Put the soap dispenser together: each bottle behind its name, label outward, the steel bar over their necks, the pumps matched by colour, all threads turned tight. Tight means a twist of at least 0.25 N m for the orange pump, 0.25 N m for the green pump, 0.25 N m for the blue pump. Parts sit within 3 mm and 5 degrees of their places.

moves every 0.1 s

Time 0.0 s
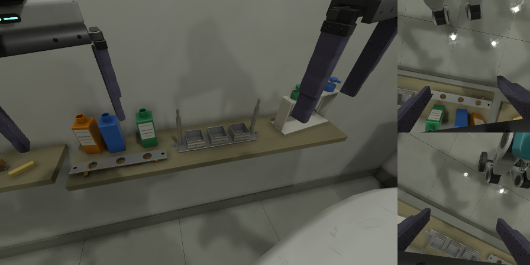C542 R551545312500600501416501446128e613495273 L449552304500600500416500446128e412496240 E468542

hold
R500497500 L500497500
R500490500e500491500 L500490500e500491500
R500482500e500482500 L500482500e500482500
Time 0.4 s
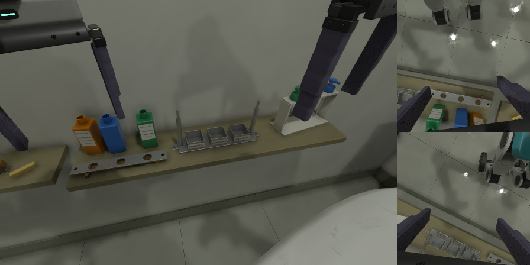C542 R552544312500600501416501446128e613496273 L449551304500600500416500446128e412497240 E468542

R500477500e500478500 L500477500e500478500
R500477500e499478500 L500477500e501478500
R500479500e500479500 L500479500e500479500
R500485500e501482501 L500485500e498481500
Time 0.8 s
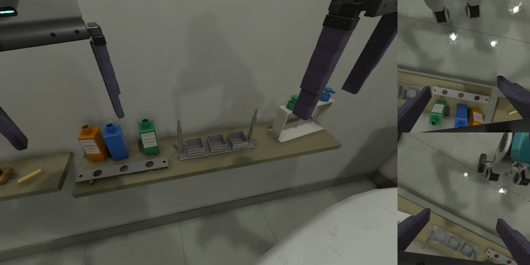C542 R552544312500600501416501446128e613495273 L449551304500600500416500446128e412497240 E468542

hold
hold
hold
hold
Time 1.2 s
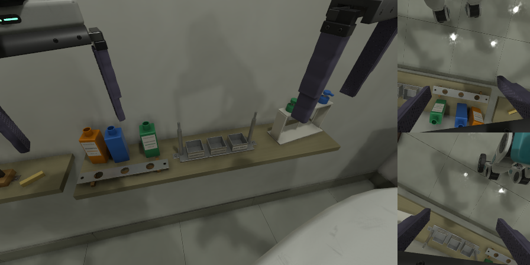C542 R551545312500600501416500446128e613495273 L449552304500600500416500446128e412496240 E468542

hold
B500500499
B500500494
B500500486
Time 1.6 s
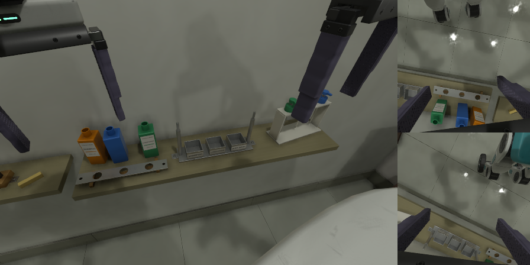C542 R552545312500600501416501446128e613495274 L449552304500600500416500446128e412496240 E468542

B500500476
L501500500 B500500466
R501500500 B500500457
B500500450
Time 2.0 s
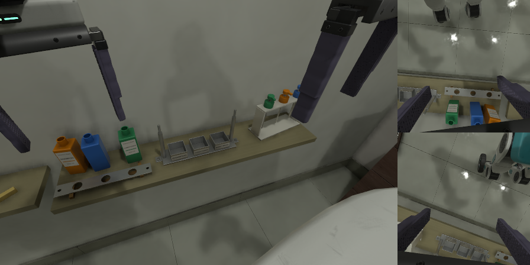C542 R552545312500600501416501446128e612495275 L449552304500600500416500446128e411496238 E468542

R501500499 L501500500 B500500443
B500500436
B500500430
B500500426
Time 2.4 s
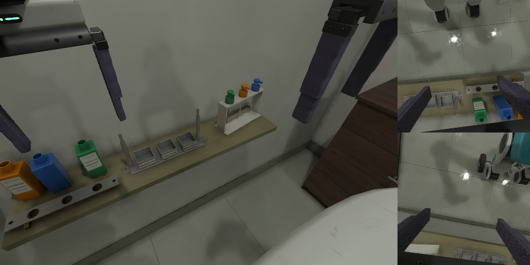C542 R552545312500600501416500446128e612495276 L450552304500600500416500446128e411496237 E468542

B500500422
B500500420
L501499501 B500500419
B500500420
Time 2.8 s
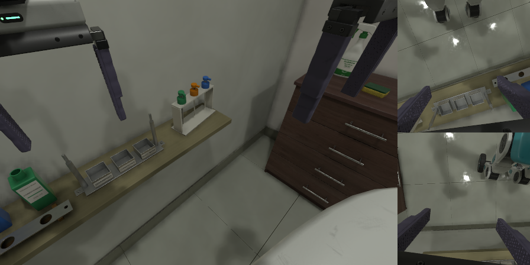C542 R552545312500600501416500446128e612495276 L450552304500600500416500446128e411496237 E468542

L500500500 B500500422
B500500424
B500500427
B500500432
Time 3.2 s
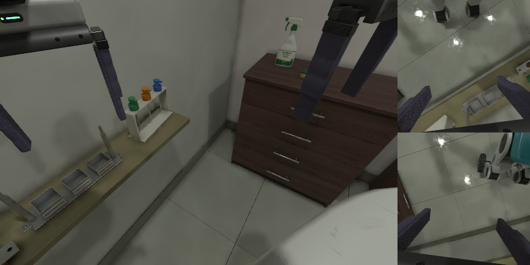C542 R552545312500600501416500446128e612495276 L450552304500600500416500446128e411496238 E468542

B500500439
B500500446
B500500453
B500500461
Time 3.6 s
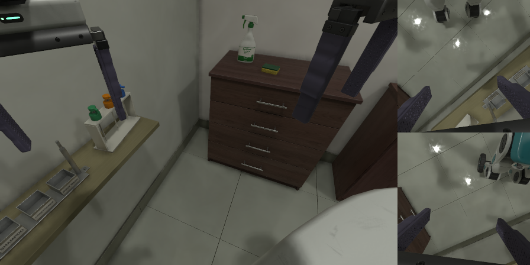C542 R552545312500600501416500446128e613495274 L450552304500600500416500446128e412496239 E468542

L499500499 B500500470
R499500500 B500500480
B500500489
R499500501 L499500500 B503500496
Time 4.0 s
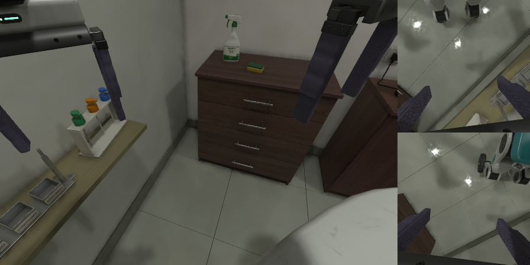C542 R552545312500600501416500446128e613495273 L449552304500600500416500446128e412496240 E468542

B513500499
R499500501 B528500498
B541500496
B551500495
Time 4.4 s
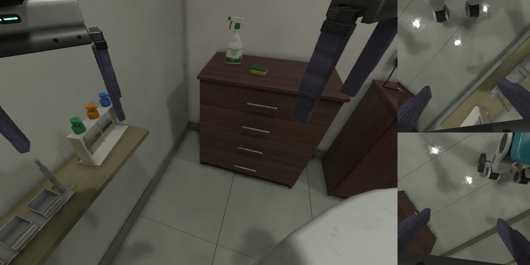C542 R551545312500600501416501446128e615495271 L449552304500600500416500446128e413496238 E468542

B558500494
B560499494
B558499494
B551500495
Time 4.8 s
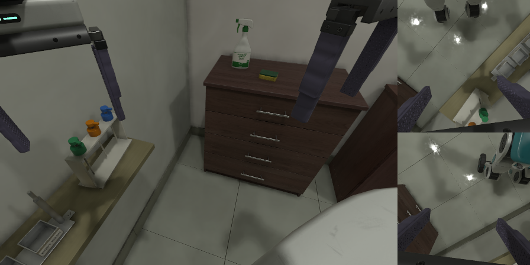C542 R551545312500600501416500446128e615495270 L449552304500600500416500446128e413496237 E468542

B542500496
B530500497
B516500498
B504500502
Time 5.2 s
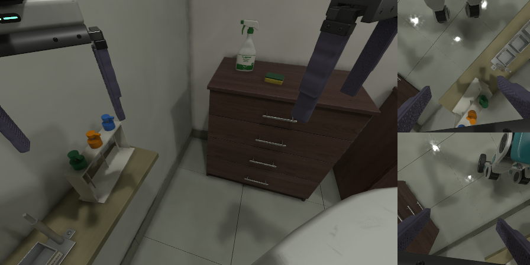C542 R552545312500600500416500446128e614495272 L449552304500600499416500446128e412496239 E468542

B499500512
B499500526
B500500539
L498501501 B500500550
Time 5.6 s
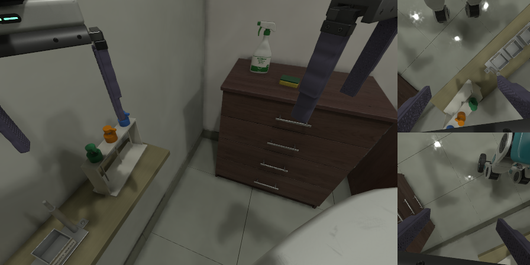C542 R551545312500600501416500446128e614495271 L449552304500600500416500446128e412496242 E468542

R499500500 L499500499 B500500560
B500500567
B501500572
L499500500 B501500575
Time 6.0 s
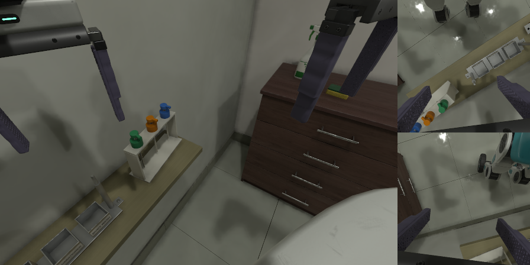C542 R551545312500600501416501446128e615495270 L449552304500600500416500446128e412496243 E468542

B500500575
B500500572
B500500567
B500500560
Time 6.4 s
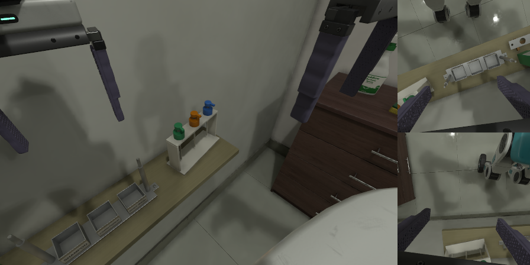C542 R551545312500600501416501446128e614495271 L449552304500600500416500446128e412496242 E468542

B500500550
B500500538
L501500501 B500500526
R501500500 B500500513
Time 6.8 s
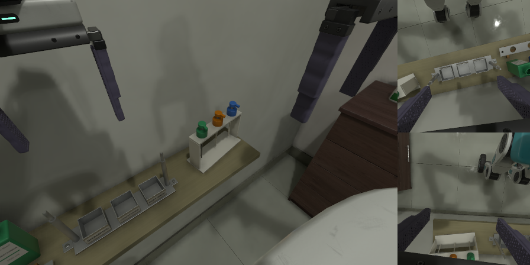C542 R551545312500600501416501446128e613495273 L449552304500600500416500446128e411496240 E468542

L501500501
R501500500 L501500500
hold
hold
hold
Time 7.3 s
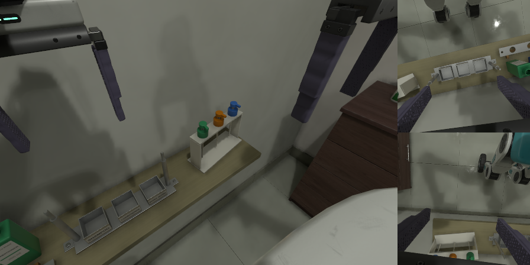C542 R551545312500600501416501446128e613495273 L449552304500600500416500446128e412496240 E468542

E512503
E539508
E572515
E597521
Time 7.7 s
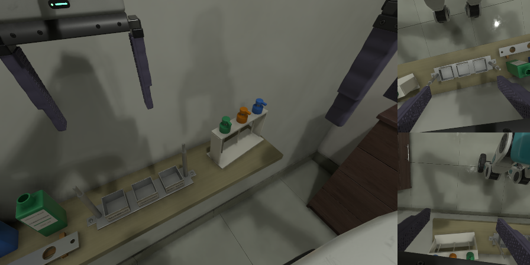C544 R567544301500600501407501463128e620494252 L465551312500600500407500463128e416495256 E478544

E604522
E590519
E560513
hold
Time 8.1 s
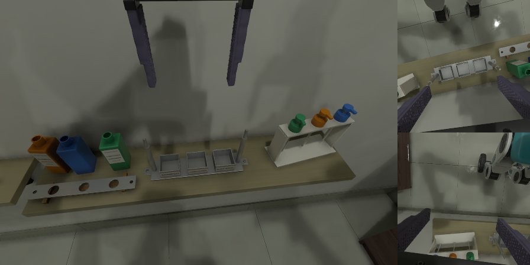C549 R589542274500600501400501498128e621492208 L497549320500600500400500498128e432493285 E499548

hold
hold
hold
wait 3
R501500501
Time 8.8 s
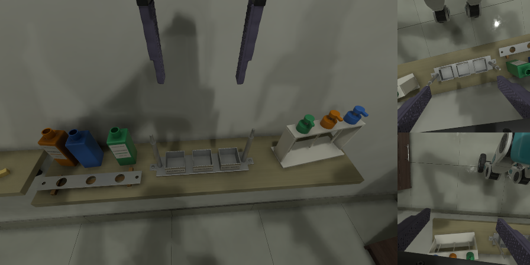C549 R590542271501600501400501501128e621492205 L500549320500600500400500500128e433493286 E500549

R504500504501501502500
R509499508503503504500
R515500512505505505500
R520501515506506507500
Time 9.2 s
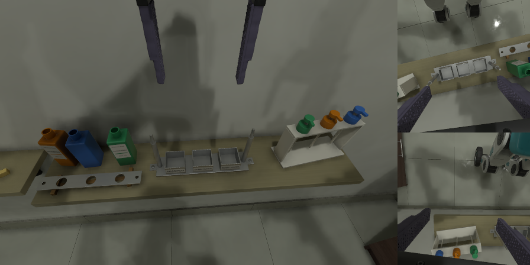C549 R595542276494600506400494506128e623496205 L500549320500600500400500500128e433493286 E500549

R525503519507507508500e517529502
R529507523506508509500e518533506
R531512526506508510500e518538510
R532518529505509511500e517541514
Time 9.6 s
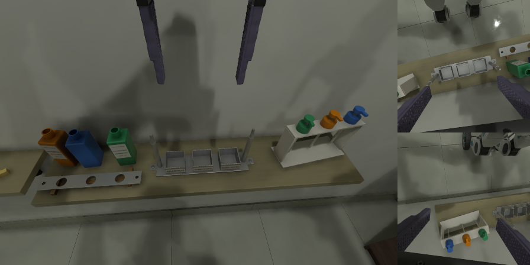C549 R607545286480597517404477516128e631511207 L500549320500600500400500500128e433493286 E500549

R531524532503509510500e515541520
R528531535501508509500e512540526
R522537538500506508500e510542533
R516541541498504506500e505539539
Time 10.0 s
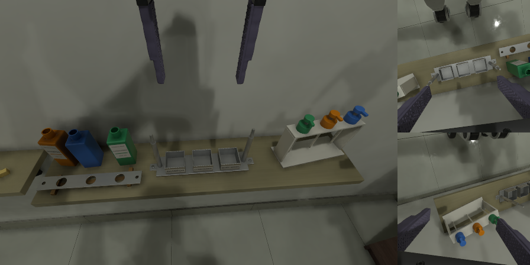C549 R618559302468592520410463525128e636529219 L500549320500600500400500500128e433493286 E500549

R508543544496503504500e501534545
R501543544495502501500e495527548 Le500499500
R496540544494500498500e491520550
R492534543494498495500e487512550
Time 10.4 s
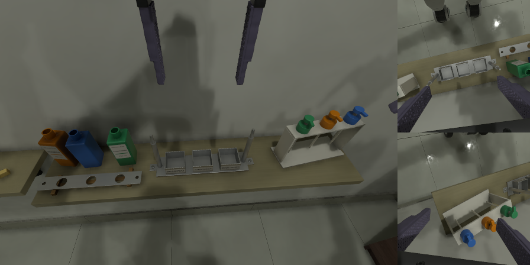C549 R618577321466593513411464529128e635541240 L499549320500600500400500500128e433493286 E500549

R489528541494498492500e484505547
R489521538495498490500e482499544
R491514534496497488500e480496542
R493508530496497487500e480491535
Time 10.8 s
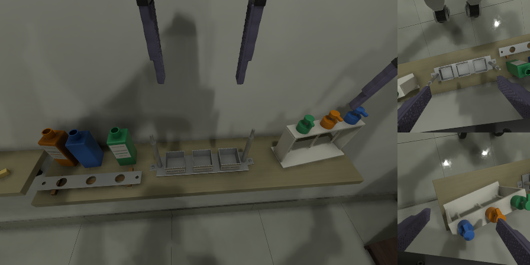C549 R614585336480598503406480528128e626542260 L500549320500600500400500500128e433493286 E500549

R494503526497498488500
R496498522498498489500
R498496517499498490500
R500496512500499492500e490490512 Le500500501
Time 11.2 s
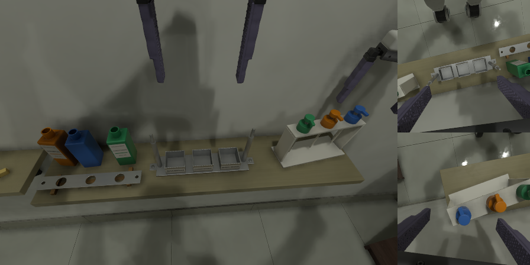C549 R612584345496600500403496525128e618537272 L500549320500600500400500500128e433493286 E500549

R500497508500500494500
R500498504
hold
R500500500
hold
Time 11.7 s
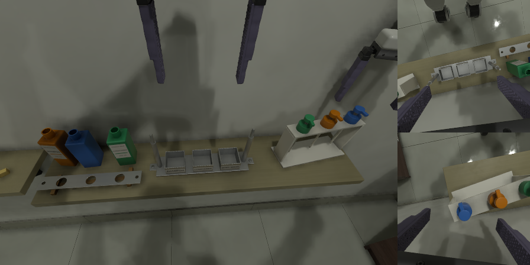C549 R612583347500600500403500525128e616535274 L500549320500600500400500500128e433493286 E500549

hold
R500500500500499500460 L495504501501500500460
R500500500500499500460 L488508502502499500460
R500500500500500500460 L477516505503498500460
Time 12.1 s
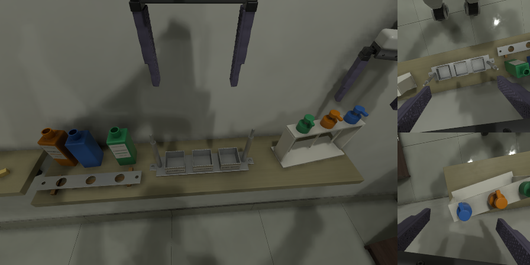C549 R612583347500600500403500525128e616535274 L496551321500600502400500499124e430493286 E500549

L467522506504498500500
L460527507505497500460e459507494
R499500500500500500460 L457529508506497500460e458507491
R500500500500500500472 L456529508507497500500
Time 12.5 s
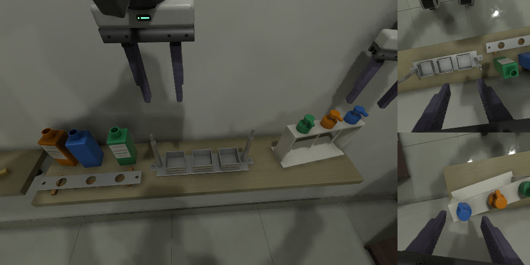C549 R612584347500600500403500525060e616536274 L479564324500599511400500495052e413497284 E500549

L456529508506497501500
L457529508506497501500
L457530509506497501500
L456530508506497501500e466515483
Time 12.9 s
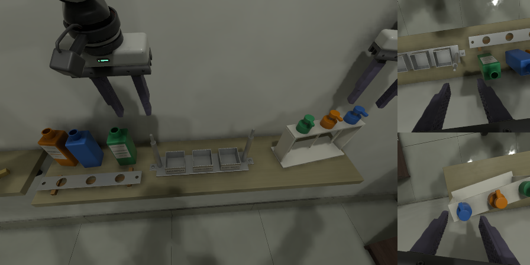C549 R612584347500600500403500525060e616536274 L459577327498598520400500491052e397504279 E500549

L456529508506497501500e468515481
L459527508506497501500e471517482
L464524507505497501500e475517484
L473517505504498501500e483512488
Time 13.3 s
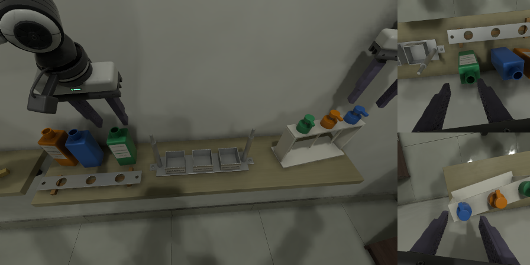C549 R612583347500600500403500525060e616535274 L443588330497596528401500487052e384511271 E500549

R500500500 L484510503e490507492
L493505501e496503497
hold
L500500500
hold
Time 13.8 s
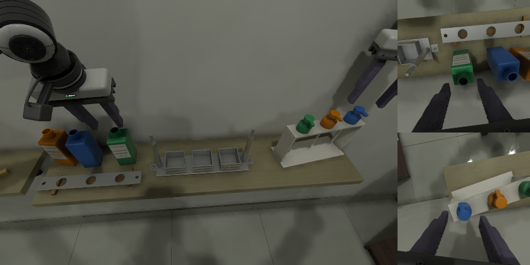C549 R612584347500600500403500525060e616535274 L440590331496596529401500486052e381513269 E500549

L500501500501500500497
L500506502
L500512504
L500521507500500500489
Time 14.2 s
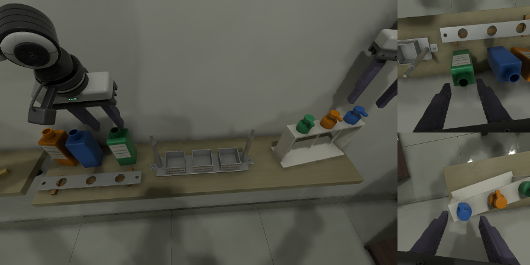C549 R612584347500600500403500525060e616536274 L440593332496595530401500486049e381514270 E500549

L500527508500500500489
L499524508
L500515506
L500507502
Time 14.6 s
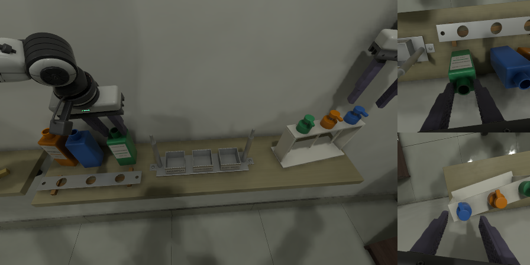C549 R612584347500600500403500525060e616535274 L440602335496596529401500486038e383518273 E500549

hold
hold
L500500500500500500478
hold
hold
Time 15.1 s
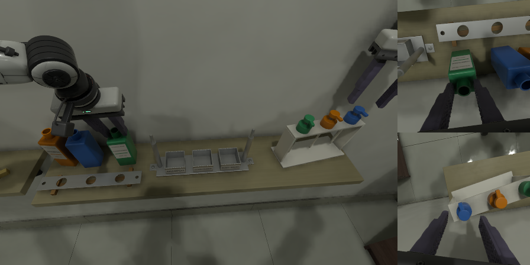C549 R612584347500600500403500525060e616535274 L440603335496595529401500486038e383519273 E500549

hold
hold
hold
L500499500
L500494500e501494499
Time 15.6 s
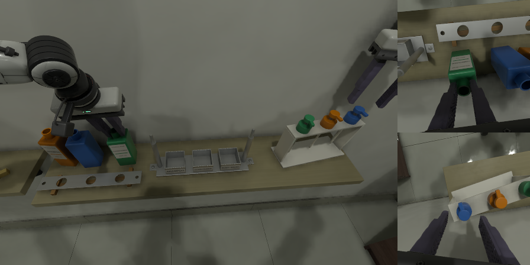C549 R612584347500600500403500525060e616535274 L440603335496595529401500486025e383519273 E500549

L500485500
L500472500
L500460500
L500451500
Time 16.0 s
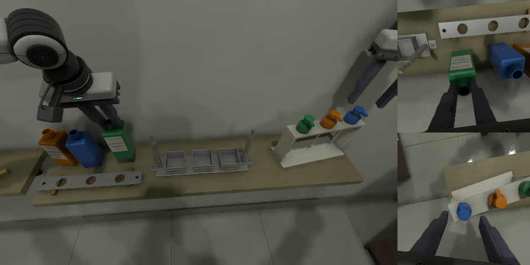C549 R612584347500600500403500525060e616536274 L440591335496595530401500487025e382514271 E500549

L500447500e502480492
L500446500e504478492
L502447500e506480494
L509452499e511481499
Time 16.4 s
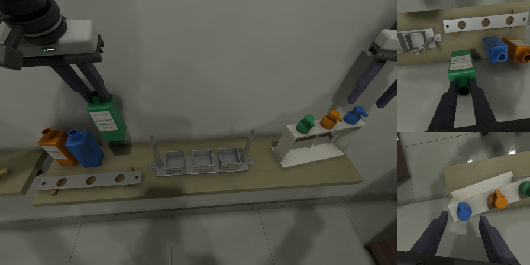C549 R612584347500600500403500525060e616536274 L440568335496596529401500486025e384506268 E500549

L519460499e516480504
L534473498
L546486496500501500500
L552496495500502500500
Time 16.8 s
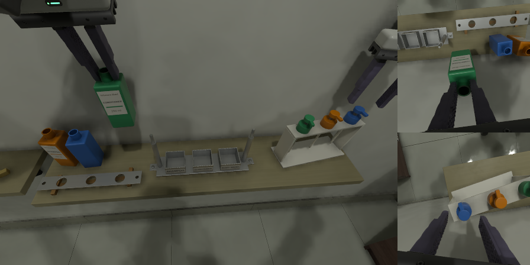C549 R612583347500600500403500525060e616535274 L453555334496596529401500487025e394498272 E500549

L553499496e536487517
L553500496501502500500e539487516
L554499495e540490515
L554500495500502499500e542492514
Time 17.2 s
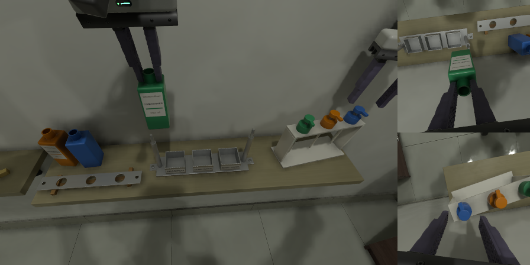C549 R612583347500600500403500525060e616535274 L477555332496595530401499489025e411492280 E500549

L553501495
L549504496
L542509496501501500500
L527521498
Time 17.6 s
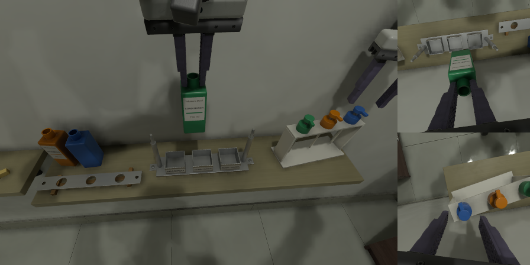C549 R612584347500600500403500525060e616535274 L498557330496595530400499491025e429491285 E500549

L514534499500501499500e510510508
L504544500e503513509
L501547500e501516510
L500546500e502517510
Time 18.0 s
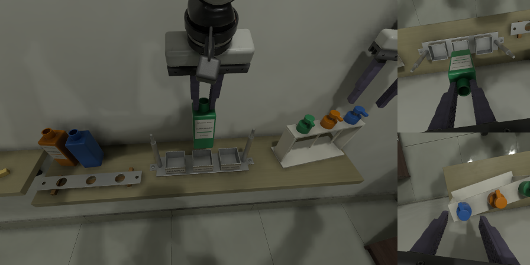C549 R612584347500600500403500525060e616535274 L502575330498595530400500492025e432497289 E500549

L500543500
L500532499
L499519499
L500508500
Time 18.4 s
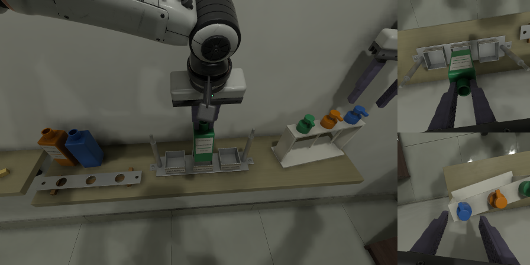C549 R612583347500600500403500525060e616535274 L502589329498595530400500492025e433503292 E500549

L500502500
hold
hold
hold
L500503500
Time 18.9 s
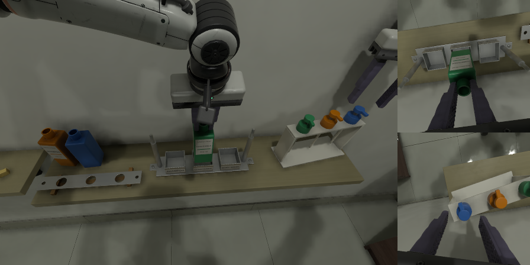C549 R612583347500600500403500525060e616535274 L502590329498595530400500492025e433503292 E500549

L500508500500501500500
L500511500
L500512500
L500515500
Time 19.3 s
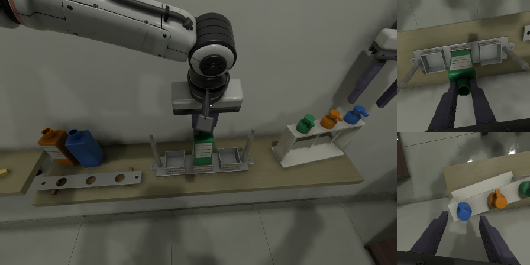C549 R612583347500600500403500525060e616535274 L501595329498595530400500493025e434505293 E500549

L500517500
L500515500e504504502
L500513499
hold
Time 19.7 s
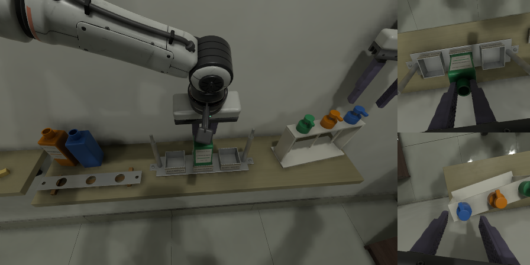C549 R612583347500600500403500525060e616535274 L502601329498595530400500493025e435508294 E500549

L500502500
hold
hold
L499500500500500500513
hold
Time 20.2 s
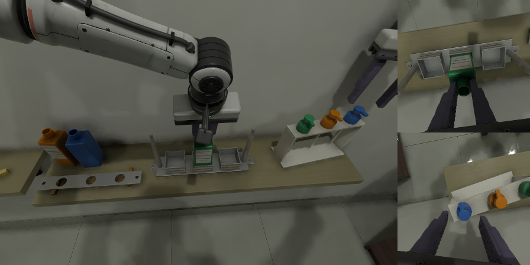C549 R612584347500600500403500525060e616535274 L501601329498595530400500493025e435508295 E500549

hold
hold
hold
hold
L500499500
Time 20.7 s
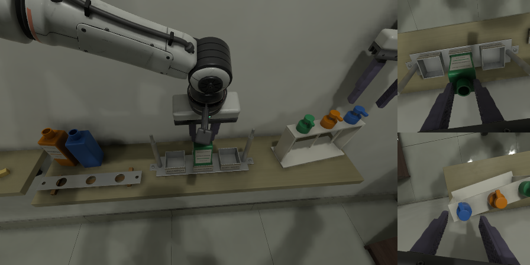C549 R612583347500600500403500525060e616535274 L501601329498595530400500493038e435508295 E500549

L500494500
L500486500
L500473500
L497464500
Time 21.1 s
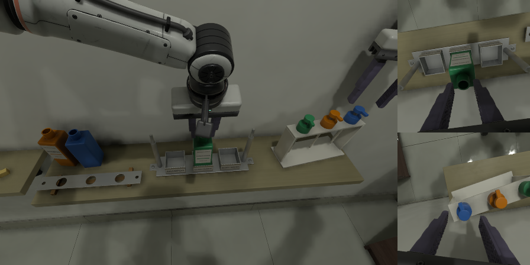C549 R612583347500600500403500525060e616535274 L501595329498595530400500493038e433505293 E500549

L487467500
L475477500500499500503e476486490
L461488500e465490488
L451496501500499500506e456497487
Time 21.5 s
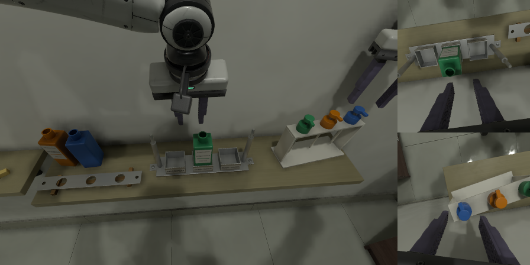C549 R612584347500600500403500525060e616535274 L491584330498595530400500492038e422500289 E500549

L446501501e453502485
L445501501500499501500e454504482
L445501500500498501500e455506480
L446501500500498501504e457507477
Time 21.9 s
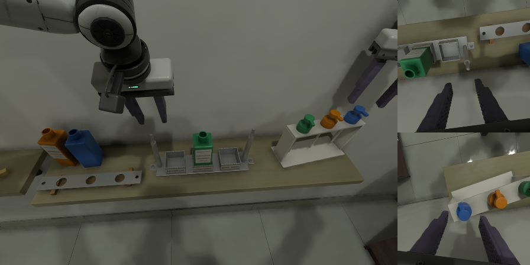C549 R612583347500600500403500525060e616535274 L467584330498595530400501490044e402502281 E500549

L445501500e460509475
L445501501499499501500e461512473
L446502501499498500500e463514471
L446505500500498500503e467516470
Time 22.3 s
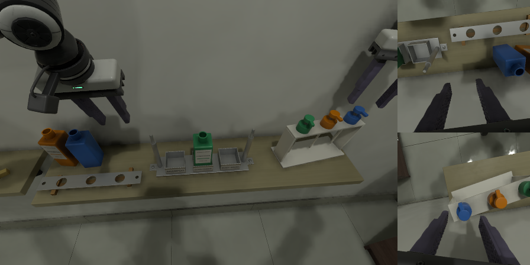C549 R612584347500600500403500525060e616535274 L443585330497596529401501488048e384507269 E500549

L447508500
L448512500500499501500
L452515501
L457516501500498501500e482524479
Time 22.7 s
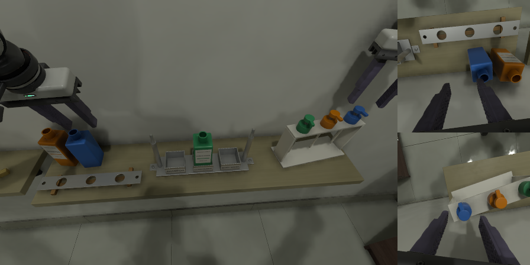C549 R612583347500600500403500525060e616535274 L421590330497595530401501487051e372516256 E500549

L469512500
L481507500
L491503501
hold
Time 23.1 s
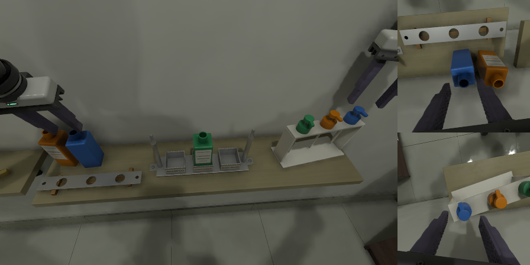C549 R612584347500600500403500525060e616536274 L412593330496595530401500486051e368522251 E500549

hold
hold
L500504501500500500497
L500509502500500500490
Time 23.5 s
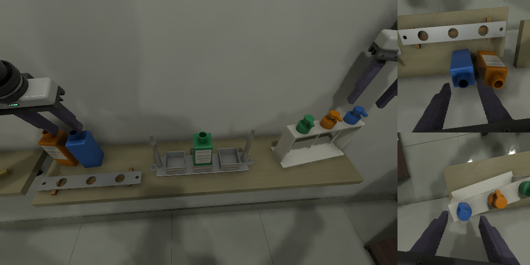C549 R612584347500600500403500525060e616536274 L411595330496595530401500486051e368522251 E500549

L500516505
L500520506499500500487
L499518505
L499511504
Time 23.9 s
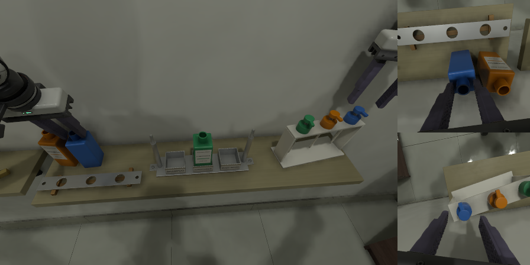C549 R612584347500600500403500525060e616536274 L411602332495596529401500486038e369523254 E500549

L500505502
hold
hold
hold
L500500500501500500478
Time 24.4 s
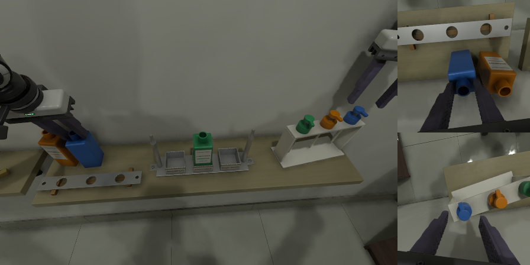C549 R612584347500600500403500525060e616536274 L411603333496596529401500486038e369524255 E500549

hold
L500500500500500500500
hold
hold
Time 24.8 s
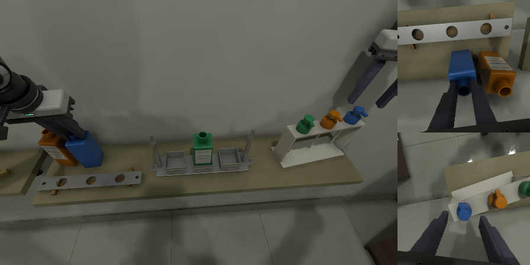C549 R612584347500600500403500525060e616536274 L411603333496596529401500486025e369524254 E500549

hold
L500496500
L500490500
L501479500
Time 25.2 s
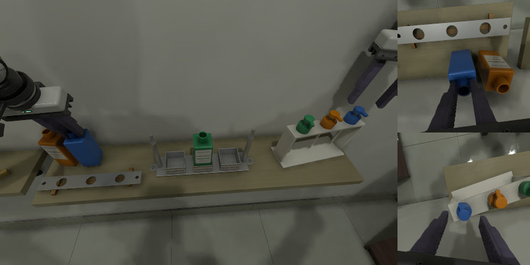C549 R612584347500600500403500525060e616536274 L411600333496596529401500486025e369523254 E500549

L501467500
L505458500e503485499
L513454500e507480504
L524455500e511478510
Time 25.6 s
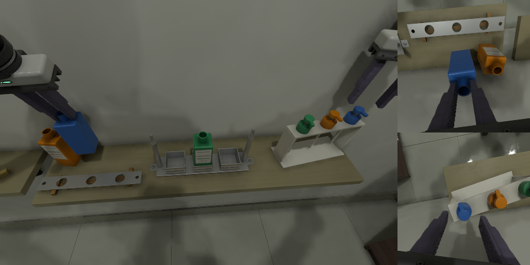C549 R612584347500600500403500525060e616536274 L415582333496595529401500486025e370518254 E500549

L534461499e516477516
L540467499500501500500e520476519
L543470499
L544471500500501500500
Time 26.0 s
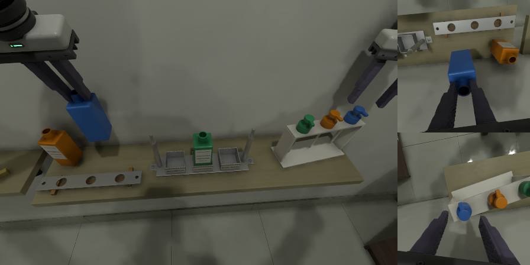C549 R612584347500600500403500525060e616535274 L433567332495595529401500486025e378507261 E500549

L545472500
L546475500500501499500e530477518
L548479499e532478517
L550485499500501500500e534481518
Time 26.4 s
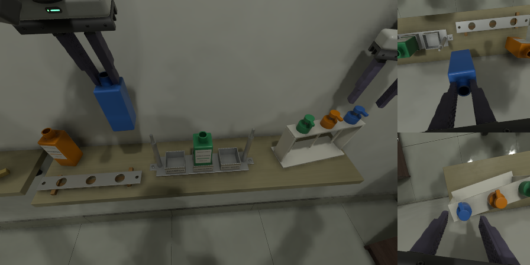C549 R612583347500600500403500525060e616536274 L453556332496596529401500487025e392497270 E500549

L551492499500501500500e537485519
L553497500e538488518
L553499500501501499500e540491517
L553500499501502499500e541493515
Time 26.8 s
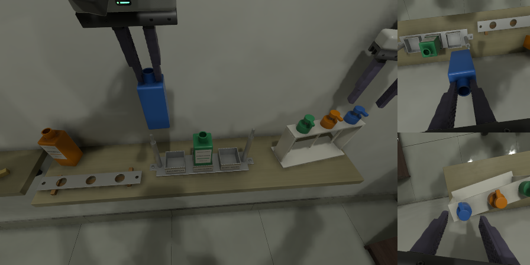C549 R612583347500600500403500525060e616535274 L476555332496596529401500489025e409491278 E500549

L552500499e543494514
L552500499500501500500e545496512
L553500499e547498510
L553500499500501499500e547501507
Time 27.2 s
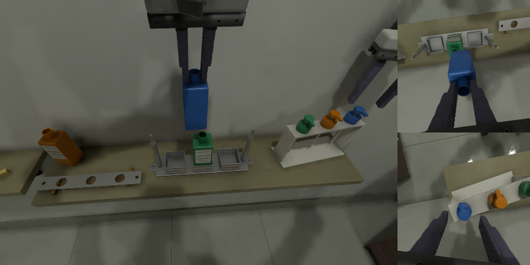C549 R612584347500600500403500525060e616536274 L499555332496596529401499490025e429490284 E500549

L552500499e547503505
L549502499501501499500e545505503
L544506500e541507501
L533516500501501500500e530510502
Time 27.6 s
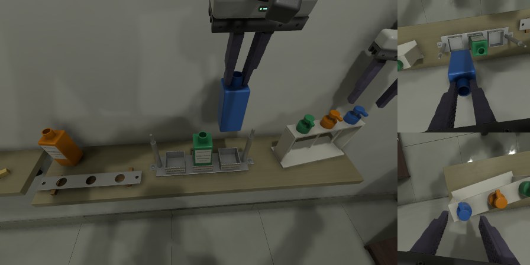C549 R612584347500600500403500525060e616535274 L520557331497596529400500491025e449492285 E500549

L518530500500501500500e515513506
L507540501e504515508
L502546501e500516509
L501546499e500516509
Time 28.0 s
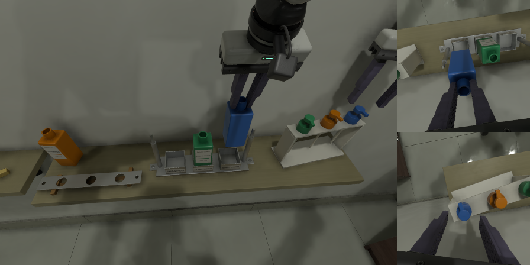C549 R612584347500600500403500525060e616536274 L523575331497596529400500492025e454498288 E500549

L500544499e501517509
L500536500e502515507
L500524500e501509504
L499513500
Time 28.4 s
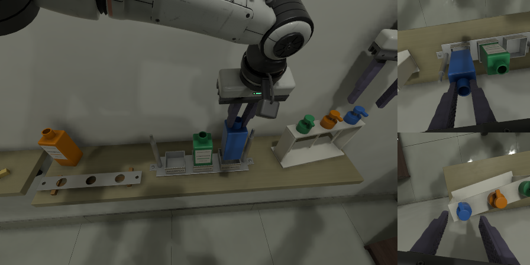C549 R612584347500600500403500525060e616536274 L523589331497596529400500492025e455505291 E500549

L500505500
hold
L500499500
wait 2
L499504500
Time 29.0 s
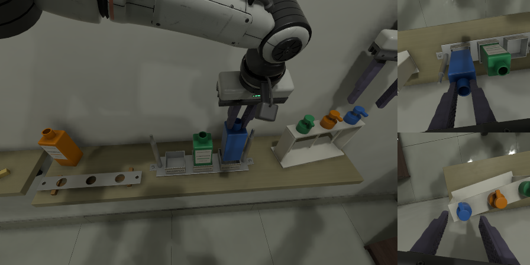C549 R612584347500600500403500525060e616536274 L523590331497596529400500492025e455505291 E500549

L499508500
L500511500
L500512500
L500515500501501500500
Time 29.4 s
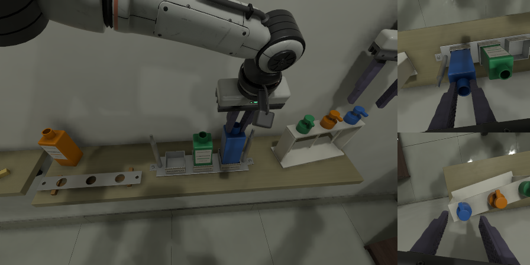C549 R612584347500600500403500525060e616536274 L523594331497596529400499492025e455507292 E500549

L500517499
L500516499
L501512500
L500507500
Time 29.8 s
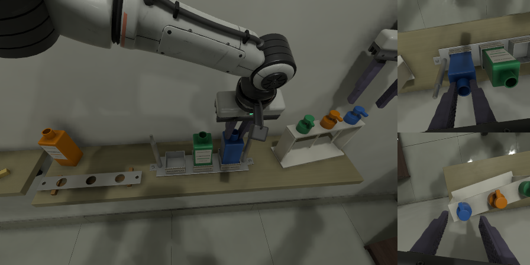C549 R612584347500600500403500525060e616536274 L523601331497595530400499493025e456510293 E500549

hold
hold
L500501500500500500512
hold
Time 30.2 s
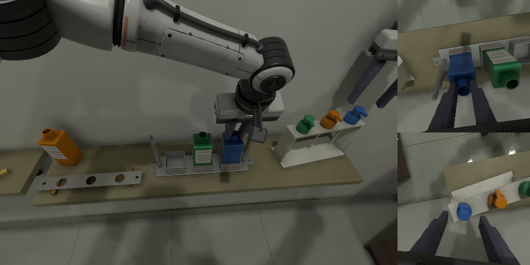C549 R612584347500600500403500525060e616536274 L523601331497595530400500493026e456511294 E500549

hold
hold
L500499500499500499500
L500500500497500499500
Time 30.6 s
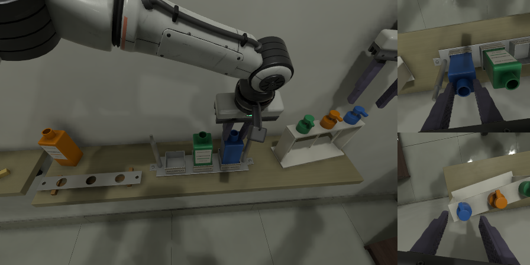C549 R612584347500600500403500525060e616536274 L523601331498596529400500493037e456511294 E500549

L500500500493500499500
L501501499488500499500
L501501499486500499500e502514504
L500501499485500499500
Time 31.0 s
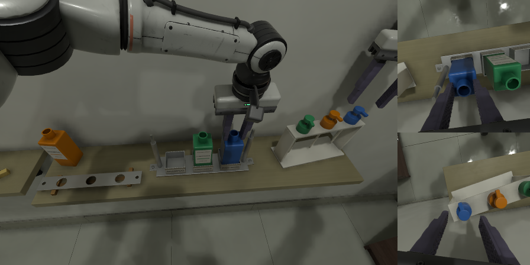C549 R612584347500600500403500525060e616536274 L523602331499599512400500493037e456516295 E500549

L500500499487500499500
L500501499491500499500
L500500500496512500500
L500500500499532501500
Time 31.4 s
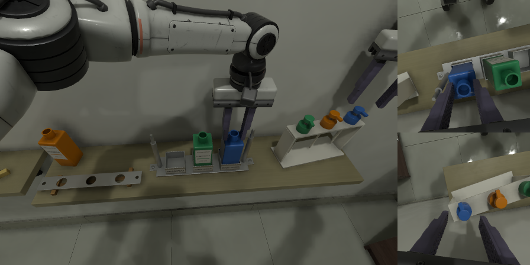C549 R612584347500600500403500525060e616536274 L523602331500600500400500506037e457521296 E500549

L500500500500546500500e500504501
L500500500500551500500
L500499501501552500500
L500500500501552500500e498503501
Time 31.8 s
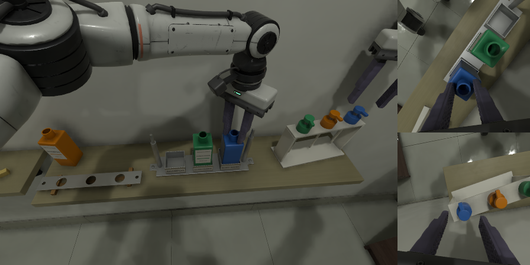C549 R612584347500600500403500525060e616535274 L523601331500600500432500573037e456523297 E500549

L500501500500551500500
L500500500500551500500
L500500500500552500500e500504501
L500500500500552500500
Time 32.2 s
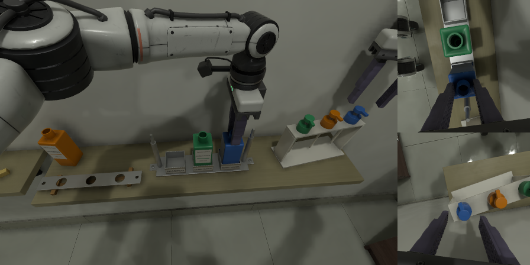C549 R612583347500600500403500525060e616535274 L523601331500600500503500600037e456525297 E500549

L500500500501540500500
L500500500501519500500
hold
hold
L500500501500500500479
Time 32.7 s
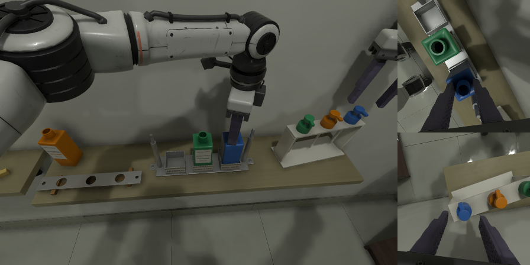C549 R612583347500600500403500525060e616535274 L523601330500600500529500596037e456526298 E500549

hold
hold
hold
hold
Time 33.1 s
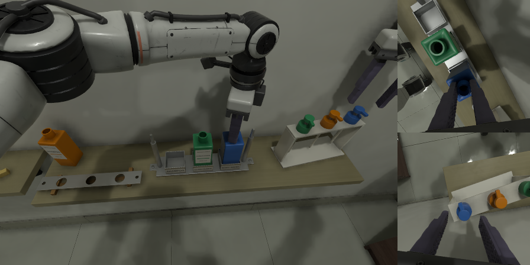C549 R612583347500600500403500525060e616535274 L523602331500600500529500596024e456526298 E500549

hold
L500498499
L500493499
L500486500
L500479501e500486497
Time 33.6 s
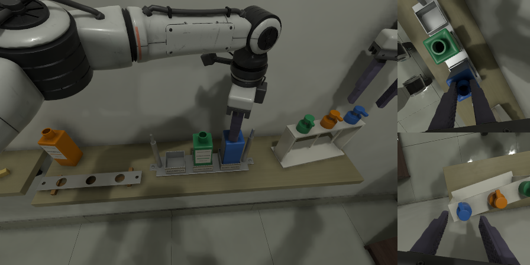C549 R612584347500600500403500525060e616535274 L523598330500600500529499596024e455525297 E500549

L499478500
L500483500
L500491500500488500500
L500496500499467500500
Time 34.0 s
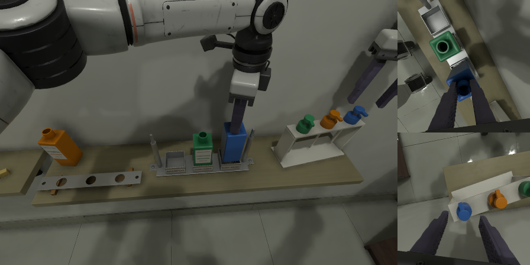C549 R612584347500600500403500525060e616535274 L523591331500600501522499598024e456520296 E500549

L500499500499453500500e502495498
L500500500500449500500
L500500500500448500500
L500500500500448500500e502493498
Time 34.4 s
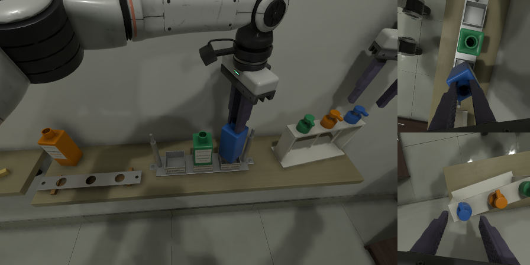C549 R612583347500600500403500525060e616535274 L523591331500600500451500587024e456518296 E500549

L500500500500448500500
L500500500500448500500
L500500500499448500500
L500500500499448500500e502493497
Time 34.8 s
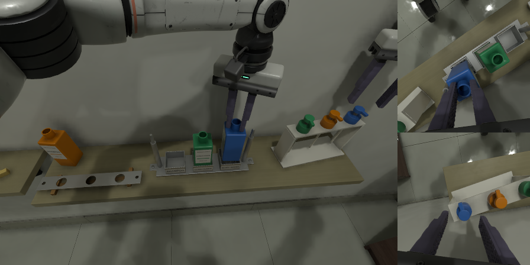C549 R612583347500600500403500525060e616535274 L523591331500600500404500527024e457517295 E500549

L500500500500448500500
L500499500500448500500
L500500500500448500500e502493497
L500500500500447500500
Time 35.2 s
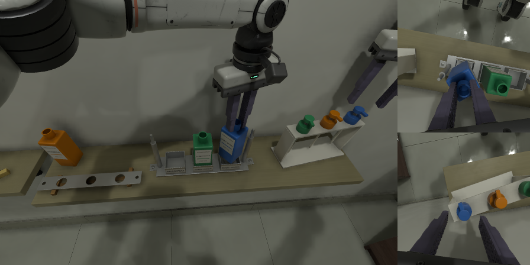C549 R612584347500600500403500525060e616536274 L523591331500600500413500451024e458514294 E500549

L500500499500448500500
L500499500500448500500e503492496
L500500500500459500500
L500500500500480500500
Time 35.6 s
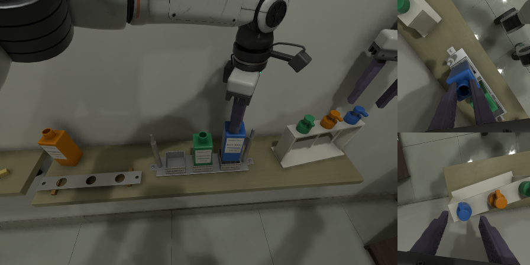C549 R612584347500600500403500525060e616536274 L523591331500600500467500406024e459511293 E500549

L500500500
hold
hold
L500503500
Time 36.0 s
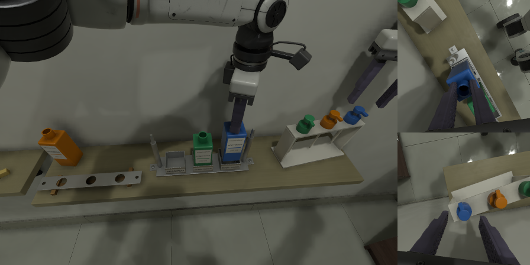C549 R612584347500600500403500525060e616536274 L523591331500600500471500404024e459511293 E500549

L500507499
L500510499
L500512500
L500514500
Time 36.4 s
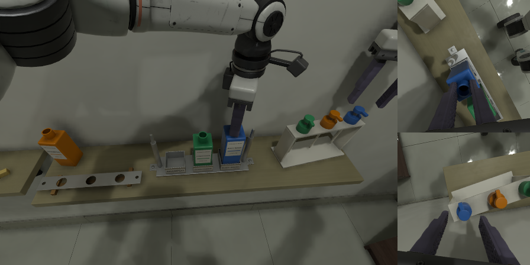C549 R612584347500600500403500525060e616536274 L523595330500600500471500404024e459513293 E500549

L500516500
L500515500
L500511500
L500506500
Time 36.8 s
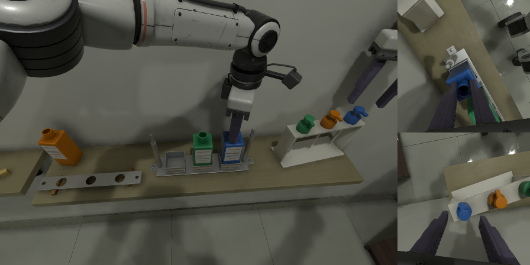C549 R612584347500600500403500525060e616535274 L523601330500600500471500404024e460516294 E500549

hold
hold
L500501500500500500514
hold
hold
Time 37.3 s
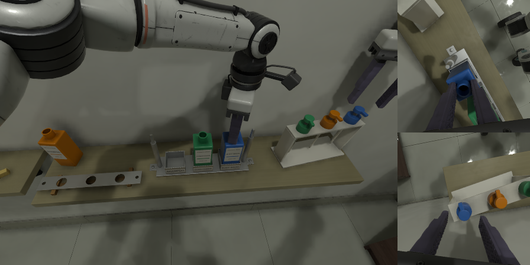C549 R612584347500600500403500525060e616536274 L523602330500600500471500404038e460516294 E500549

hold
L500497500
L500491500
L500480500e501488496
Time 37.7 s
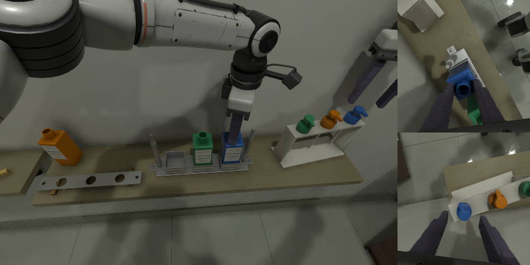C549 R612584347500600500403500525060e616535274 L523600330500600500471500404038e460515294 E500549

L499468500e500482494
L494465500500502501500
L484470500500505501500
L470481500500508502500
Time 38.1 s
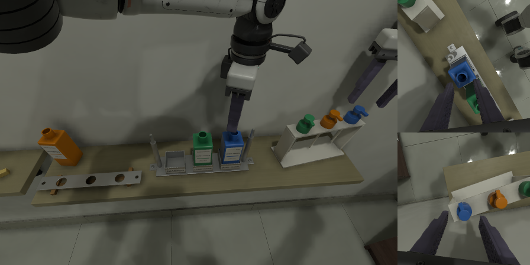C549 R612583347500600500403500525060e616535274 L520587331499600500468500405038e456508292 E500549

L458491500501512503500
L450498500501514503503e457486499
L447500500501515503500e455487497
L447500500502516503505e455490495
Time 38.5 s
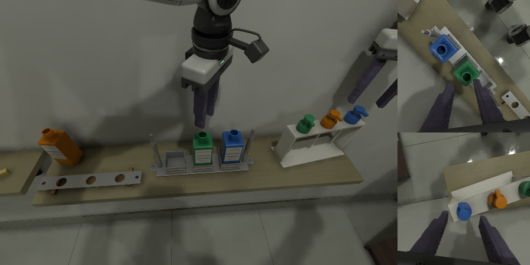C549 R612584347500600500403500525060e616535274 L499585330496600503449500414038e439502292 E500549

L447501500502516503500e456493493
L447500500502515503500
L447500500502515503500
L447500500502515504500
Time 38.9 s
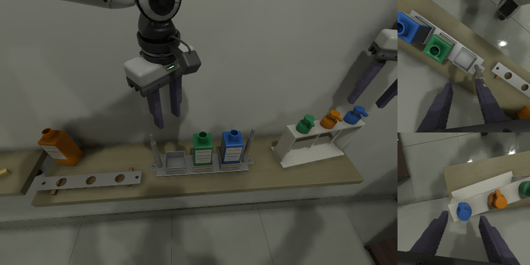C549 R612584347500600500403500525060e616536274 L476585330493599508430501428043e418500288 E500549

L448500501502515503500e459500483
L448500501502515503504e459501480
L448500500502515503500e459504478
L448500500503515503505e458507475
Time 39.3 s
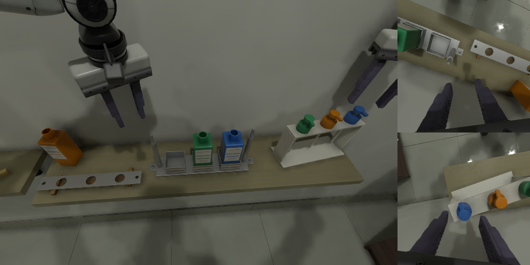C549 R612584347500600500403500525060e616535274 L453585330492599514416500446043e399501279 E500549

L448500501503516502500e459510472
L448500501503516502500e461513470
L448502500503515502500e461523470
L449504500503515502500e463529469
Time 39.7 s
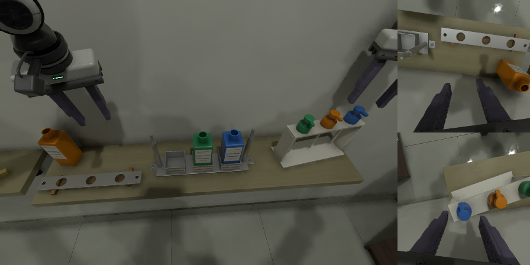C549 R612584347500600500403500525060e616535274 L431585331494598520405501468048e381508266 E500549

L449507501503515502500e468526467
L449509501503515501503
L450511501503515501500
L453513500503514501500e481530470
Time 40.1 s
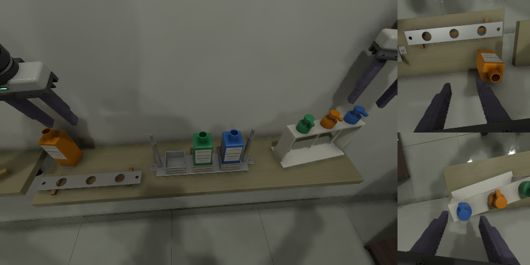C549 R612583347500600500403500525060e616535274 L409589331498597526400501490049e368520251 E500549

L456512500503513501500
L464509500503511501500
L477506500502507501500
L488503501501504501500
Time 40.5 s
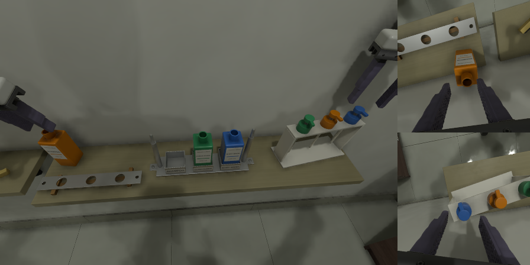C549 R612583347500600500403500525060e616535274 L393593331502596529400501506051e364528241 E500549

L495501501
hold
hold
L501504501500500500497
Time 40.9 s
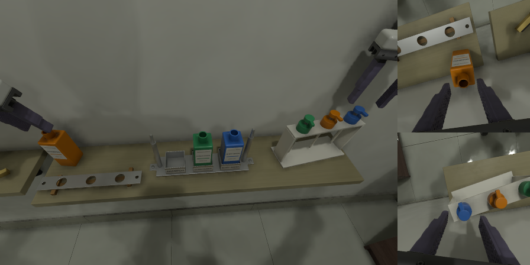C549 R612584347500600500403500525060e616535274 L392593331502595530400500508051e364529240 E500549

L501509503500500500490
L500516505
L500520506500500500487
L500518505
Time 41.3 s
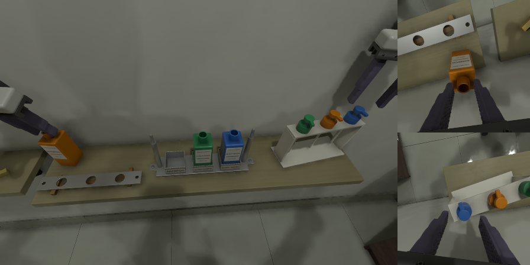C549 R612584347500600500403500525060e616535274 L392601333502596529400500508038e364529243 E500549

L501512504
L501505502
hold
L500500500
hold
L500500500500500500477
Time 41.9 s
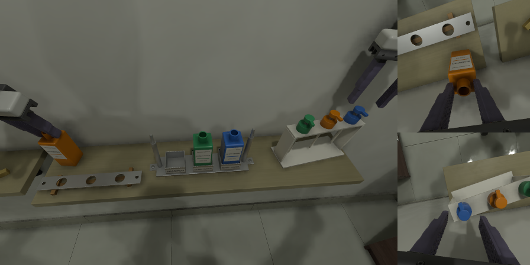C549 R612584347500600500403500525060e616535274 L392603334502595530400500508038e364529244 E500549

hold
hold
hold
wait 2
L500499500
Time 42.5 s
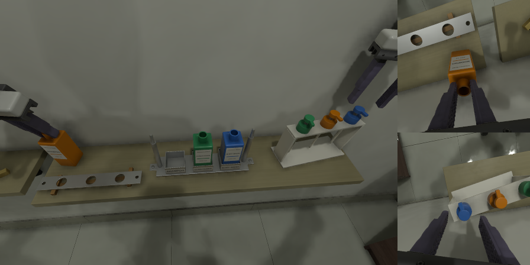C549 R612584347500600500403500525060e616535274 L392603334502595530400500508025e364529244 E500549

L500494500
L500486500
L501473500
L502462499e501490499
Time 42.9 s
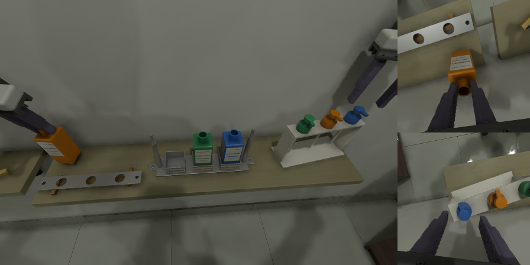C549 R612583347500600500403500525060e616535274 L393596334502595530400500508025e364528243 E500549

L510456499500499500500e503485503
L520457499
L532464498499498500500
L541471497500498500500
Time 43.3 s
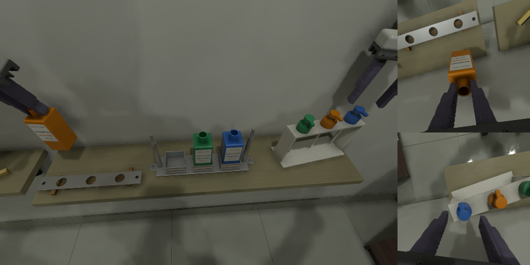C549 R612583347500600500403500525060e616535274 L401579333502596529400500506025e366522246 E500549

L546476497500498500500
L547478497500498500500
L547479497500498500500e517476521
L547480497500498499500e519475520
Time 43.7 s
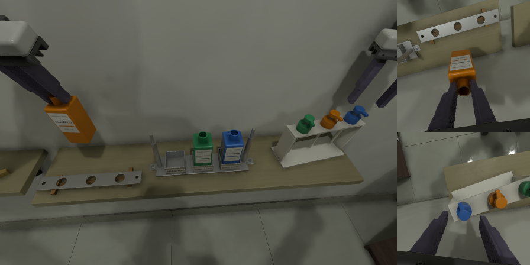C549 R612583347500600500403500525060e616535274 L421569332500596530400499503025e372513255 E500549

L547480497500498499500e522475521
L547479497500498499500e525476521
L548480497500498500500e528476521
L548482497500497500500e530477520
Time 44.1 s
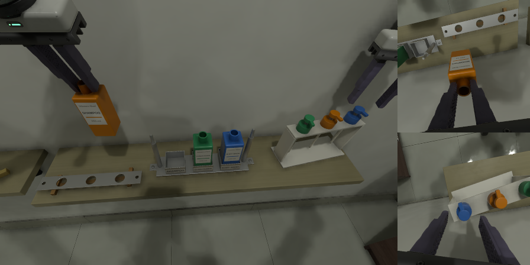C549 R612584347500600500403500525060e616535274 L442560330499596529400500499025e383502264 E500549

L549486496e532479520
L550490496500498499500e534481519
L551495496500498499500e537484519
L550499497501497499500e539487518
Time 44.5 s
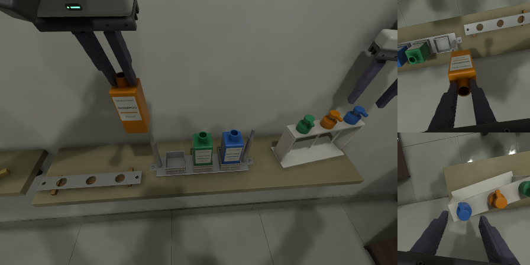C549 R612584347500600500403500525060e616536274 L463555329498596529400500495025e399493273 E500549

L545505497e535491516
L537511498500499500500e529496514
L523524499e518503512
L510536500500499499500e507510511
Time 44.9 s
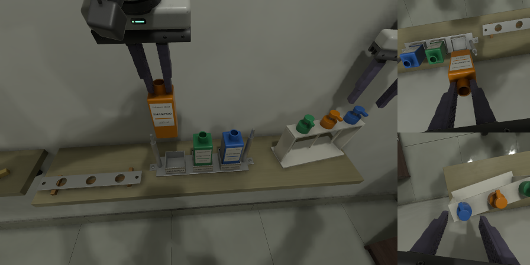C549 R612584347500600500403500525060e616535274 L479561328497596529400499492025e412491280 E500549

L503544499e501514511
L500546499e501515511
L500544500
L500540500
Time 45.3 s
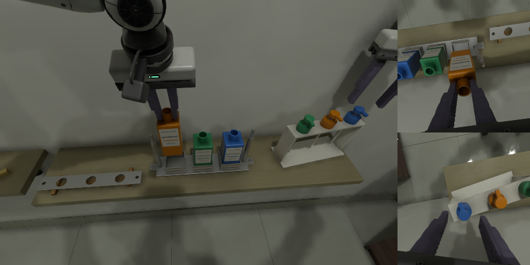C549 R612584347500600500403500525060e616536274 L480580328498596529400500492025e413498284 E500549

L500529500
L500518499
L500508499
hold
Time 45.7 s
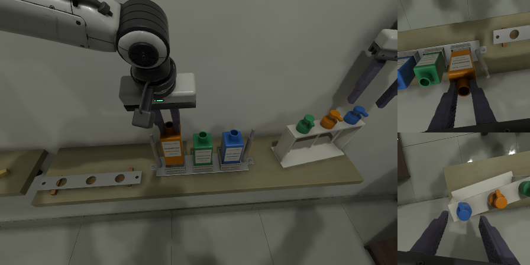C549 R612584347500600500403500525060e616536274 L480590328498596529400500492025e413502287 E500549

hold
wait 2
L500499501
hold
L500499501
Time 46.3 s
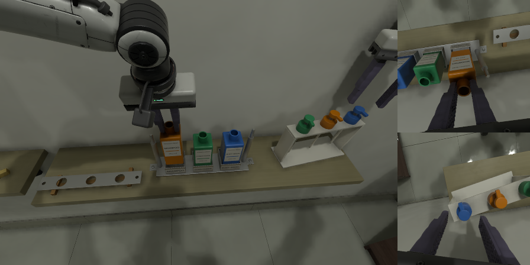C549 R612584347500600500403500525060e616536274 L480590328498596529400500492025e413502287 E500549

hold
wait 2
L500504499
L500508499501501501500
L500511499
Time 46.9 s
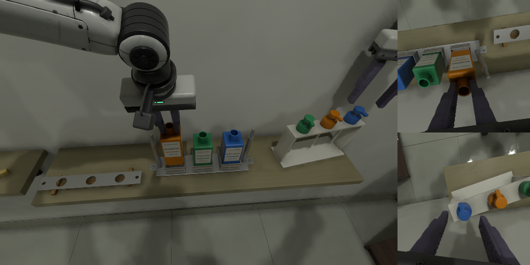C549 R612584347500600500403500525060e616536274 L480591328497595530400500492025e414502288 E500549

L500512499
L500515500e503504503
L500517500e505505504
L500516500e503506504
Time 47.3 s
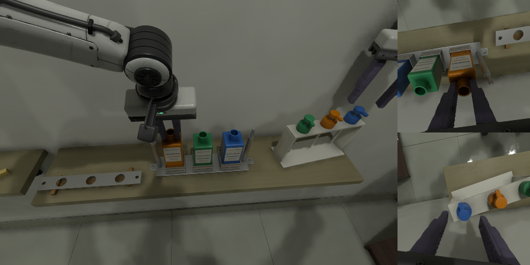C549 R612584347500600500403500525060e616535274 L480598328497595530400499493025e415504289 E500549

L500513499e502506503
L500507499e501503502
L500502500
hold
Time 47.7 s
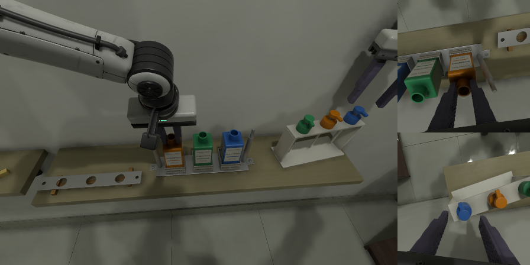C549 R612584347500600500403500525060e616536274 L480601328497595530400500493025e416506290 E500549

hold
L500501500500500500513
hold
hold
hold
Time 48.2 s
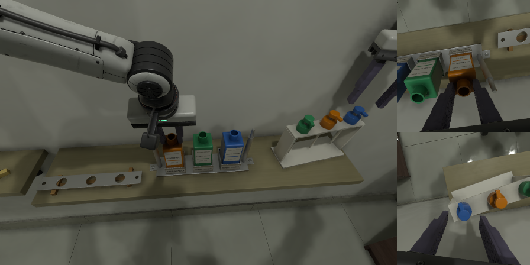C549 R612584347500600500403500525060e616536274 L480601328498595530400500493038e415506290 E500549

hold
hold
L500498500
L500493500
L500486500
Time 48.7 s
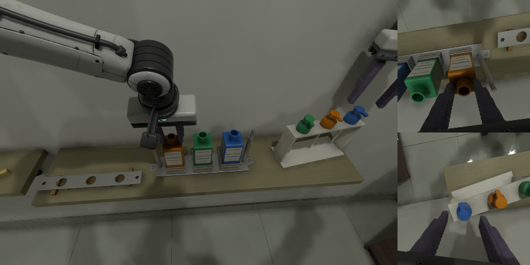C549 R612584347500600500403500525060e616536274 L480600328497595530400500493038e415506290 E500549

L499474500
L498465500500501500500
L495468499499504500500
L490477498498507500503e484492488
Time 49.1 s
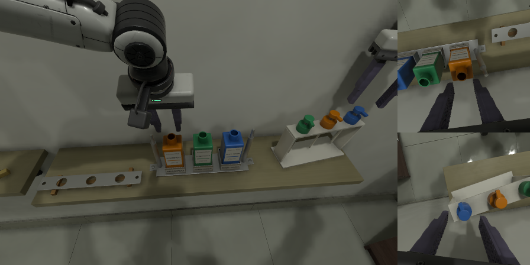C549 R612584347500600500403500525060e616536274 L479588327498595530400500495038e411501286 E500549

L482489497498511500500e477498487
L476499495497514500506
L473503494497516501500
L472504493497518501500
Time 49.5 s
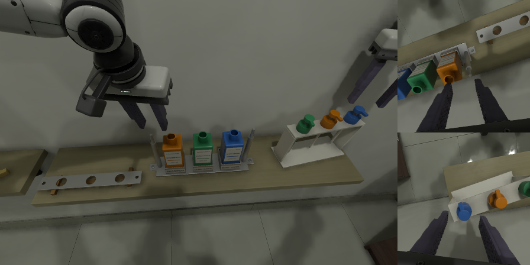C549 R612583347500600500403500525060e616535274 L470585325504597526401500515044e399503280 E500549

L472504493496518501500
L472504494496518501504
L472505494497518502500
L471506493497518502503e478510483
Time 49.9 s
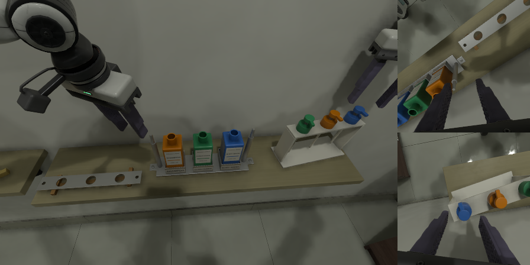C549 R612583347500600500403500525060e616535274 L457587322509598519409500542048e387509273 E500549

L471508493497518502500
L471511493497518503500
L470516493497518503500
L470519494497518503504
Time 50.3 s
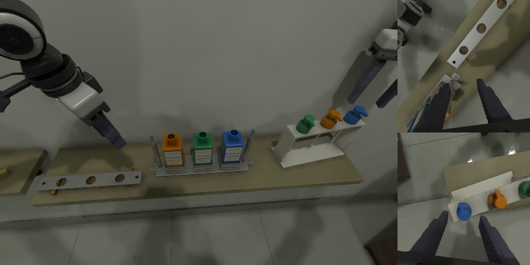C549 R612584347500600500403500525060e616535274 L445592319510599512424500565051e378515266 E500549

L470522494498518503500
L471525494498518503500
L470526493498518503500e491510489
L470525494498518503504
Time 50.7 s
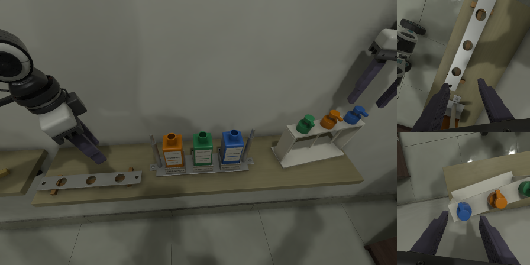C549 R612584347500600500403500525060e616535274 L432602316509599506444500583055e373521261 E500549

L470524494499518504500
L470526494499518504503
L470525494499518504500
L470525494499517504500
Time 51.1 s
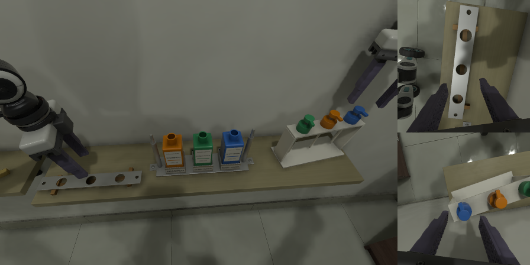C549 R612584347500600500403500525060e616535274 L418613314505600502469500595062e370526256 E500549

L472523495499516503500
L475521496499515503500
L482515496500511503500
L489509498500507502503
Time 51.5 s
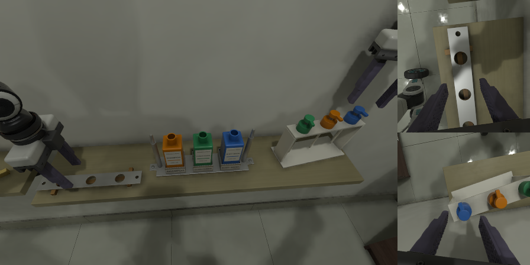C549 R612584347500600500403500525060e616535274 L408622312501600500490500599062e368530253 E500549

R500500500 L495504499e498506497
Le499504499
hold
hold
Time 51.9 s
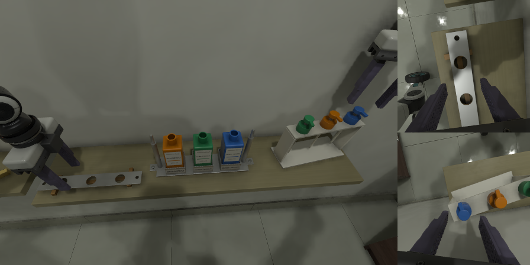C549 R612584347500600500403500525060e616536274 L407624311500600500492500600065e367532252 E500549

hold
hold
L500504500500500500497
L500510500500500500490
L500517500
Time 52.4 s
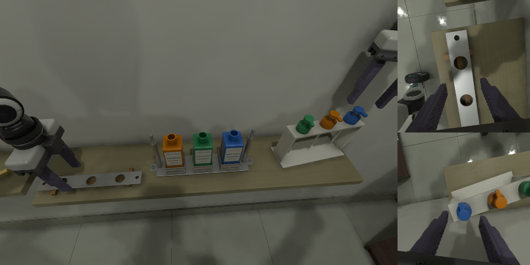C549 R612584347500600500403500525060e616536274 L407626311500600500492500600065e367532253 E500549

L501521500501500500487
L500519500
L500513500
L500506500
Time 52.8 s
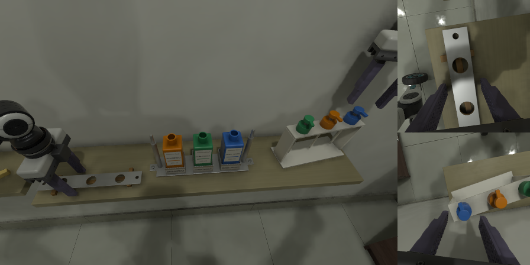C549 R612584347500600500403500525060e616536274 L407633311500600500492500600057e368534255 E500549

hold
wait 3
L500500500500500500460
L500500500500500500460
L500500500500500500460
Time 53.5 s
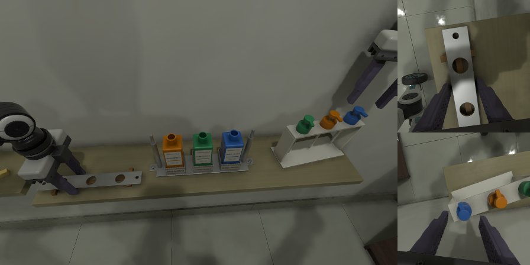C549 R612584347500600500403500525060e616536274 L407634311500600501492499600050e368534255 E500549

hold
L500500500500500500460
L500500500500500500490
L500496500500500500490
L500490500500500500490
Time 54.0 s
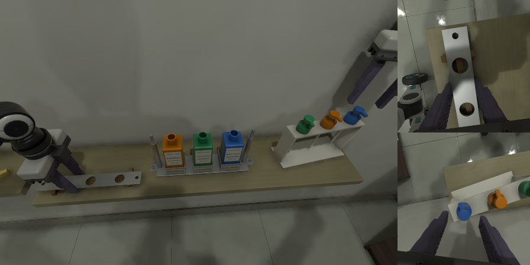C549 R612584347500600500403500525060e616536274 L407633311500600500492500600042e368534255 E500549

L500478501
L500464501
L501453500
L501448500
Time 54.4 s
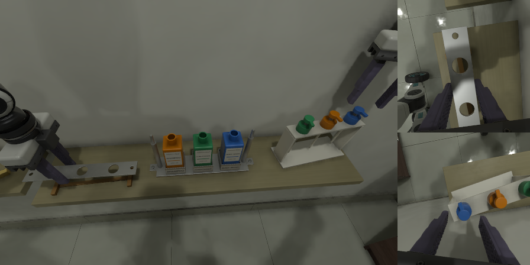C549 R612584347500600500403500525060e616536274 L407617311500600501492499600042e367532251 E500549

L500446500
L501446500
L508451501
L519460503e507485512
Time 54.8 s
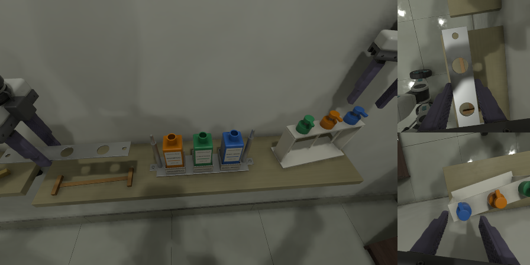C549 R612584347500600500403500525060e616536274 L409595312500600501492499600042e366528249 E500549

L532473506e512481521
L543487509e517481529
L550496510
L553500510
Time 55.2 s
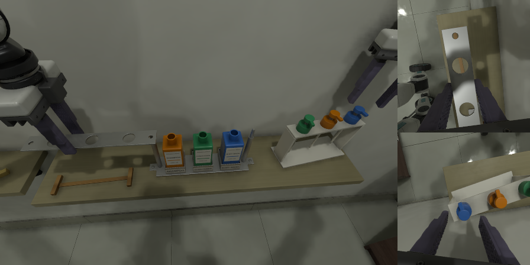C549 R612583347500600500403500525060e616535274 L428589315499600500492500600042e373519261 E500549

L554500511
L554500511e532489535
L553500510e534489532
L553499510e536492530
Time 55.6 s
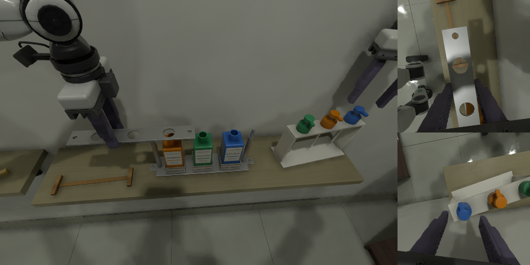C549 R612584347500600500403500525060e616535274 L451590320499600500492500600042e388515277 E500549

L553499510e539495529
L553499511e540496526
L553500510e542497523
L553500510e544500521
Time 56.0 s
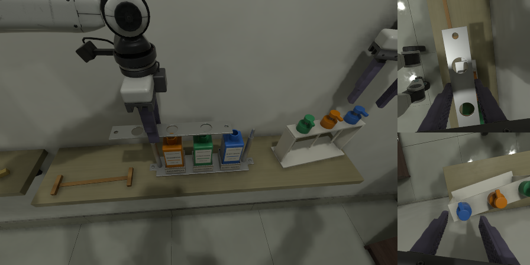C549 R612583347500600500403500525060e616535274 L474590325499600500492500600042e406513289 E500549

L549501510e542501517
L542503508e535503512
L529507506e525505508
L515510503e513506505
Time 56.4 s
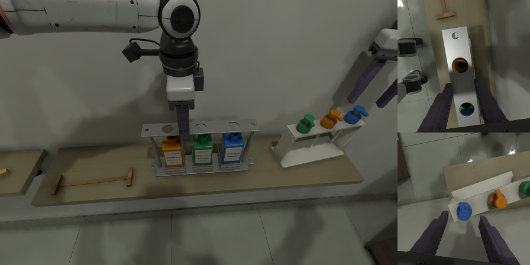C549 R612584347500600500403500525060e616535274 L490593328499600500492499600042e423514295 E500549

L505509501e503504502
L501504501e499501500
L500500500500500499500
hold
hold
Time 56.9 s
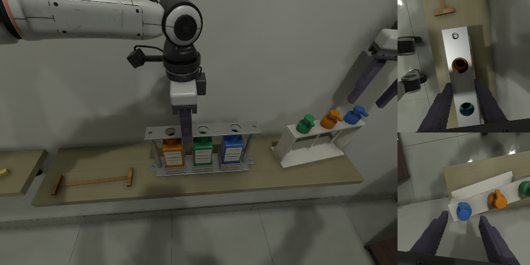C549 R612584347500600500403500525060e616535274 L491595328500600501492499600042e424515296 E500549

hold
L500500500500501499500
L500502500
L500503500
L500504500
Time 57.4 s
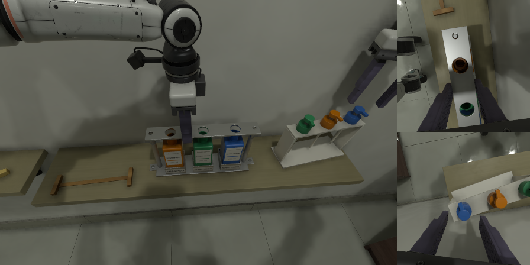C549 R612584347500600500403500525060e616535274 L491596328501600500493500600042e424516296 E500549

L500504500
L500503500
hold
hold
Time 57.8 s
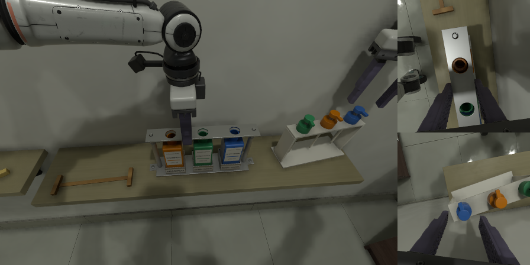C549 R612584347500600500403500525060e616535274 L491597328500600500493500600042e424517296 E500549

L500499500
hold
L500501500
L500505500
L500509500
L500510500
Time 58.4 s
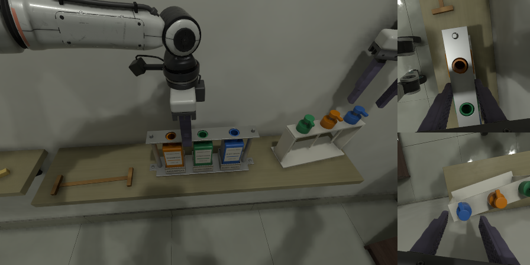C549 R612584347500600500403500525060e616535274 L491600328500600500493500600042e424518296 E500549

L501510500500500499500
L501510500
L500507500
hold
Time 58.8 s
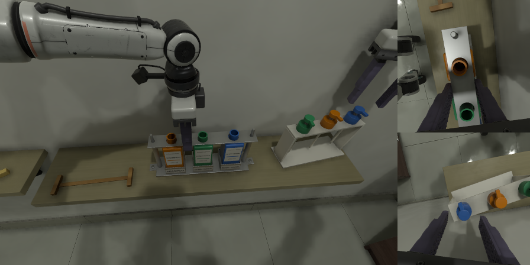C549 R612584347500600500403500525060e616535274 L491604328501600500493500600042e424520297 E500549

hold
hold
R500504500
R500510500500500500495
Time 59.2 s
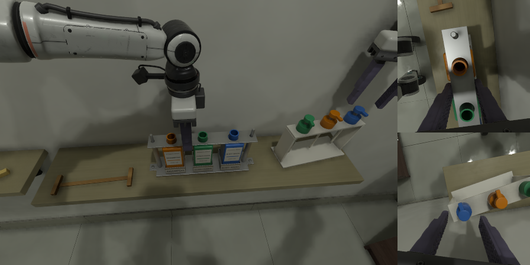C549 R612585347500600500403500525060e616536274 L491604328500600500493500600042e424520297 E500549

R500517500
R500523499500500500491
R500527499
R500526499501500500489
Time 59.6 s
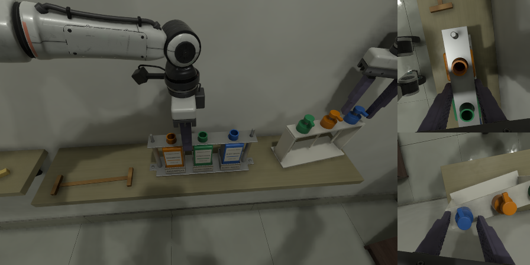C549 R612595347500600500403500525049e617540273 L491604328500600500493500600042e424520297 E500549

R499519500
R499512500
R500506500
hold
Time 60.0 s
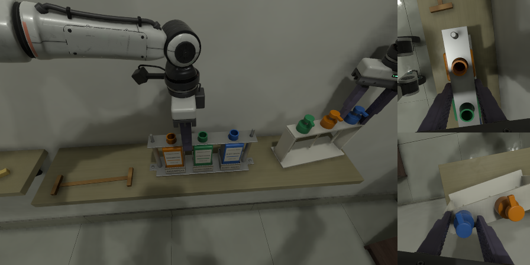C549 R612600347500600501403500525049e618542272 L491604328500600500493500600042e424520297 E500549

hold
R500500500
R500500500500500500477 L500501500500500500510
hold
L500501500
hold
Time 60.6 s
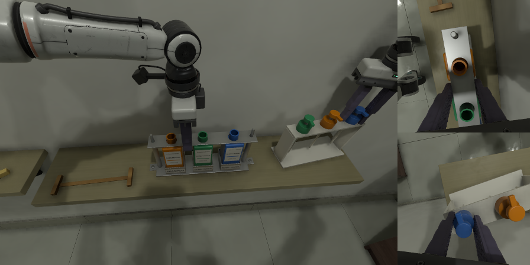C549 R612600347500600501403500525035e618542272 L491604328500600501493499600042e424520297 E500549

hold
hold
R499499500 L500499500
R500494500500499500500 L500494500
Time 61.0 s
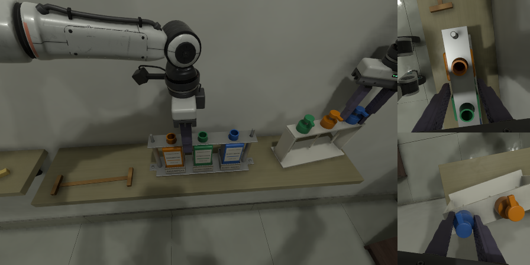C549 R612599346500600500403500525035e618542272 L491604328500600500493500600052e424520297 E500549

R500486500500498500500 L500486500
R500474500500497500500 L499474499e498485496
R500464500500495500500 L497466499500499500500e496481494
R500457500500494500500 L488469496500497500500e488483492
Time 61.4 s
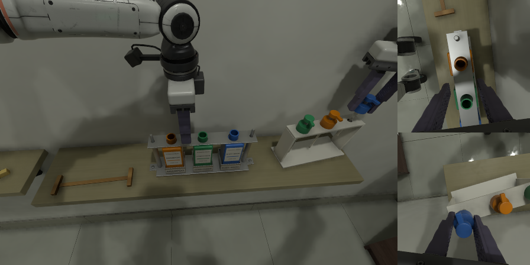C549 R612587346500600501402500519035e618538273 L490592328500600501492499600052e423515295 E500549

R499454500499493500500 L477479493499495500500e478488490
R499452501499493500500e492472507 L465489489499493500500e467493487
R498453501500493500500e492465504 L455495486500491500503e457495482
R496455499500493499500e492466502 L450498484500490500500e455498478
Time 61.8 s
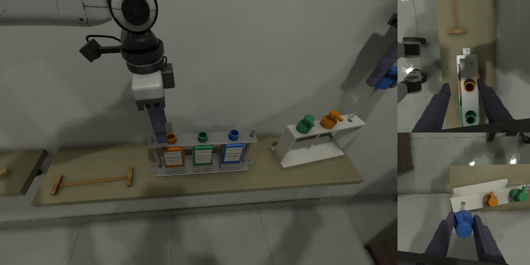C549 R612566347500600500400500508035e614526276 L473588322501600501480499598052e409511289 E500549

R490459497500492499500e491474502 L450498484499490500504e457500476
R477471497500490500500e494481500 L450498485499489500500e458502472
R465483495500489500500e497484498 L450499484499489501500e460504470
R456492493500489500500e499489497 L450499484499490501500e462506468
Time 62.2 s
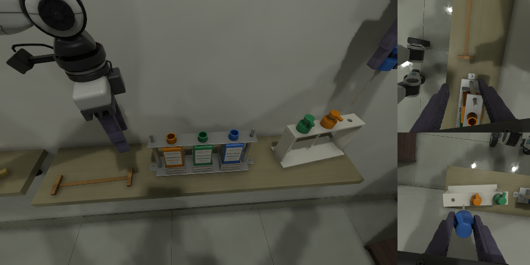C549 R600555345501600501400501493035e611516276 L452587315501600500465500594056e390512277 E500549

R451498491500488501500e498490498 L450498484500490501500e464508466
R449501491500488501500e495493501 L449498484500490501500e466510464
R449500491500488501500 L450498484499490501503e469513462
R449500491499488501500 L453498486499490501500e474514464
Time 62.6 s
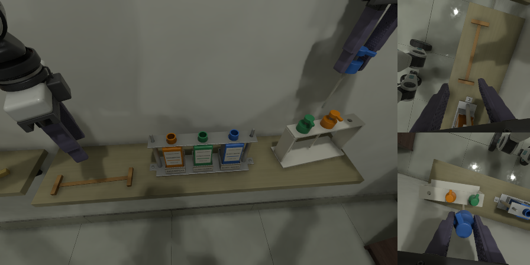C549 R578555340500600501403501475035e610513276 L430586309501600500451500587056e374517261 E500549

R449500491499488501500 L459499488499491501500e480514469
R449500492500489500500 L471499491499494501500e487510478
R449500492500489500500 L482499494500496501500e493506486
R449500491500488501500 L491500497
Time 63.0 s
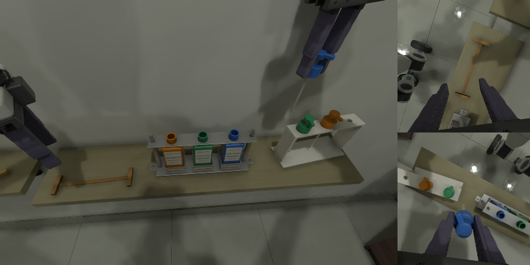C549 R556555337501600500409501459035e602511281 L418586305500600500443500582059e368521250 E500549

R450500491500488501500
R450500491500488501500
R450501492500488501500
R453502492500489501500
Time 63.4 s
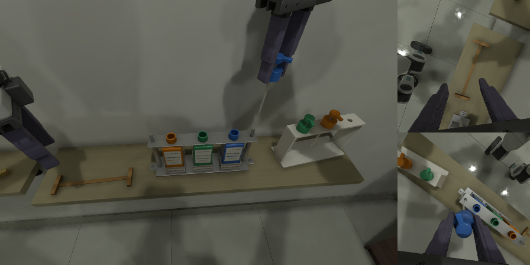C549 R534555333500600501418500443035e592510287 L418586305500600500443500582059e367521249 E500549

R459505493500490500500e476496509
R472514495500491500500
R485522498500492501500
R494522499500495501500
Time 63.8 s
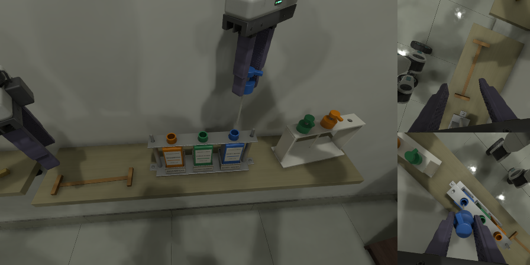C549 R523562331500600500426500433035e585511291 L418586305500600500443500582059e368521249 E500549

R499516500500497500500
R500508500
hold
hold
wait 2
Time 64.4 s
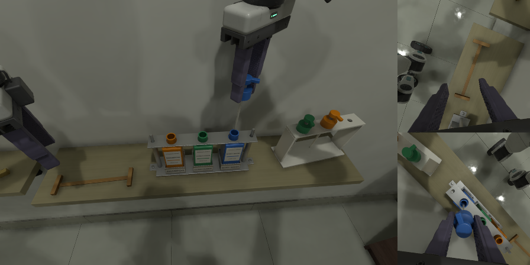C549 R523565331500600500427500431035e585514291 L418586305500600500443500582059e367521249 E500549

R500506500
R500515500
R501528500
R501537500
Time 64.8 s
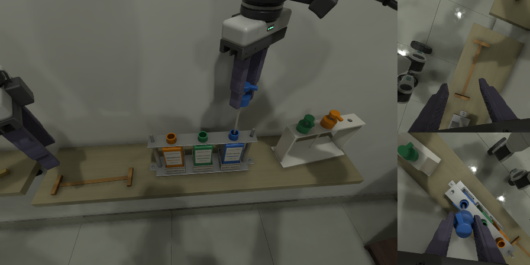C549 R523572331500600500427500431035e586517292 L418586305500600500443500582059e368521250 E500549

R500543500
R500543500
R500537499
R500528500
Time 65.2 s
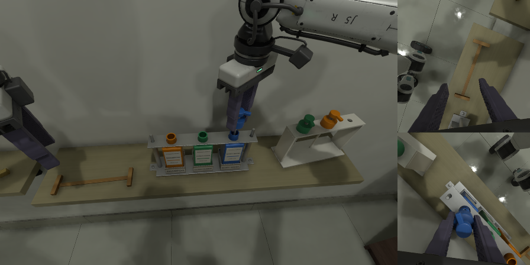C549 R523590331500600500427500431035e588525293 L418586305500600500443500582059e367521249 E500549

R500519500e502506500
R500512500e501503500
R500508500e500501500
R500508500e501504500 L500500500
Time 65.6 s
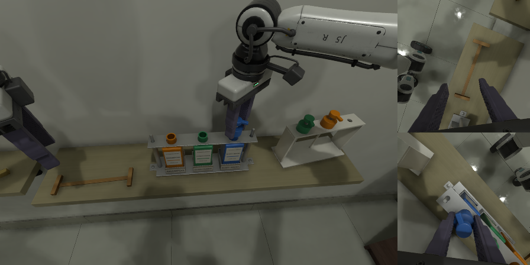C549 R523596331500600500427500431035e588528293 L418586305500600500443500582059e367522249 E500549

Re501503500
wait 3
R500503500
R500502500
R500501500
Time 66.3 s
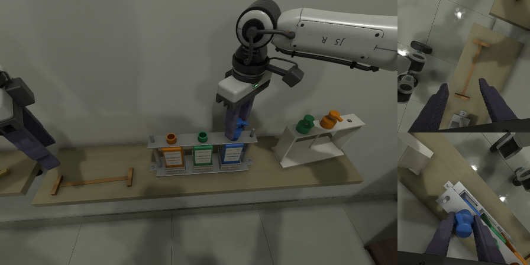C549 R523597331500600500427500431035e588528293 L418586305500600500443500582059e367522250 E500549

R499502500500500500500
R499504500
R499507500
hold
hold
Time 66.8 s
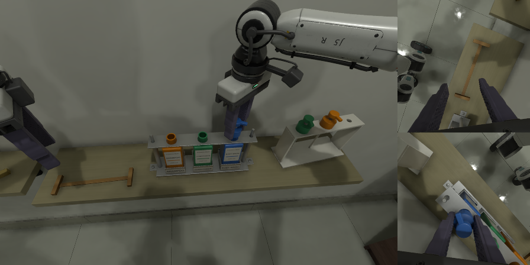C549 R523597331499600501427500431035e588529294 L418586305500600500443500582059e367522250 E500549

R501506500
R501505500
R500505499
R500505499500500500500
R501508499
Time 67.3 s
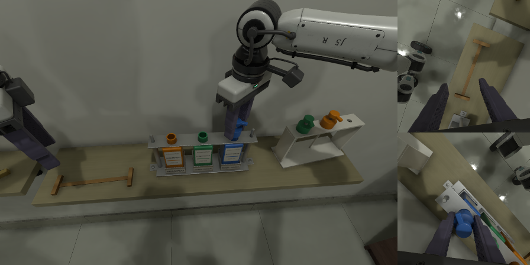C549 R523597331499600501427499431035e589529293 L418586305500600500443500582059e367522250 E500549

R501510499
R501511499
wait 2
R501510499
R501508499
R501508499499500498500
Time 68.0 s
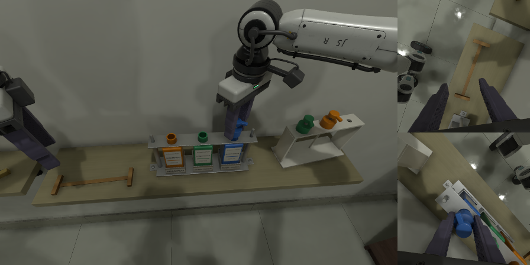C549 R523597331498600501427499431035e589529293 L418586305500600500443500582059e367522250 E500549

R502509498499500497500
R502511498
R502514499
hold
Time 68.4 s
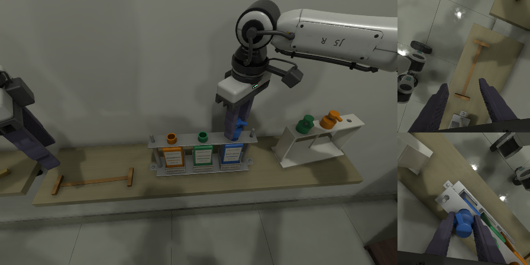C549 R523597331499600501427500431035e588529294 L418586305500600500443500582059e368522250 E500549

hold
hold
R500506500
hold
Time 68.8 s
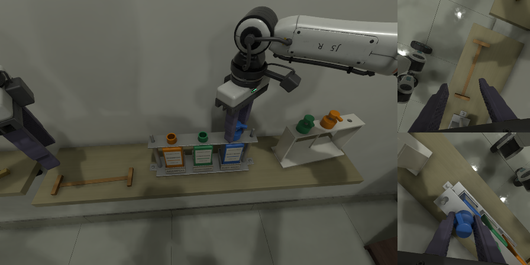C549 R523599331500600501427500431035e588530294 L418586305500600500443500582059e368522250 E500549

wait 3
R500503500
hold
R501504501
hold
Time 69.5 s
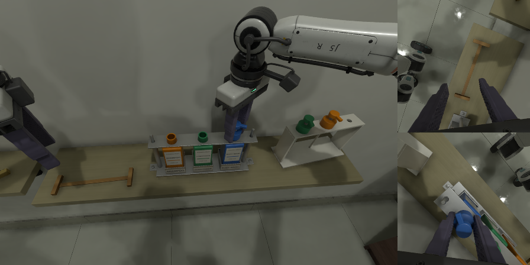C549 R523599331500600500427500431035e588530294 L418586305500600500443500582059e368522250 E500549

R502503500
hold
R502503500
R502504499
R502504498
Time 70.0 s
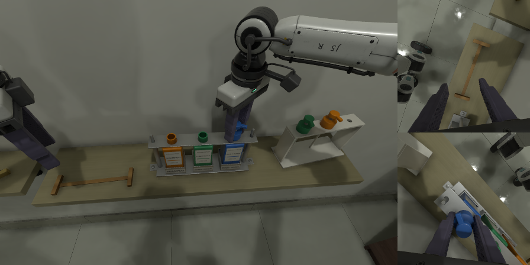C549 R523599331500600500427500431035e588530293 L418586305500600500443500582059e368522250 E500549

hold
R501503498
R500503498
R500504499
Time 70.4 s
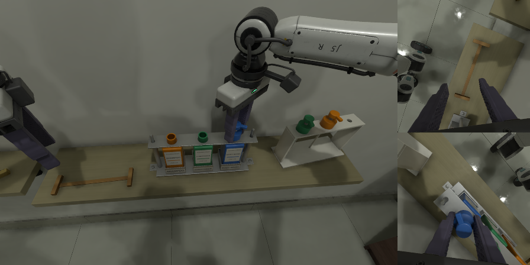C549 R523599330500600500427500432035e588530293 L418586305500600500443500582059e367522250 E500549

R499504500
R499503500
R499503501
R499503501
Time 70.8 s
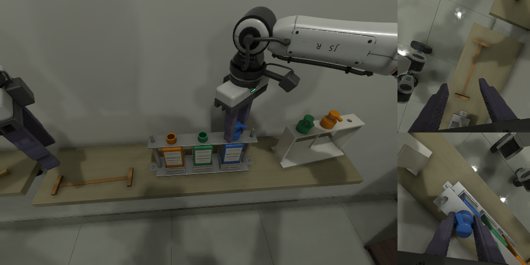C549 R523599331500600500427500431035e588530294 L418586305500600500443500582059e367522250 E500549

R499504502
R501503502
hold
R503503502
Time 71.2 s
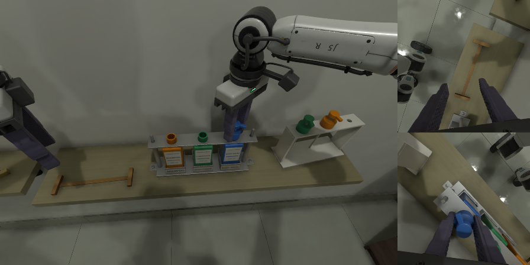C549 R523599331500600500427500431035e588530294 L418586305500600500443500582059e368522250 E500549

hold
R504504502
R505503502
R504503501
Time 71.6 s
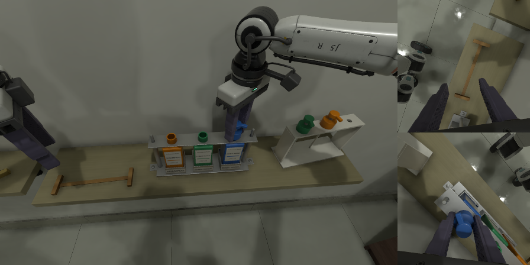C549 R523599331500600500427499431035e588530294 L418586305500600500443500582059e368522250 E500549

R504504500500500499500
hold
R505503500
R505503498
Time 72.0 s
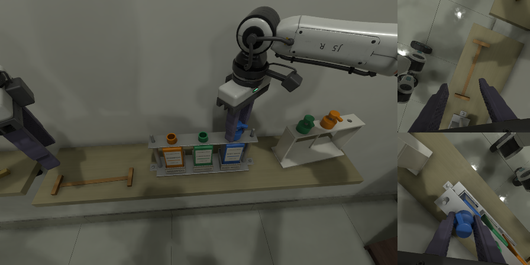C549 R524599331499600500427499431035e589530293 L418586305500600500443500582059e368522250 E500549

R504504498
R504504497
R503504497
R503504497
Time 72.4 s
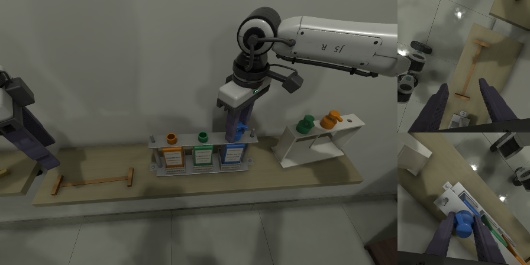C549 R523599330499600500427500431035e590530293 L418586305500600500443500582059e368522250 E500549

R502504497
hold
R501504498
R500504497
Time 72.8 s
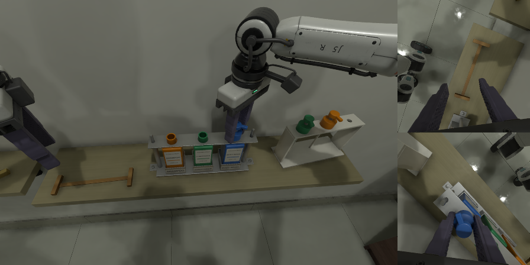C549 R523599330500600501427500431035e589530293 L418586305500600500443500582059e368522250 E500549

R500504498
R499504498
R498504498
R497503499
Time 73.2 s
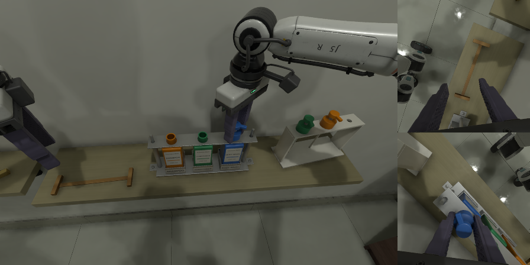C549 R522599330500600501427501431035e588530294 L418586305500600500443500582059e367522250 E500549

hold
R499504500
R499504501
R498503501
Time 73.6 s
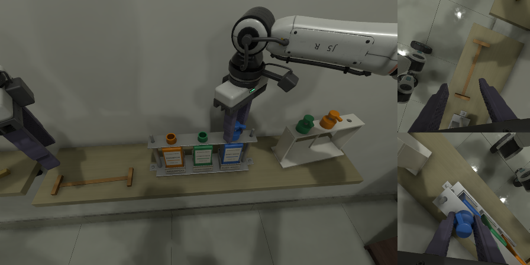C549 R522599331501600500427500431035e587530294 L418586305500600500443500582059e367522250 E500549

R499503502
R499503503
R500503503
hold
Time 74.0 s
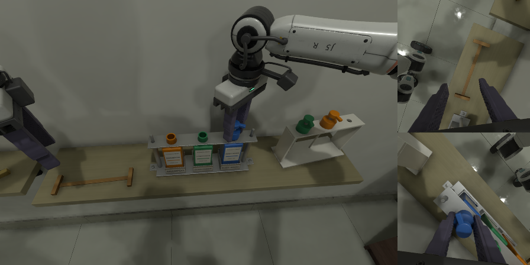C549 R522599331501600499427500431035e587530294 L418586305500600500443500582059e367522250 E500549

R501503503
R502503503
hold
R503503503
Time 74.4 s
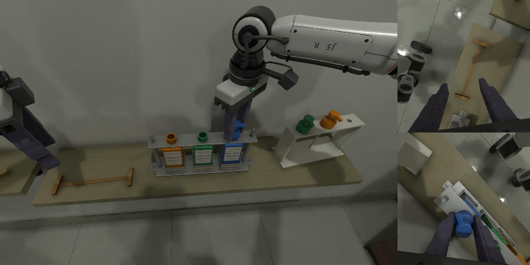C549 R523599331500600499427499431035e587530294 L418586305500600500443500582059e368522250 E500549

R504503503
R505503503
R505504503
hold
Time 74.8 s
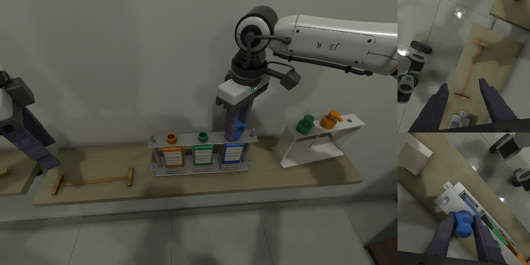C549 R523599331500600499427499431035e588530294 L418586305500600500443500582059e368522250 E500549

R505503502
R505503501
R506503501
R506504501
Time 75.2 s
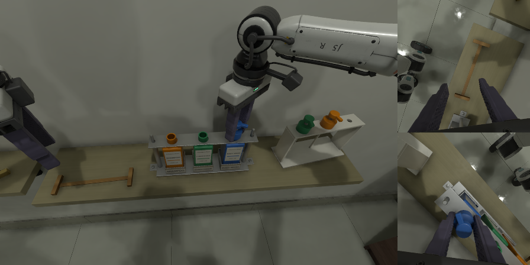C549 R524599331499600499427499431035e589530293 L418586305500600500443500582059e368522250 E500549

R506504500
R507504499
R507504499
R507504498
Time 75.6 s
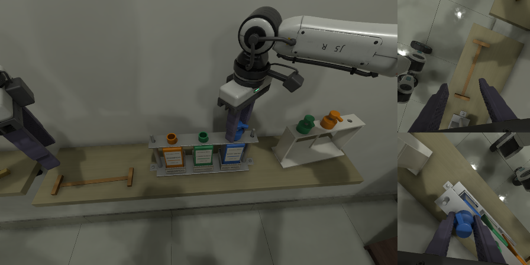C549 R524599331499600500427499431035e590530293 L418586305500600500443500582059e368522250 E500549

R507504497
R507504497
R506504497
R505504498
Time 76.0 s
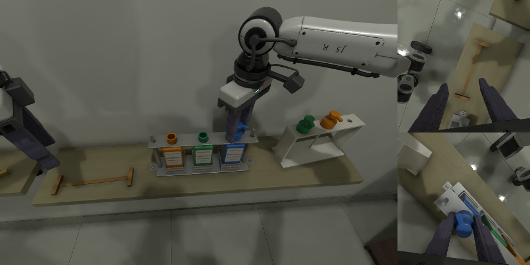C549 R524599330499600501427499431035e590530293 L418586305500600500443500582059e368522250 E500549

R503504499
R502504500
R501504500
R501504500
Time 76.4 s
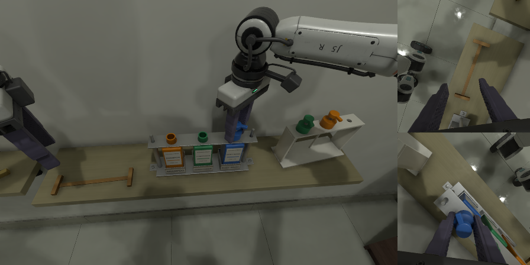C549 R523599330500600500427500431035e589530293 L418586305500600500443500582059e368522250 E500549

R501504500
R501504500
hold
R501504499
R500503498
hold
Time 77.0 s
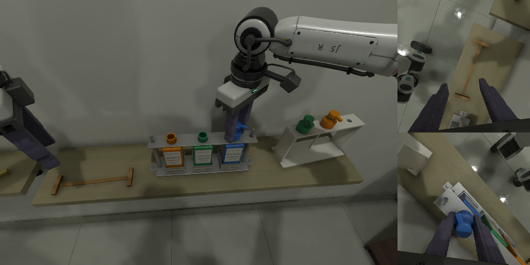C549 R523599330500600500427500431035e588530293 L418586305500600500443500582059e367522250 E500549

R499504498
R498503498
R497503497
R497504497
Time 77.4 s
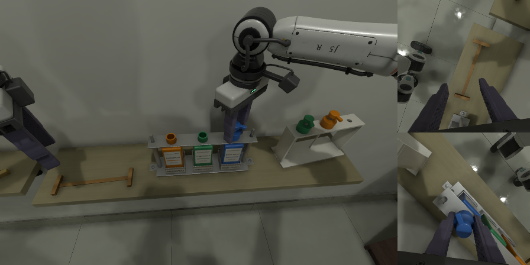C549 R522599330501600501427501432035e588530294 L418586305500600500443500582059e367522250 E500549

hold
R497503498
hold
R496504498
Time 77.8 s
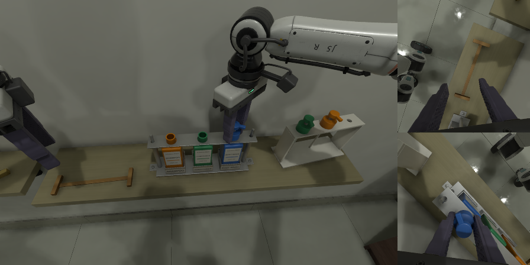C549 R522599330501600501427501432035e587530294 L418586305500600500443500582059e367522250 E500549

R496503498
R495503499
R495503500
R494503500
R493503501
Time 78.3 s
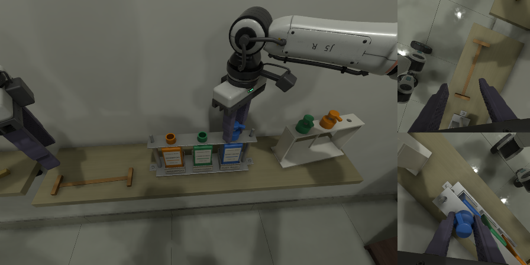C549 R522599330502600500427501432035e586530294 L418586305500600500443500582059e367522250 E500549

R492503502
R493503502
R495503500
R497503500500499502500
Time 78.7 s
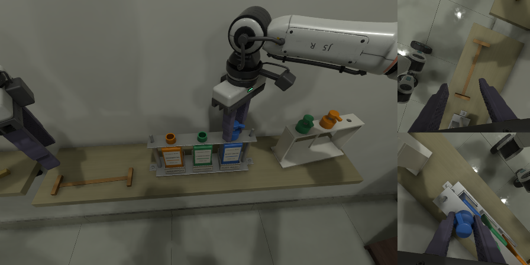C549 R522599331502600500427501432035e586530295 L418586305500600500443500582059e367522250 E500549

R499502499
R500502499
R501502499
R502503499
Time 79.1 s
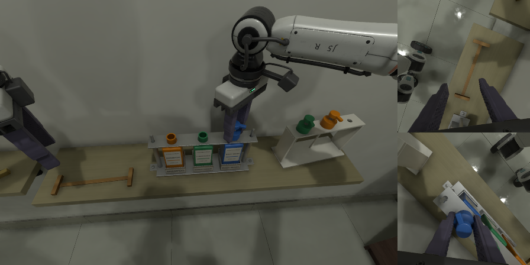C549 R522599331501600500428501431035e588530294 L418586305500600500443500582059e367522250 E500549

hold
R501503499499501499500
hold
R501503500
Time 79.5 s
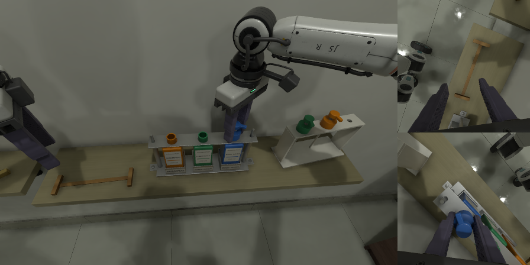C549 R523599330500600500427500432035e588530294 L418586305500600500443500582059e368522250 E500549

R502504501
R502504502
hold
R501503501
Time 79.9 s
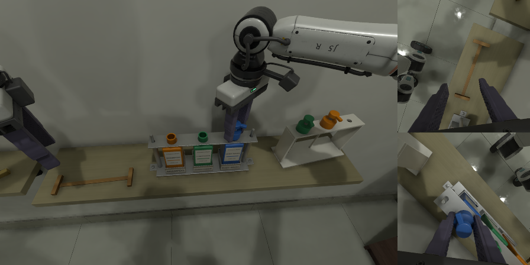C549 R523599331500600500427500432035e588530294 L418586305500600500443500582059e368522250 E500549

R502503502
R502504503
R503504502
R503503503
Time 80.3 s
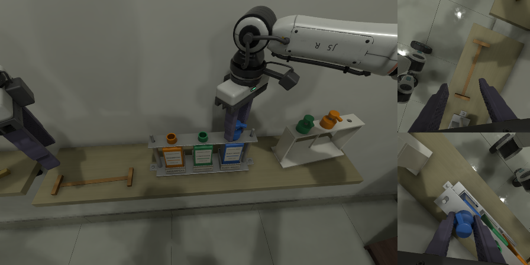C549 R523599331500600499427500431035e588530294 L418586305500600500443500582059e368522250 E500549

R504503503
R504504503
R505503503
R506503503
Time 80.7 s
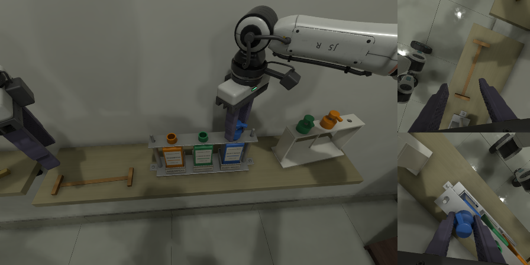C549 R523599331500600499427499431035e588531294 L418586305500600500443500582059e368522250 E500549

R507504503
R507504503
R508504503
R509504503
R510504502
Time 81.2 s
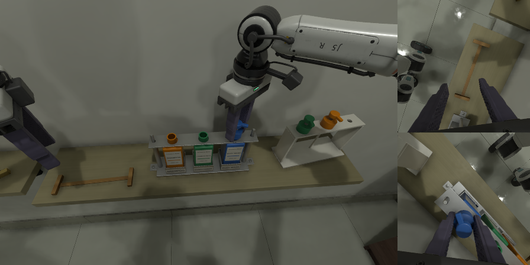C549 R524599331499600499427498431035e589531294 L418586305500600500443500582059e368522250 E500549

R509504501501501498500
R507504501
R505504501
R503504501
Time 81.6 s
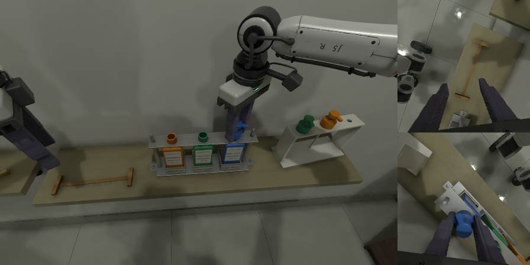C549 R523599331499600500427499432035e589531293 L418586305500600500443500582059e368522250 E500549

R502504501500501498500
R501504500
R501503500
R500503500
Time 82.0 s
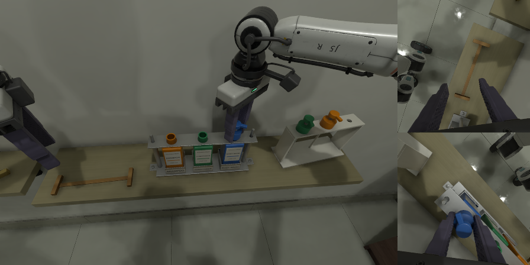C549 R523599331500600500427500432035e588531294 L418586305500600500443500582059e368522250 E500549

R502503500
hold
hold
R502504500
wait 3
R502503499
hold
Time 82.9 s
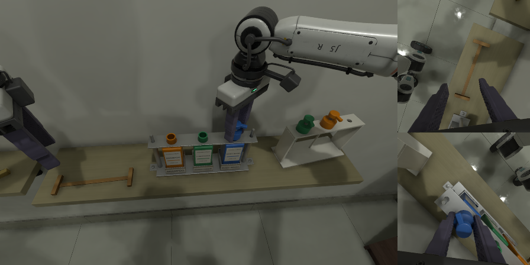C549 R523599331500600500427500432035e588530294 L418586305500600500443500582059e368522250 E500549

R503504498
hold
R503503497
R503504496
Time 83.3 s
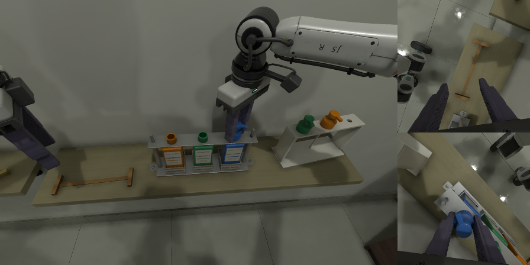C549 R523599330500600500427500432035e589530293 L418586305500600500443500582059e368522250 E500549

hold
R503504497
R503503496
R502504496
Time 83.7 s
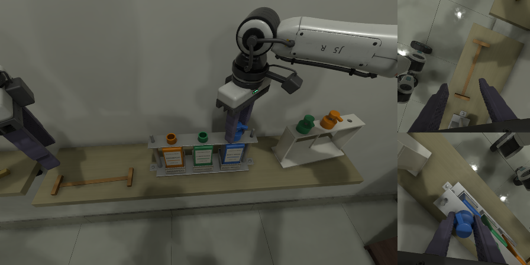C549 R523599330500600501427500432035e590530293 L418586305500600500443500582059e368522250 E500549

R502504495
hold
R501504494
R500504494
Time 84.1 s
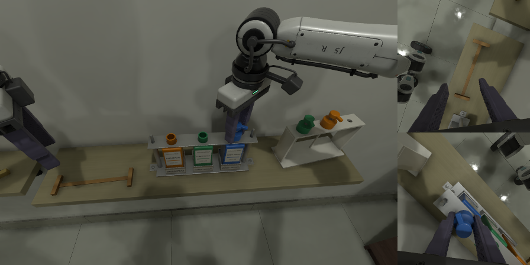C549 R523599330500600502426501432035e590530293 L418586305500600500443500582059e368522249 E500549

R499504493
R498504492
R498504492
R498504494
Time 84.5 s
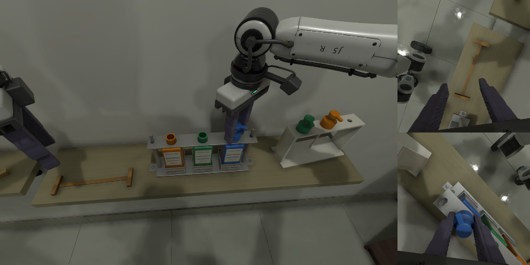C549 R523599330500600502426501432035e589530293 L418586305500600500443500582059e367522249 E500549

R498504495
R499504497498499500500
R500504499
hold
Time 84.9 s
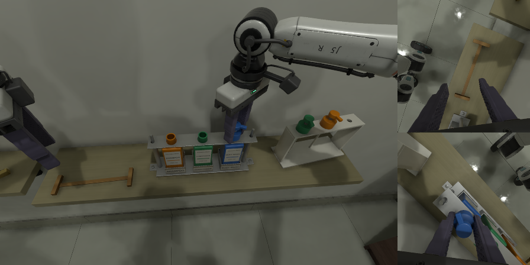C549 R523599330500600501427501432035e589530294 L418586305500600500443500582059e367522250 E500549

R501504499
hold
hold
R500503499499521500500
R500503500498542500500
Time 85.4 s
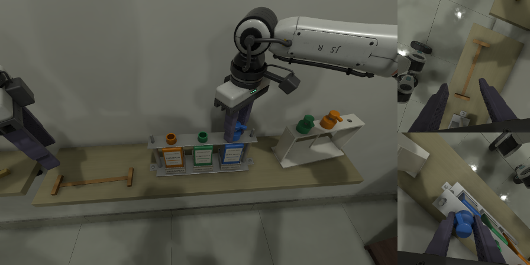C549 R523599330500600501419500441035e588530293 L418586305500600500443500582059e368522250 E500549

R500503500499550500500
R500502499499550499500
R501502499499551499500
R501502499499551499500
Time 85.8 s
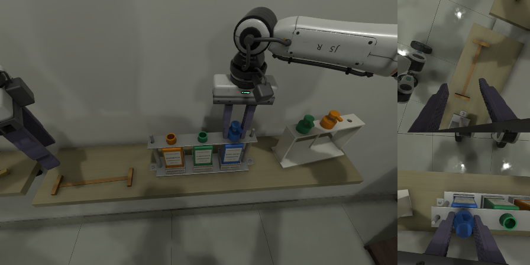C549 R523599330500600500401500511035e588530293 L418586305500600500443500582059e368522250 E500549

R501502499499551499500
R501502499499551499500e499496500
R501502499499551499500
R501502499499551499500
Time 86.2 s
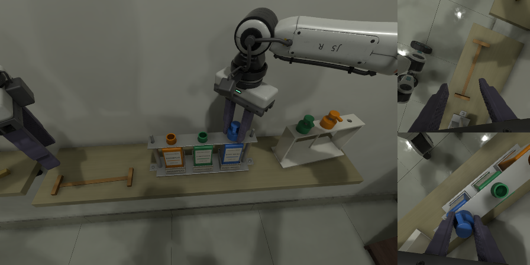C549 R523600330499600500435499576035e588529293 L418586305500600500443500582059e368522250 E500549

R501502499499551499500
R501502499498551499500
R501501499498551499500e498495500
R500501499498551499500
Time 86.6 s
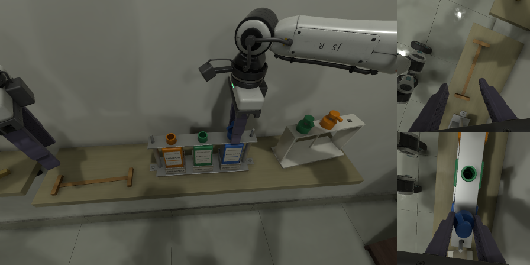C549 R523599330499600500505500600035e588528293 L418586305500600500443500582059e367522250 E500549

R500501498499551499500
R500501498499547499524
R500501499498530499500
R500501499498511500500
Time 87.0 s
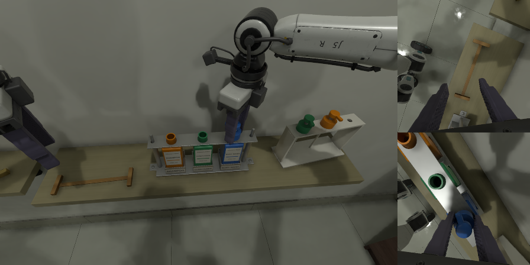C549 R523600330500600500563500577048e588526293 L418586305500600500443500582059e367521250 E500549

hold
R501499500500496500500
R500499500500478500500
R500499500500458500500
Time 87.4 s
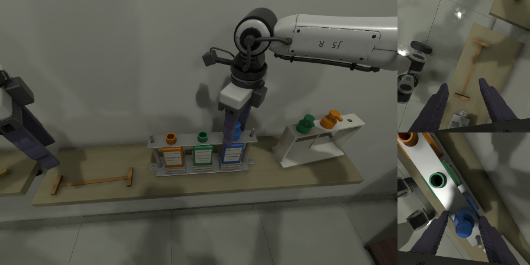C549 R523600330500600500554500584059e588527293 L418586305500600500443500582059e367521250 E500549

R500499500500448501500
R500499500500447501500
R500500500499447501500e500501500
R500500500499447501500
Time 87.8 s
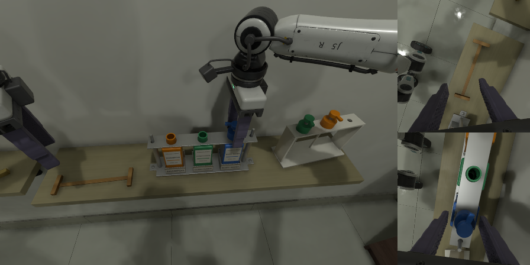C549 R523599330500600499478501598059e588528293 L418586305500600500443500582059e367521250 E500549

R500499500500447501500
R500500500501447501500
R500500500500446501500
R500500500500446500500
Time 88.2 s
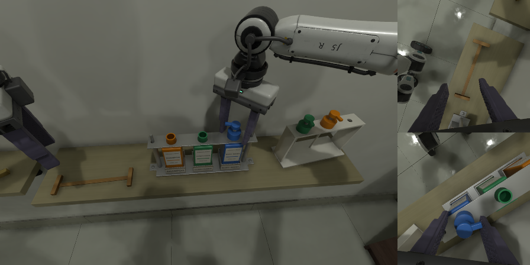C549 R523599330499600499415500552059e588530293 L418586305500600500443500582059e367521250 E500549

R500500500500447500500
R500500500500447501500e500500500
R500500500500447501500
R500500500500447501500
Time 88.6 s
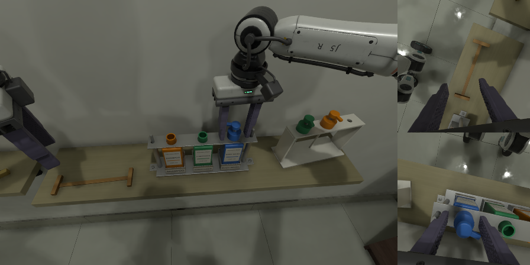C549 R523599330500600499403500475059e588530293 L418586305500600500443500582059e367522250 E500549

R500500500500447501500
R500500501500451501500
R500500500500469500500
hold
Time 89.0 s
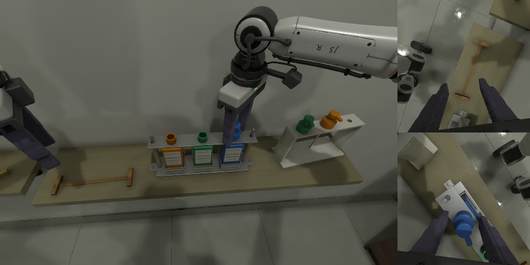C549 R523599330500600499439499421059e588532294 L418586305500600500443500582059e367522249 E500549

R500500500500498500500
hold
hold
R500500501501501500491
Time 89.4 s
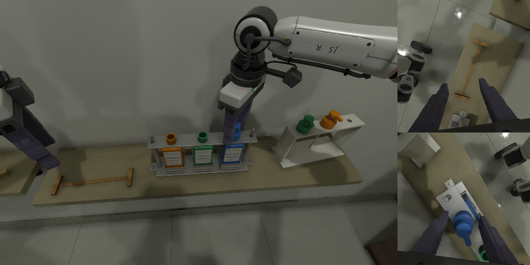C549 R523599330500600499440499420059e588532294 L418586305500600500443500582059e367522249 E500549

R500500501501501500466
R500500501501500500500
hold
hold
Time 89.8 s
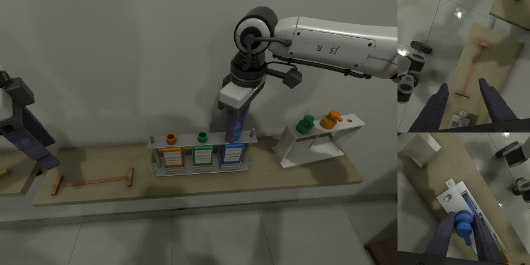C549 R523599330500600500440500420035e588532294 L418586305500600500443500582059e367522250 E500549

R500500500500504500500
R500500500500522500500
R500500500500542499500e499496500
R500500500500551499500
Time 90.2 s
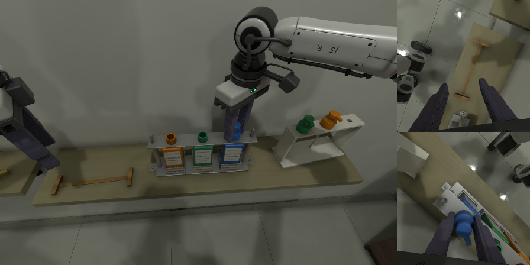C549 R523599330500600500418500443035e588531294 L418586305500600500443500582059e367522250 E500549

R500500500500553499500
R500500500500554500500
R500500500500554499500
R500500500500553499500e499496500
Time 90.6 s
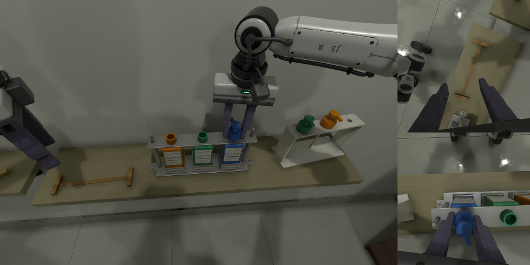C549 R523599330500600500402500520035e588530293 L418586305500600500443500582059e367521250 E500549

R500500500500553499500
R500500499500553500500
R500500499500553500500
R500500500499554499500e498495500
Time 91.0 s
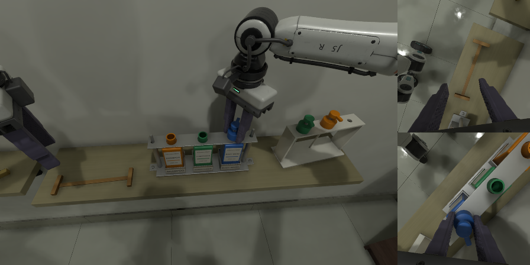C549 R523599330499600501445499584035e589529293 L418586305500600500443500582059e367522249 E500549

R500500500499554499500
R500500499499553500500
R500500499499553500500
R500500499499553500500
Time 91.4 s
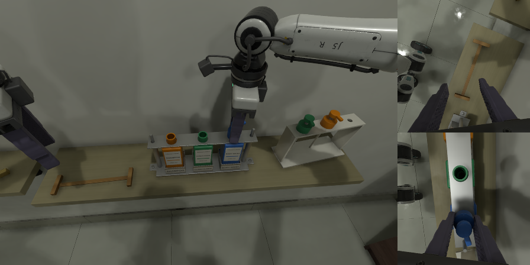C549 R523599331500600501522499597035e588527293 L418586305500600500443500582059e367521249 E500549

R500500499499550500524
R500500499499532500500
hold
hold
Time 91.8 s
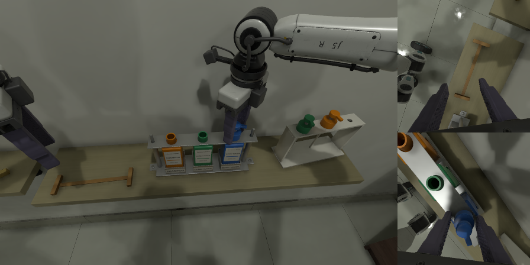C549 R523599330500600501565500576058e588527293 L418586305500600500443500582059e367521250 E500549

hold
hold
R500500500500496500500
R500500500500478500500
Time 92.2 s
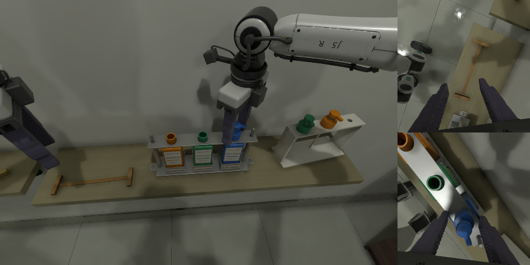C549 R523599330500600500563500578059e588527293 L418586305500600500443500582059e367521250 E500549

R500500500500458500500e500500500
R500500500500449500500
R500500500500448500500
R500500500500447500500
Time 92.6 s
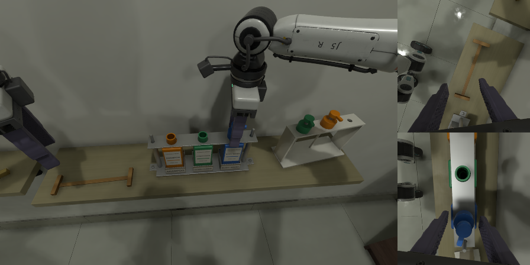C549 R523599330500600500499500600059e588528293 L418586305500600500443500582059e367521250 E500549

R500500500500447501500
R500500500500447501500
R500500500500447500500e500501500
R500500500500447500500
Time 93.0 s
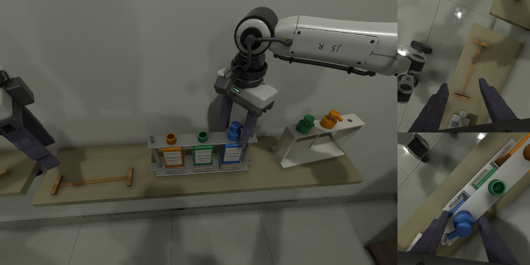C549 R523599330500600500428500569059e588529293 L418586305500600500443500582059e367521250 E500549

R500500500500447500500
R500500500500447500500
R500500500500447500500
R500500500500448500500e500500500
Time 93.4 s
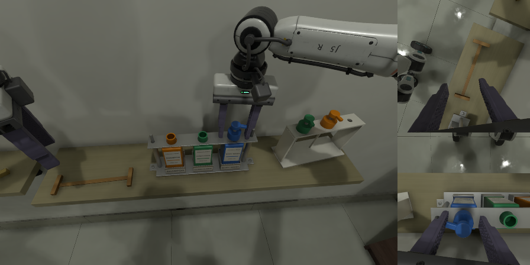C549 R523599330500600500400500497059e588531293 L418586305500600500443500582059e367521249 E500549

R500500500500448500500
R500500500500447500500
R500500500500450500500
R500500500500469500500
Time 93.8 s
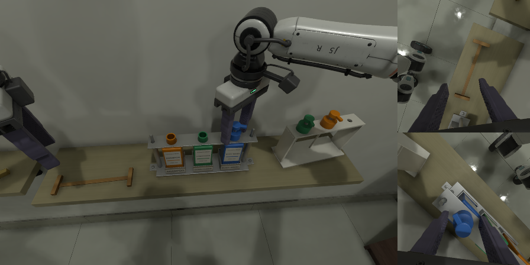C549 R523599330500600500431500428059e588531294 L418586305500600500443500582059e367521249 E500549

R500500500500489500500
hold
R500500500500500500466
hold
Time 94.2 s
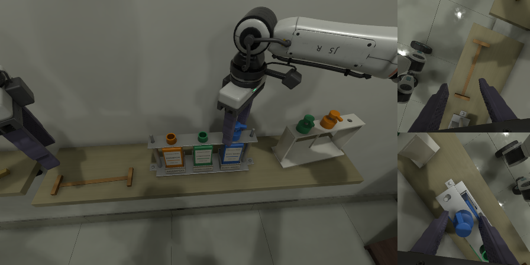C549 R523599330500600500438500421059e588532294 L418586305500600500443500582059e367521250 E500549

hold
hold
hold
hold
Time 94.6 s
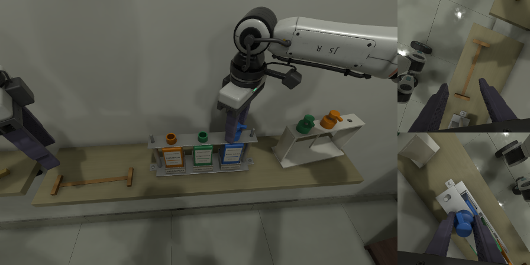C549 R523599330500600500438500421035e588532294 L418586305500600500443500582059e367521249 E500549

R500500500500504500500
R500500500500523500500
R500500500500542500500
R500500500500551500500e499494500
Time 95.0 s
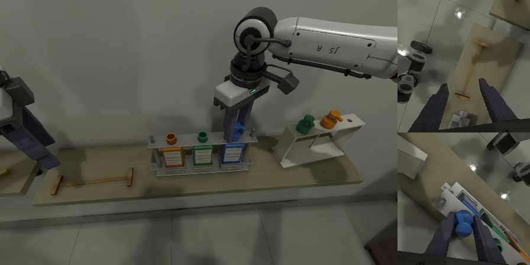C549 R523599330500600500416500445035e588532294 L418586305500600500443500582059e367521249 E500549

R500500500500553500500
R500500500500553499500
R500500500500553500500
R500500500500553500500
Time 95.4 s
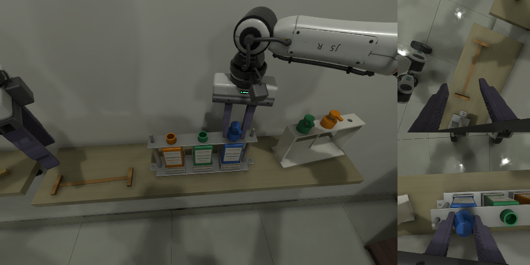C549 R523599330500600501402500521035e588530293 L418586305500600500443500582059e368521249 E500549

R500500499500553500500
R500500499500553499500
R500500500499553499500
R500500500499553500500
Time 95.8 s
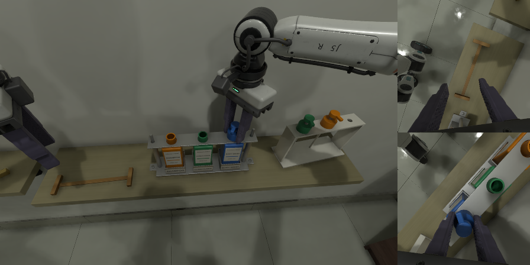C549 R523599330500600501447499585035e588529293 L418586305500600500443500582059e368521249 E500549

R500500499500553500500e499494500
R500500499500553500500
R500500499499553500500
R500500500499553500500
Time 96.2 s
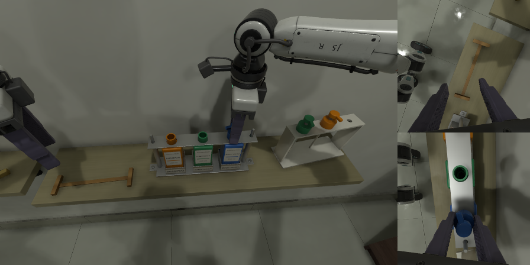C549 R523600330500600501523499597035e588528293 L418586305500600500443500582059e367522249 E500549

R500500500499549500524
R500500499499531500500
hold
hold
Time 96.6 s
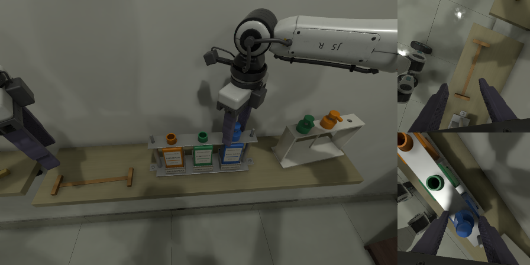C549 R523600330500600500565500576059e588527293 L418586305500600500443500582059e367522250 E500549

R500500500500500500500
hold
hold
R500500501500478500500
R500500501500456500500
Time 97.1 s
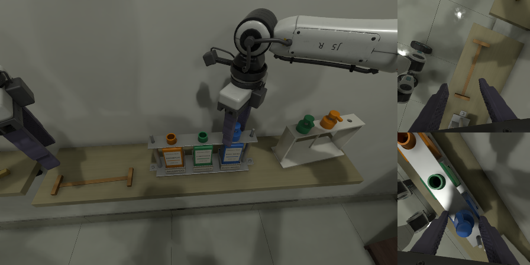C549 R523600330500600500555500584059e588528293 L418586305500600500443500582059e367522250 E500549

R500500500500447500500
R500500499500447500500e500501500
R500499500500447500500
R500499500500450500500
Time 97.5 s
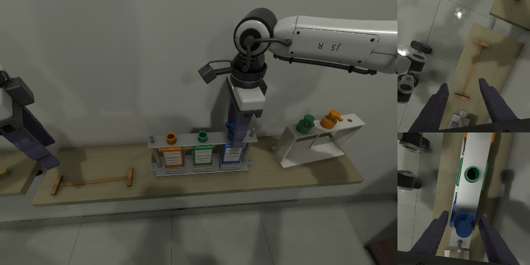C549 R523599330500600500479500598059e588528293 L418586305500600500443500582059e367522249 E500549

R500500500500462500500
R500500500500475500500
R500500500500481500500
R500500500500483500500
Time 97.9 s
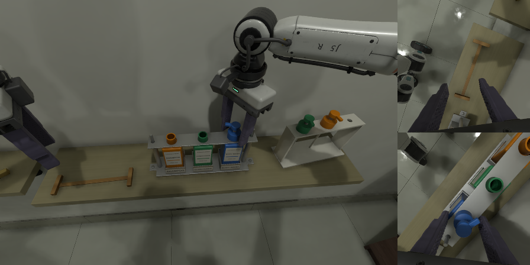C549 R523599330500600501438500579059e588529293 L418586305500600500443500582059e367521250 E500549

R500500500499483500500
R500500500499480500500
R500500500500468500500
R500500500500455501500e500499500
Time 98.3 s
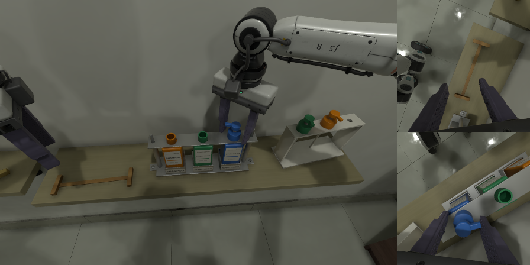C549 R523599330500600500415500552059e588530294 L418586305500600500443500582059e368521249 E500549

R500500500500449501500
R500500500500447500500
R500500500500447500500
R500500500500447500500
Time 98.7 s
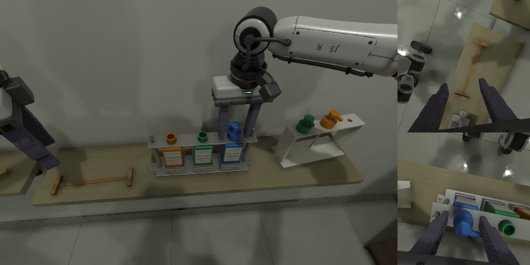C549 R523599330500600500403500477059e588531294 L418586305500600500443500582059e367521249 E500549

R500500500500447500500
R500500500500451500500
R500500500500469500500
hold
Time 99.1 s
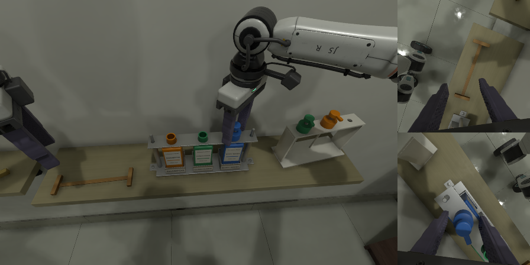C549 R523599330500600500437500422059e588532294 L418586305500600500443500582059e367521249 E500549

hold
R500500500500500500466
hold
hold
hold
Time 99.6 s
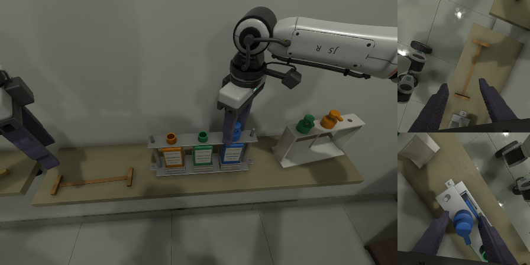C549 R523599330500600500438500421047e588532294 L418586305500600500443500582059e367521250 E500549

hold
hold
R500500500500503500500
R500500500500520500500
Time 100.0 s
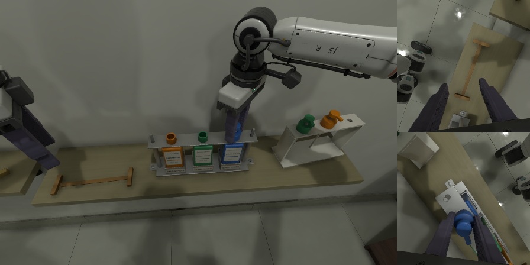C549 R523599330500600500437500422035e588532294 L418586305500600500443500582059e367521249 E500549

R500500500500537500500e501494499
R500500500500545500500
R500500500500546500500
R500500500500546500500
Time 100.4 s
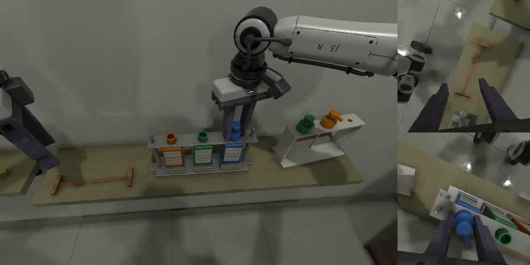C549 R523599330500600500404500473035e588530293 L418586305500600500443500582059e367521249 E500549

R500500500500547499500
R500500500500547499500
R500500499500546500500
R500500499500544500500
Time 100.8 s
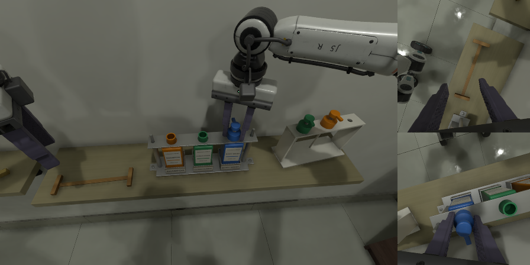C549 R523599330500600500409499541035e588530293 L418586305500600500443500582059e368521249 E500549

R500500500500541499500
R500500500499540499500
R500500500500537500500
R500500499500523500500
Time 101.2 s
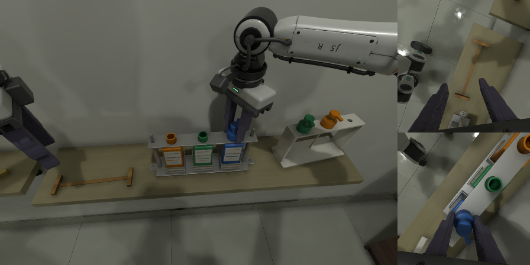C549 R523599330500600501448499585035e588529293 L418586305500600500443500582059e368521249 E500549

hold
hold
hold
R500500500499500500524
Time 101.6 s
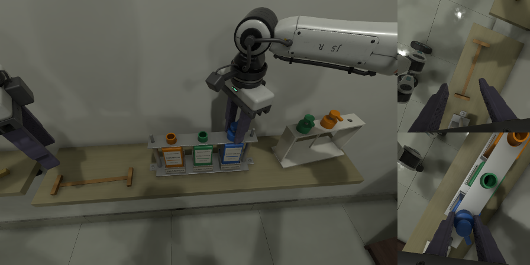C549 R523599330500600501454499589035e588529293 L418586305500600500443500582059e367521249 E500549

hold
hold
R500500499
hold
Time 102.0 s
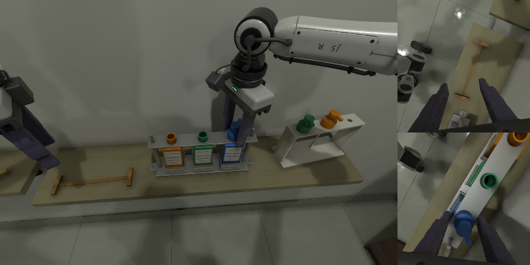C549 R523599330500600500454500589059e588529293 L418586305500600500443500582059e367521250 E500549

hold
R500500500500491500500
R500500500500475500500
R500500500500464500500e499497500
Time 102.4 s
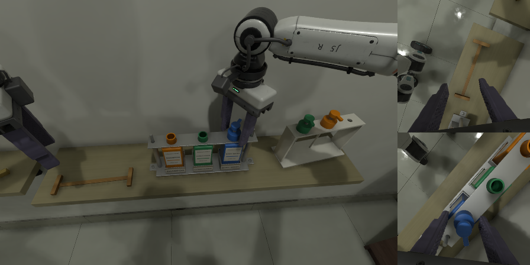C549 R523599330500600500434500575059e588530293 L418586305500600500443500582059e367521250 E500549

R500500500500460500500
R500499501500459500500
R500500500500459500500
R500500500500469500500
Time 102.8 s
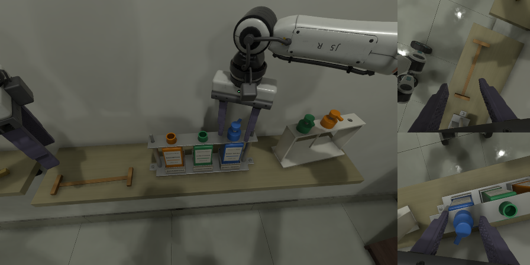C549 R523599330500600500403500525059e588529293 L418585305500600500443500582059e368521249 E500549

R500500500500485500500
hold
hold
R500500500500500500466
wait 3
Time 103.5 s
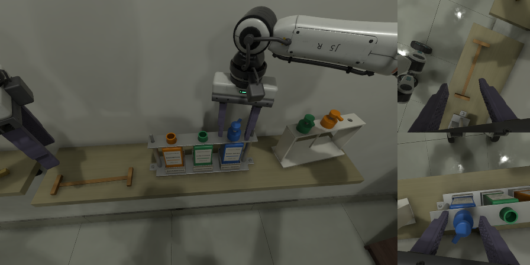C549 R523599330500600500401500517059e588530293 L418585305500600500443500582059e368521250 E500549

hold
hold
hold
hold
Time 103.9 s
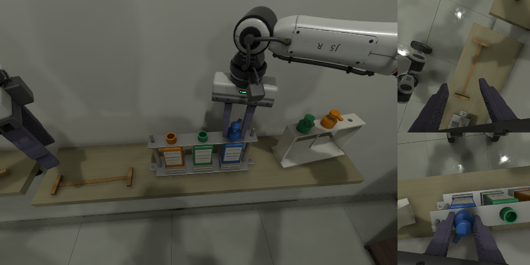C549 R523599330500600500401500517035e588530293 L418585305500600500443500582059e367521249 E500549

R500500500500509500500
R500500500500523500500
R500500500500533500500
R500500500500536500500
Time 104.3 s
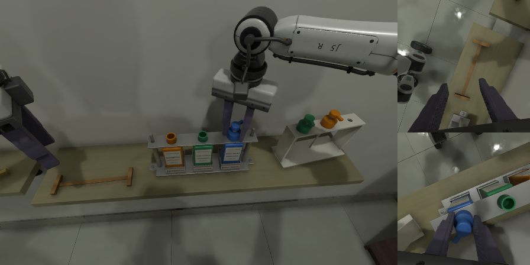C549 R523599330500600500414500551035e588530293 L418585305500600500443500582059e367521250 E500549

R500500500500537500500
R500500500500537500500
R500500500500536499500
R500500500500536499500
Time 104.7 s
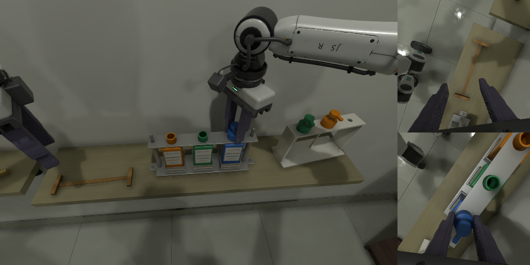C549 R522599330500600500453500588035e588529293 L418585305500600500443500582059e368521249 E500549

R500500500500528500500e499495500
R501500500500514500500
hold
hold
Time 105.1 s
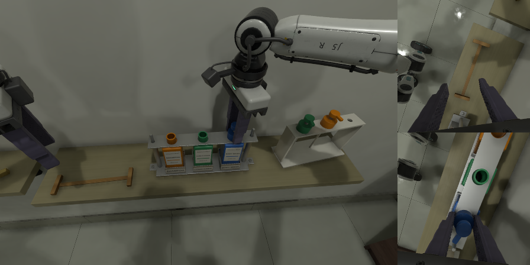C549 R523599330499600500471499596035e588528293 L418586305500600500443500582059e368521250 E500549

R500499500500512499500
R500499500500524499500
R500500500500529499500
R500500500500530500500
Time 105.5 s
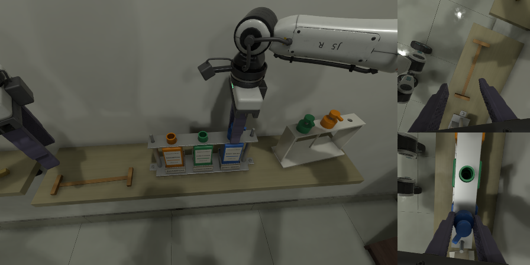C549 R523599330500600501505499600035e588528293 L418586305500600500443500582059e368521249 E500549

R500500500500534499500
R500499499499538499500
R500499499499540500500
R500499499500539500500
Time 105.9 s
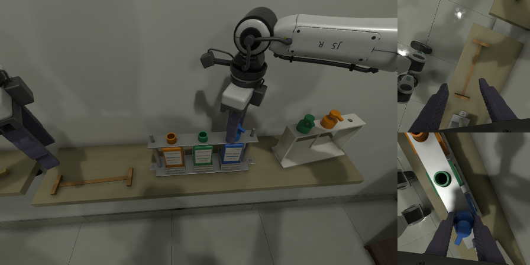C549 R523599330500600501555500584036e588527293 L418586305500600500443500582059e367521249 E500549

R500499499500526500500
R500500499499512500500
hold
hold
R500500500499504500524
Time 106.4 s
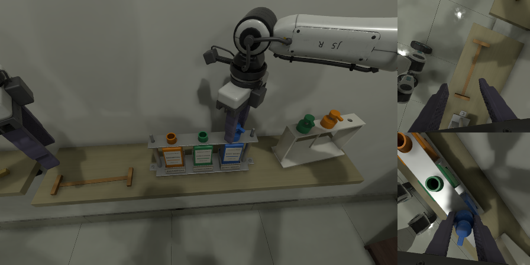C549 R523599330500600501566499575035e588527293 L418586305500600500443500582059e367521249 E500549

hold
hold
hold
hold
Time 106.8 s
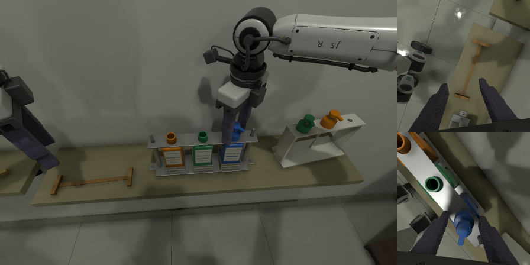C549 R523599330500600500567500574059e588527293 L418586305500600500443500582059e368521250 E500549

hold
R500496500
R500490500
R500481500
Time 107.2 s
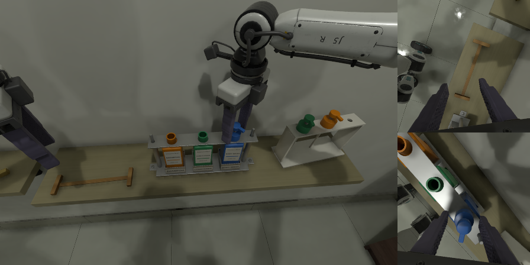C549 R523596330500600500568500573059e588526293 L418586305500600500443500582059e368521249 E500549

R500471500
R501468500500498500500
R504474501500496500500
R509485501500493500500
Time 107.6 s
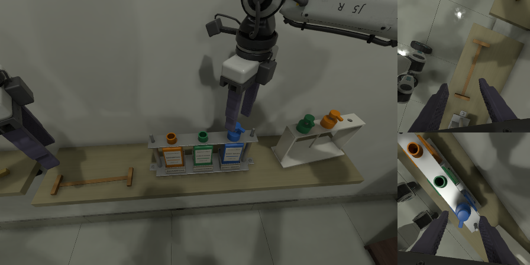C549 R524585331500600500565500576059e588521292 L418586305500600500443500582059e368521250 E500549

R513493502500489500500
R517498502500485500500e512497494
R520500503500483500500
R521500503500482500500
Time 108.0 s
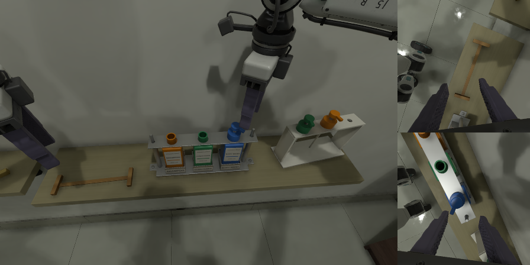C549 R532584332500600500546500589059e593520290 L418586305500600500443500582059e368521250 E500549

R521500503500482500500
R521500504500482500500
R521500503500482500500
R521500503500482500500
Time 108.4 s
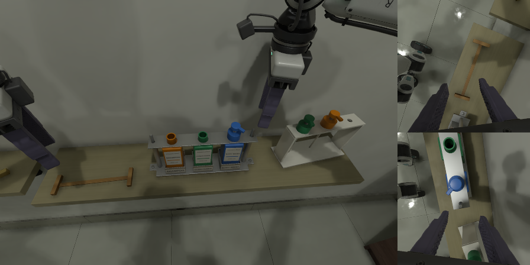C549 R541584333500600501520500598059e599522287 L418586305500600500443500582059e368521249 E500549

R521500503500482500500
R521499503500482500500
R521499503500482500500
R521500503500482499500
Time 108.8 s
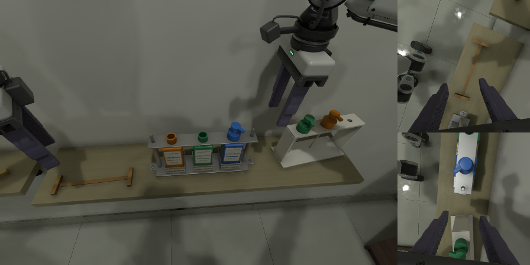C549 R550583334500600500493500600059e604523284 L418586305500600500443500582059e367521249 E500549

R521500504500482499500
R521499504500482500500
R521499503500482500500
R521500503500482500500
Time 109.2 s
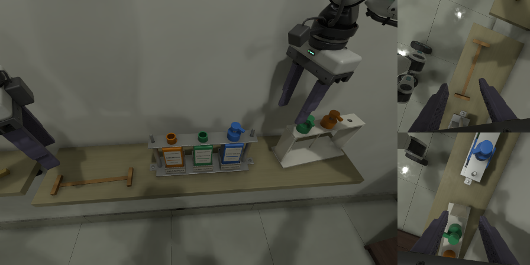C549 R559583336500600501466499594059e608524281 L418586305500600500443500582059e367521249 E500549

R521500503500482500500
R521500503500482500500
R521499503500482500500
R521499503500482500500
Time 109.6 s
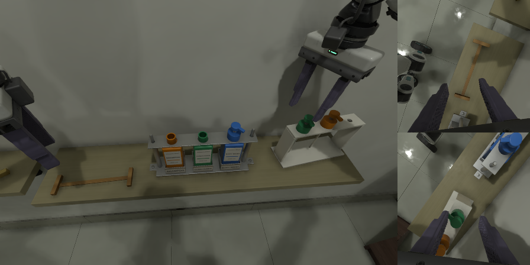C549 R568583337500600501442499581059e612526277 L418586305500600500443500582059e367521249 E500549

R521500503500482499500
R521500503500482499500
R521500504500482500500
R521501504500482500500
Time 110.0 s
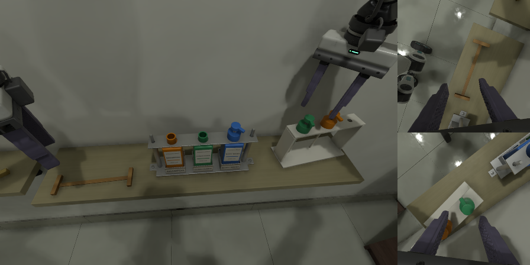C549 R578583339500600500422500563059e615527275 L418586305500600500443500582059e367521249 E500549

R521502503500482500500e505497494
R521502503500482500500e505498494
R521502503500482500500
R520503503500483500500
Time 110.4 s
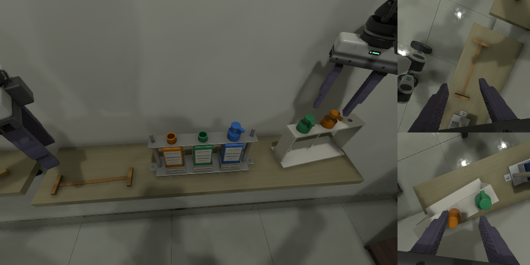C549 R587584340500600500408500539059e617526273 L418586305500600500443500582059e367521249 E500549

R519503503500484500500
R514502502500487500500
R509501502501491500500
R505501501
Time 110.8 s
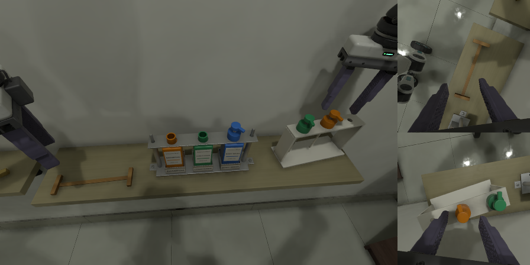C549 R592585341500600501403499523059e618527271 L418586305500600500443500582059e367521249 E500549

R502500500500499499500
hold
hold
R500500500500500500500
R500504500
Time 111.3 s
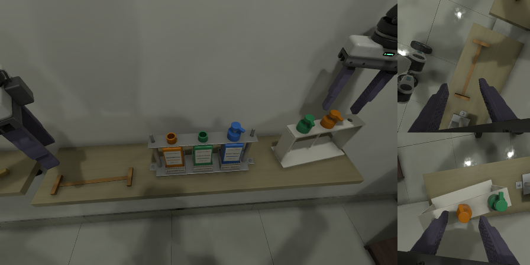C549 R592585341500600500403500523059e618527271 L418586305500600500443500582059e368521250 E500549

R500510500
R500519500500500500492
R500528501
R500530501500499500490
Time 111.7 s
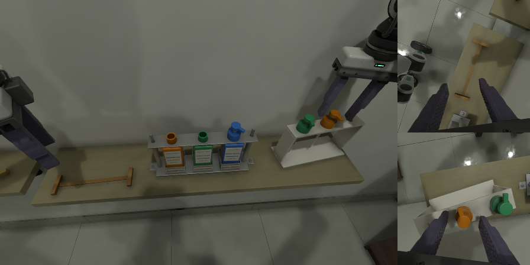C549 R592592341500600500403500523059e619530271 L418586305500600500443500582059e368521250 E500549

R500523501
R500513500
hold
R500501500
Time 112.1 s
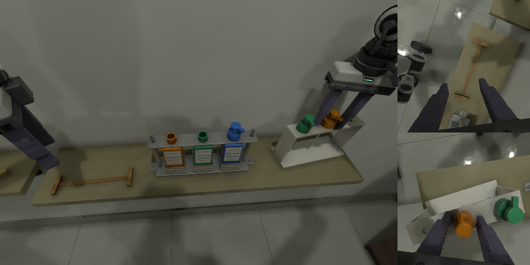C549 R592599341500600500402500522049e619533271 L418586305500600500443500582059e368521250 E500549

hold
hold
hold
hold
R500500500500500500476
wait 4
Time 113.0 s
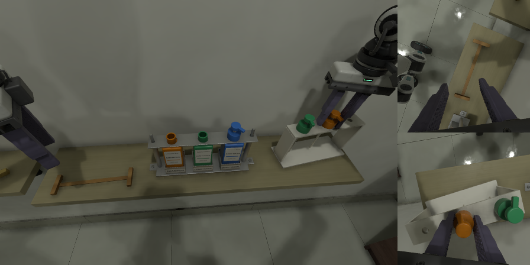C549 R592599342500600500402500522035e619533271 L418586305500600500443500582059e368521250 E500549

hold
R500496500
R500490500
R500478501500499500500
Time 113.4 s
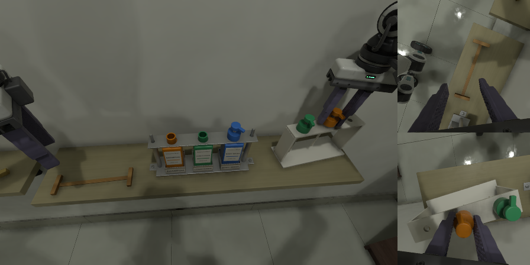C549 R592596341500600500402500522035e619532271 L418586305500600500443500582059e367521249 E500549

R500465500500497500500
R499456500500496501500
R499452500499496500500
R500450500499496500500e492478504
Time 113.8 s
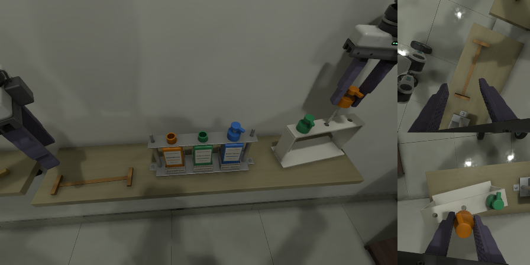C549 R592577342500600500401500516035e617526272 L418586305500600500443500582059e367521250 E500549

R499450500500496500500
R495453499500496500500
R487459498500496500500
R474470497500496500500e487478506
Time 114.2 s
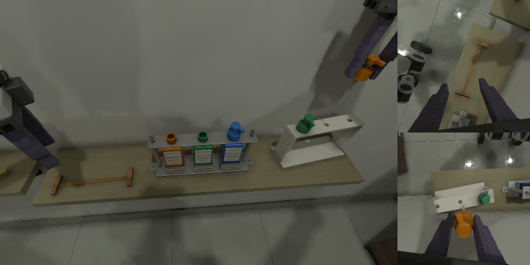C549 R588558341499600501401499510035e613517274 L418586305500600500443500582059e367521250 E500549

R460484496500495499500e486482507
R450494494500495499500e486491509
R446499494500495500500e484495512
R446500494499494501500e481495513
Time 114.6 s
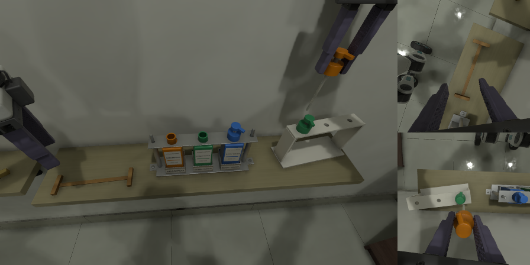C549 R567555338501600501400501502035e607512278 L418586305500600500443500582059e367521250 E500549

R446501494499494501500e479490511
R445500494500495501500e476486511
R445499493500495501500e474489512
R446500493500495501500e472493513
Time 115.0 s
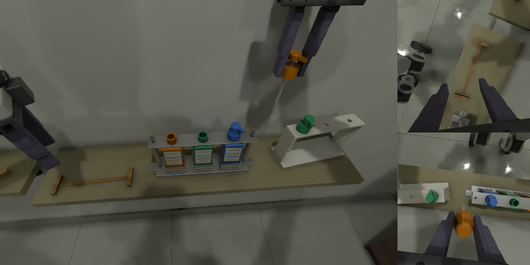C549 R543555335500600500400500494035e596507284 L418586305500600500443500582059e368521250 E500549

R446501494500495500500
R446500494500495500500
R445500494500495501500
R445500494501495501500
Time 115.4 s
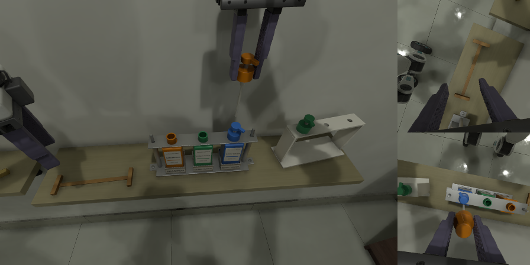C549 R519555333500600500401500487035e581505289 L418586305500600500443500582059e368521250 E500549

R446500493501495500500
R446500493500494500500
R446500494500494501500e454496503
R447501494500495501500
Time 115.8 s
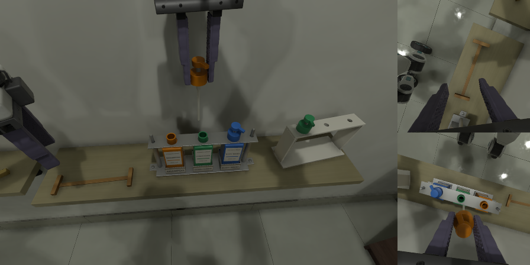C549 R496555330501600500402501478035e561504292 L418586305500600500443500582059e368521249 E500549

R450501494501495501500
R459508495501495501500
R473518498501496500500
R487523500500497500500
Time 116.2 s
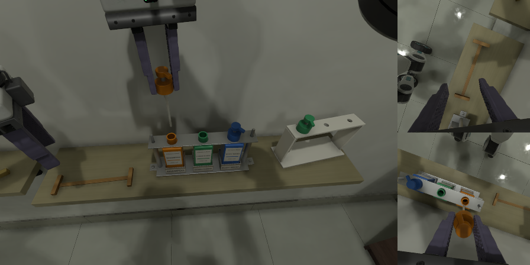C549 R480561328501600501404501472035e545506292 L418586305500600500443500583059e368521250 E500549

R496521500500498501500
R500514500
R501506500
hold
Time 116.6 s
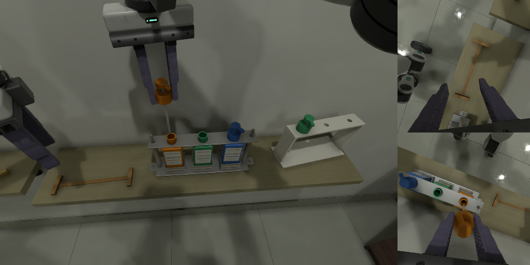C549 R480566328500600501404500471035e546509293 L418586305500600500443500582059e367521249 E500549

hold
R500506500
R500514500
R501527499
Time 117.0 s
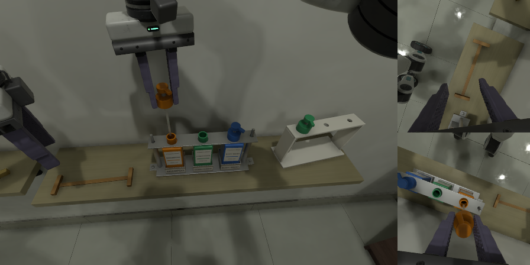C549 R480570328500600501404500471035e546511294 L418586305500600500443500582059e368522249 E500549

R501537499
R500543499
R500543499
R500536499
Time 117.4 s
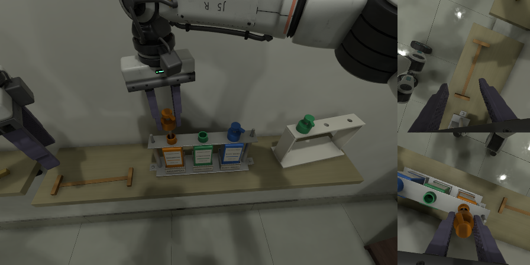C549 R480588327500600500404500471035e549519296 L418586305500600500443500582059e368521249 E500549

R501528499
R501519500
R500512500
R500508500
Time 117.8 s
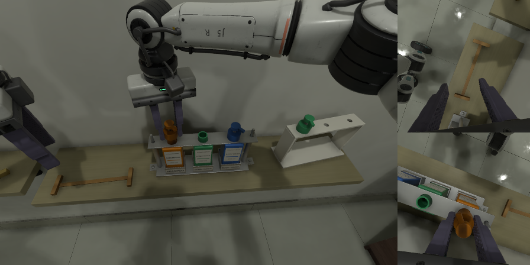C549 R480596327500600500404500471035e549523298 L418586305500600500443500582059e367522249 E500549

R500507500
R500504500
hold
R500500500
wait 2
R500502500
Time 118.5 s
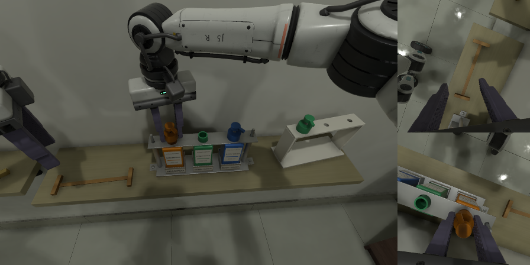C549 R480597327500600500404500471035e549524298 L418586305500600500443500582059e367522250 E500549

R500504500e497498500
R500505500
R500504500500503500500
R500502500500520500500
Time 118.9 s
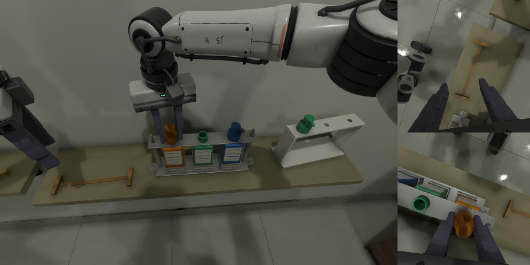C549 R480599327500600500404500472035e549524298 L418586305500600500443500582059e367521250 E500549

R500502500500539500500
R500502500500548500500
R500502500500549500500
R500502500500549500500
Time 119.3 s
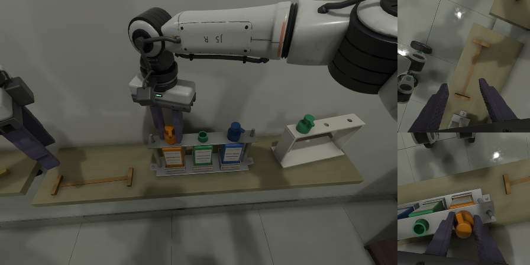C549 R480599327500600500406500535035e549523297 L418586305500600500443500582059e367521250 E500549

R500502500500550500500
R500502500500550500500
R500502500500550500500
R500502500500550500500e497492498
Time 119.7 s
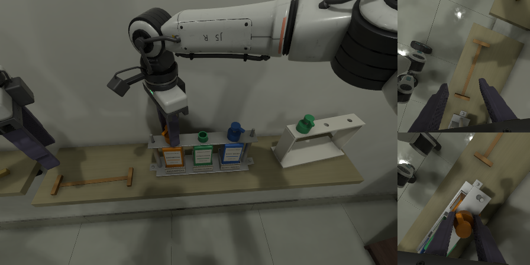C549 R480599327500600500454499589035e548521297 L418586305500600500443500582059e367521250 E500549

R500502500500549500500
R500501500500549499500
R500501500500550499500
R501501500500550500500
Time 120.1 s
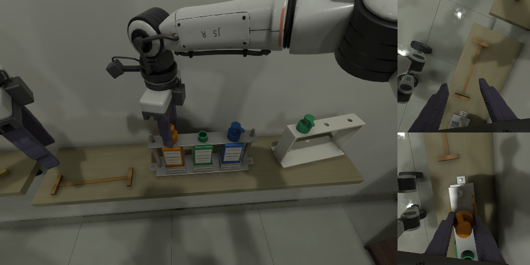C549 R480599327500600500527500596035e547518296 L418586305500600500443500582059e368521250 E500549

R501501500500545500524
R500501500500528500500
R500501500500510499500
hold
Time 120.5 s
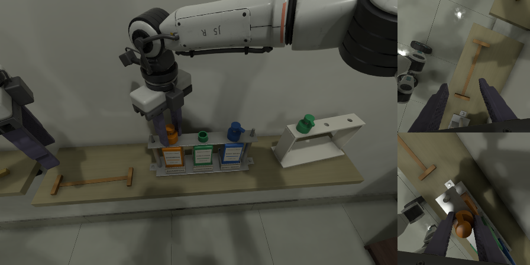C549 R480599327500600501565499576048e547516296 L418586305500600500443500582059e367521250 E500549

R500500500500500500500
hold
R500500501500496500500
R500500500500477500500
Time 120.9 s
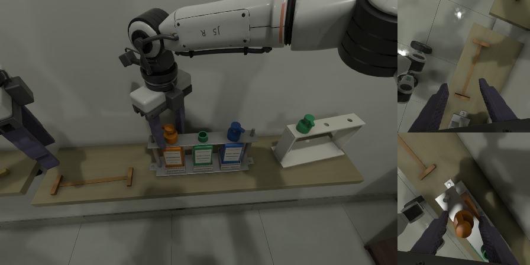C549 R480599327500600501563499577059e546516296 L418586305500600500443500582059e367521250 E500549

R500500500500457500500
R500500500500447500500
R500500500500445500500e502506502
R500500500500445500500
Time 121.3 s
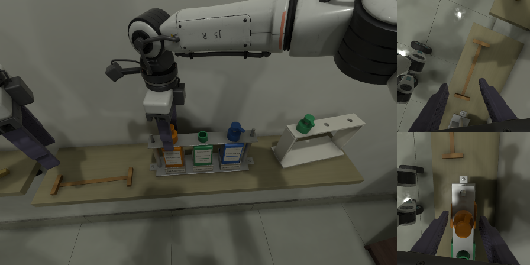C549 R480599327500600501496499600059e548519296 L418586305500600500443500582059e367521249 E500549

R500500500500445500500
R500500500500445500500
R500500500499445500500
R501500500500445500500e500502501
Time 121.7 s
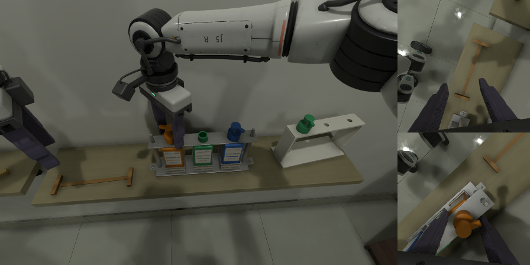C549 R480599327500600500424500565059e549522297 L418586305500600500443500582059e367521250 E500549

R500500500500445500500
R500500500500445500500
R500500500500445500500
R500500500500445500500
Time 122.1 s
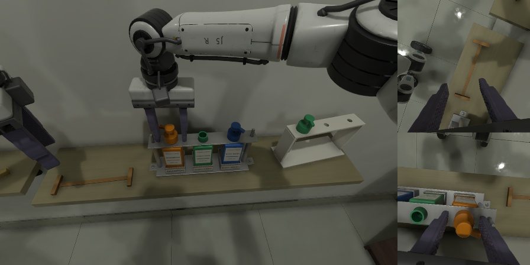C549 R480599327500600500401500488059e549524298 L418586305500600500443500582059e368521249 E500549

R500500500500445500500
R500500500500446500500
R500500500500449500500
R500500500500468500500
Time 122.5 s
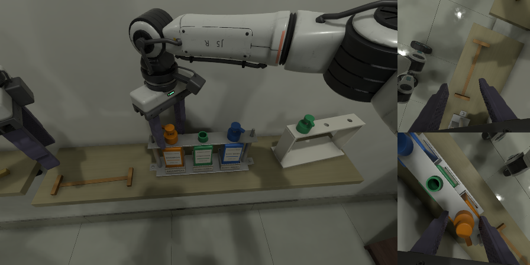C549 R480599327500600500440500420059e549527298 L418586305500600500443500582059e367521249 E500549

R500500500500489500500
hold
R500500500500500500465
hold
hold
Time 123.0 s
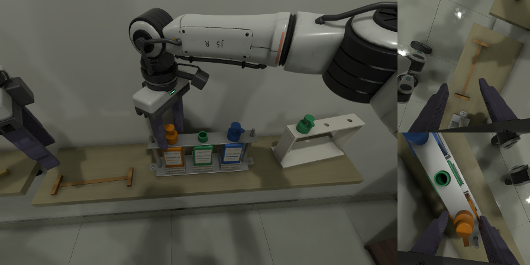C549 R480599327500600500448500414059e549527298 L418586305500600500443500582059e367521250 E500549

hold
hold
hold
R500500500500504500500
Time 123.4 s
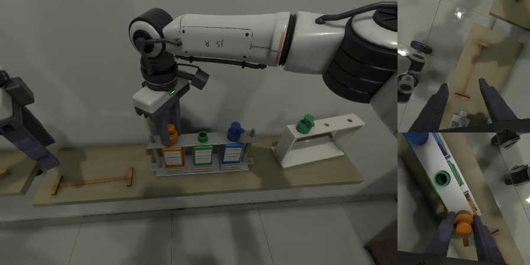C549 R480599327500600500448500414035e549527298 L418586305500600500443500582059e367521250 E500549

R500500500500523500500
R500501500500543500500
R500501500500553500500e499493499
R500500500500555500500
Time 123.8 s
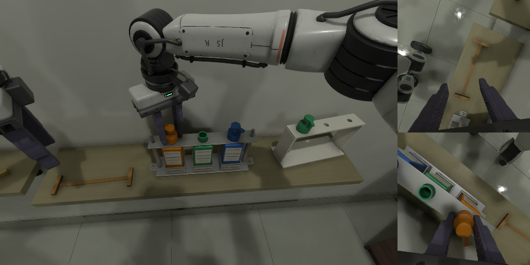C549 R480599327500600500412500453035e549525298 L418586305500600500443500582059e367521250 E500549

R500500500500555499500
R500500501500555499500
R500500500500555500500
R501500500500555500500
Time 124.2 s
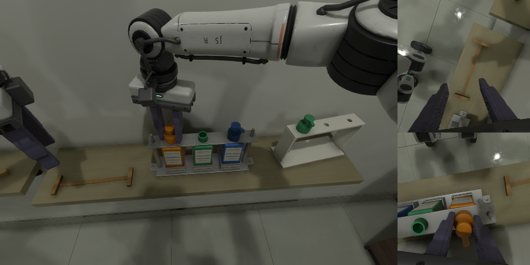C549 R480599327500600500406500533035e549523297 L418586305500600500443500582059e368521250 E500549

R500500500500555500500
R500500500500555500500
R500500500500555499500e497491497
R500500500500555500500
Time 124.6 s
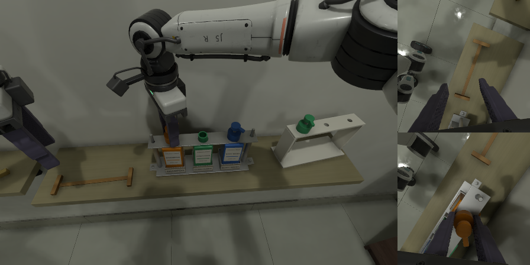C549 R480599327500600501460499592035e548520297 L418586305500600500443500582059e367521249 E500549

R500500500500555500500
R500500500500555500500
R500500500500555500500
R500500500500551500525
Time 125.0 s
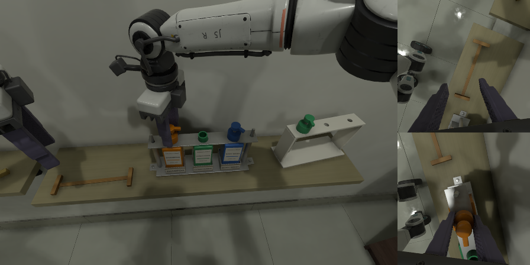C549 R480599327500600501541499591035e547518296 L418586305500600500443500582059e368521250 E500549

R500500500500532500500
R500500500500512500500
hold
hold
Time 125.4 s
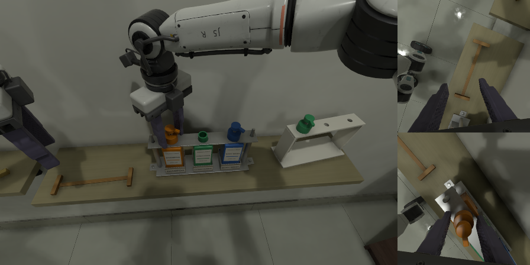C549 R480599327500600501565499576059e547517296 L418586305500600500443500582059e368521250 E500549

hold
R500500500500496500500
R500500500500477500500
R500500500500456500500
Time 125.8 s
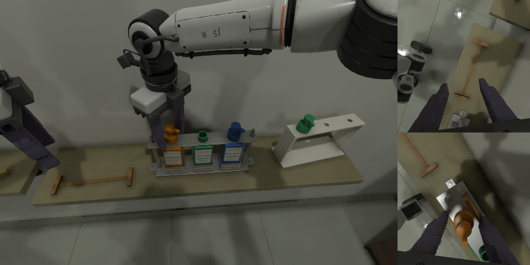C549 R480599327500600501553499585060e547517296 L418586305500600500443500582059e368521250 E500549

R500500500500447500500e501505502
R500500500500446500500
R500500500500445500500
R500500500500445500500
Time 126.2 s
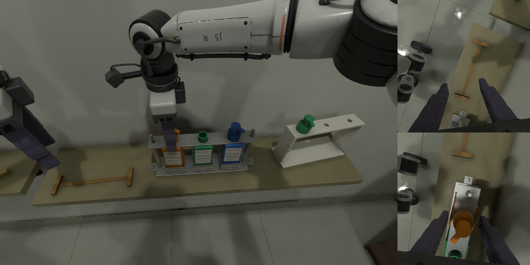C549 R480600327500600501476499597060e548520297 L418586305500600500443500582059e368522250 E500549

R501500500500445500500
R500500500500445500500
R500500500500445499500
R500500500500445499500
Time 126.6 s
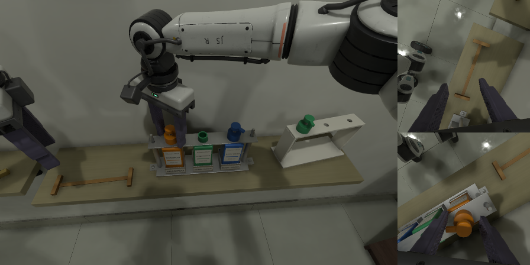C549 R480599327500600501412500548060e549523297 L418586305500600500443500582059e367522250 E500549

R500500500500445500500e500504501
R500500500500445500500
R500500500500445500500
R500500500500445500500
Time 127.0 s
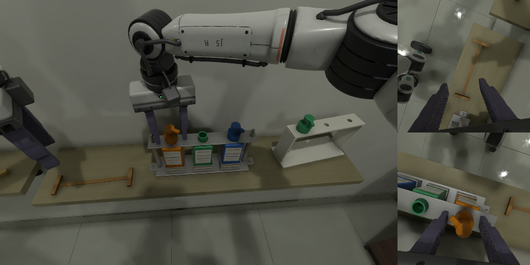C549 R480599327500600501405500468060e549525298 L418586305500600500443500582059e367521249 E500549

R500500500500446500500
R500500500500449500500
R500500500500468500500
R500500500500489500500
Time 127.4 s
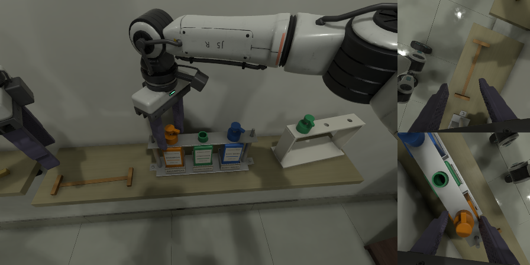C549 R480599327500600501447500415060e550527298 L418586305500600500443500582059e367521249 E500549

hold
R500500500500500500500
hold
R500500500500500500465
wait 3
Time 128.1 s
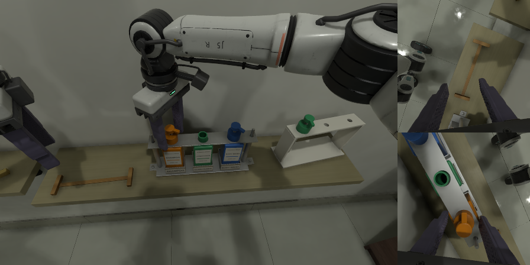C549 R480599327500600501448500415059e550527298 L418586305500600500443500582059e367521250 E500549

hold
hold
R500500500500504500500
R500501500500523500500e499494499
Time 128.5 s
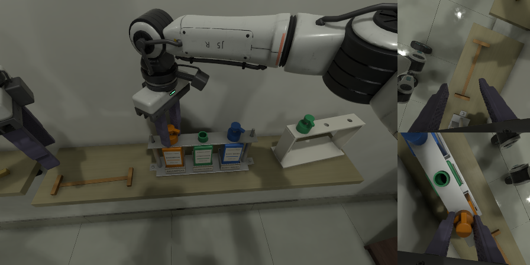C549 R480599327500600501446500416035e550527298 L418586305500600500443500582059e367521250 E500549

R500501500500543499500
R500501500500553499500
R500501500500555500500
R501501500500555500500
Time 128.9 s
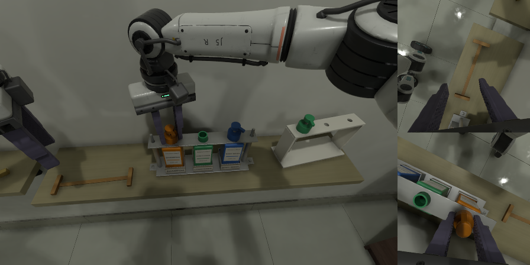C549 R480599327500600501404500472035e549524298 L418586305500600500443500582059e368521250 E500549

R500501500500555500500
R500500500500555500500
R500500500500555500500
R500500500500555500500
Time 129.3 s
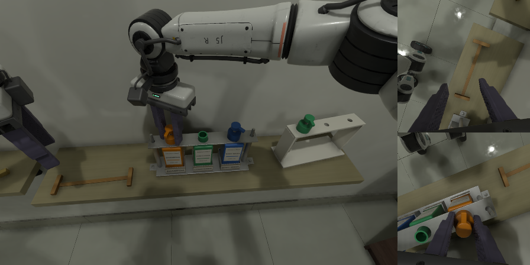C549 R480599327500600501414499552035e549523297 L418586305500600500443500582059e368521249 E500549

R500500500500555500500
R500500501500555500500e497492498
R500500501500555500500
R500500500500555500500
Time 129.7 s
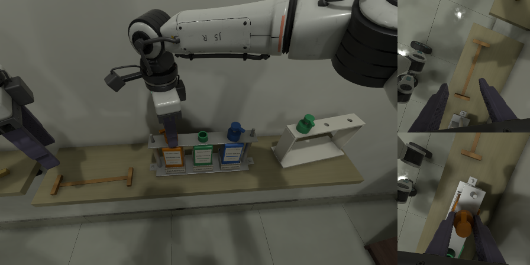C549 R480599327500600501480499598035e548520297 L418586305500600500443500582059e368521250 E500549

R500500500500555500500
R500500500500555500500
R500500500500551500524
R500500500500532500500
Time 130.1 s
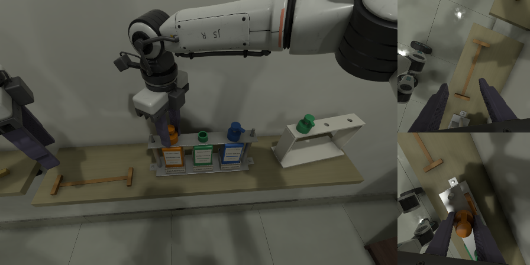C549 R480600327500600500557500582035e547518296 L418586305500600500443500582059e368521250 E500549

R500500500500512500500
hold
hold
hold
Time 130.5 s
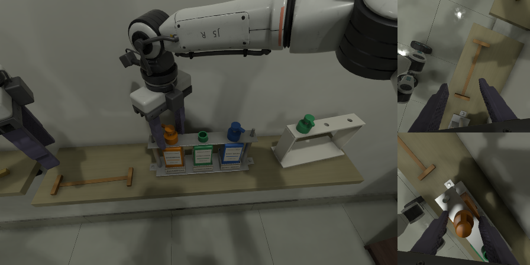C549 R480600327500600500565500576059e547517296 L418586305500600500443500582059e368521250 E500549

R500500500500496500500
R500500500500477500500e500500500
R500500500500457500500
R500500500500447500500
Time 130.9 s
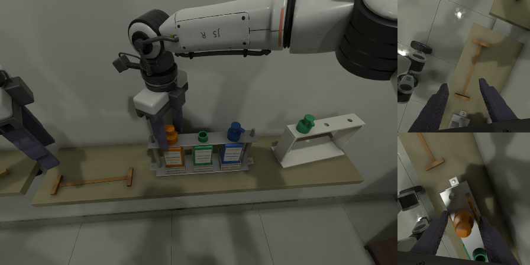C549 R480600327500600501537499593059e547518296 L418586305500600500443500582059e368521250 E500549

R500500500500445500500
R500500500500445500500
R500500500500445500500
R500500500500445500500
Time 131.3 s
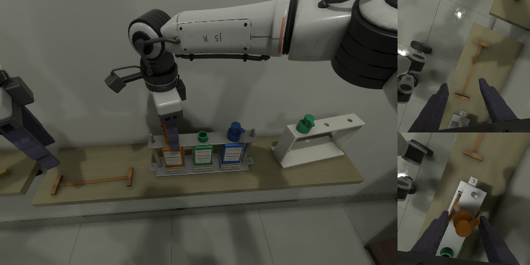C549 R480599327500600501456499590059e548521297 L418586305500600500443500582059e367521249 E500549

R500501500499445500500
R500500500500445500500e500503501
R500500500500445500500
R501500500500445500500
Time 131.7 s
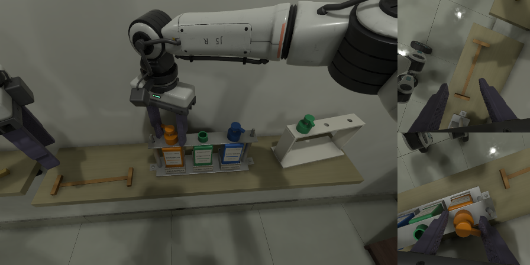C549 R480600327500600501404500529059e549523297 L418586305500600500443500582059e367521250 E500549

R500500500500445500500
R500500500500445500500
R500500500500445500500
R500500500500445500500
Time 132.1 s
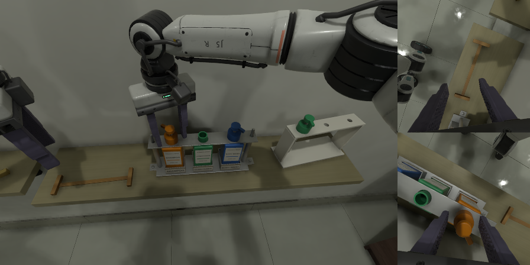C549 R480600327500600500414500449059e549526298 L418586305500600500443500582059e368521250 E500549

R500500500500449500500
R500500500500468500500
hold
hold
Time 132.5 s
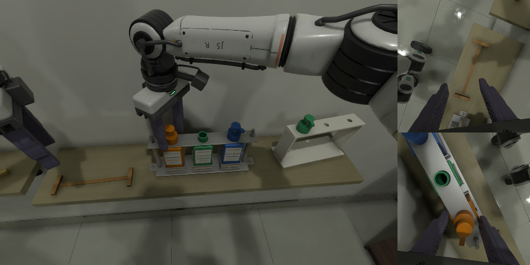C549 R480599327500600500448500414059e549527298 L418586305500600500443500582059e367521249 E500549

R500500500500500500466
hold
hold
hold
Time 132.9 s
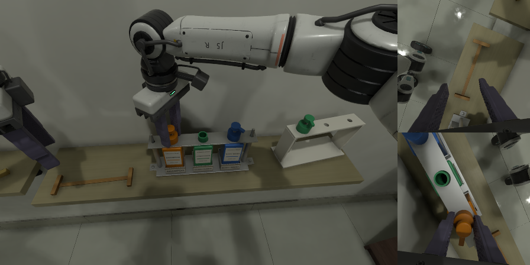C549 R480599327500600500448500414036e549527298 L418586305500600500443500582059e367521250 E500549

hold
hold
R500500500500504500500
R500500500500523500500
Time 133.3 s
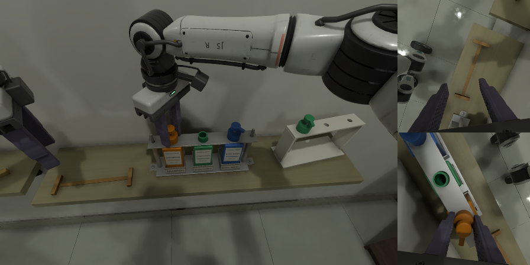C549 R480600327500600501443500418035e550527298 L418586305500600500443500582059e367521250 E500549

R500500500500544500500e499493499
R500500500500553500500
R500500500500555500500
R500500500500555500500
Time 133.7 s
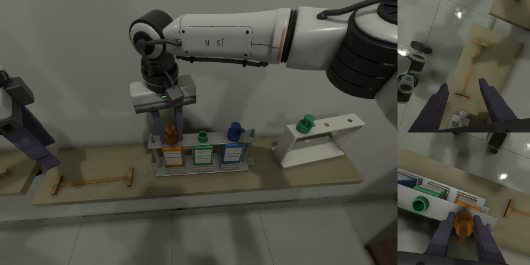C549 R480600327500600501402500483035e549525298 L418586305500600500443500582059e368521249 E500549

R500500500500555500500
R500500500500555500500
R500500500500555500500
R500500500500555500500
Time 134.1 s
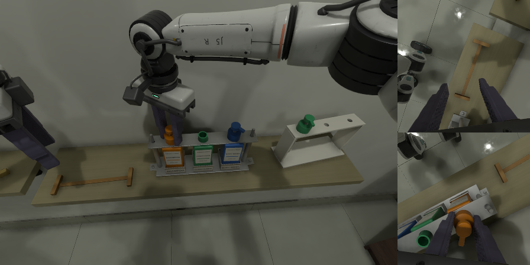C549 R480600327500600501420499560035e549523297 L418586305500600500443500582059e368521249 E500549

R500500500500555500500e498491498
R500500501500555500500
R500500501500555500500
R500500500500555500500
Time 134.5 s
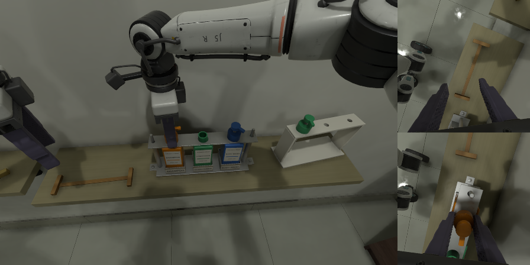C549 R480600327500600500490500600035e548520297 L418586305500600500443500582059e368521250 E500549

R500500500500555500500
R500500500500555500500
R500500500500551500524
R500500500500532500500
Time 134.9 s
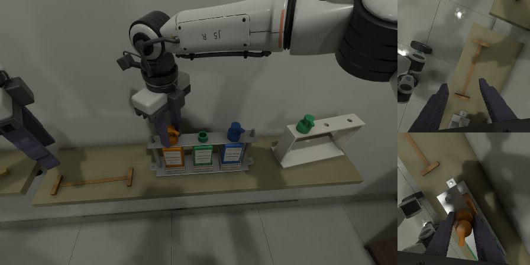C549 R480600327500600501562500579035e547518296 L418586305500600500443500582059e367521250 E500549

R500500500500512500500
hold
hold
hold
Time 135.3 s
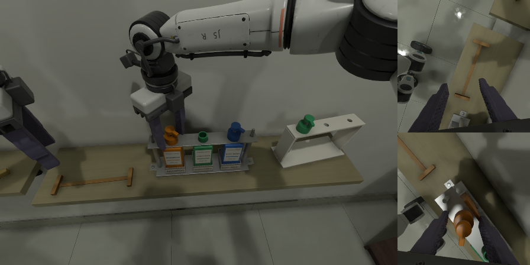C549 R480600327500600501565500576059e547518296 L418586305500600500443500582059e367521250 E500549

R500500500500496500500
R500500500500477500500
R500500500500456500500
R500500500500447500500e501504501
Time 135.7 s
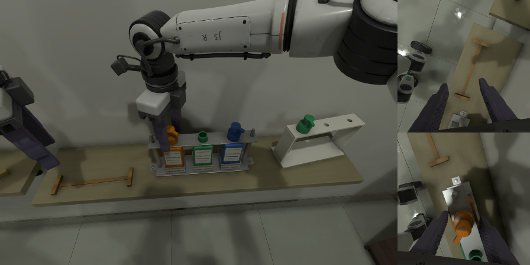C549 R480600327500600501527500596059e547519296 L418586305500600500443500582059e367521249 E500549

R500500500500445500500
R500499500500445500500
R500500500500445500500
R500500500500445500500
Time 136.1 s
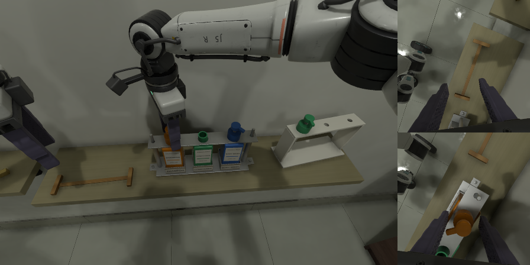C549 R480600327500600501447499585059e548521297 L418586305500600500443500582059e367521249 E500549

R500500500500445500500
R501500500500445500500
R500501500500445500500
R500500500500445500500
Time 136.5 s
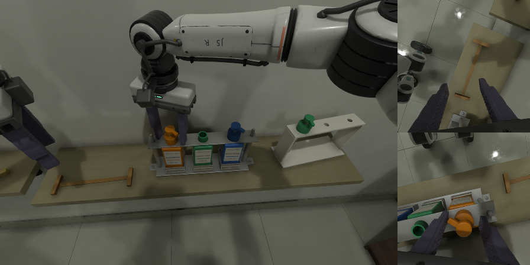C549 R480600327500600501402499519059e549524298 L418586305500600500443500582059e367521249 E500549

R500500500500445500500e498502501
R500500500500445500500
R500500500500445500500
R500500500500446500500
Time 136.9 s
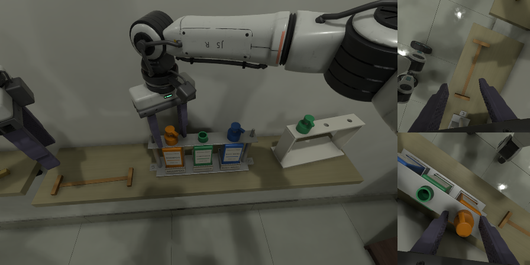C549 R480600327500600500420500440059e549526298 L418586305500600500443500582059e367522250 E500549

R500500500500449500500
R500500500500468500500
R500500500500489500500
hold
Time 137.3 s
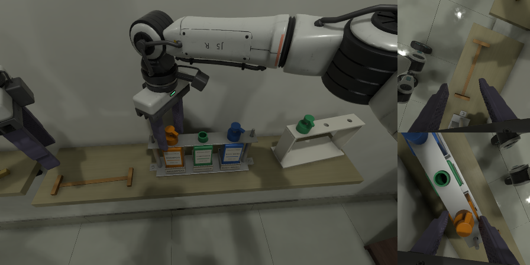C549 R480600327500600500448500415059e549527298 L418586305500600500443500582059e367522250 E500549

hold
R500500500500500500465
hold
hold
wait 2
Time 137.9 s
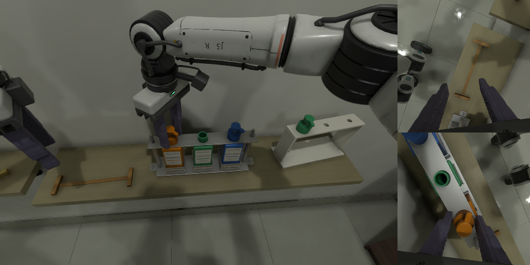C549 R480600327500600500448500415036e549527298 L418586305500600500443500582059e367522250 E500549

hold
hold
hold
R500500500500507500500
R500500500500519500500
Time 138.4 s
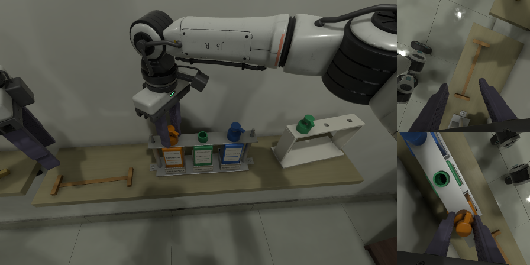C549 R480600327500600500445500417035e549527298 L418586305500600500443500582059e367522250 E500549

R500500500500528500500
R500500500500531500500
R500500500500533499500
R500500500500536499500
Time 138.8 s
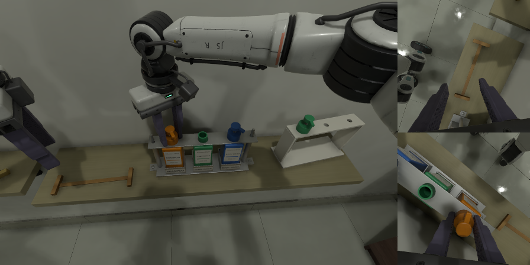C549 R480600327500600500414500448035e549527298 L418586305500600500443500582059e367522250 E500549

R500500500500540500500
R500500500500543500500e499493499
R500500500500535500500
R500500501500518500500
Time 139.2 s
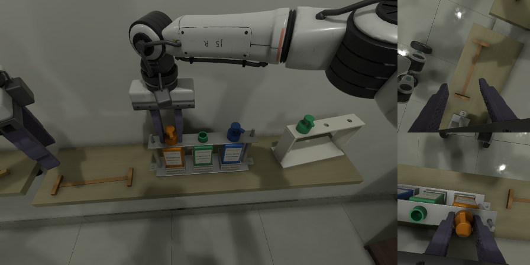C549 R480600327500600501400500498035e549525298 L418586305500600500443500582059e367522250 E500549

hold
hold
R500500500500504500525
hold
hold
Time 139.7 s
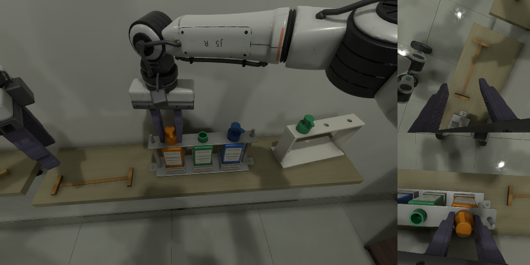C549 R480600327500600501400500502038e549525298 L418586305500600500443500582059e367522249 E500549

hold
R500500500500502500500
hold
R500499500
R500494500
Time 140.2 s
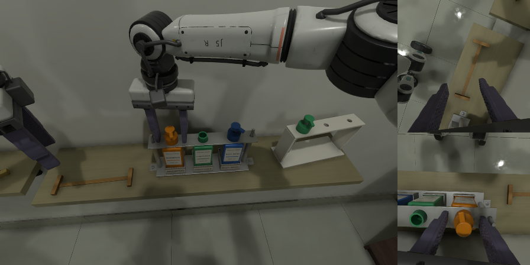C549 R480600327500600501400500504060e549524298 L418586305500600500443500582059e367522249 E500549

R500487500
R500476500
R501468500
R507470501500501500500
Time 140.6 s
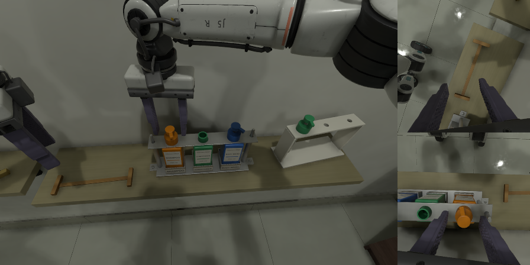C549 R480590327500600501400500504060e549520297 L418586305500600500443500582059e368522249 E500549

R516478501500502500500
R530488503499503500500
R542496504499504500500
R548499505500505500500
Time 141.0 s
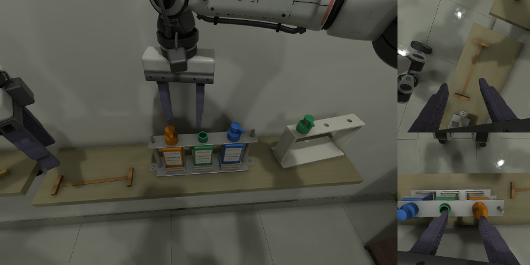C549 R492584328500600500400500509060e561516297 L418586305500600500443500582059e368522249 E500549

R551499505500506499500
R551499505499506499500
R551500505499506500500e540497490
R551500505500506500500
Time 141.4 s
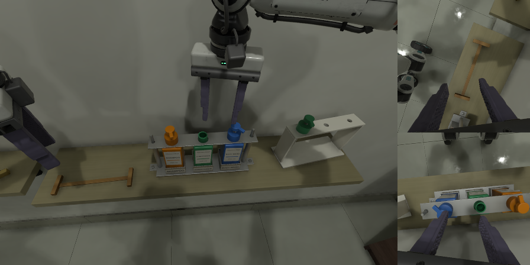C549 R515584331500600500402500518060e580516293 L418586305500600500443500582059e367522249 E500549

R551499504500506499500
R551499505500506499500
R551499505499505500500
R551499505499505500500
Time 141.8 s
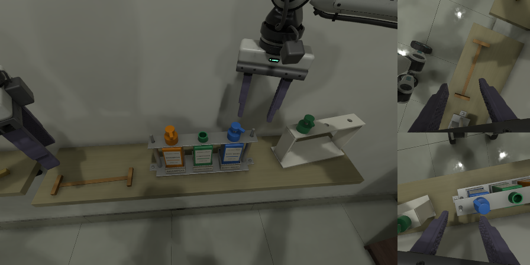C549 R537583333499600500403499526060e597517287 L418586305500600500443500582059e368522249 E500549

R551499505500506499500
R551501505500506499500
R550502505500506499500e523501482
R547504505500505499500
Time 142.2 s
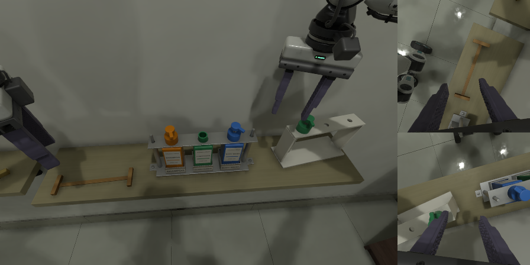C549 R559584335500600500406500534060e609518279 L418586305500600500443500582059e367522249 E500549

R541503504500504500500
R530503503500503500500
R518502502500502499500
R508501501
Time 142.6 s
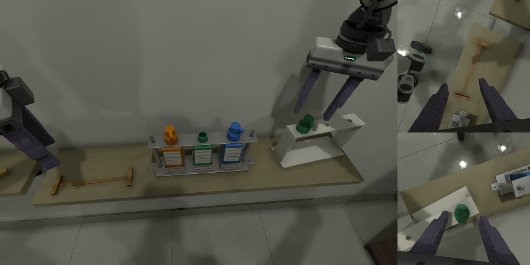C549 R572585337500600500408500539060e614520274 L418586305500600500443500582059e367521249 E500549

hold
hold
hold
R500507500500501500497
R500515500500501500492
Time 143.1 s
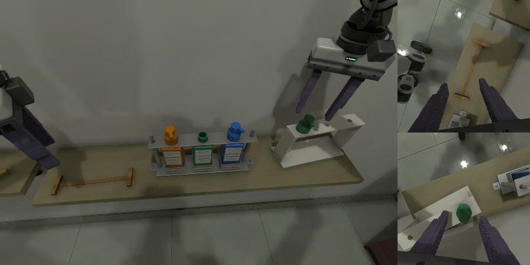C549 R573586337500600500408500539060e614521274 L418586305500600500443500582059e368521250 E500549

R500525500
R500530501500500500489
R500526500
R501518500
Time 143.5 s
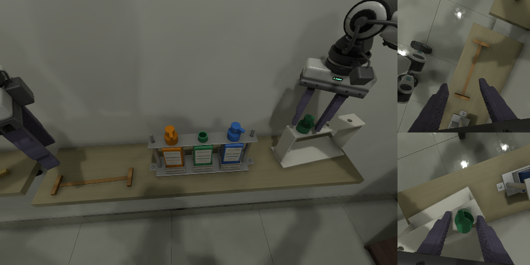C549 R573597337500600500408501540049e615525275 L418586305500600500443500582059e367521249 E500549

R500509500
R500503500
hold
hold
R500500500500500500476
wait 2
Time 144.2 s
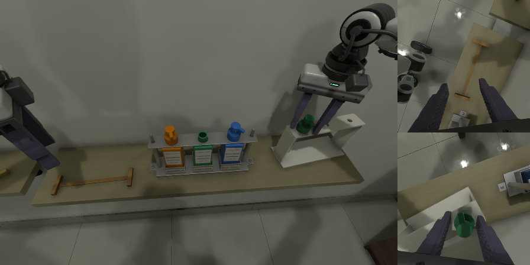C549 R573599337500600500408500540049e615526275 L418586305500600500443500582059e367521250 E500549

hold
hold
hold
R500496500
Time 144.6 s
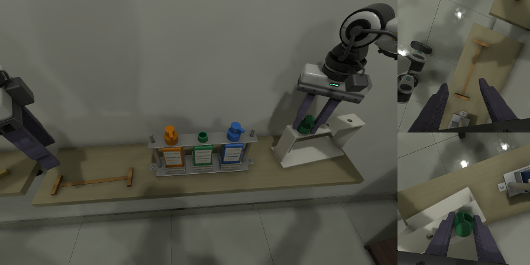C549 R573599337500600500408500540035e615526275 L418586305500600500443500582059e367521250 E500549

R500491500500499501500
R500480500500498501500
R500467500500497500500e499485497
R500457500500496500500e497481498
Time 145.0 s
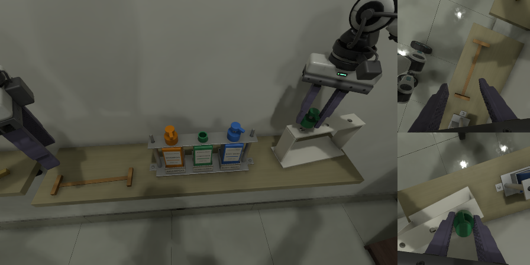C549 R573591337500600500407500537035e615523274 L418586305500600500443500582059e367521249 E500549

R499453500500496500500e495482500
R499452500500495500500e494482500
R500452500500495500500
R497454500500495500500
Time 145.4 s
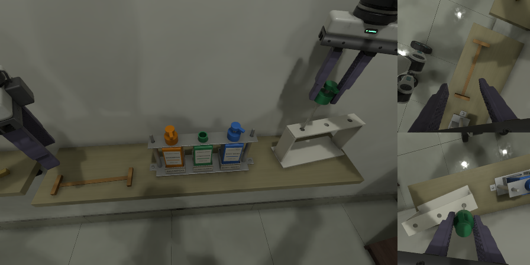C549 R573570337499600501405499530035e613515273 L418586305500600500443500582059e368521249 E500549

R490458499500494499500
R478467498500493499500
R465480497499492500500
R455492495499490500500
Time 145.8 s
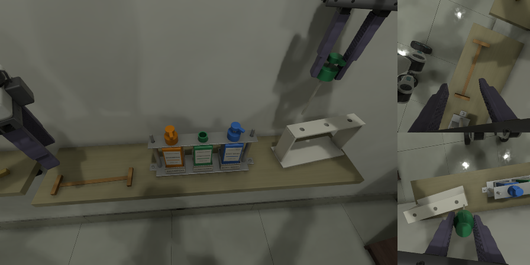C549 R564556336500600500402500520035e606509277 L418586305500600500443500582059e367521250 E500549

R450498494500490500500e477491513
R448500494500490500500e475491513
R448500495500490500500e471493515
R447501495500490501500e470495515
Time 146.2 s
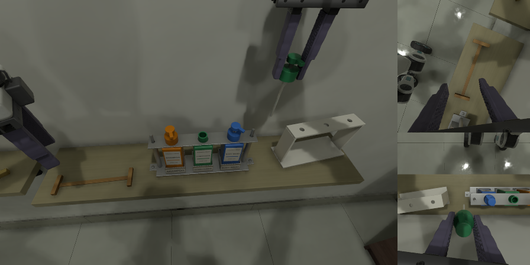C549 R542555333501600500400501505035e594505283 L418586305500600500443500582059e368521250 E500549

R447501495500490501500
R448500494500490501500
R447500494500490501500
R449500495500490500500
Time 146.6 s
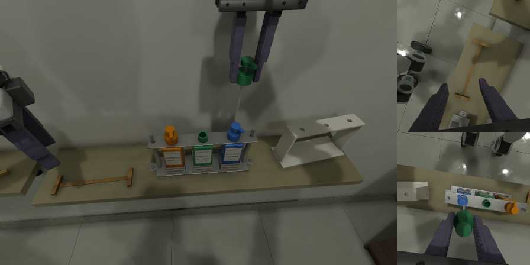C549 R519555331500600500401500490035e579504289 L418586305500600500443500582059e367522250 E500549

R452502495500491500500
R462509496501492501500
R476519497501493501500
R489522499500495500500e495507503
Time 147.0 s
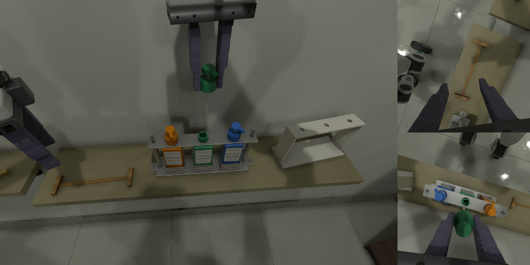C549 R502560329501600500403501477035e567506293 L418586305500600500443500583059e368522250 E500549

R496520500500497500500
R499513500
R501505500500499500500
hold
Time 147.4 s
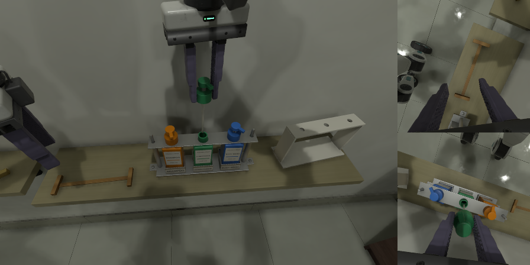C549 R501565329501600500403501474035e566507293 L418586305500600500443500582059e367522249 E500549

hold
hold
R500506500
R500515500
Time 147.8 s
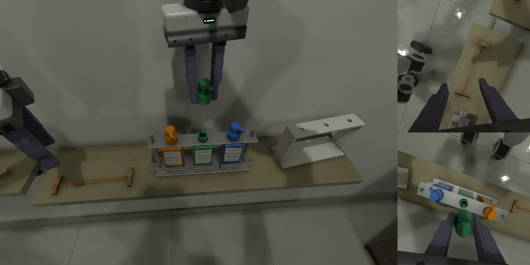C549 R501567329501600500403501474035e566508293 L418586305500600500443500582059e368522250 E500549

R500528500
R500537500
R500542500
R500543500
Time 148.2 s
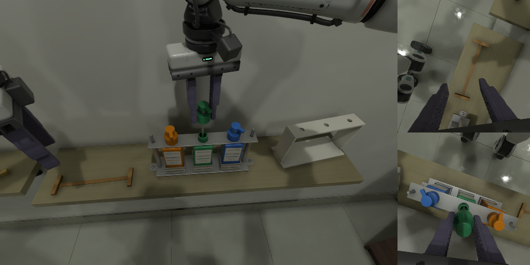C549 R501583329501600500403501474035e568515296 L418586305500600500443500582059e367522249 E500549

R500537500
R500528500
R500518500e501506501
R501512500e501502500
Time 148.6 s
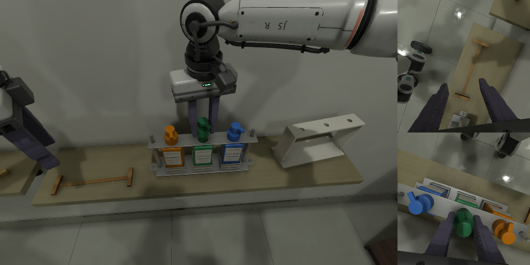C549 R501594329501600500403501474035e569521297 L418586305500600500443500582059e367521249 E500549

R500508500
R500507500
R500505500
hold
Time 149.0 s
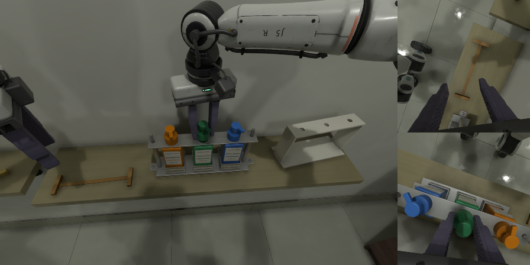C549 R501597329501600500403501474035e569522297 L418586305500600500443500582059e367521249 E500549

hold
R500499500
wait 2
R500502500
R500504500
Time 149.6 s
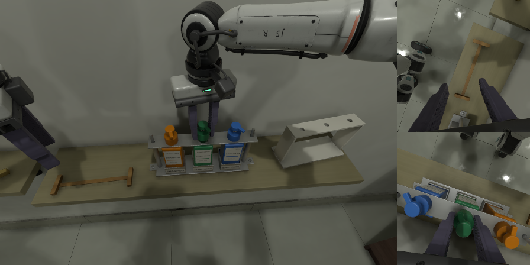C549 R501597329501600500403501474035e569522297 L418586305500600500443500582059e367521250 E500549

R500505500
R500504500500503500500
R500502500500520500500
R500501500500538500500
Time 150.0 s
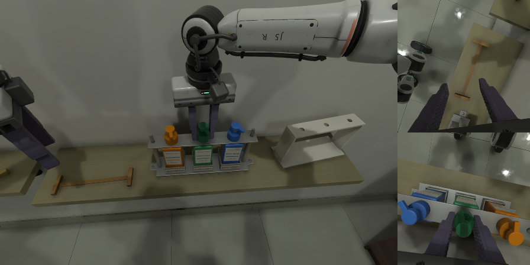C549 R501599329501600500400501494035e569522297 L418586305500600500443500582059e367521250 E500549

R500501500500547500500
R500501500500548500500
R500501500500548499500e496492499
R500501500501549499500
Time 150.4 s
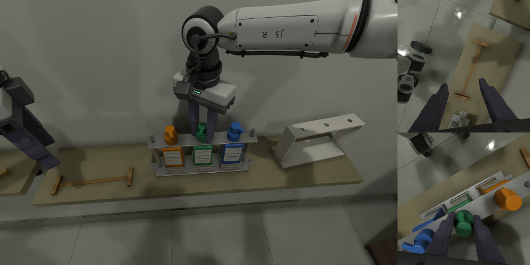C549 R501599329500600500421500561035e568520297 L418586305500600500443500582059e367522250 E500549

R500501500501549499500
R500501500500548499500
R500500500500548499500
R500500500500548499500
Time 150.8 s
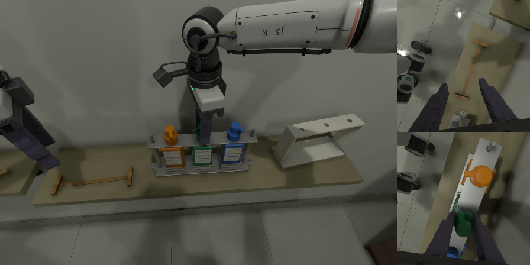C549 R501599329500600500482500598035e568518297 L418586305500600500443500582059e367522250 E500549

R500500500500548499500
R500500500500548499500e495491498
R500500500500548498500
R500500500500545499524
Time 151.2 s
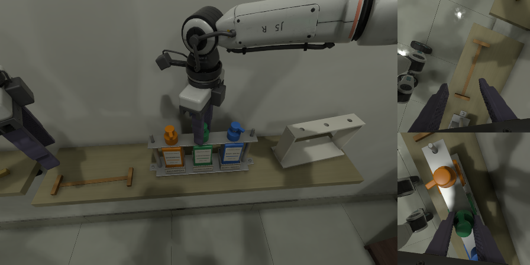C549 R501599329500600500551500586035e566514296 L418586305500600500443500582059e367522250 E500549

R500500500500529499500
hold
hold
hold
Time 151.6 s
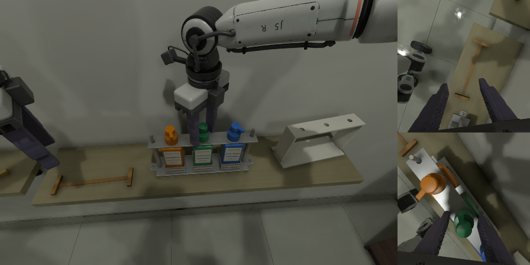C549 R501599329500600500565500576059e566513295 L418586305500600500443500582059e368521250 E500549

R500500500500500500500
R501500500500497500500
R501500500500477500500
R500500500500457500500
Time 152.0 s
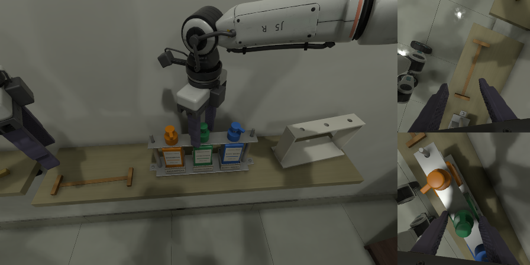C549 R501599329501600500546500589059e566514296 L418586305500600500443500582059e367521250 E500549

R500500500499448500500e503506501
R500500500499446500500
R500500500500445500500
R500500500500445501500
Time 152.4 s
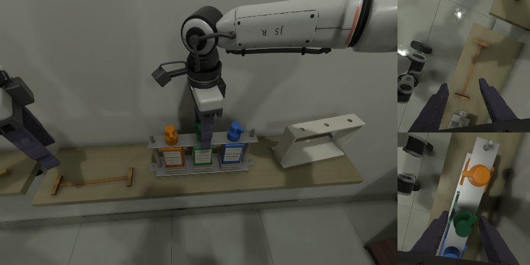C549 R501599329501600500467500594059e567517296 L418586305500600500443500582059e368521250 E500549

R500500500499446500500
R500500500499446500500
R499500500500446500500e500504501
R501500500500446500500
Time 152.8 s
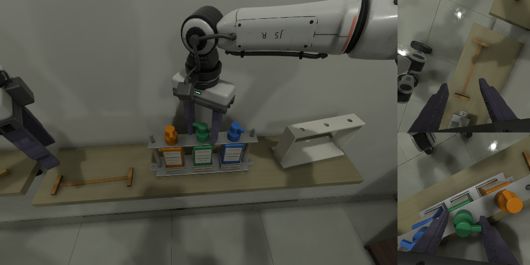C549 R501599329501600500409501541059e568521297 L418586305500600500443500582059e367522249 E500549

R500500500499446501500
R500500500499446501500
R501500500500445500500
R500500499500445500500e501502500
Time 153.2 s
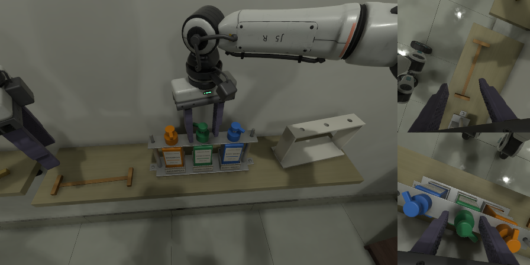C549 R501599329501600500408500461059e569524298 L418586305500600500443500582059e367521249 E500549

R499500500500446500500
R500500501500450500500
R500500500500468500500
hold
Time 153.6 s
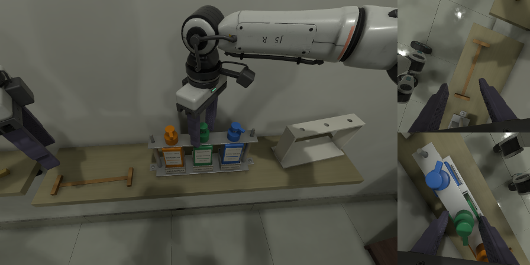C549 R501599329501600500445501417059e569525298 L418586305500600500443500582059e367521249 E500549

hold
R500501500500500500465
hold
hold
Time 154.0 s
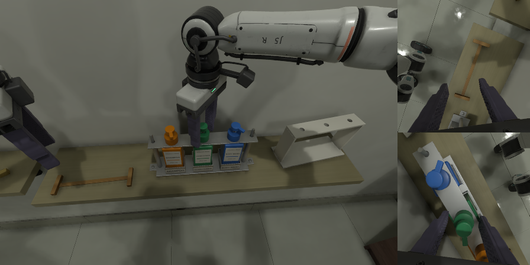C549 R501599329501600500445501416051e569525298 L418586305500600500443500582059e367521249 E500549

hold
hold
hold
R500500500500504500500
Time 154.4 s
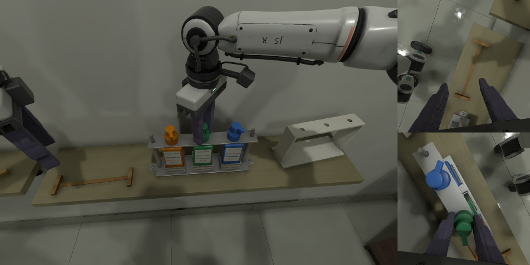C549 R501599329501600500445501417035e569525298 L418586305500600500443500582059e367521250 E500549

R500500500500523500500
R500500500500543500500
R500500500500552500500
R500500500500554500500e498492499
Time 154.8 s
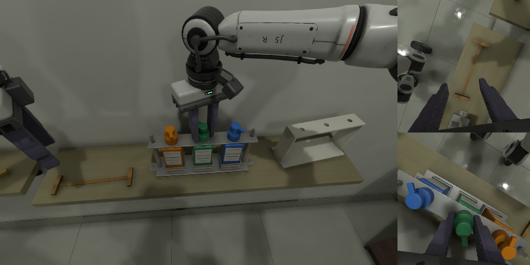C549 R501599329500600500406500465035e569524298 L418586305500600500443500582059e368521250 E500549

R500500500500555499500
R500500500500555499500
R500500500500554499500
R501500500500554499500
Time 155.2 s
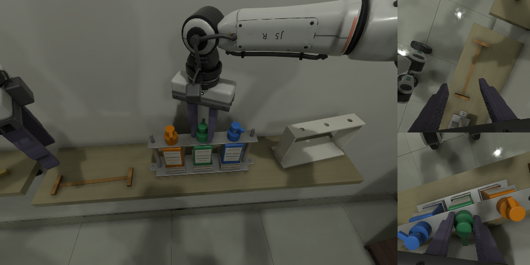C549 R501599329500600500410500544035e568521297 L418586305500600500443500582059e367521250 E500549

R501500500501554499500
R501500500500555499500e497490498
R501500500500555499500
R500500500500554498500
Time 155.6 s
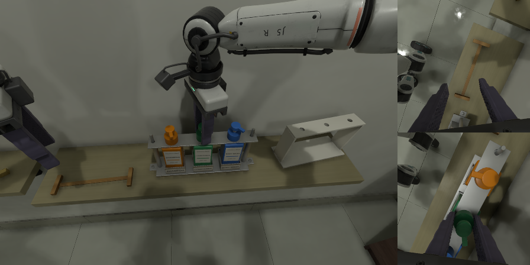C549 R501599329500600500471500596035e568518297 L418586305500600500443500582059e368521250 E500549

R500500500500554499500
R500500500500555499500
R500500500500555499500
R500500500500550499525
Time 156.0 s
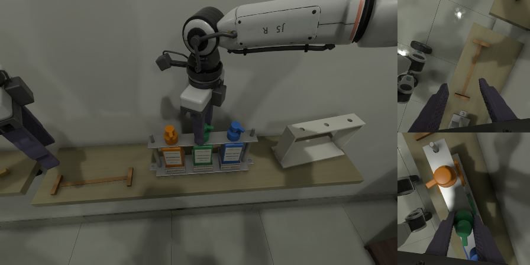C549 R501599329500600500550500587035e567515296 L418586305500600500443500582059e367521250 E500549

R500500500500531499500
R500499500499512499500
Re497496499
hold
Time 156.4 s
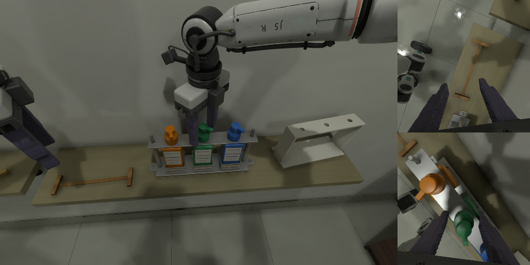C549 R501599329501600500565500576060e566514296 L418586305500600500443500582059e368522249 E500549

hold
R500500500500496500500
R500500500500477500500
R500500500500457500500
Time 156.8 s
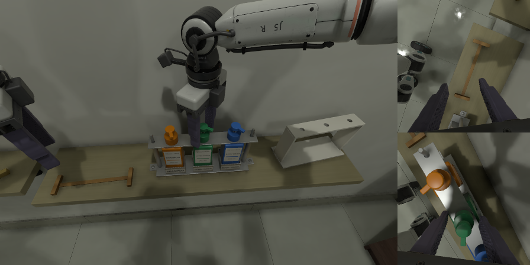C549 R501599329501600500546500589060e566514296 L418586305500600500443500582059e368521250 E500549

R500501499500447500500
R500500500500446501500
R500500500499446500500
R500500500499446500500e501505501
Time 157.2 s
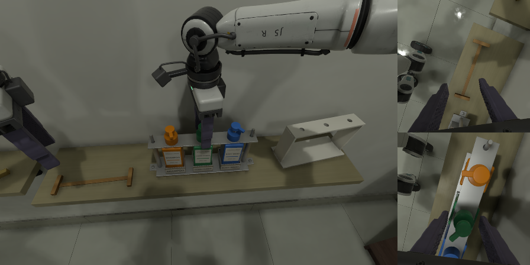C549 R501599329501600500467500594060e567518297 L418586305500600500443500582059e367522249 E500549

R500500500500445500500
R501500500500445500500
R500501499499446500500
R500500500499446501500
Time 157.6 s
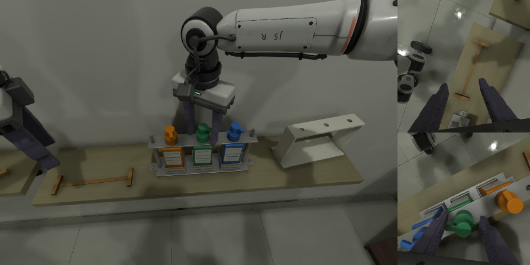C549 R501599329501600500409501541060e568521297 L418586305500600500443500582059e367522249 E500549

R500500500499446501500
R500500500500446500500
R500500500500446500500e500502500
R500500500500445500500
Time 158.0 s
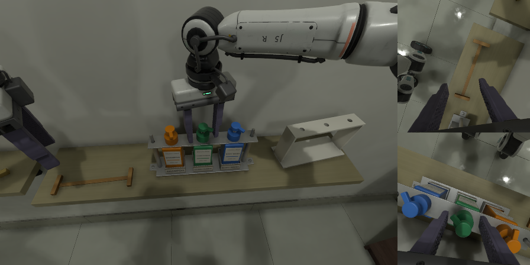C549 R501599329501600500408501461060e569523298 L418586305500600500443500582059e368521249 E500549

R500499500500445500500
R500500500499450500500
R500500500499469500500
R500501500500488500500
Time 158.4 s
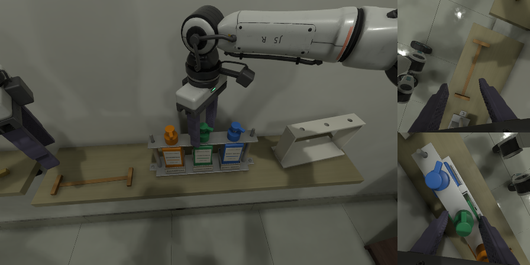C549 R501599329501600500445500417060e569525298 L418586305500600500443500582059e368521249 E500549

hold
R500500500
R500500500500501500464
hold
hold
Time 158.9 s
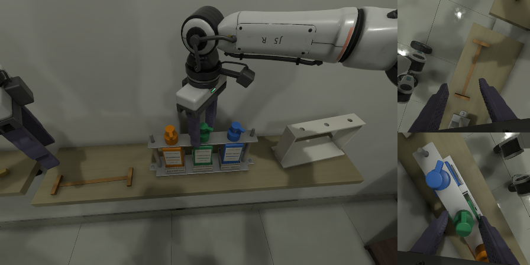C549 R501599329501600500445500416060e569525298 L418586305500600500443500582059e368521250 E500549

hold
hold
hold
R500500500500504500500
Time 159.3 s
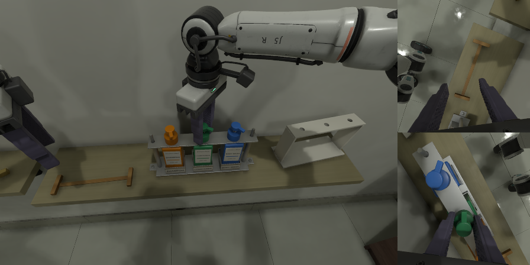C549 R501599329501600500445500417035e569525298 L418586305500600500443500582059e368521250 E500549

R500500500500522500500
R500500500500543500500
R500500500501553500500e499492499
R500500500501554499500
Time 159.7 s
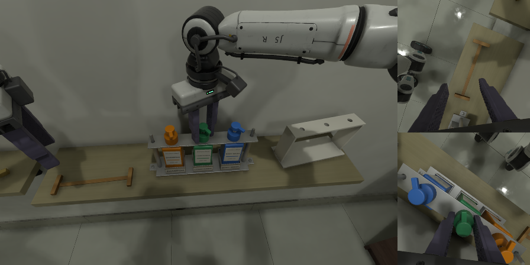C549 R501599329500600500410500456035e569524298 L418586305500600500443500582059e367521249 E500549

R500500500501554499500
R500500500501554499500
R500500500501554499500
R500500500501555499500e497492499
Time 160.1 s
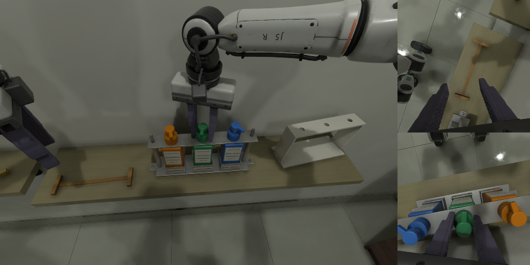C549 R501599329500600500406500535035e569522297 L418586305500600500443500582059e367521249 E500549

R500500500500555499500
R500500500500554499500
R500500500500554499500
R500500500500555499500e496490498
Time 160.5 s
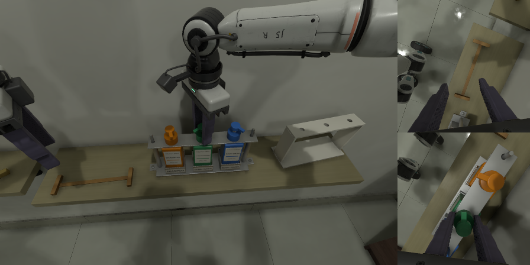C549 R501599329500600500461500592035e568519297 L418586305500600500443500582059e367521250 E500549

R500500500500555499500
R500500500500554499500
R500500500500554499500
R500500500499551499524
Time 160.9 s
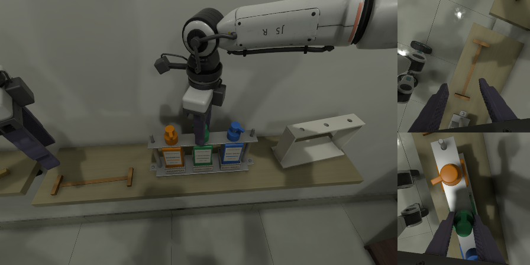C549 R501599329500600501541499591035e567515296 L418586305500600500443500582059e367522250 E500549

R500500500499532499500
hold
hold
R501500499
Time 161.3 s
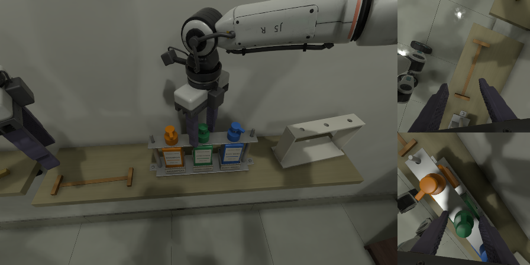C549 R501599329500600500565500576059e566514296 L418586305500600500443500582059e368522250 E500549

R501500499500500500500
R500500500500497500500
R500500500500478500500
R500500500500457500500e501504501
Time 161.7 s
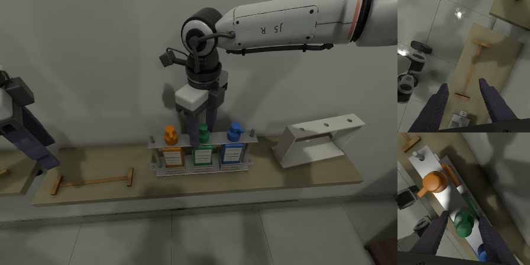C549 R501599329501600500554500584059e566515296 L418586305500600500443500582059e368522250 E500549

R500500500500447500500
R500499500499446500500
R500500500499446500500
R500500501500446501500
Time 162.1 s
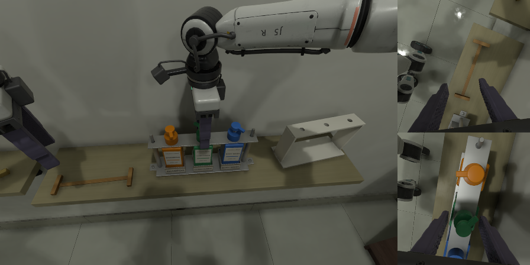C549 R501599329501600500477500597059e567518297 L418586305500600500443500582059e367521249 E500549

R500500500500445501500
R501500499499445500500e501504501
R500500500499446500500
R500501500500446500500
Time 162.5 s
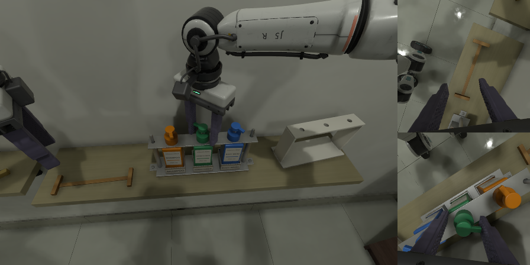C549 R501599329500600500413500550059e568521297 L418586305500600500443500582059e367522250 E500549

R500501500500446500500
R500499500500446500500
R500500500499446500500
R500500500499445500500
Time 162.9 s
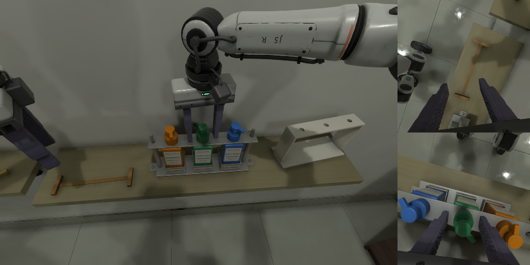C549 R501599329501600500404501471059e569524298 L418586305500600500443500582059e368522250 E500549

R500500500500445501500e501501500
R500500500500450501500
R500500500500469500500
R500500500500488500500
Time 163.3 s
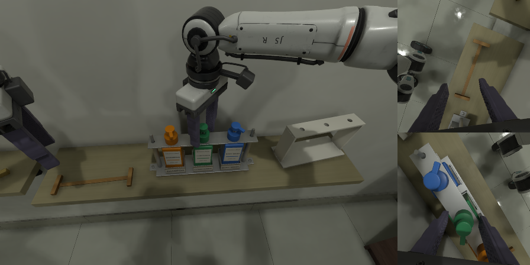C549 R501599329500600500444500417059e569525298 L418586305500600500443500582059e367521250 E500549

hold
R500500500500501500465
hold
hold
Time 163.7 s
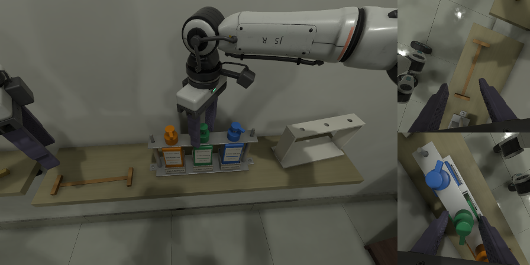C549 R501599329500600500445500417059e569525298 L418586305500600500443500582059e367521250 E500549

hold
hold
hold
R500500500500503500500
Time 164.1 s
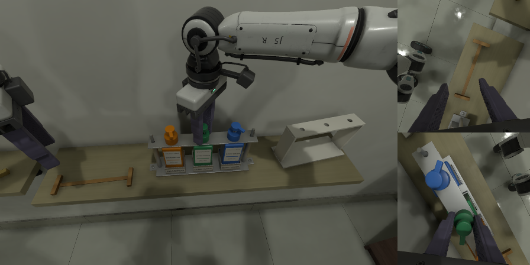C549 R501599329500600500445500417035e569525298 L418586305500600500443500582059e367521250 E500549

R500500500500522500500
R500500500500543499500
R500500500500553499500
R500500500500554499500
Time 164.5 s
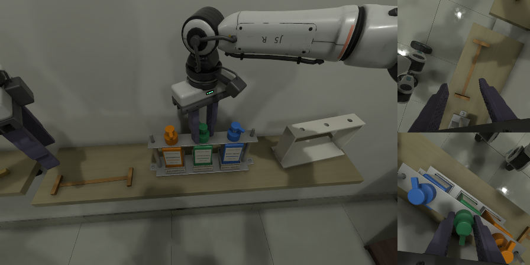C549 R501599329500600500410500456035e569524298 L418586305500600500443500582059e368521250 E500549

R500500500501554499500
R500500500501554499500e498493499
R500500500500555499500
R500500500500555499500
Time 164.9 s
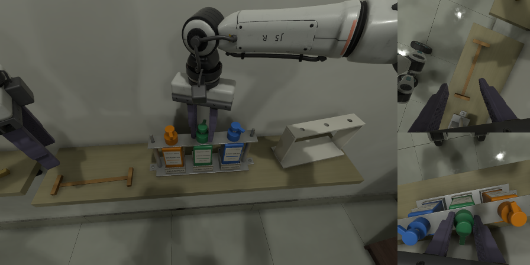C549 R501599329500600500406500535035e569522297 L418586305500600500443500582059e367521250 E500549

R500500500500554499500e497490498
R501500500500554499500
R500500500500555499500
R500500500500555499500
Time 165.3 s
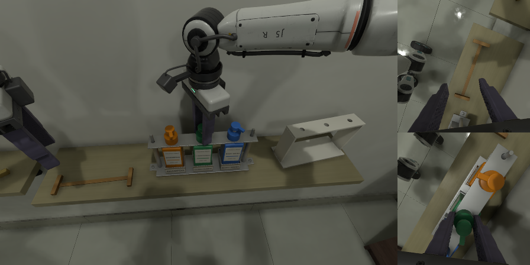C549 R501599329500600500462500592035e568518297 L418586305500600500443500582059e368521250 E500549

R500500500500554499500
R500500500500554499500
R500500499500554499500
R500500499500551499524e495491498
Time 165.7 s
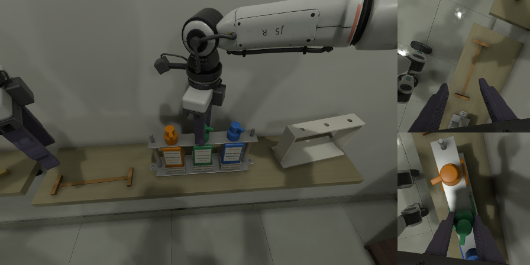C549 R501599329500600501541499591035e567516296 L418586305500600500443500582059e367521249 E500549

R500500500499532499500
R500500500499512500500
hold
hold
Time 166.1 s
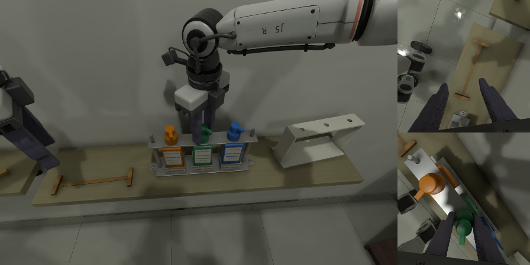C549 R501600329500600501565499576035e566514296 L418586305500600500443500582059e367521249 E500549

hold
hold
hold
hold
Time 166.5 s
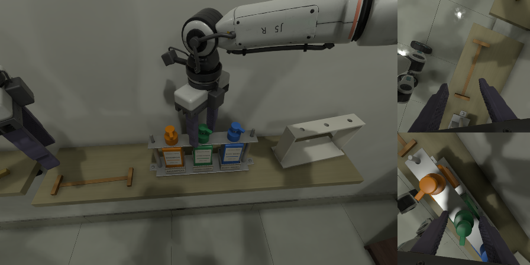C549 R501600329500600500565500576059e566514296 L418586305500600500443500582059e368521250 E500549

hold
R500500500500496500500
R500500500500477500500
R501500500500457500500
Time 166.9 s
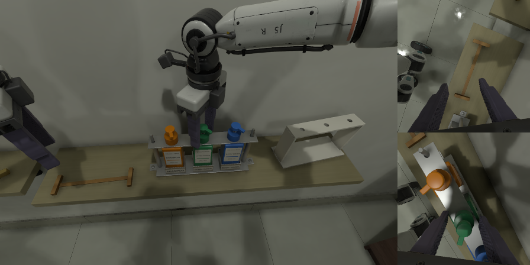C549 R501600329500600500546500589059e566515296 L418586305500600500443500582059e368521250 E500549

R501500500500448500500
R500500500500446500500e502505501
R500500500499445500500
R500499500499445500500
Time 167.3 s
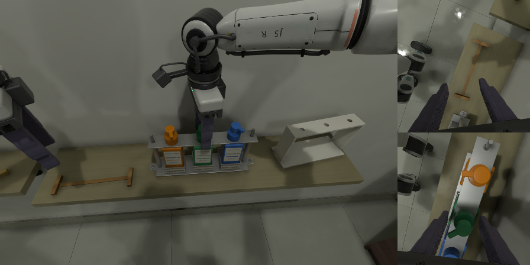C549 R501599329501600500467500594059e567518297 L418586305500600500443500582059e368521250 E500549

R500500500500446500500
R500500500500446500500
R500500500499446501500
R500500500499446500500e500505501
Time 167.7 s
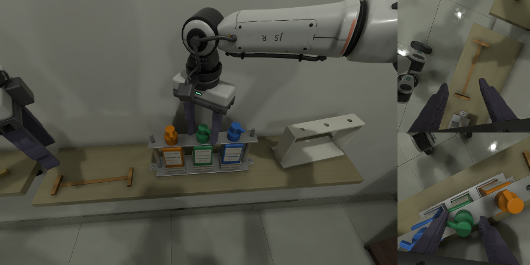C549 R501599329500600500409501541059e568522297 L418586305500600500443500582059e368521250 E500549

R500500500500446500500
R500500500500445500500
R500500500499445500500
R500500500499446501500e502503500
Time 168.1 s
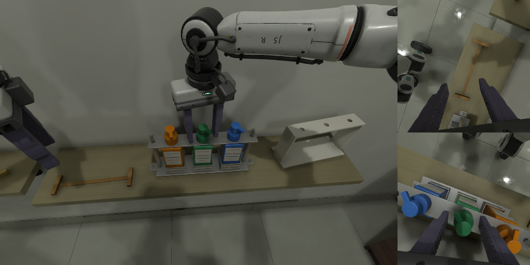C549 R501599329501600500408501461059e569524298 L418586305500600500443500582059e367521249 E500549

R500500500500446501500
R500500500500449500500
R500500500500468500500
R500500500500489500500
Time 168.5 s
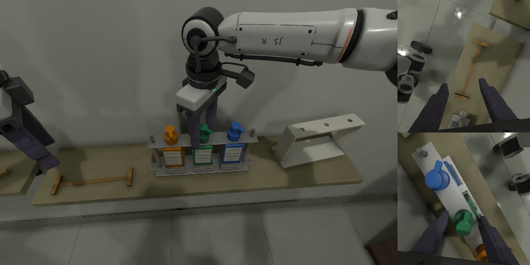C549 R501599329500600500445500417059e569525298 L418586305500600500443500582059e368521249 E500549

hold
hold
R500500500500500500465
hold
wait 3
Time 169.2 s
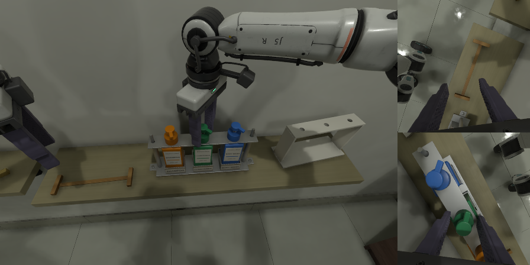C549 R501599329500600500445500416040e569525298 L418586305500600500443500582059e367521250 E500549

hold
hold
hold
R500500500500509500500
R500500500500525500500
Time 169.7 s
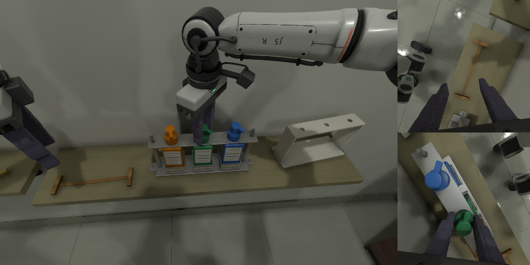C549 R501599329500600500441500419035e569525298 L418586305500600500443500582059e367521250 E500549

R500500500500537499500
R500500500500540499500
R500500500500540499500
R500500500500540499500e498493499
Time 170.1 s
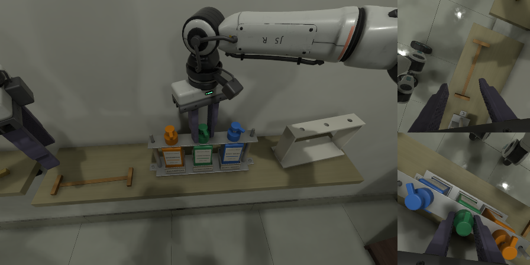C549 R501599329500600500407500463035e569524298 L418586305500600500443500582059e367521250 E500549

R500500500501542499500
R500500500501543499500
R500500500501534499500
R500500500500518500500
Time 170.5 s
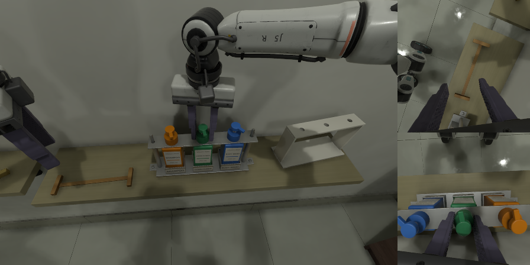C549 R501599329501600500401501515036e569522297 L418586305500600500443500582059e367521249 E500549

R500500500500507500500
hold
hold
R500500500500504500524
hold
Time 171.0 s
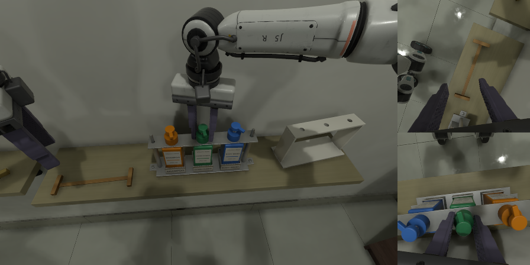C549 R501599329500600500402500519035e569522297 L418586305500600500443500582059e367521249 E500549

hold
hold
hold
hold
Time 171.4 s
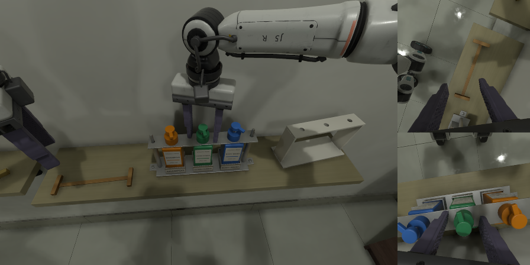C549 R501599329500600500402500522059e569522297 L418586305500600500443500582059e367522249 E500549

R500497500
R500491500
R500480500
R500468500
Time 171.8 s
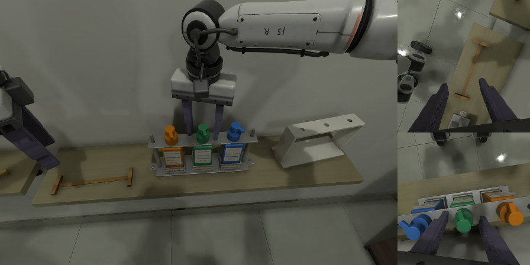C549 R501595329500600500402500522059e569520297 L418586305500600500443500582059e367521249 E500549

R505466499500499500500
R514474497500497500500
R527484494500495500504
R540490491500493500500e538493489
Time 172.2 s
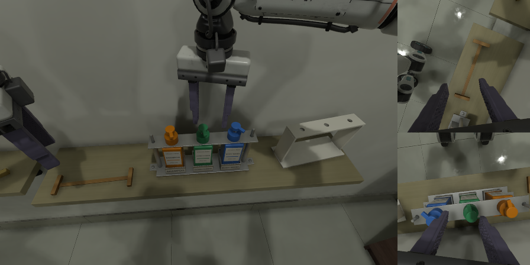C549 R508583327500600500402500518059e575515295 L418586305500600500443500582059e368521249 E500549

R549493489500492500506e545495485
R552495489499492500500e546499482
R552495489499492499507e544501479
R552495489499492499500e543502476
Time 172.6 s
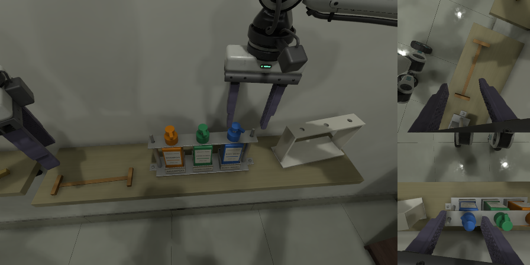C549 R529581323500600500400500506067e595514287 L418586305500600500443500582059e367522249 E500549

R550495489500492499500
R547495489500492499500
R537496491499494500503
R525497494499496500500
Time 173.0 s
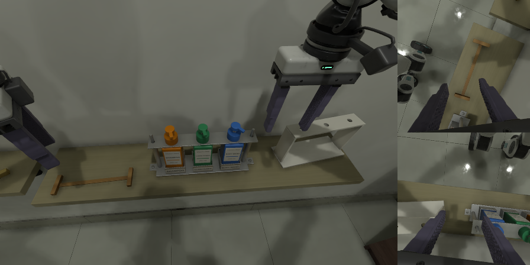C549 R549579318500600501400500495070e611516276 L418586305500600500443500582059e367522250 E500549

R513499497
hold
R501500500
hold
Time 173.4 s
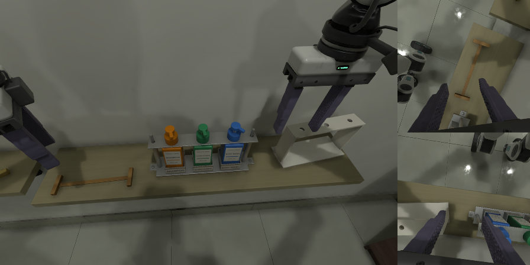C549 R553578317500600500400500493070e613517274 L418586305500600500443500582059e367521249 E500549

hold
hold
hold
hold
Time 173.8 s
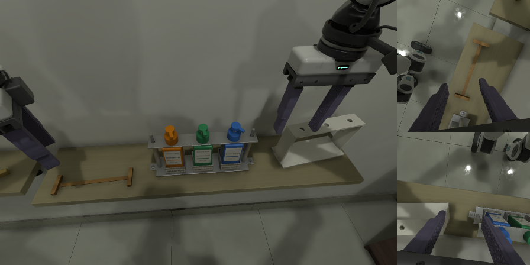C549 R553578317500600500400500493070e613517274 L418586305500600500443500582059e367521250 E500549

hold
hold
hold
hold
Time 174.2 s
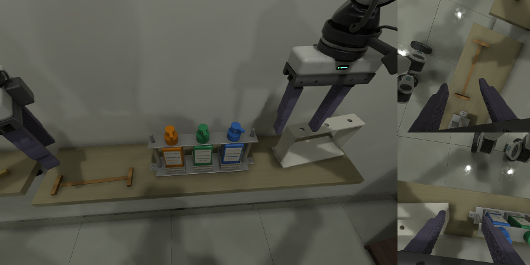C549 R553578317500600500400500493070e613517274 L418586305500600500443500582059e367521250 E500549

done
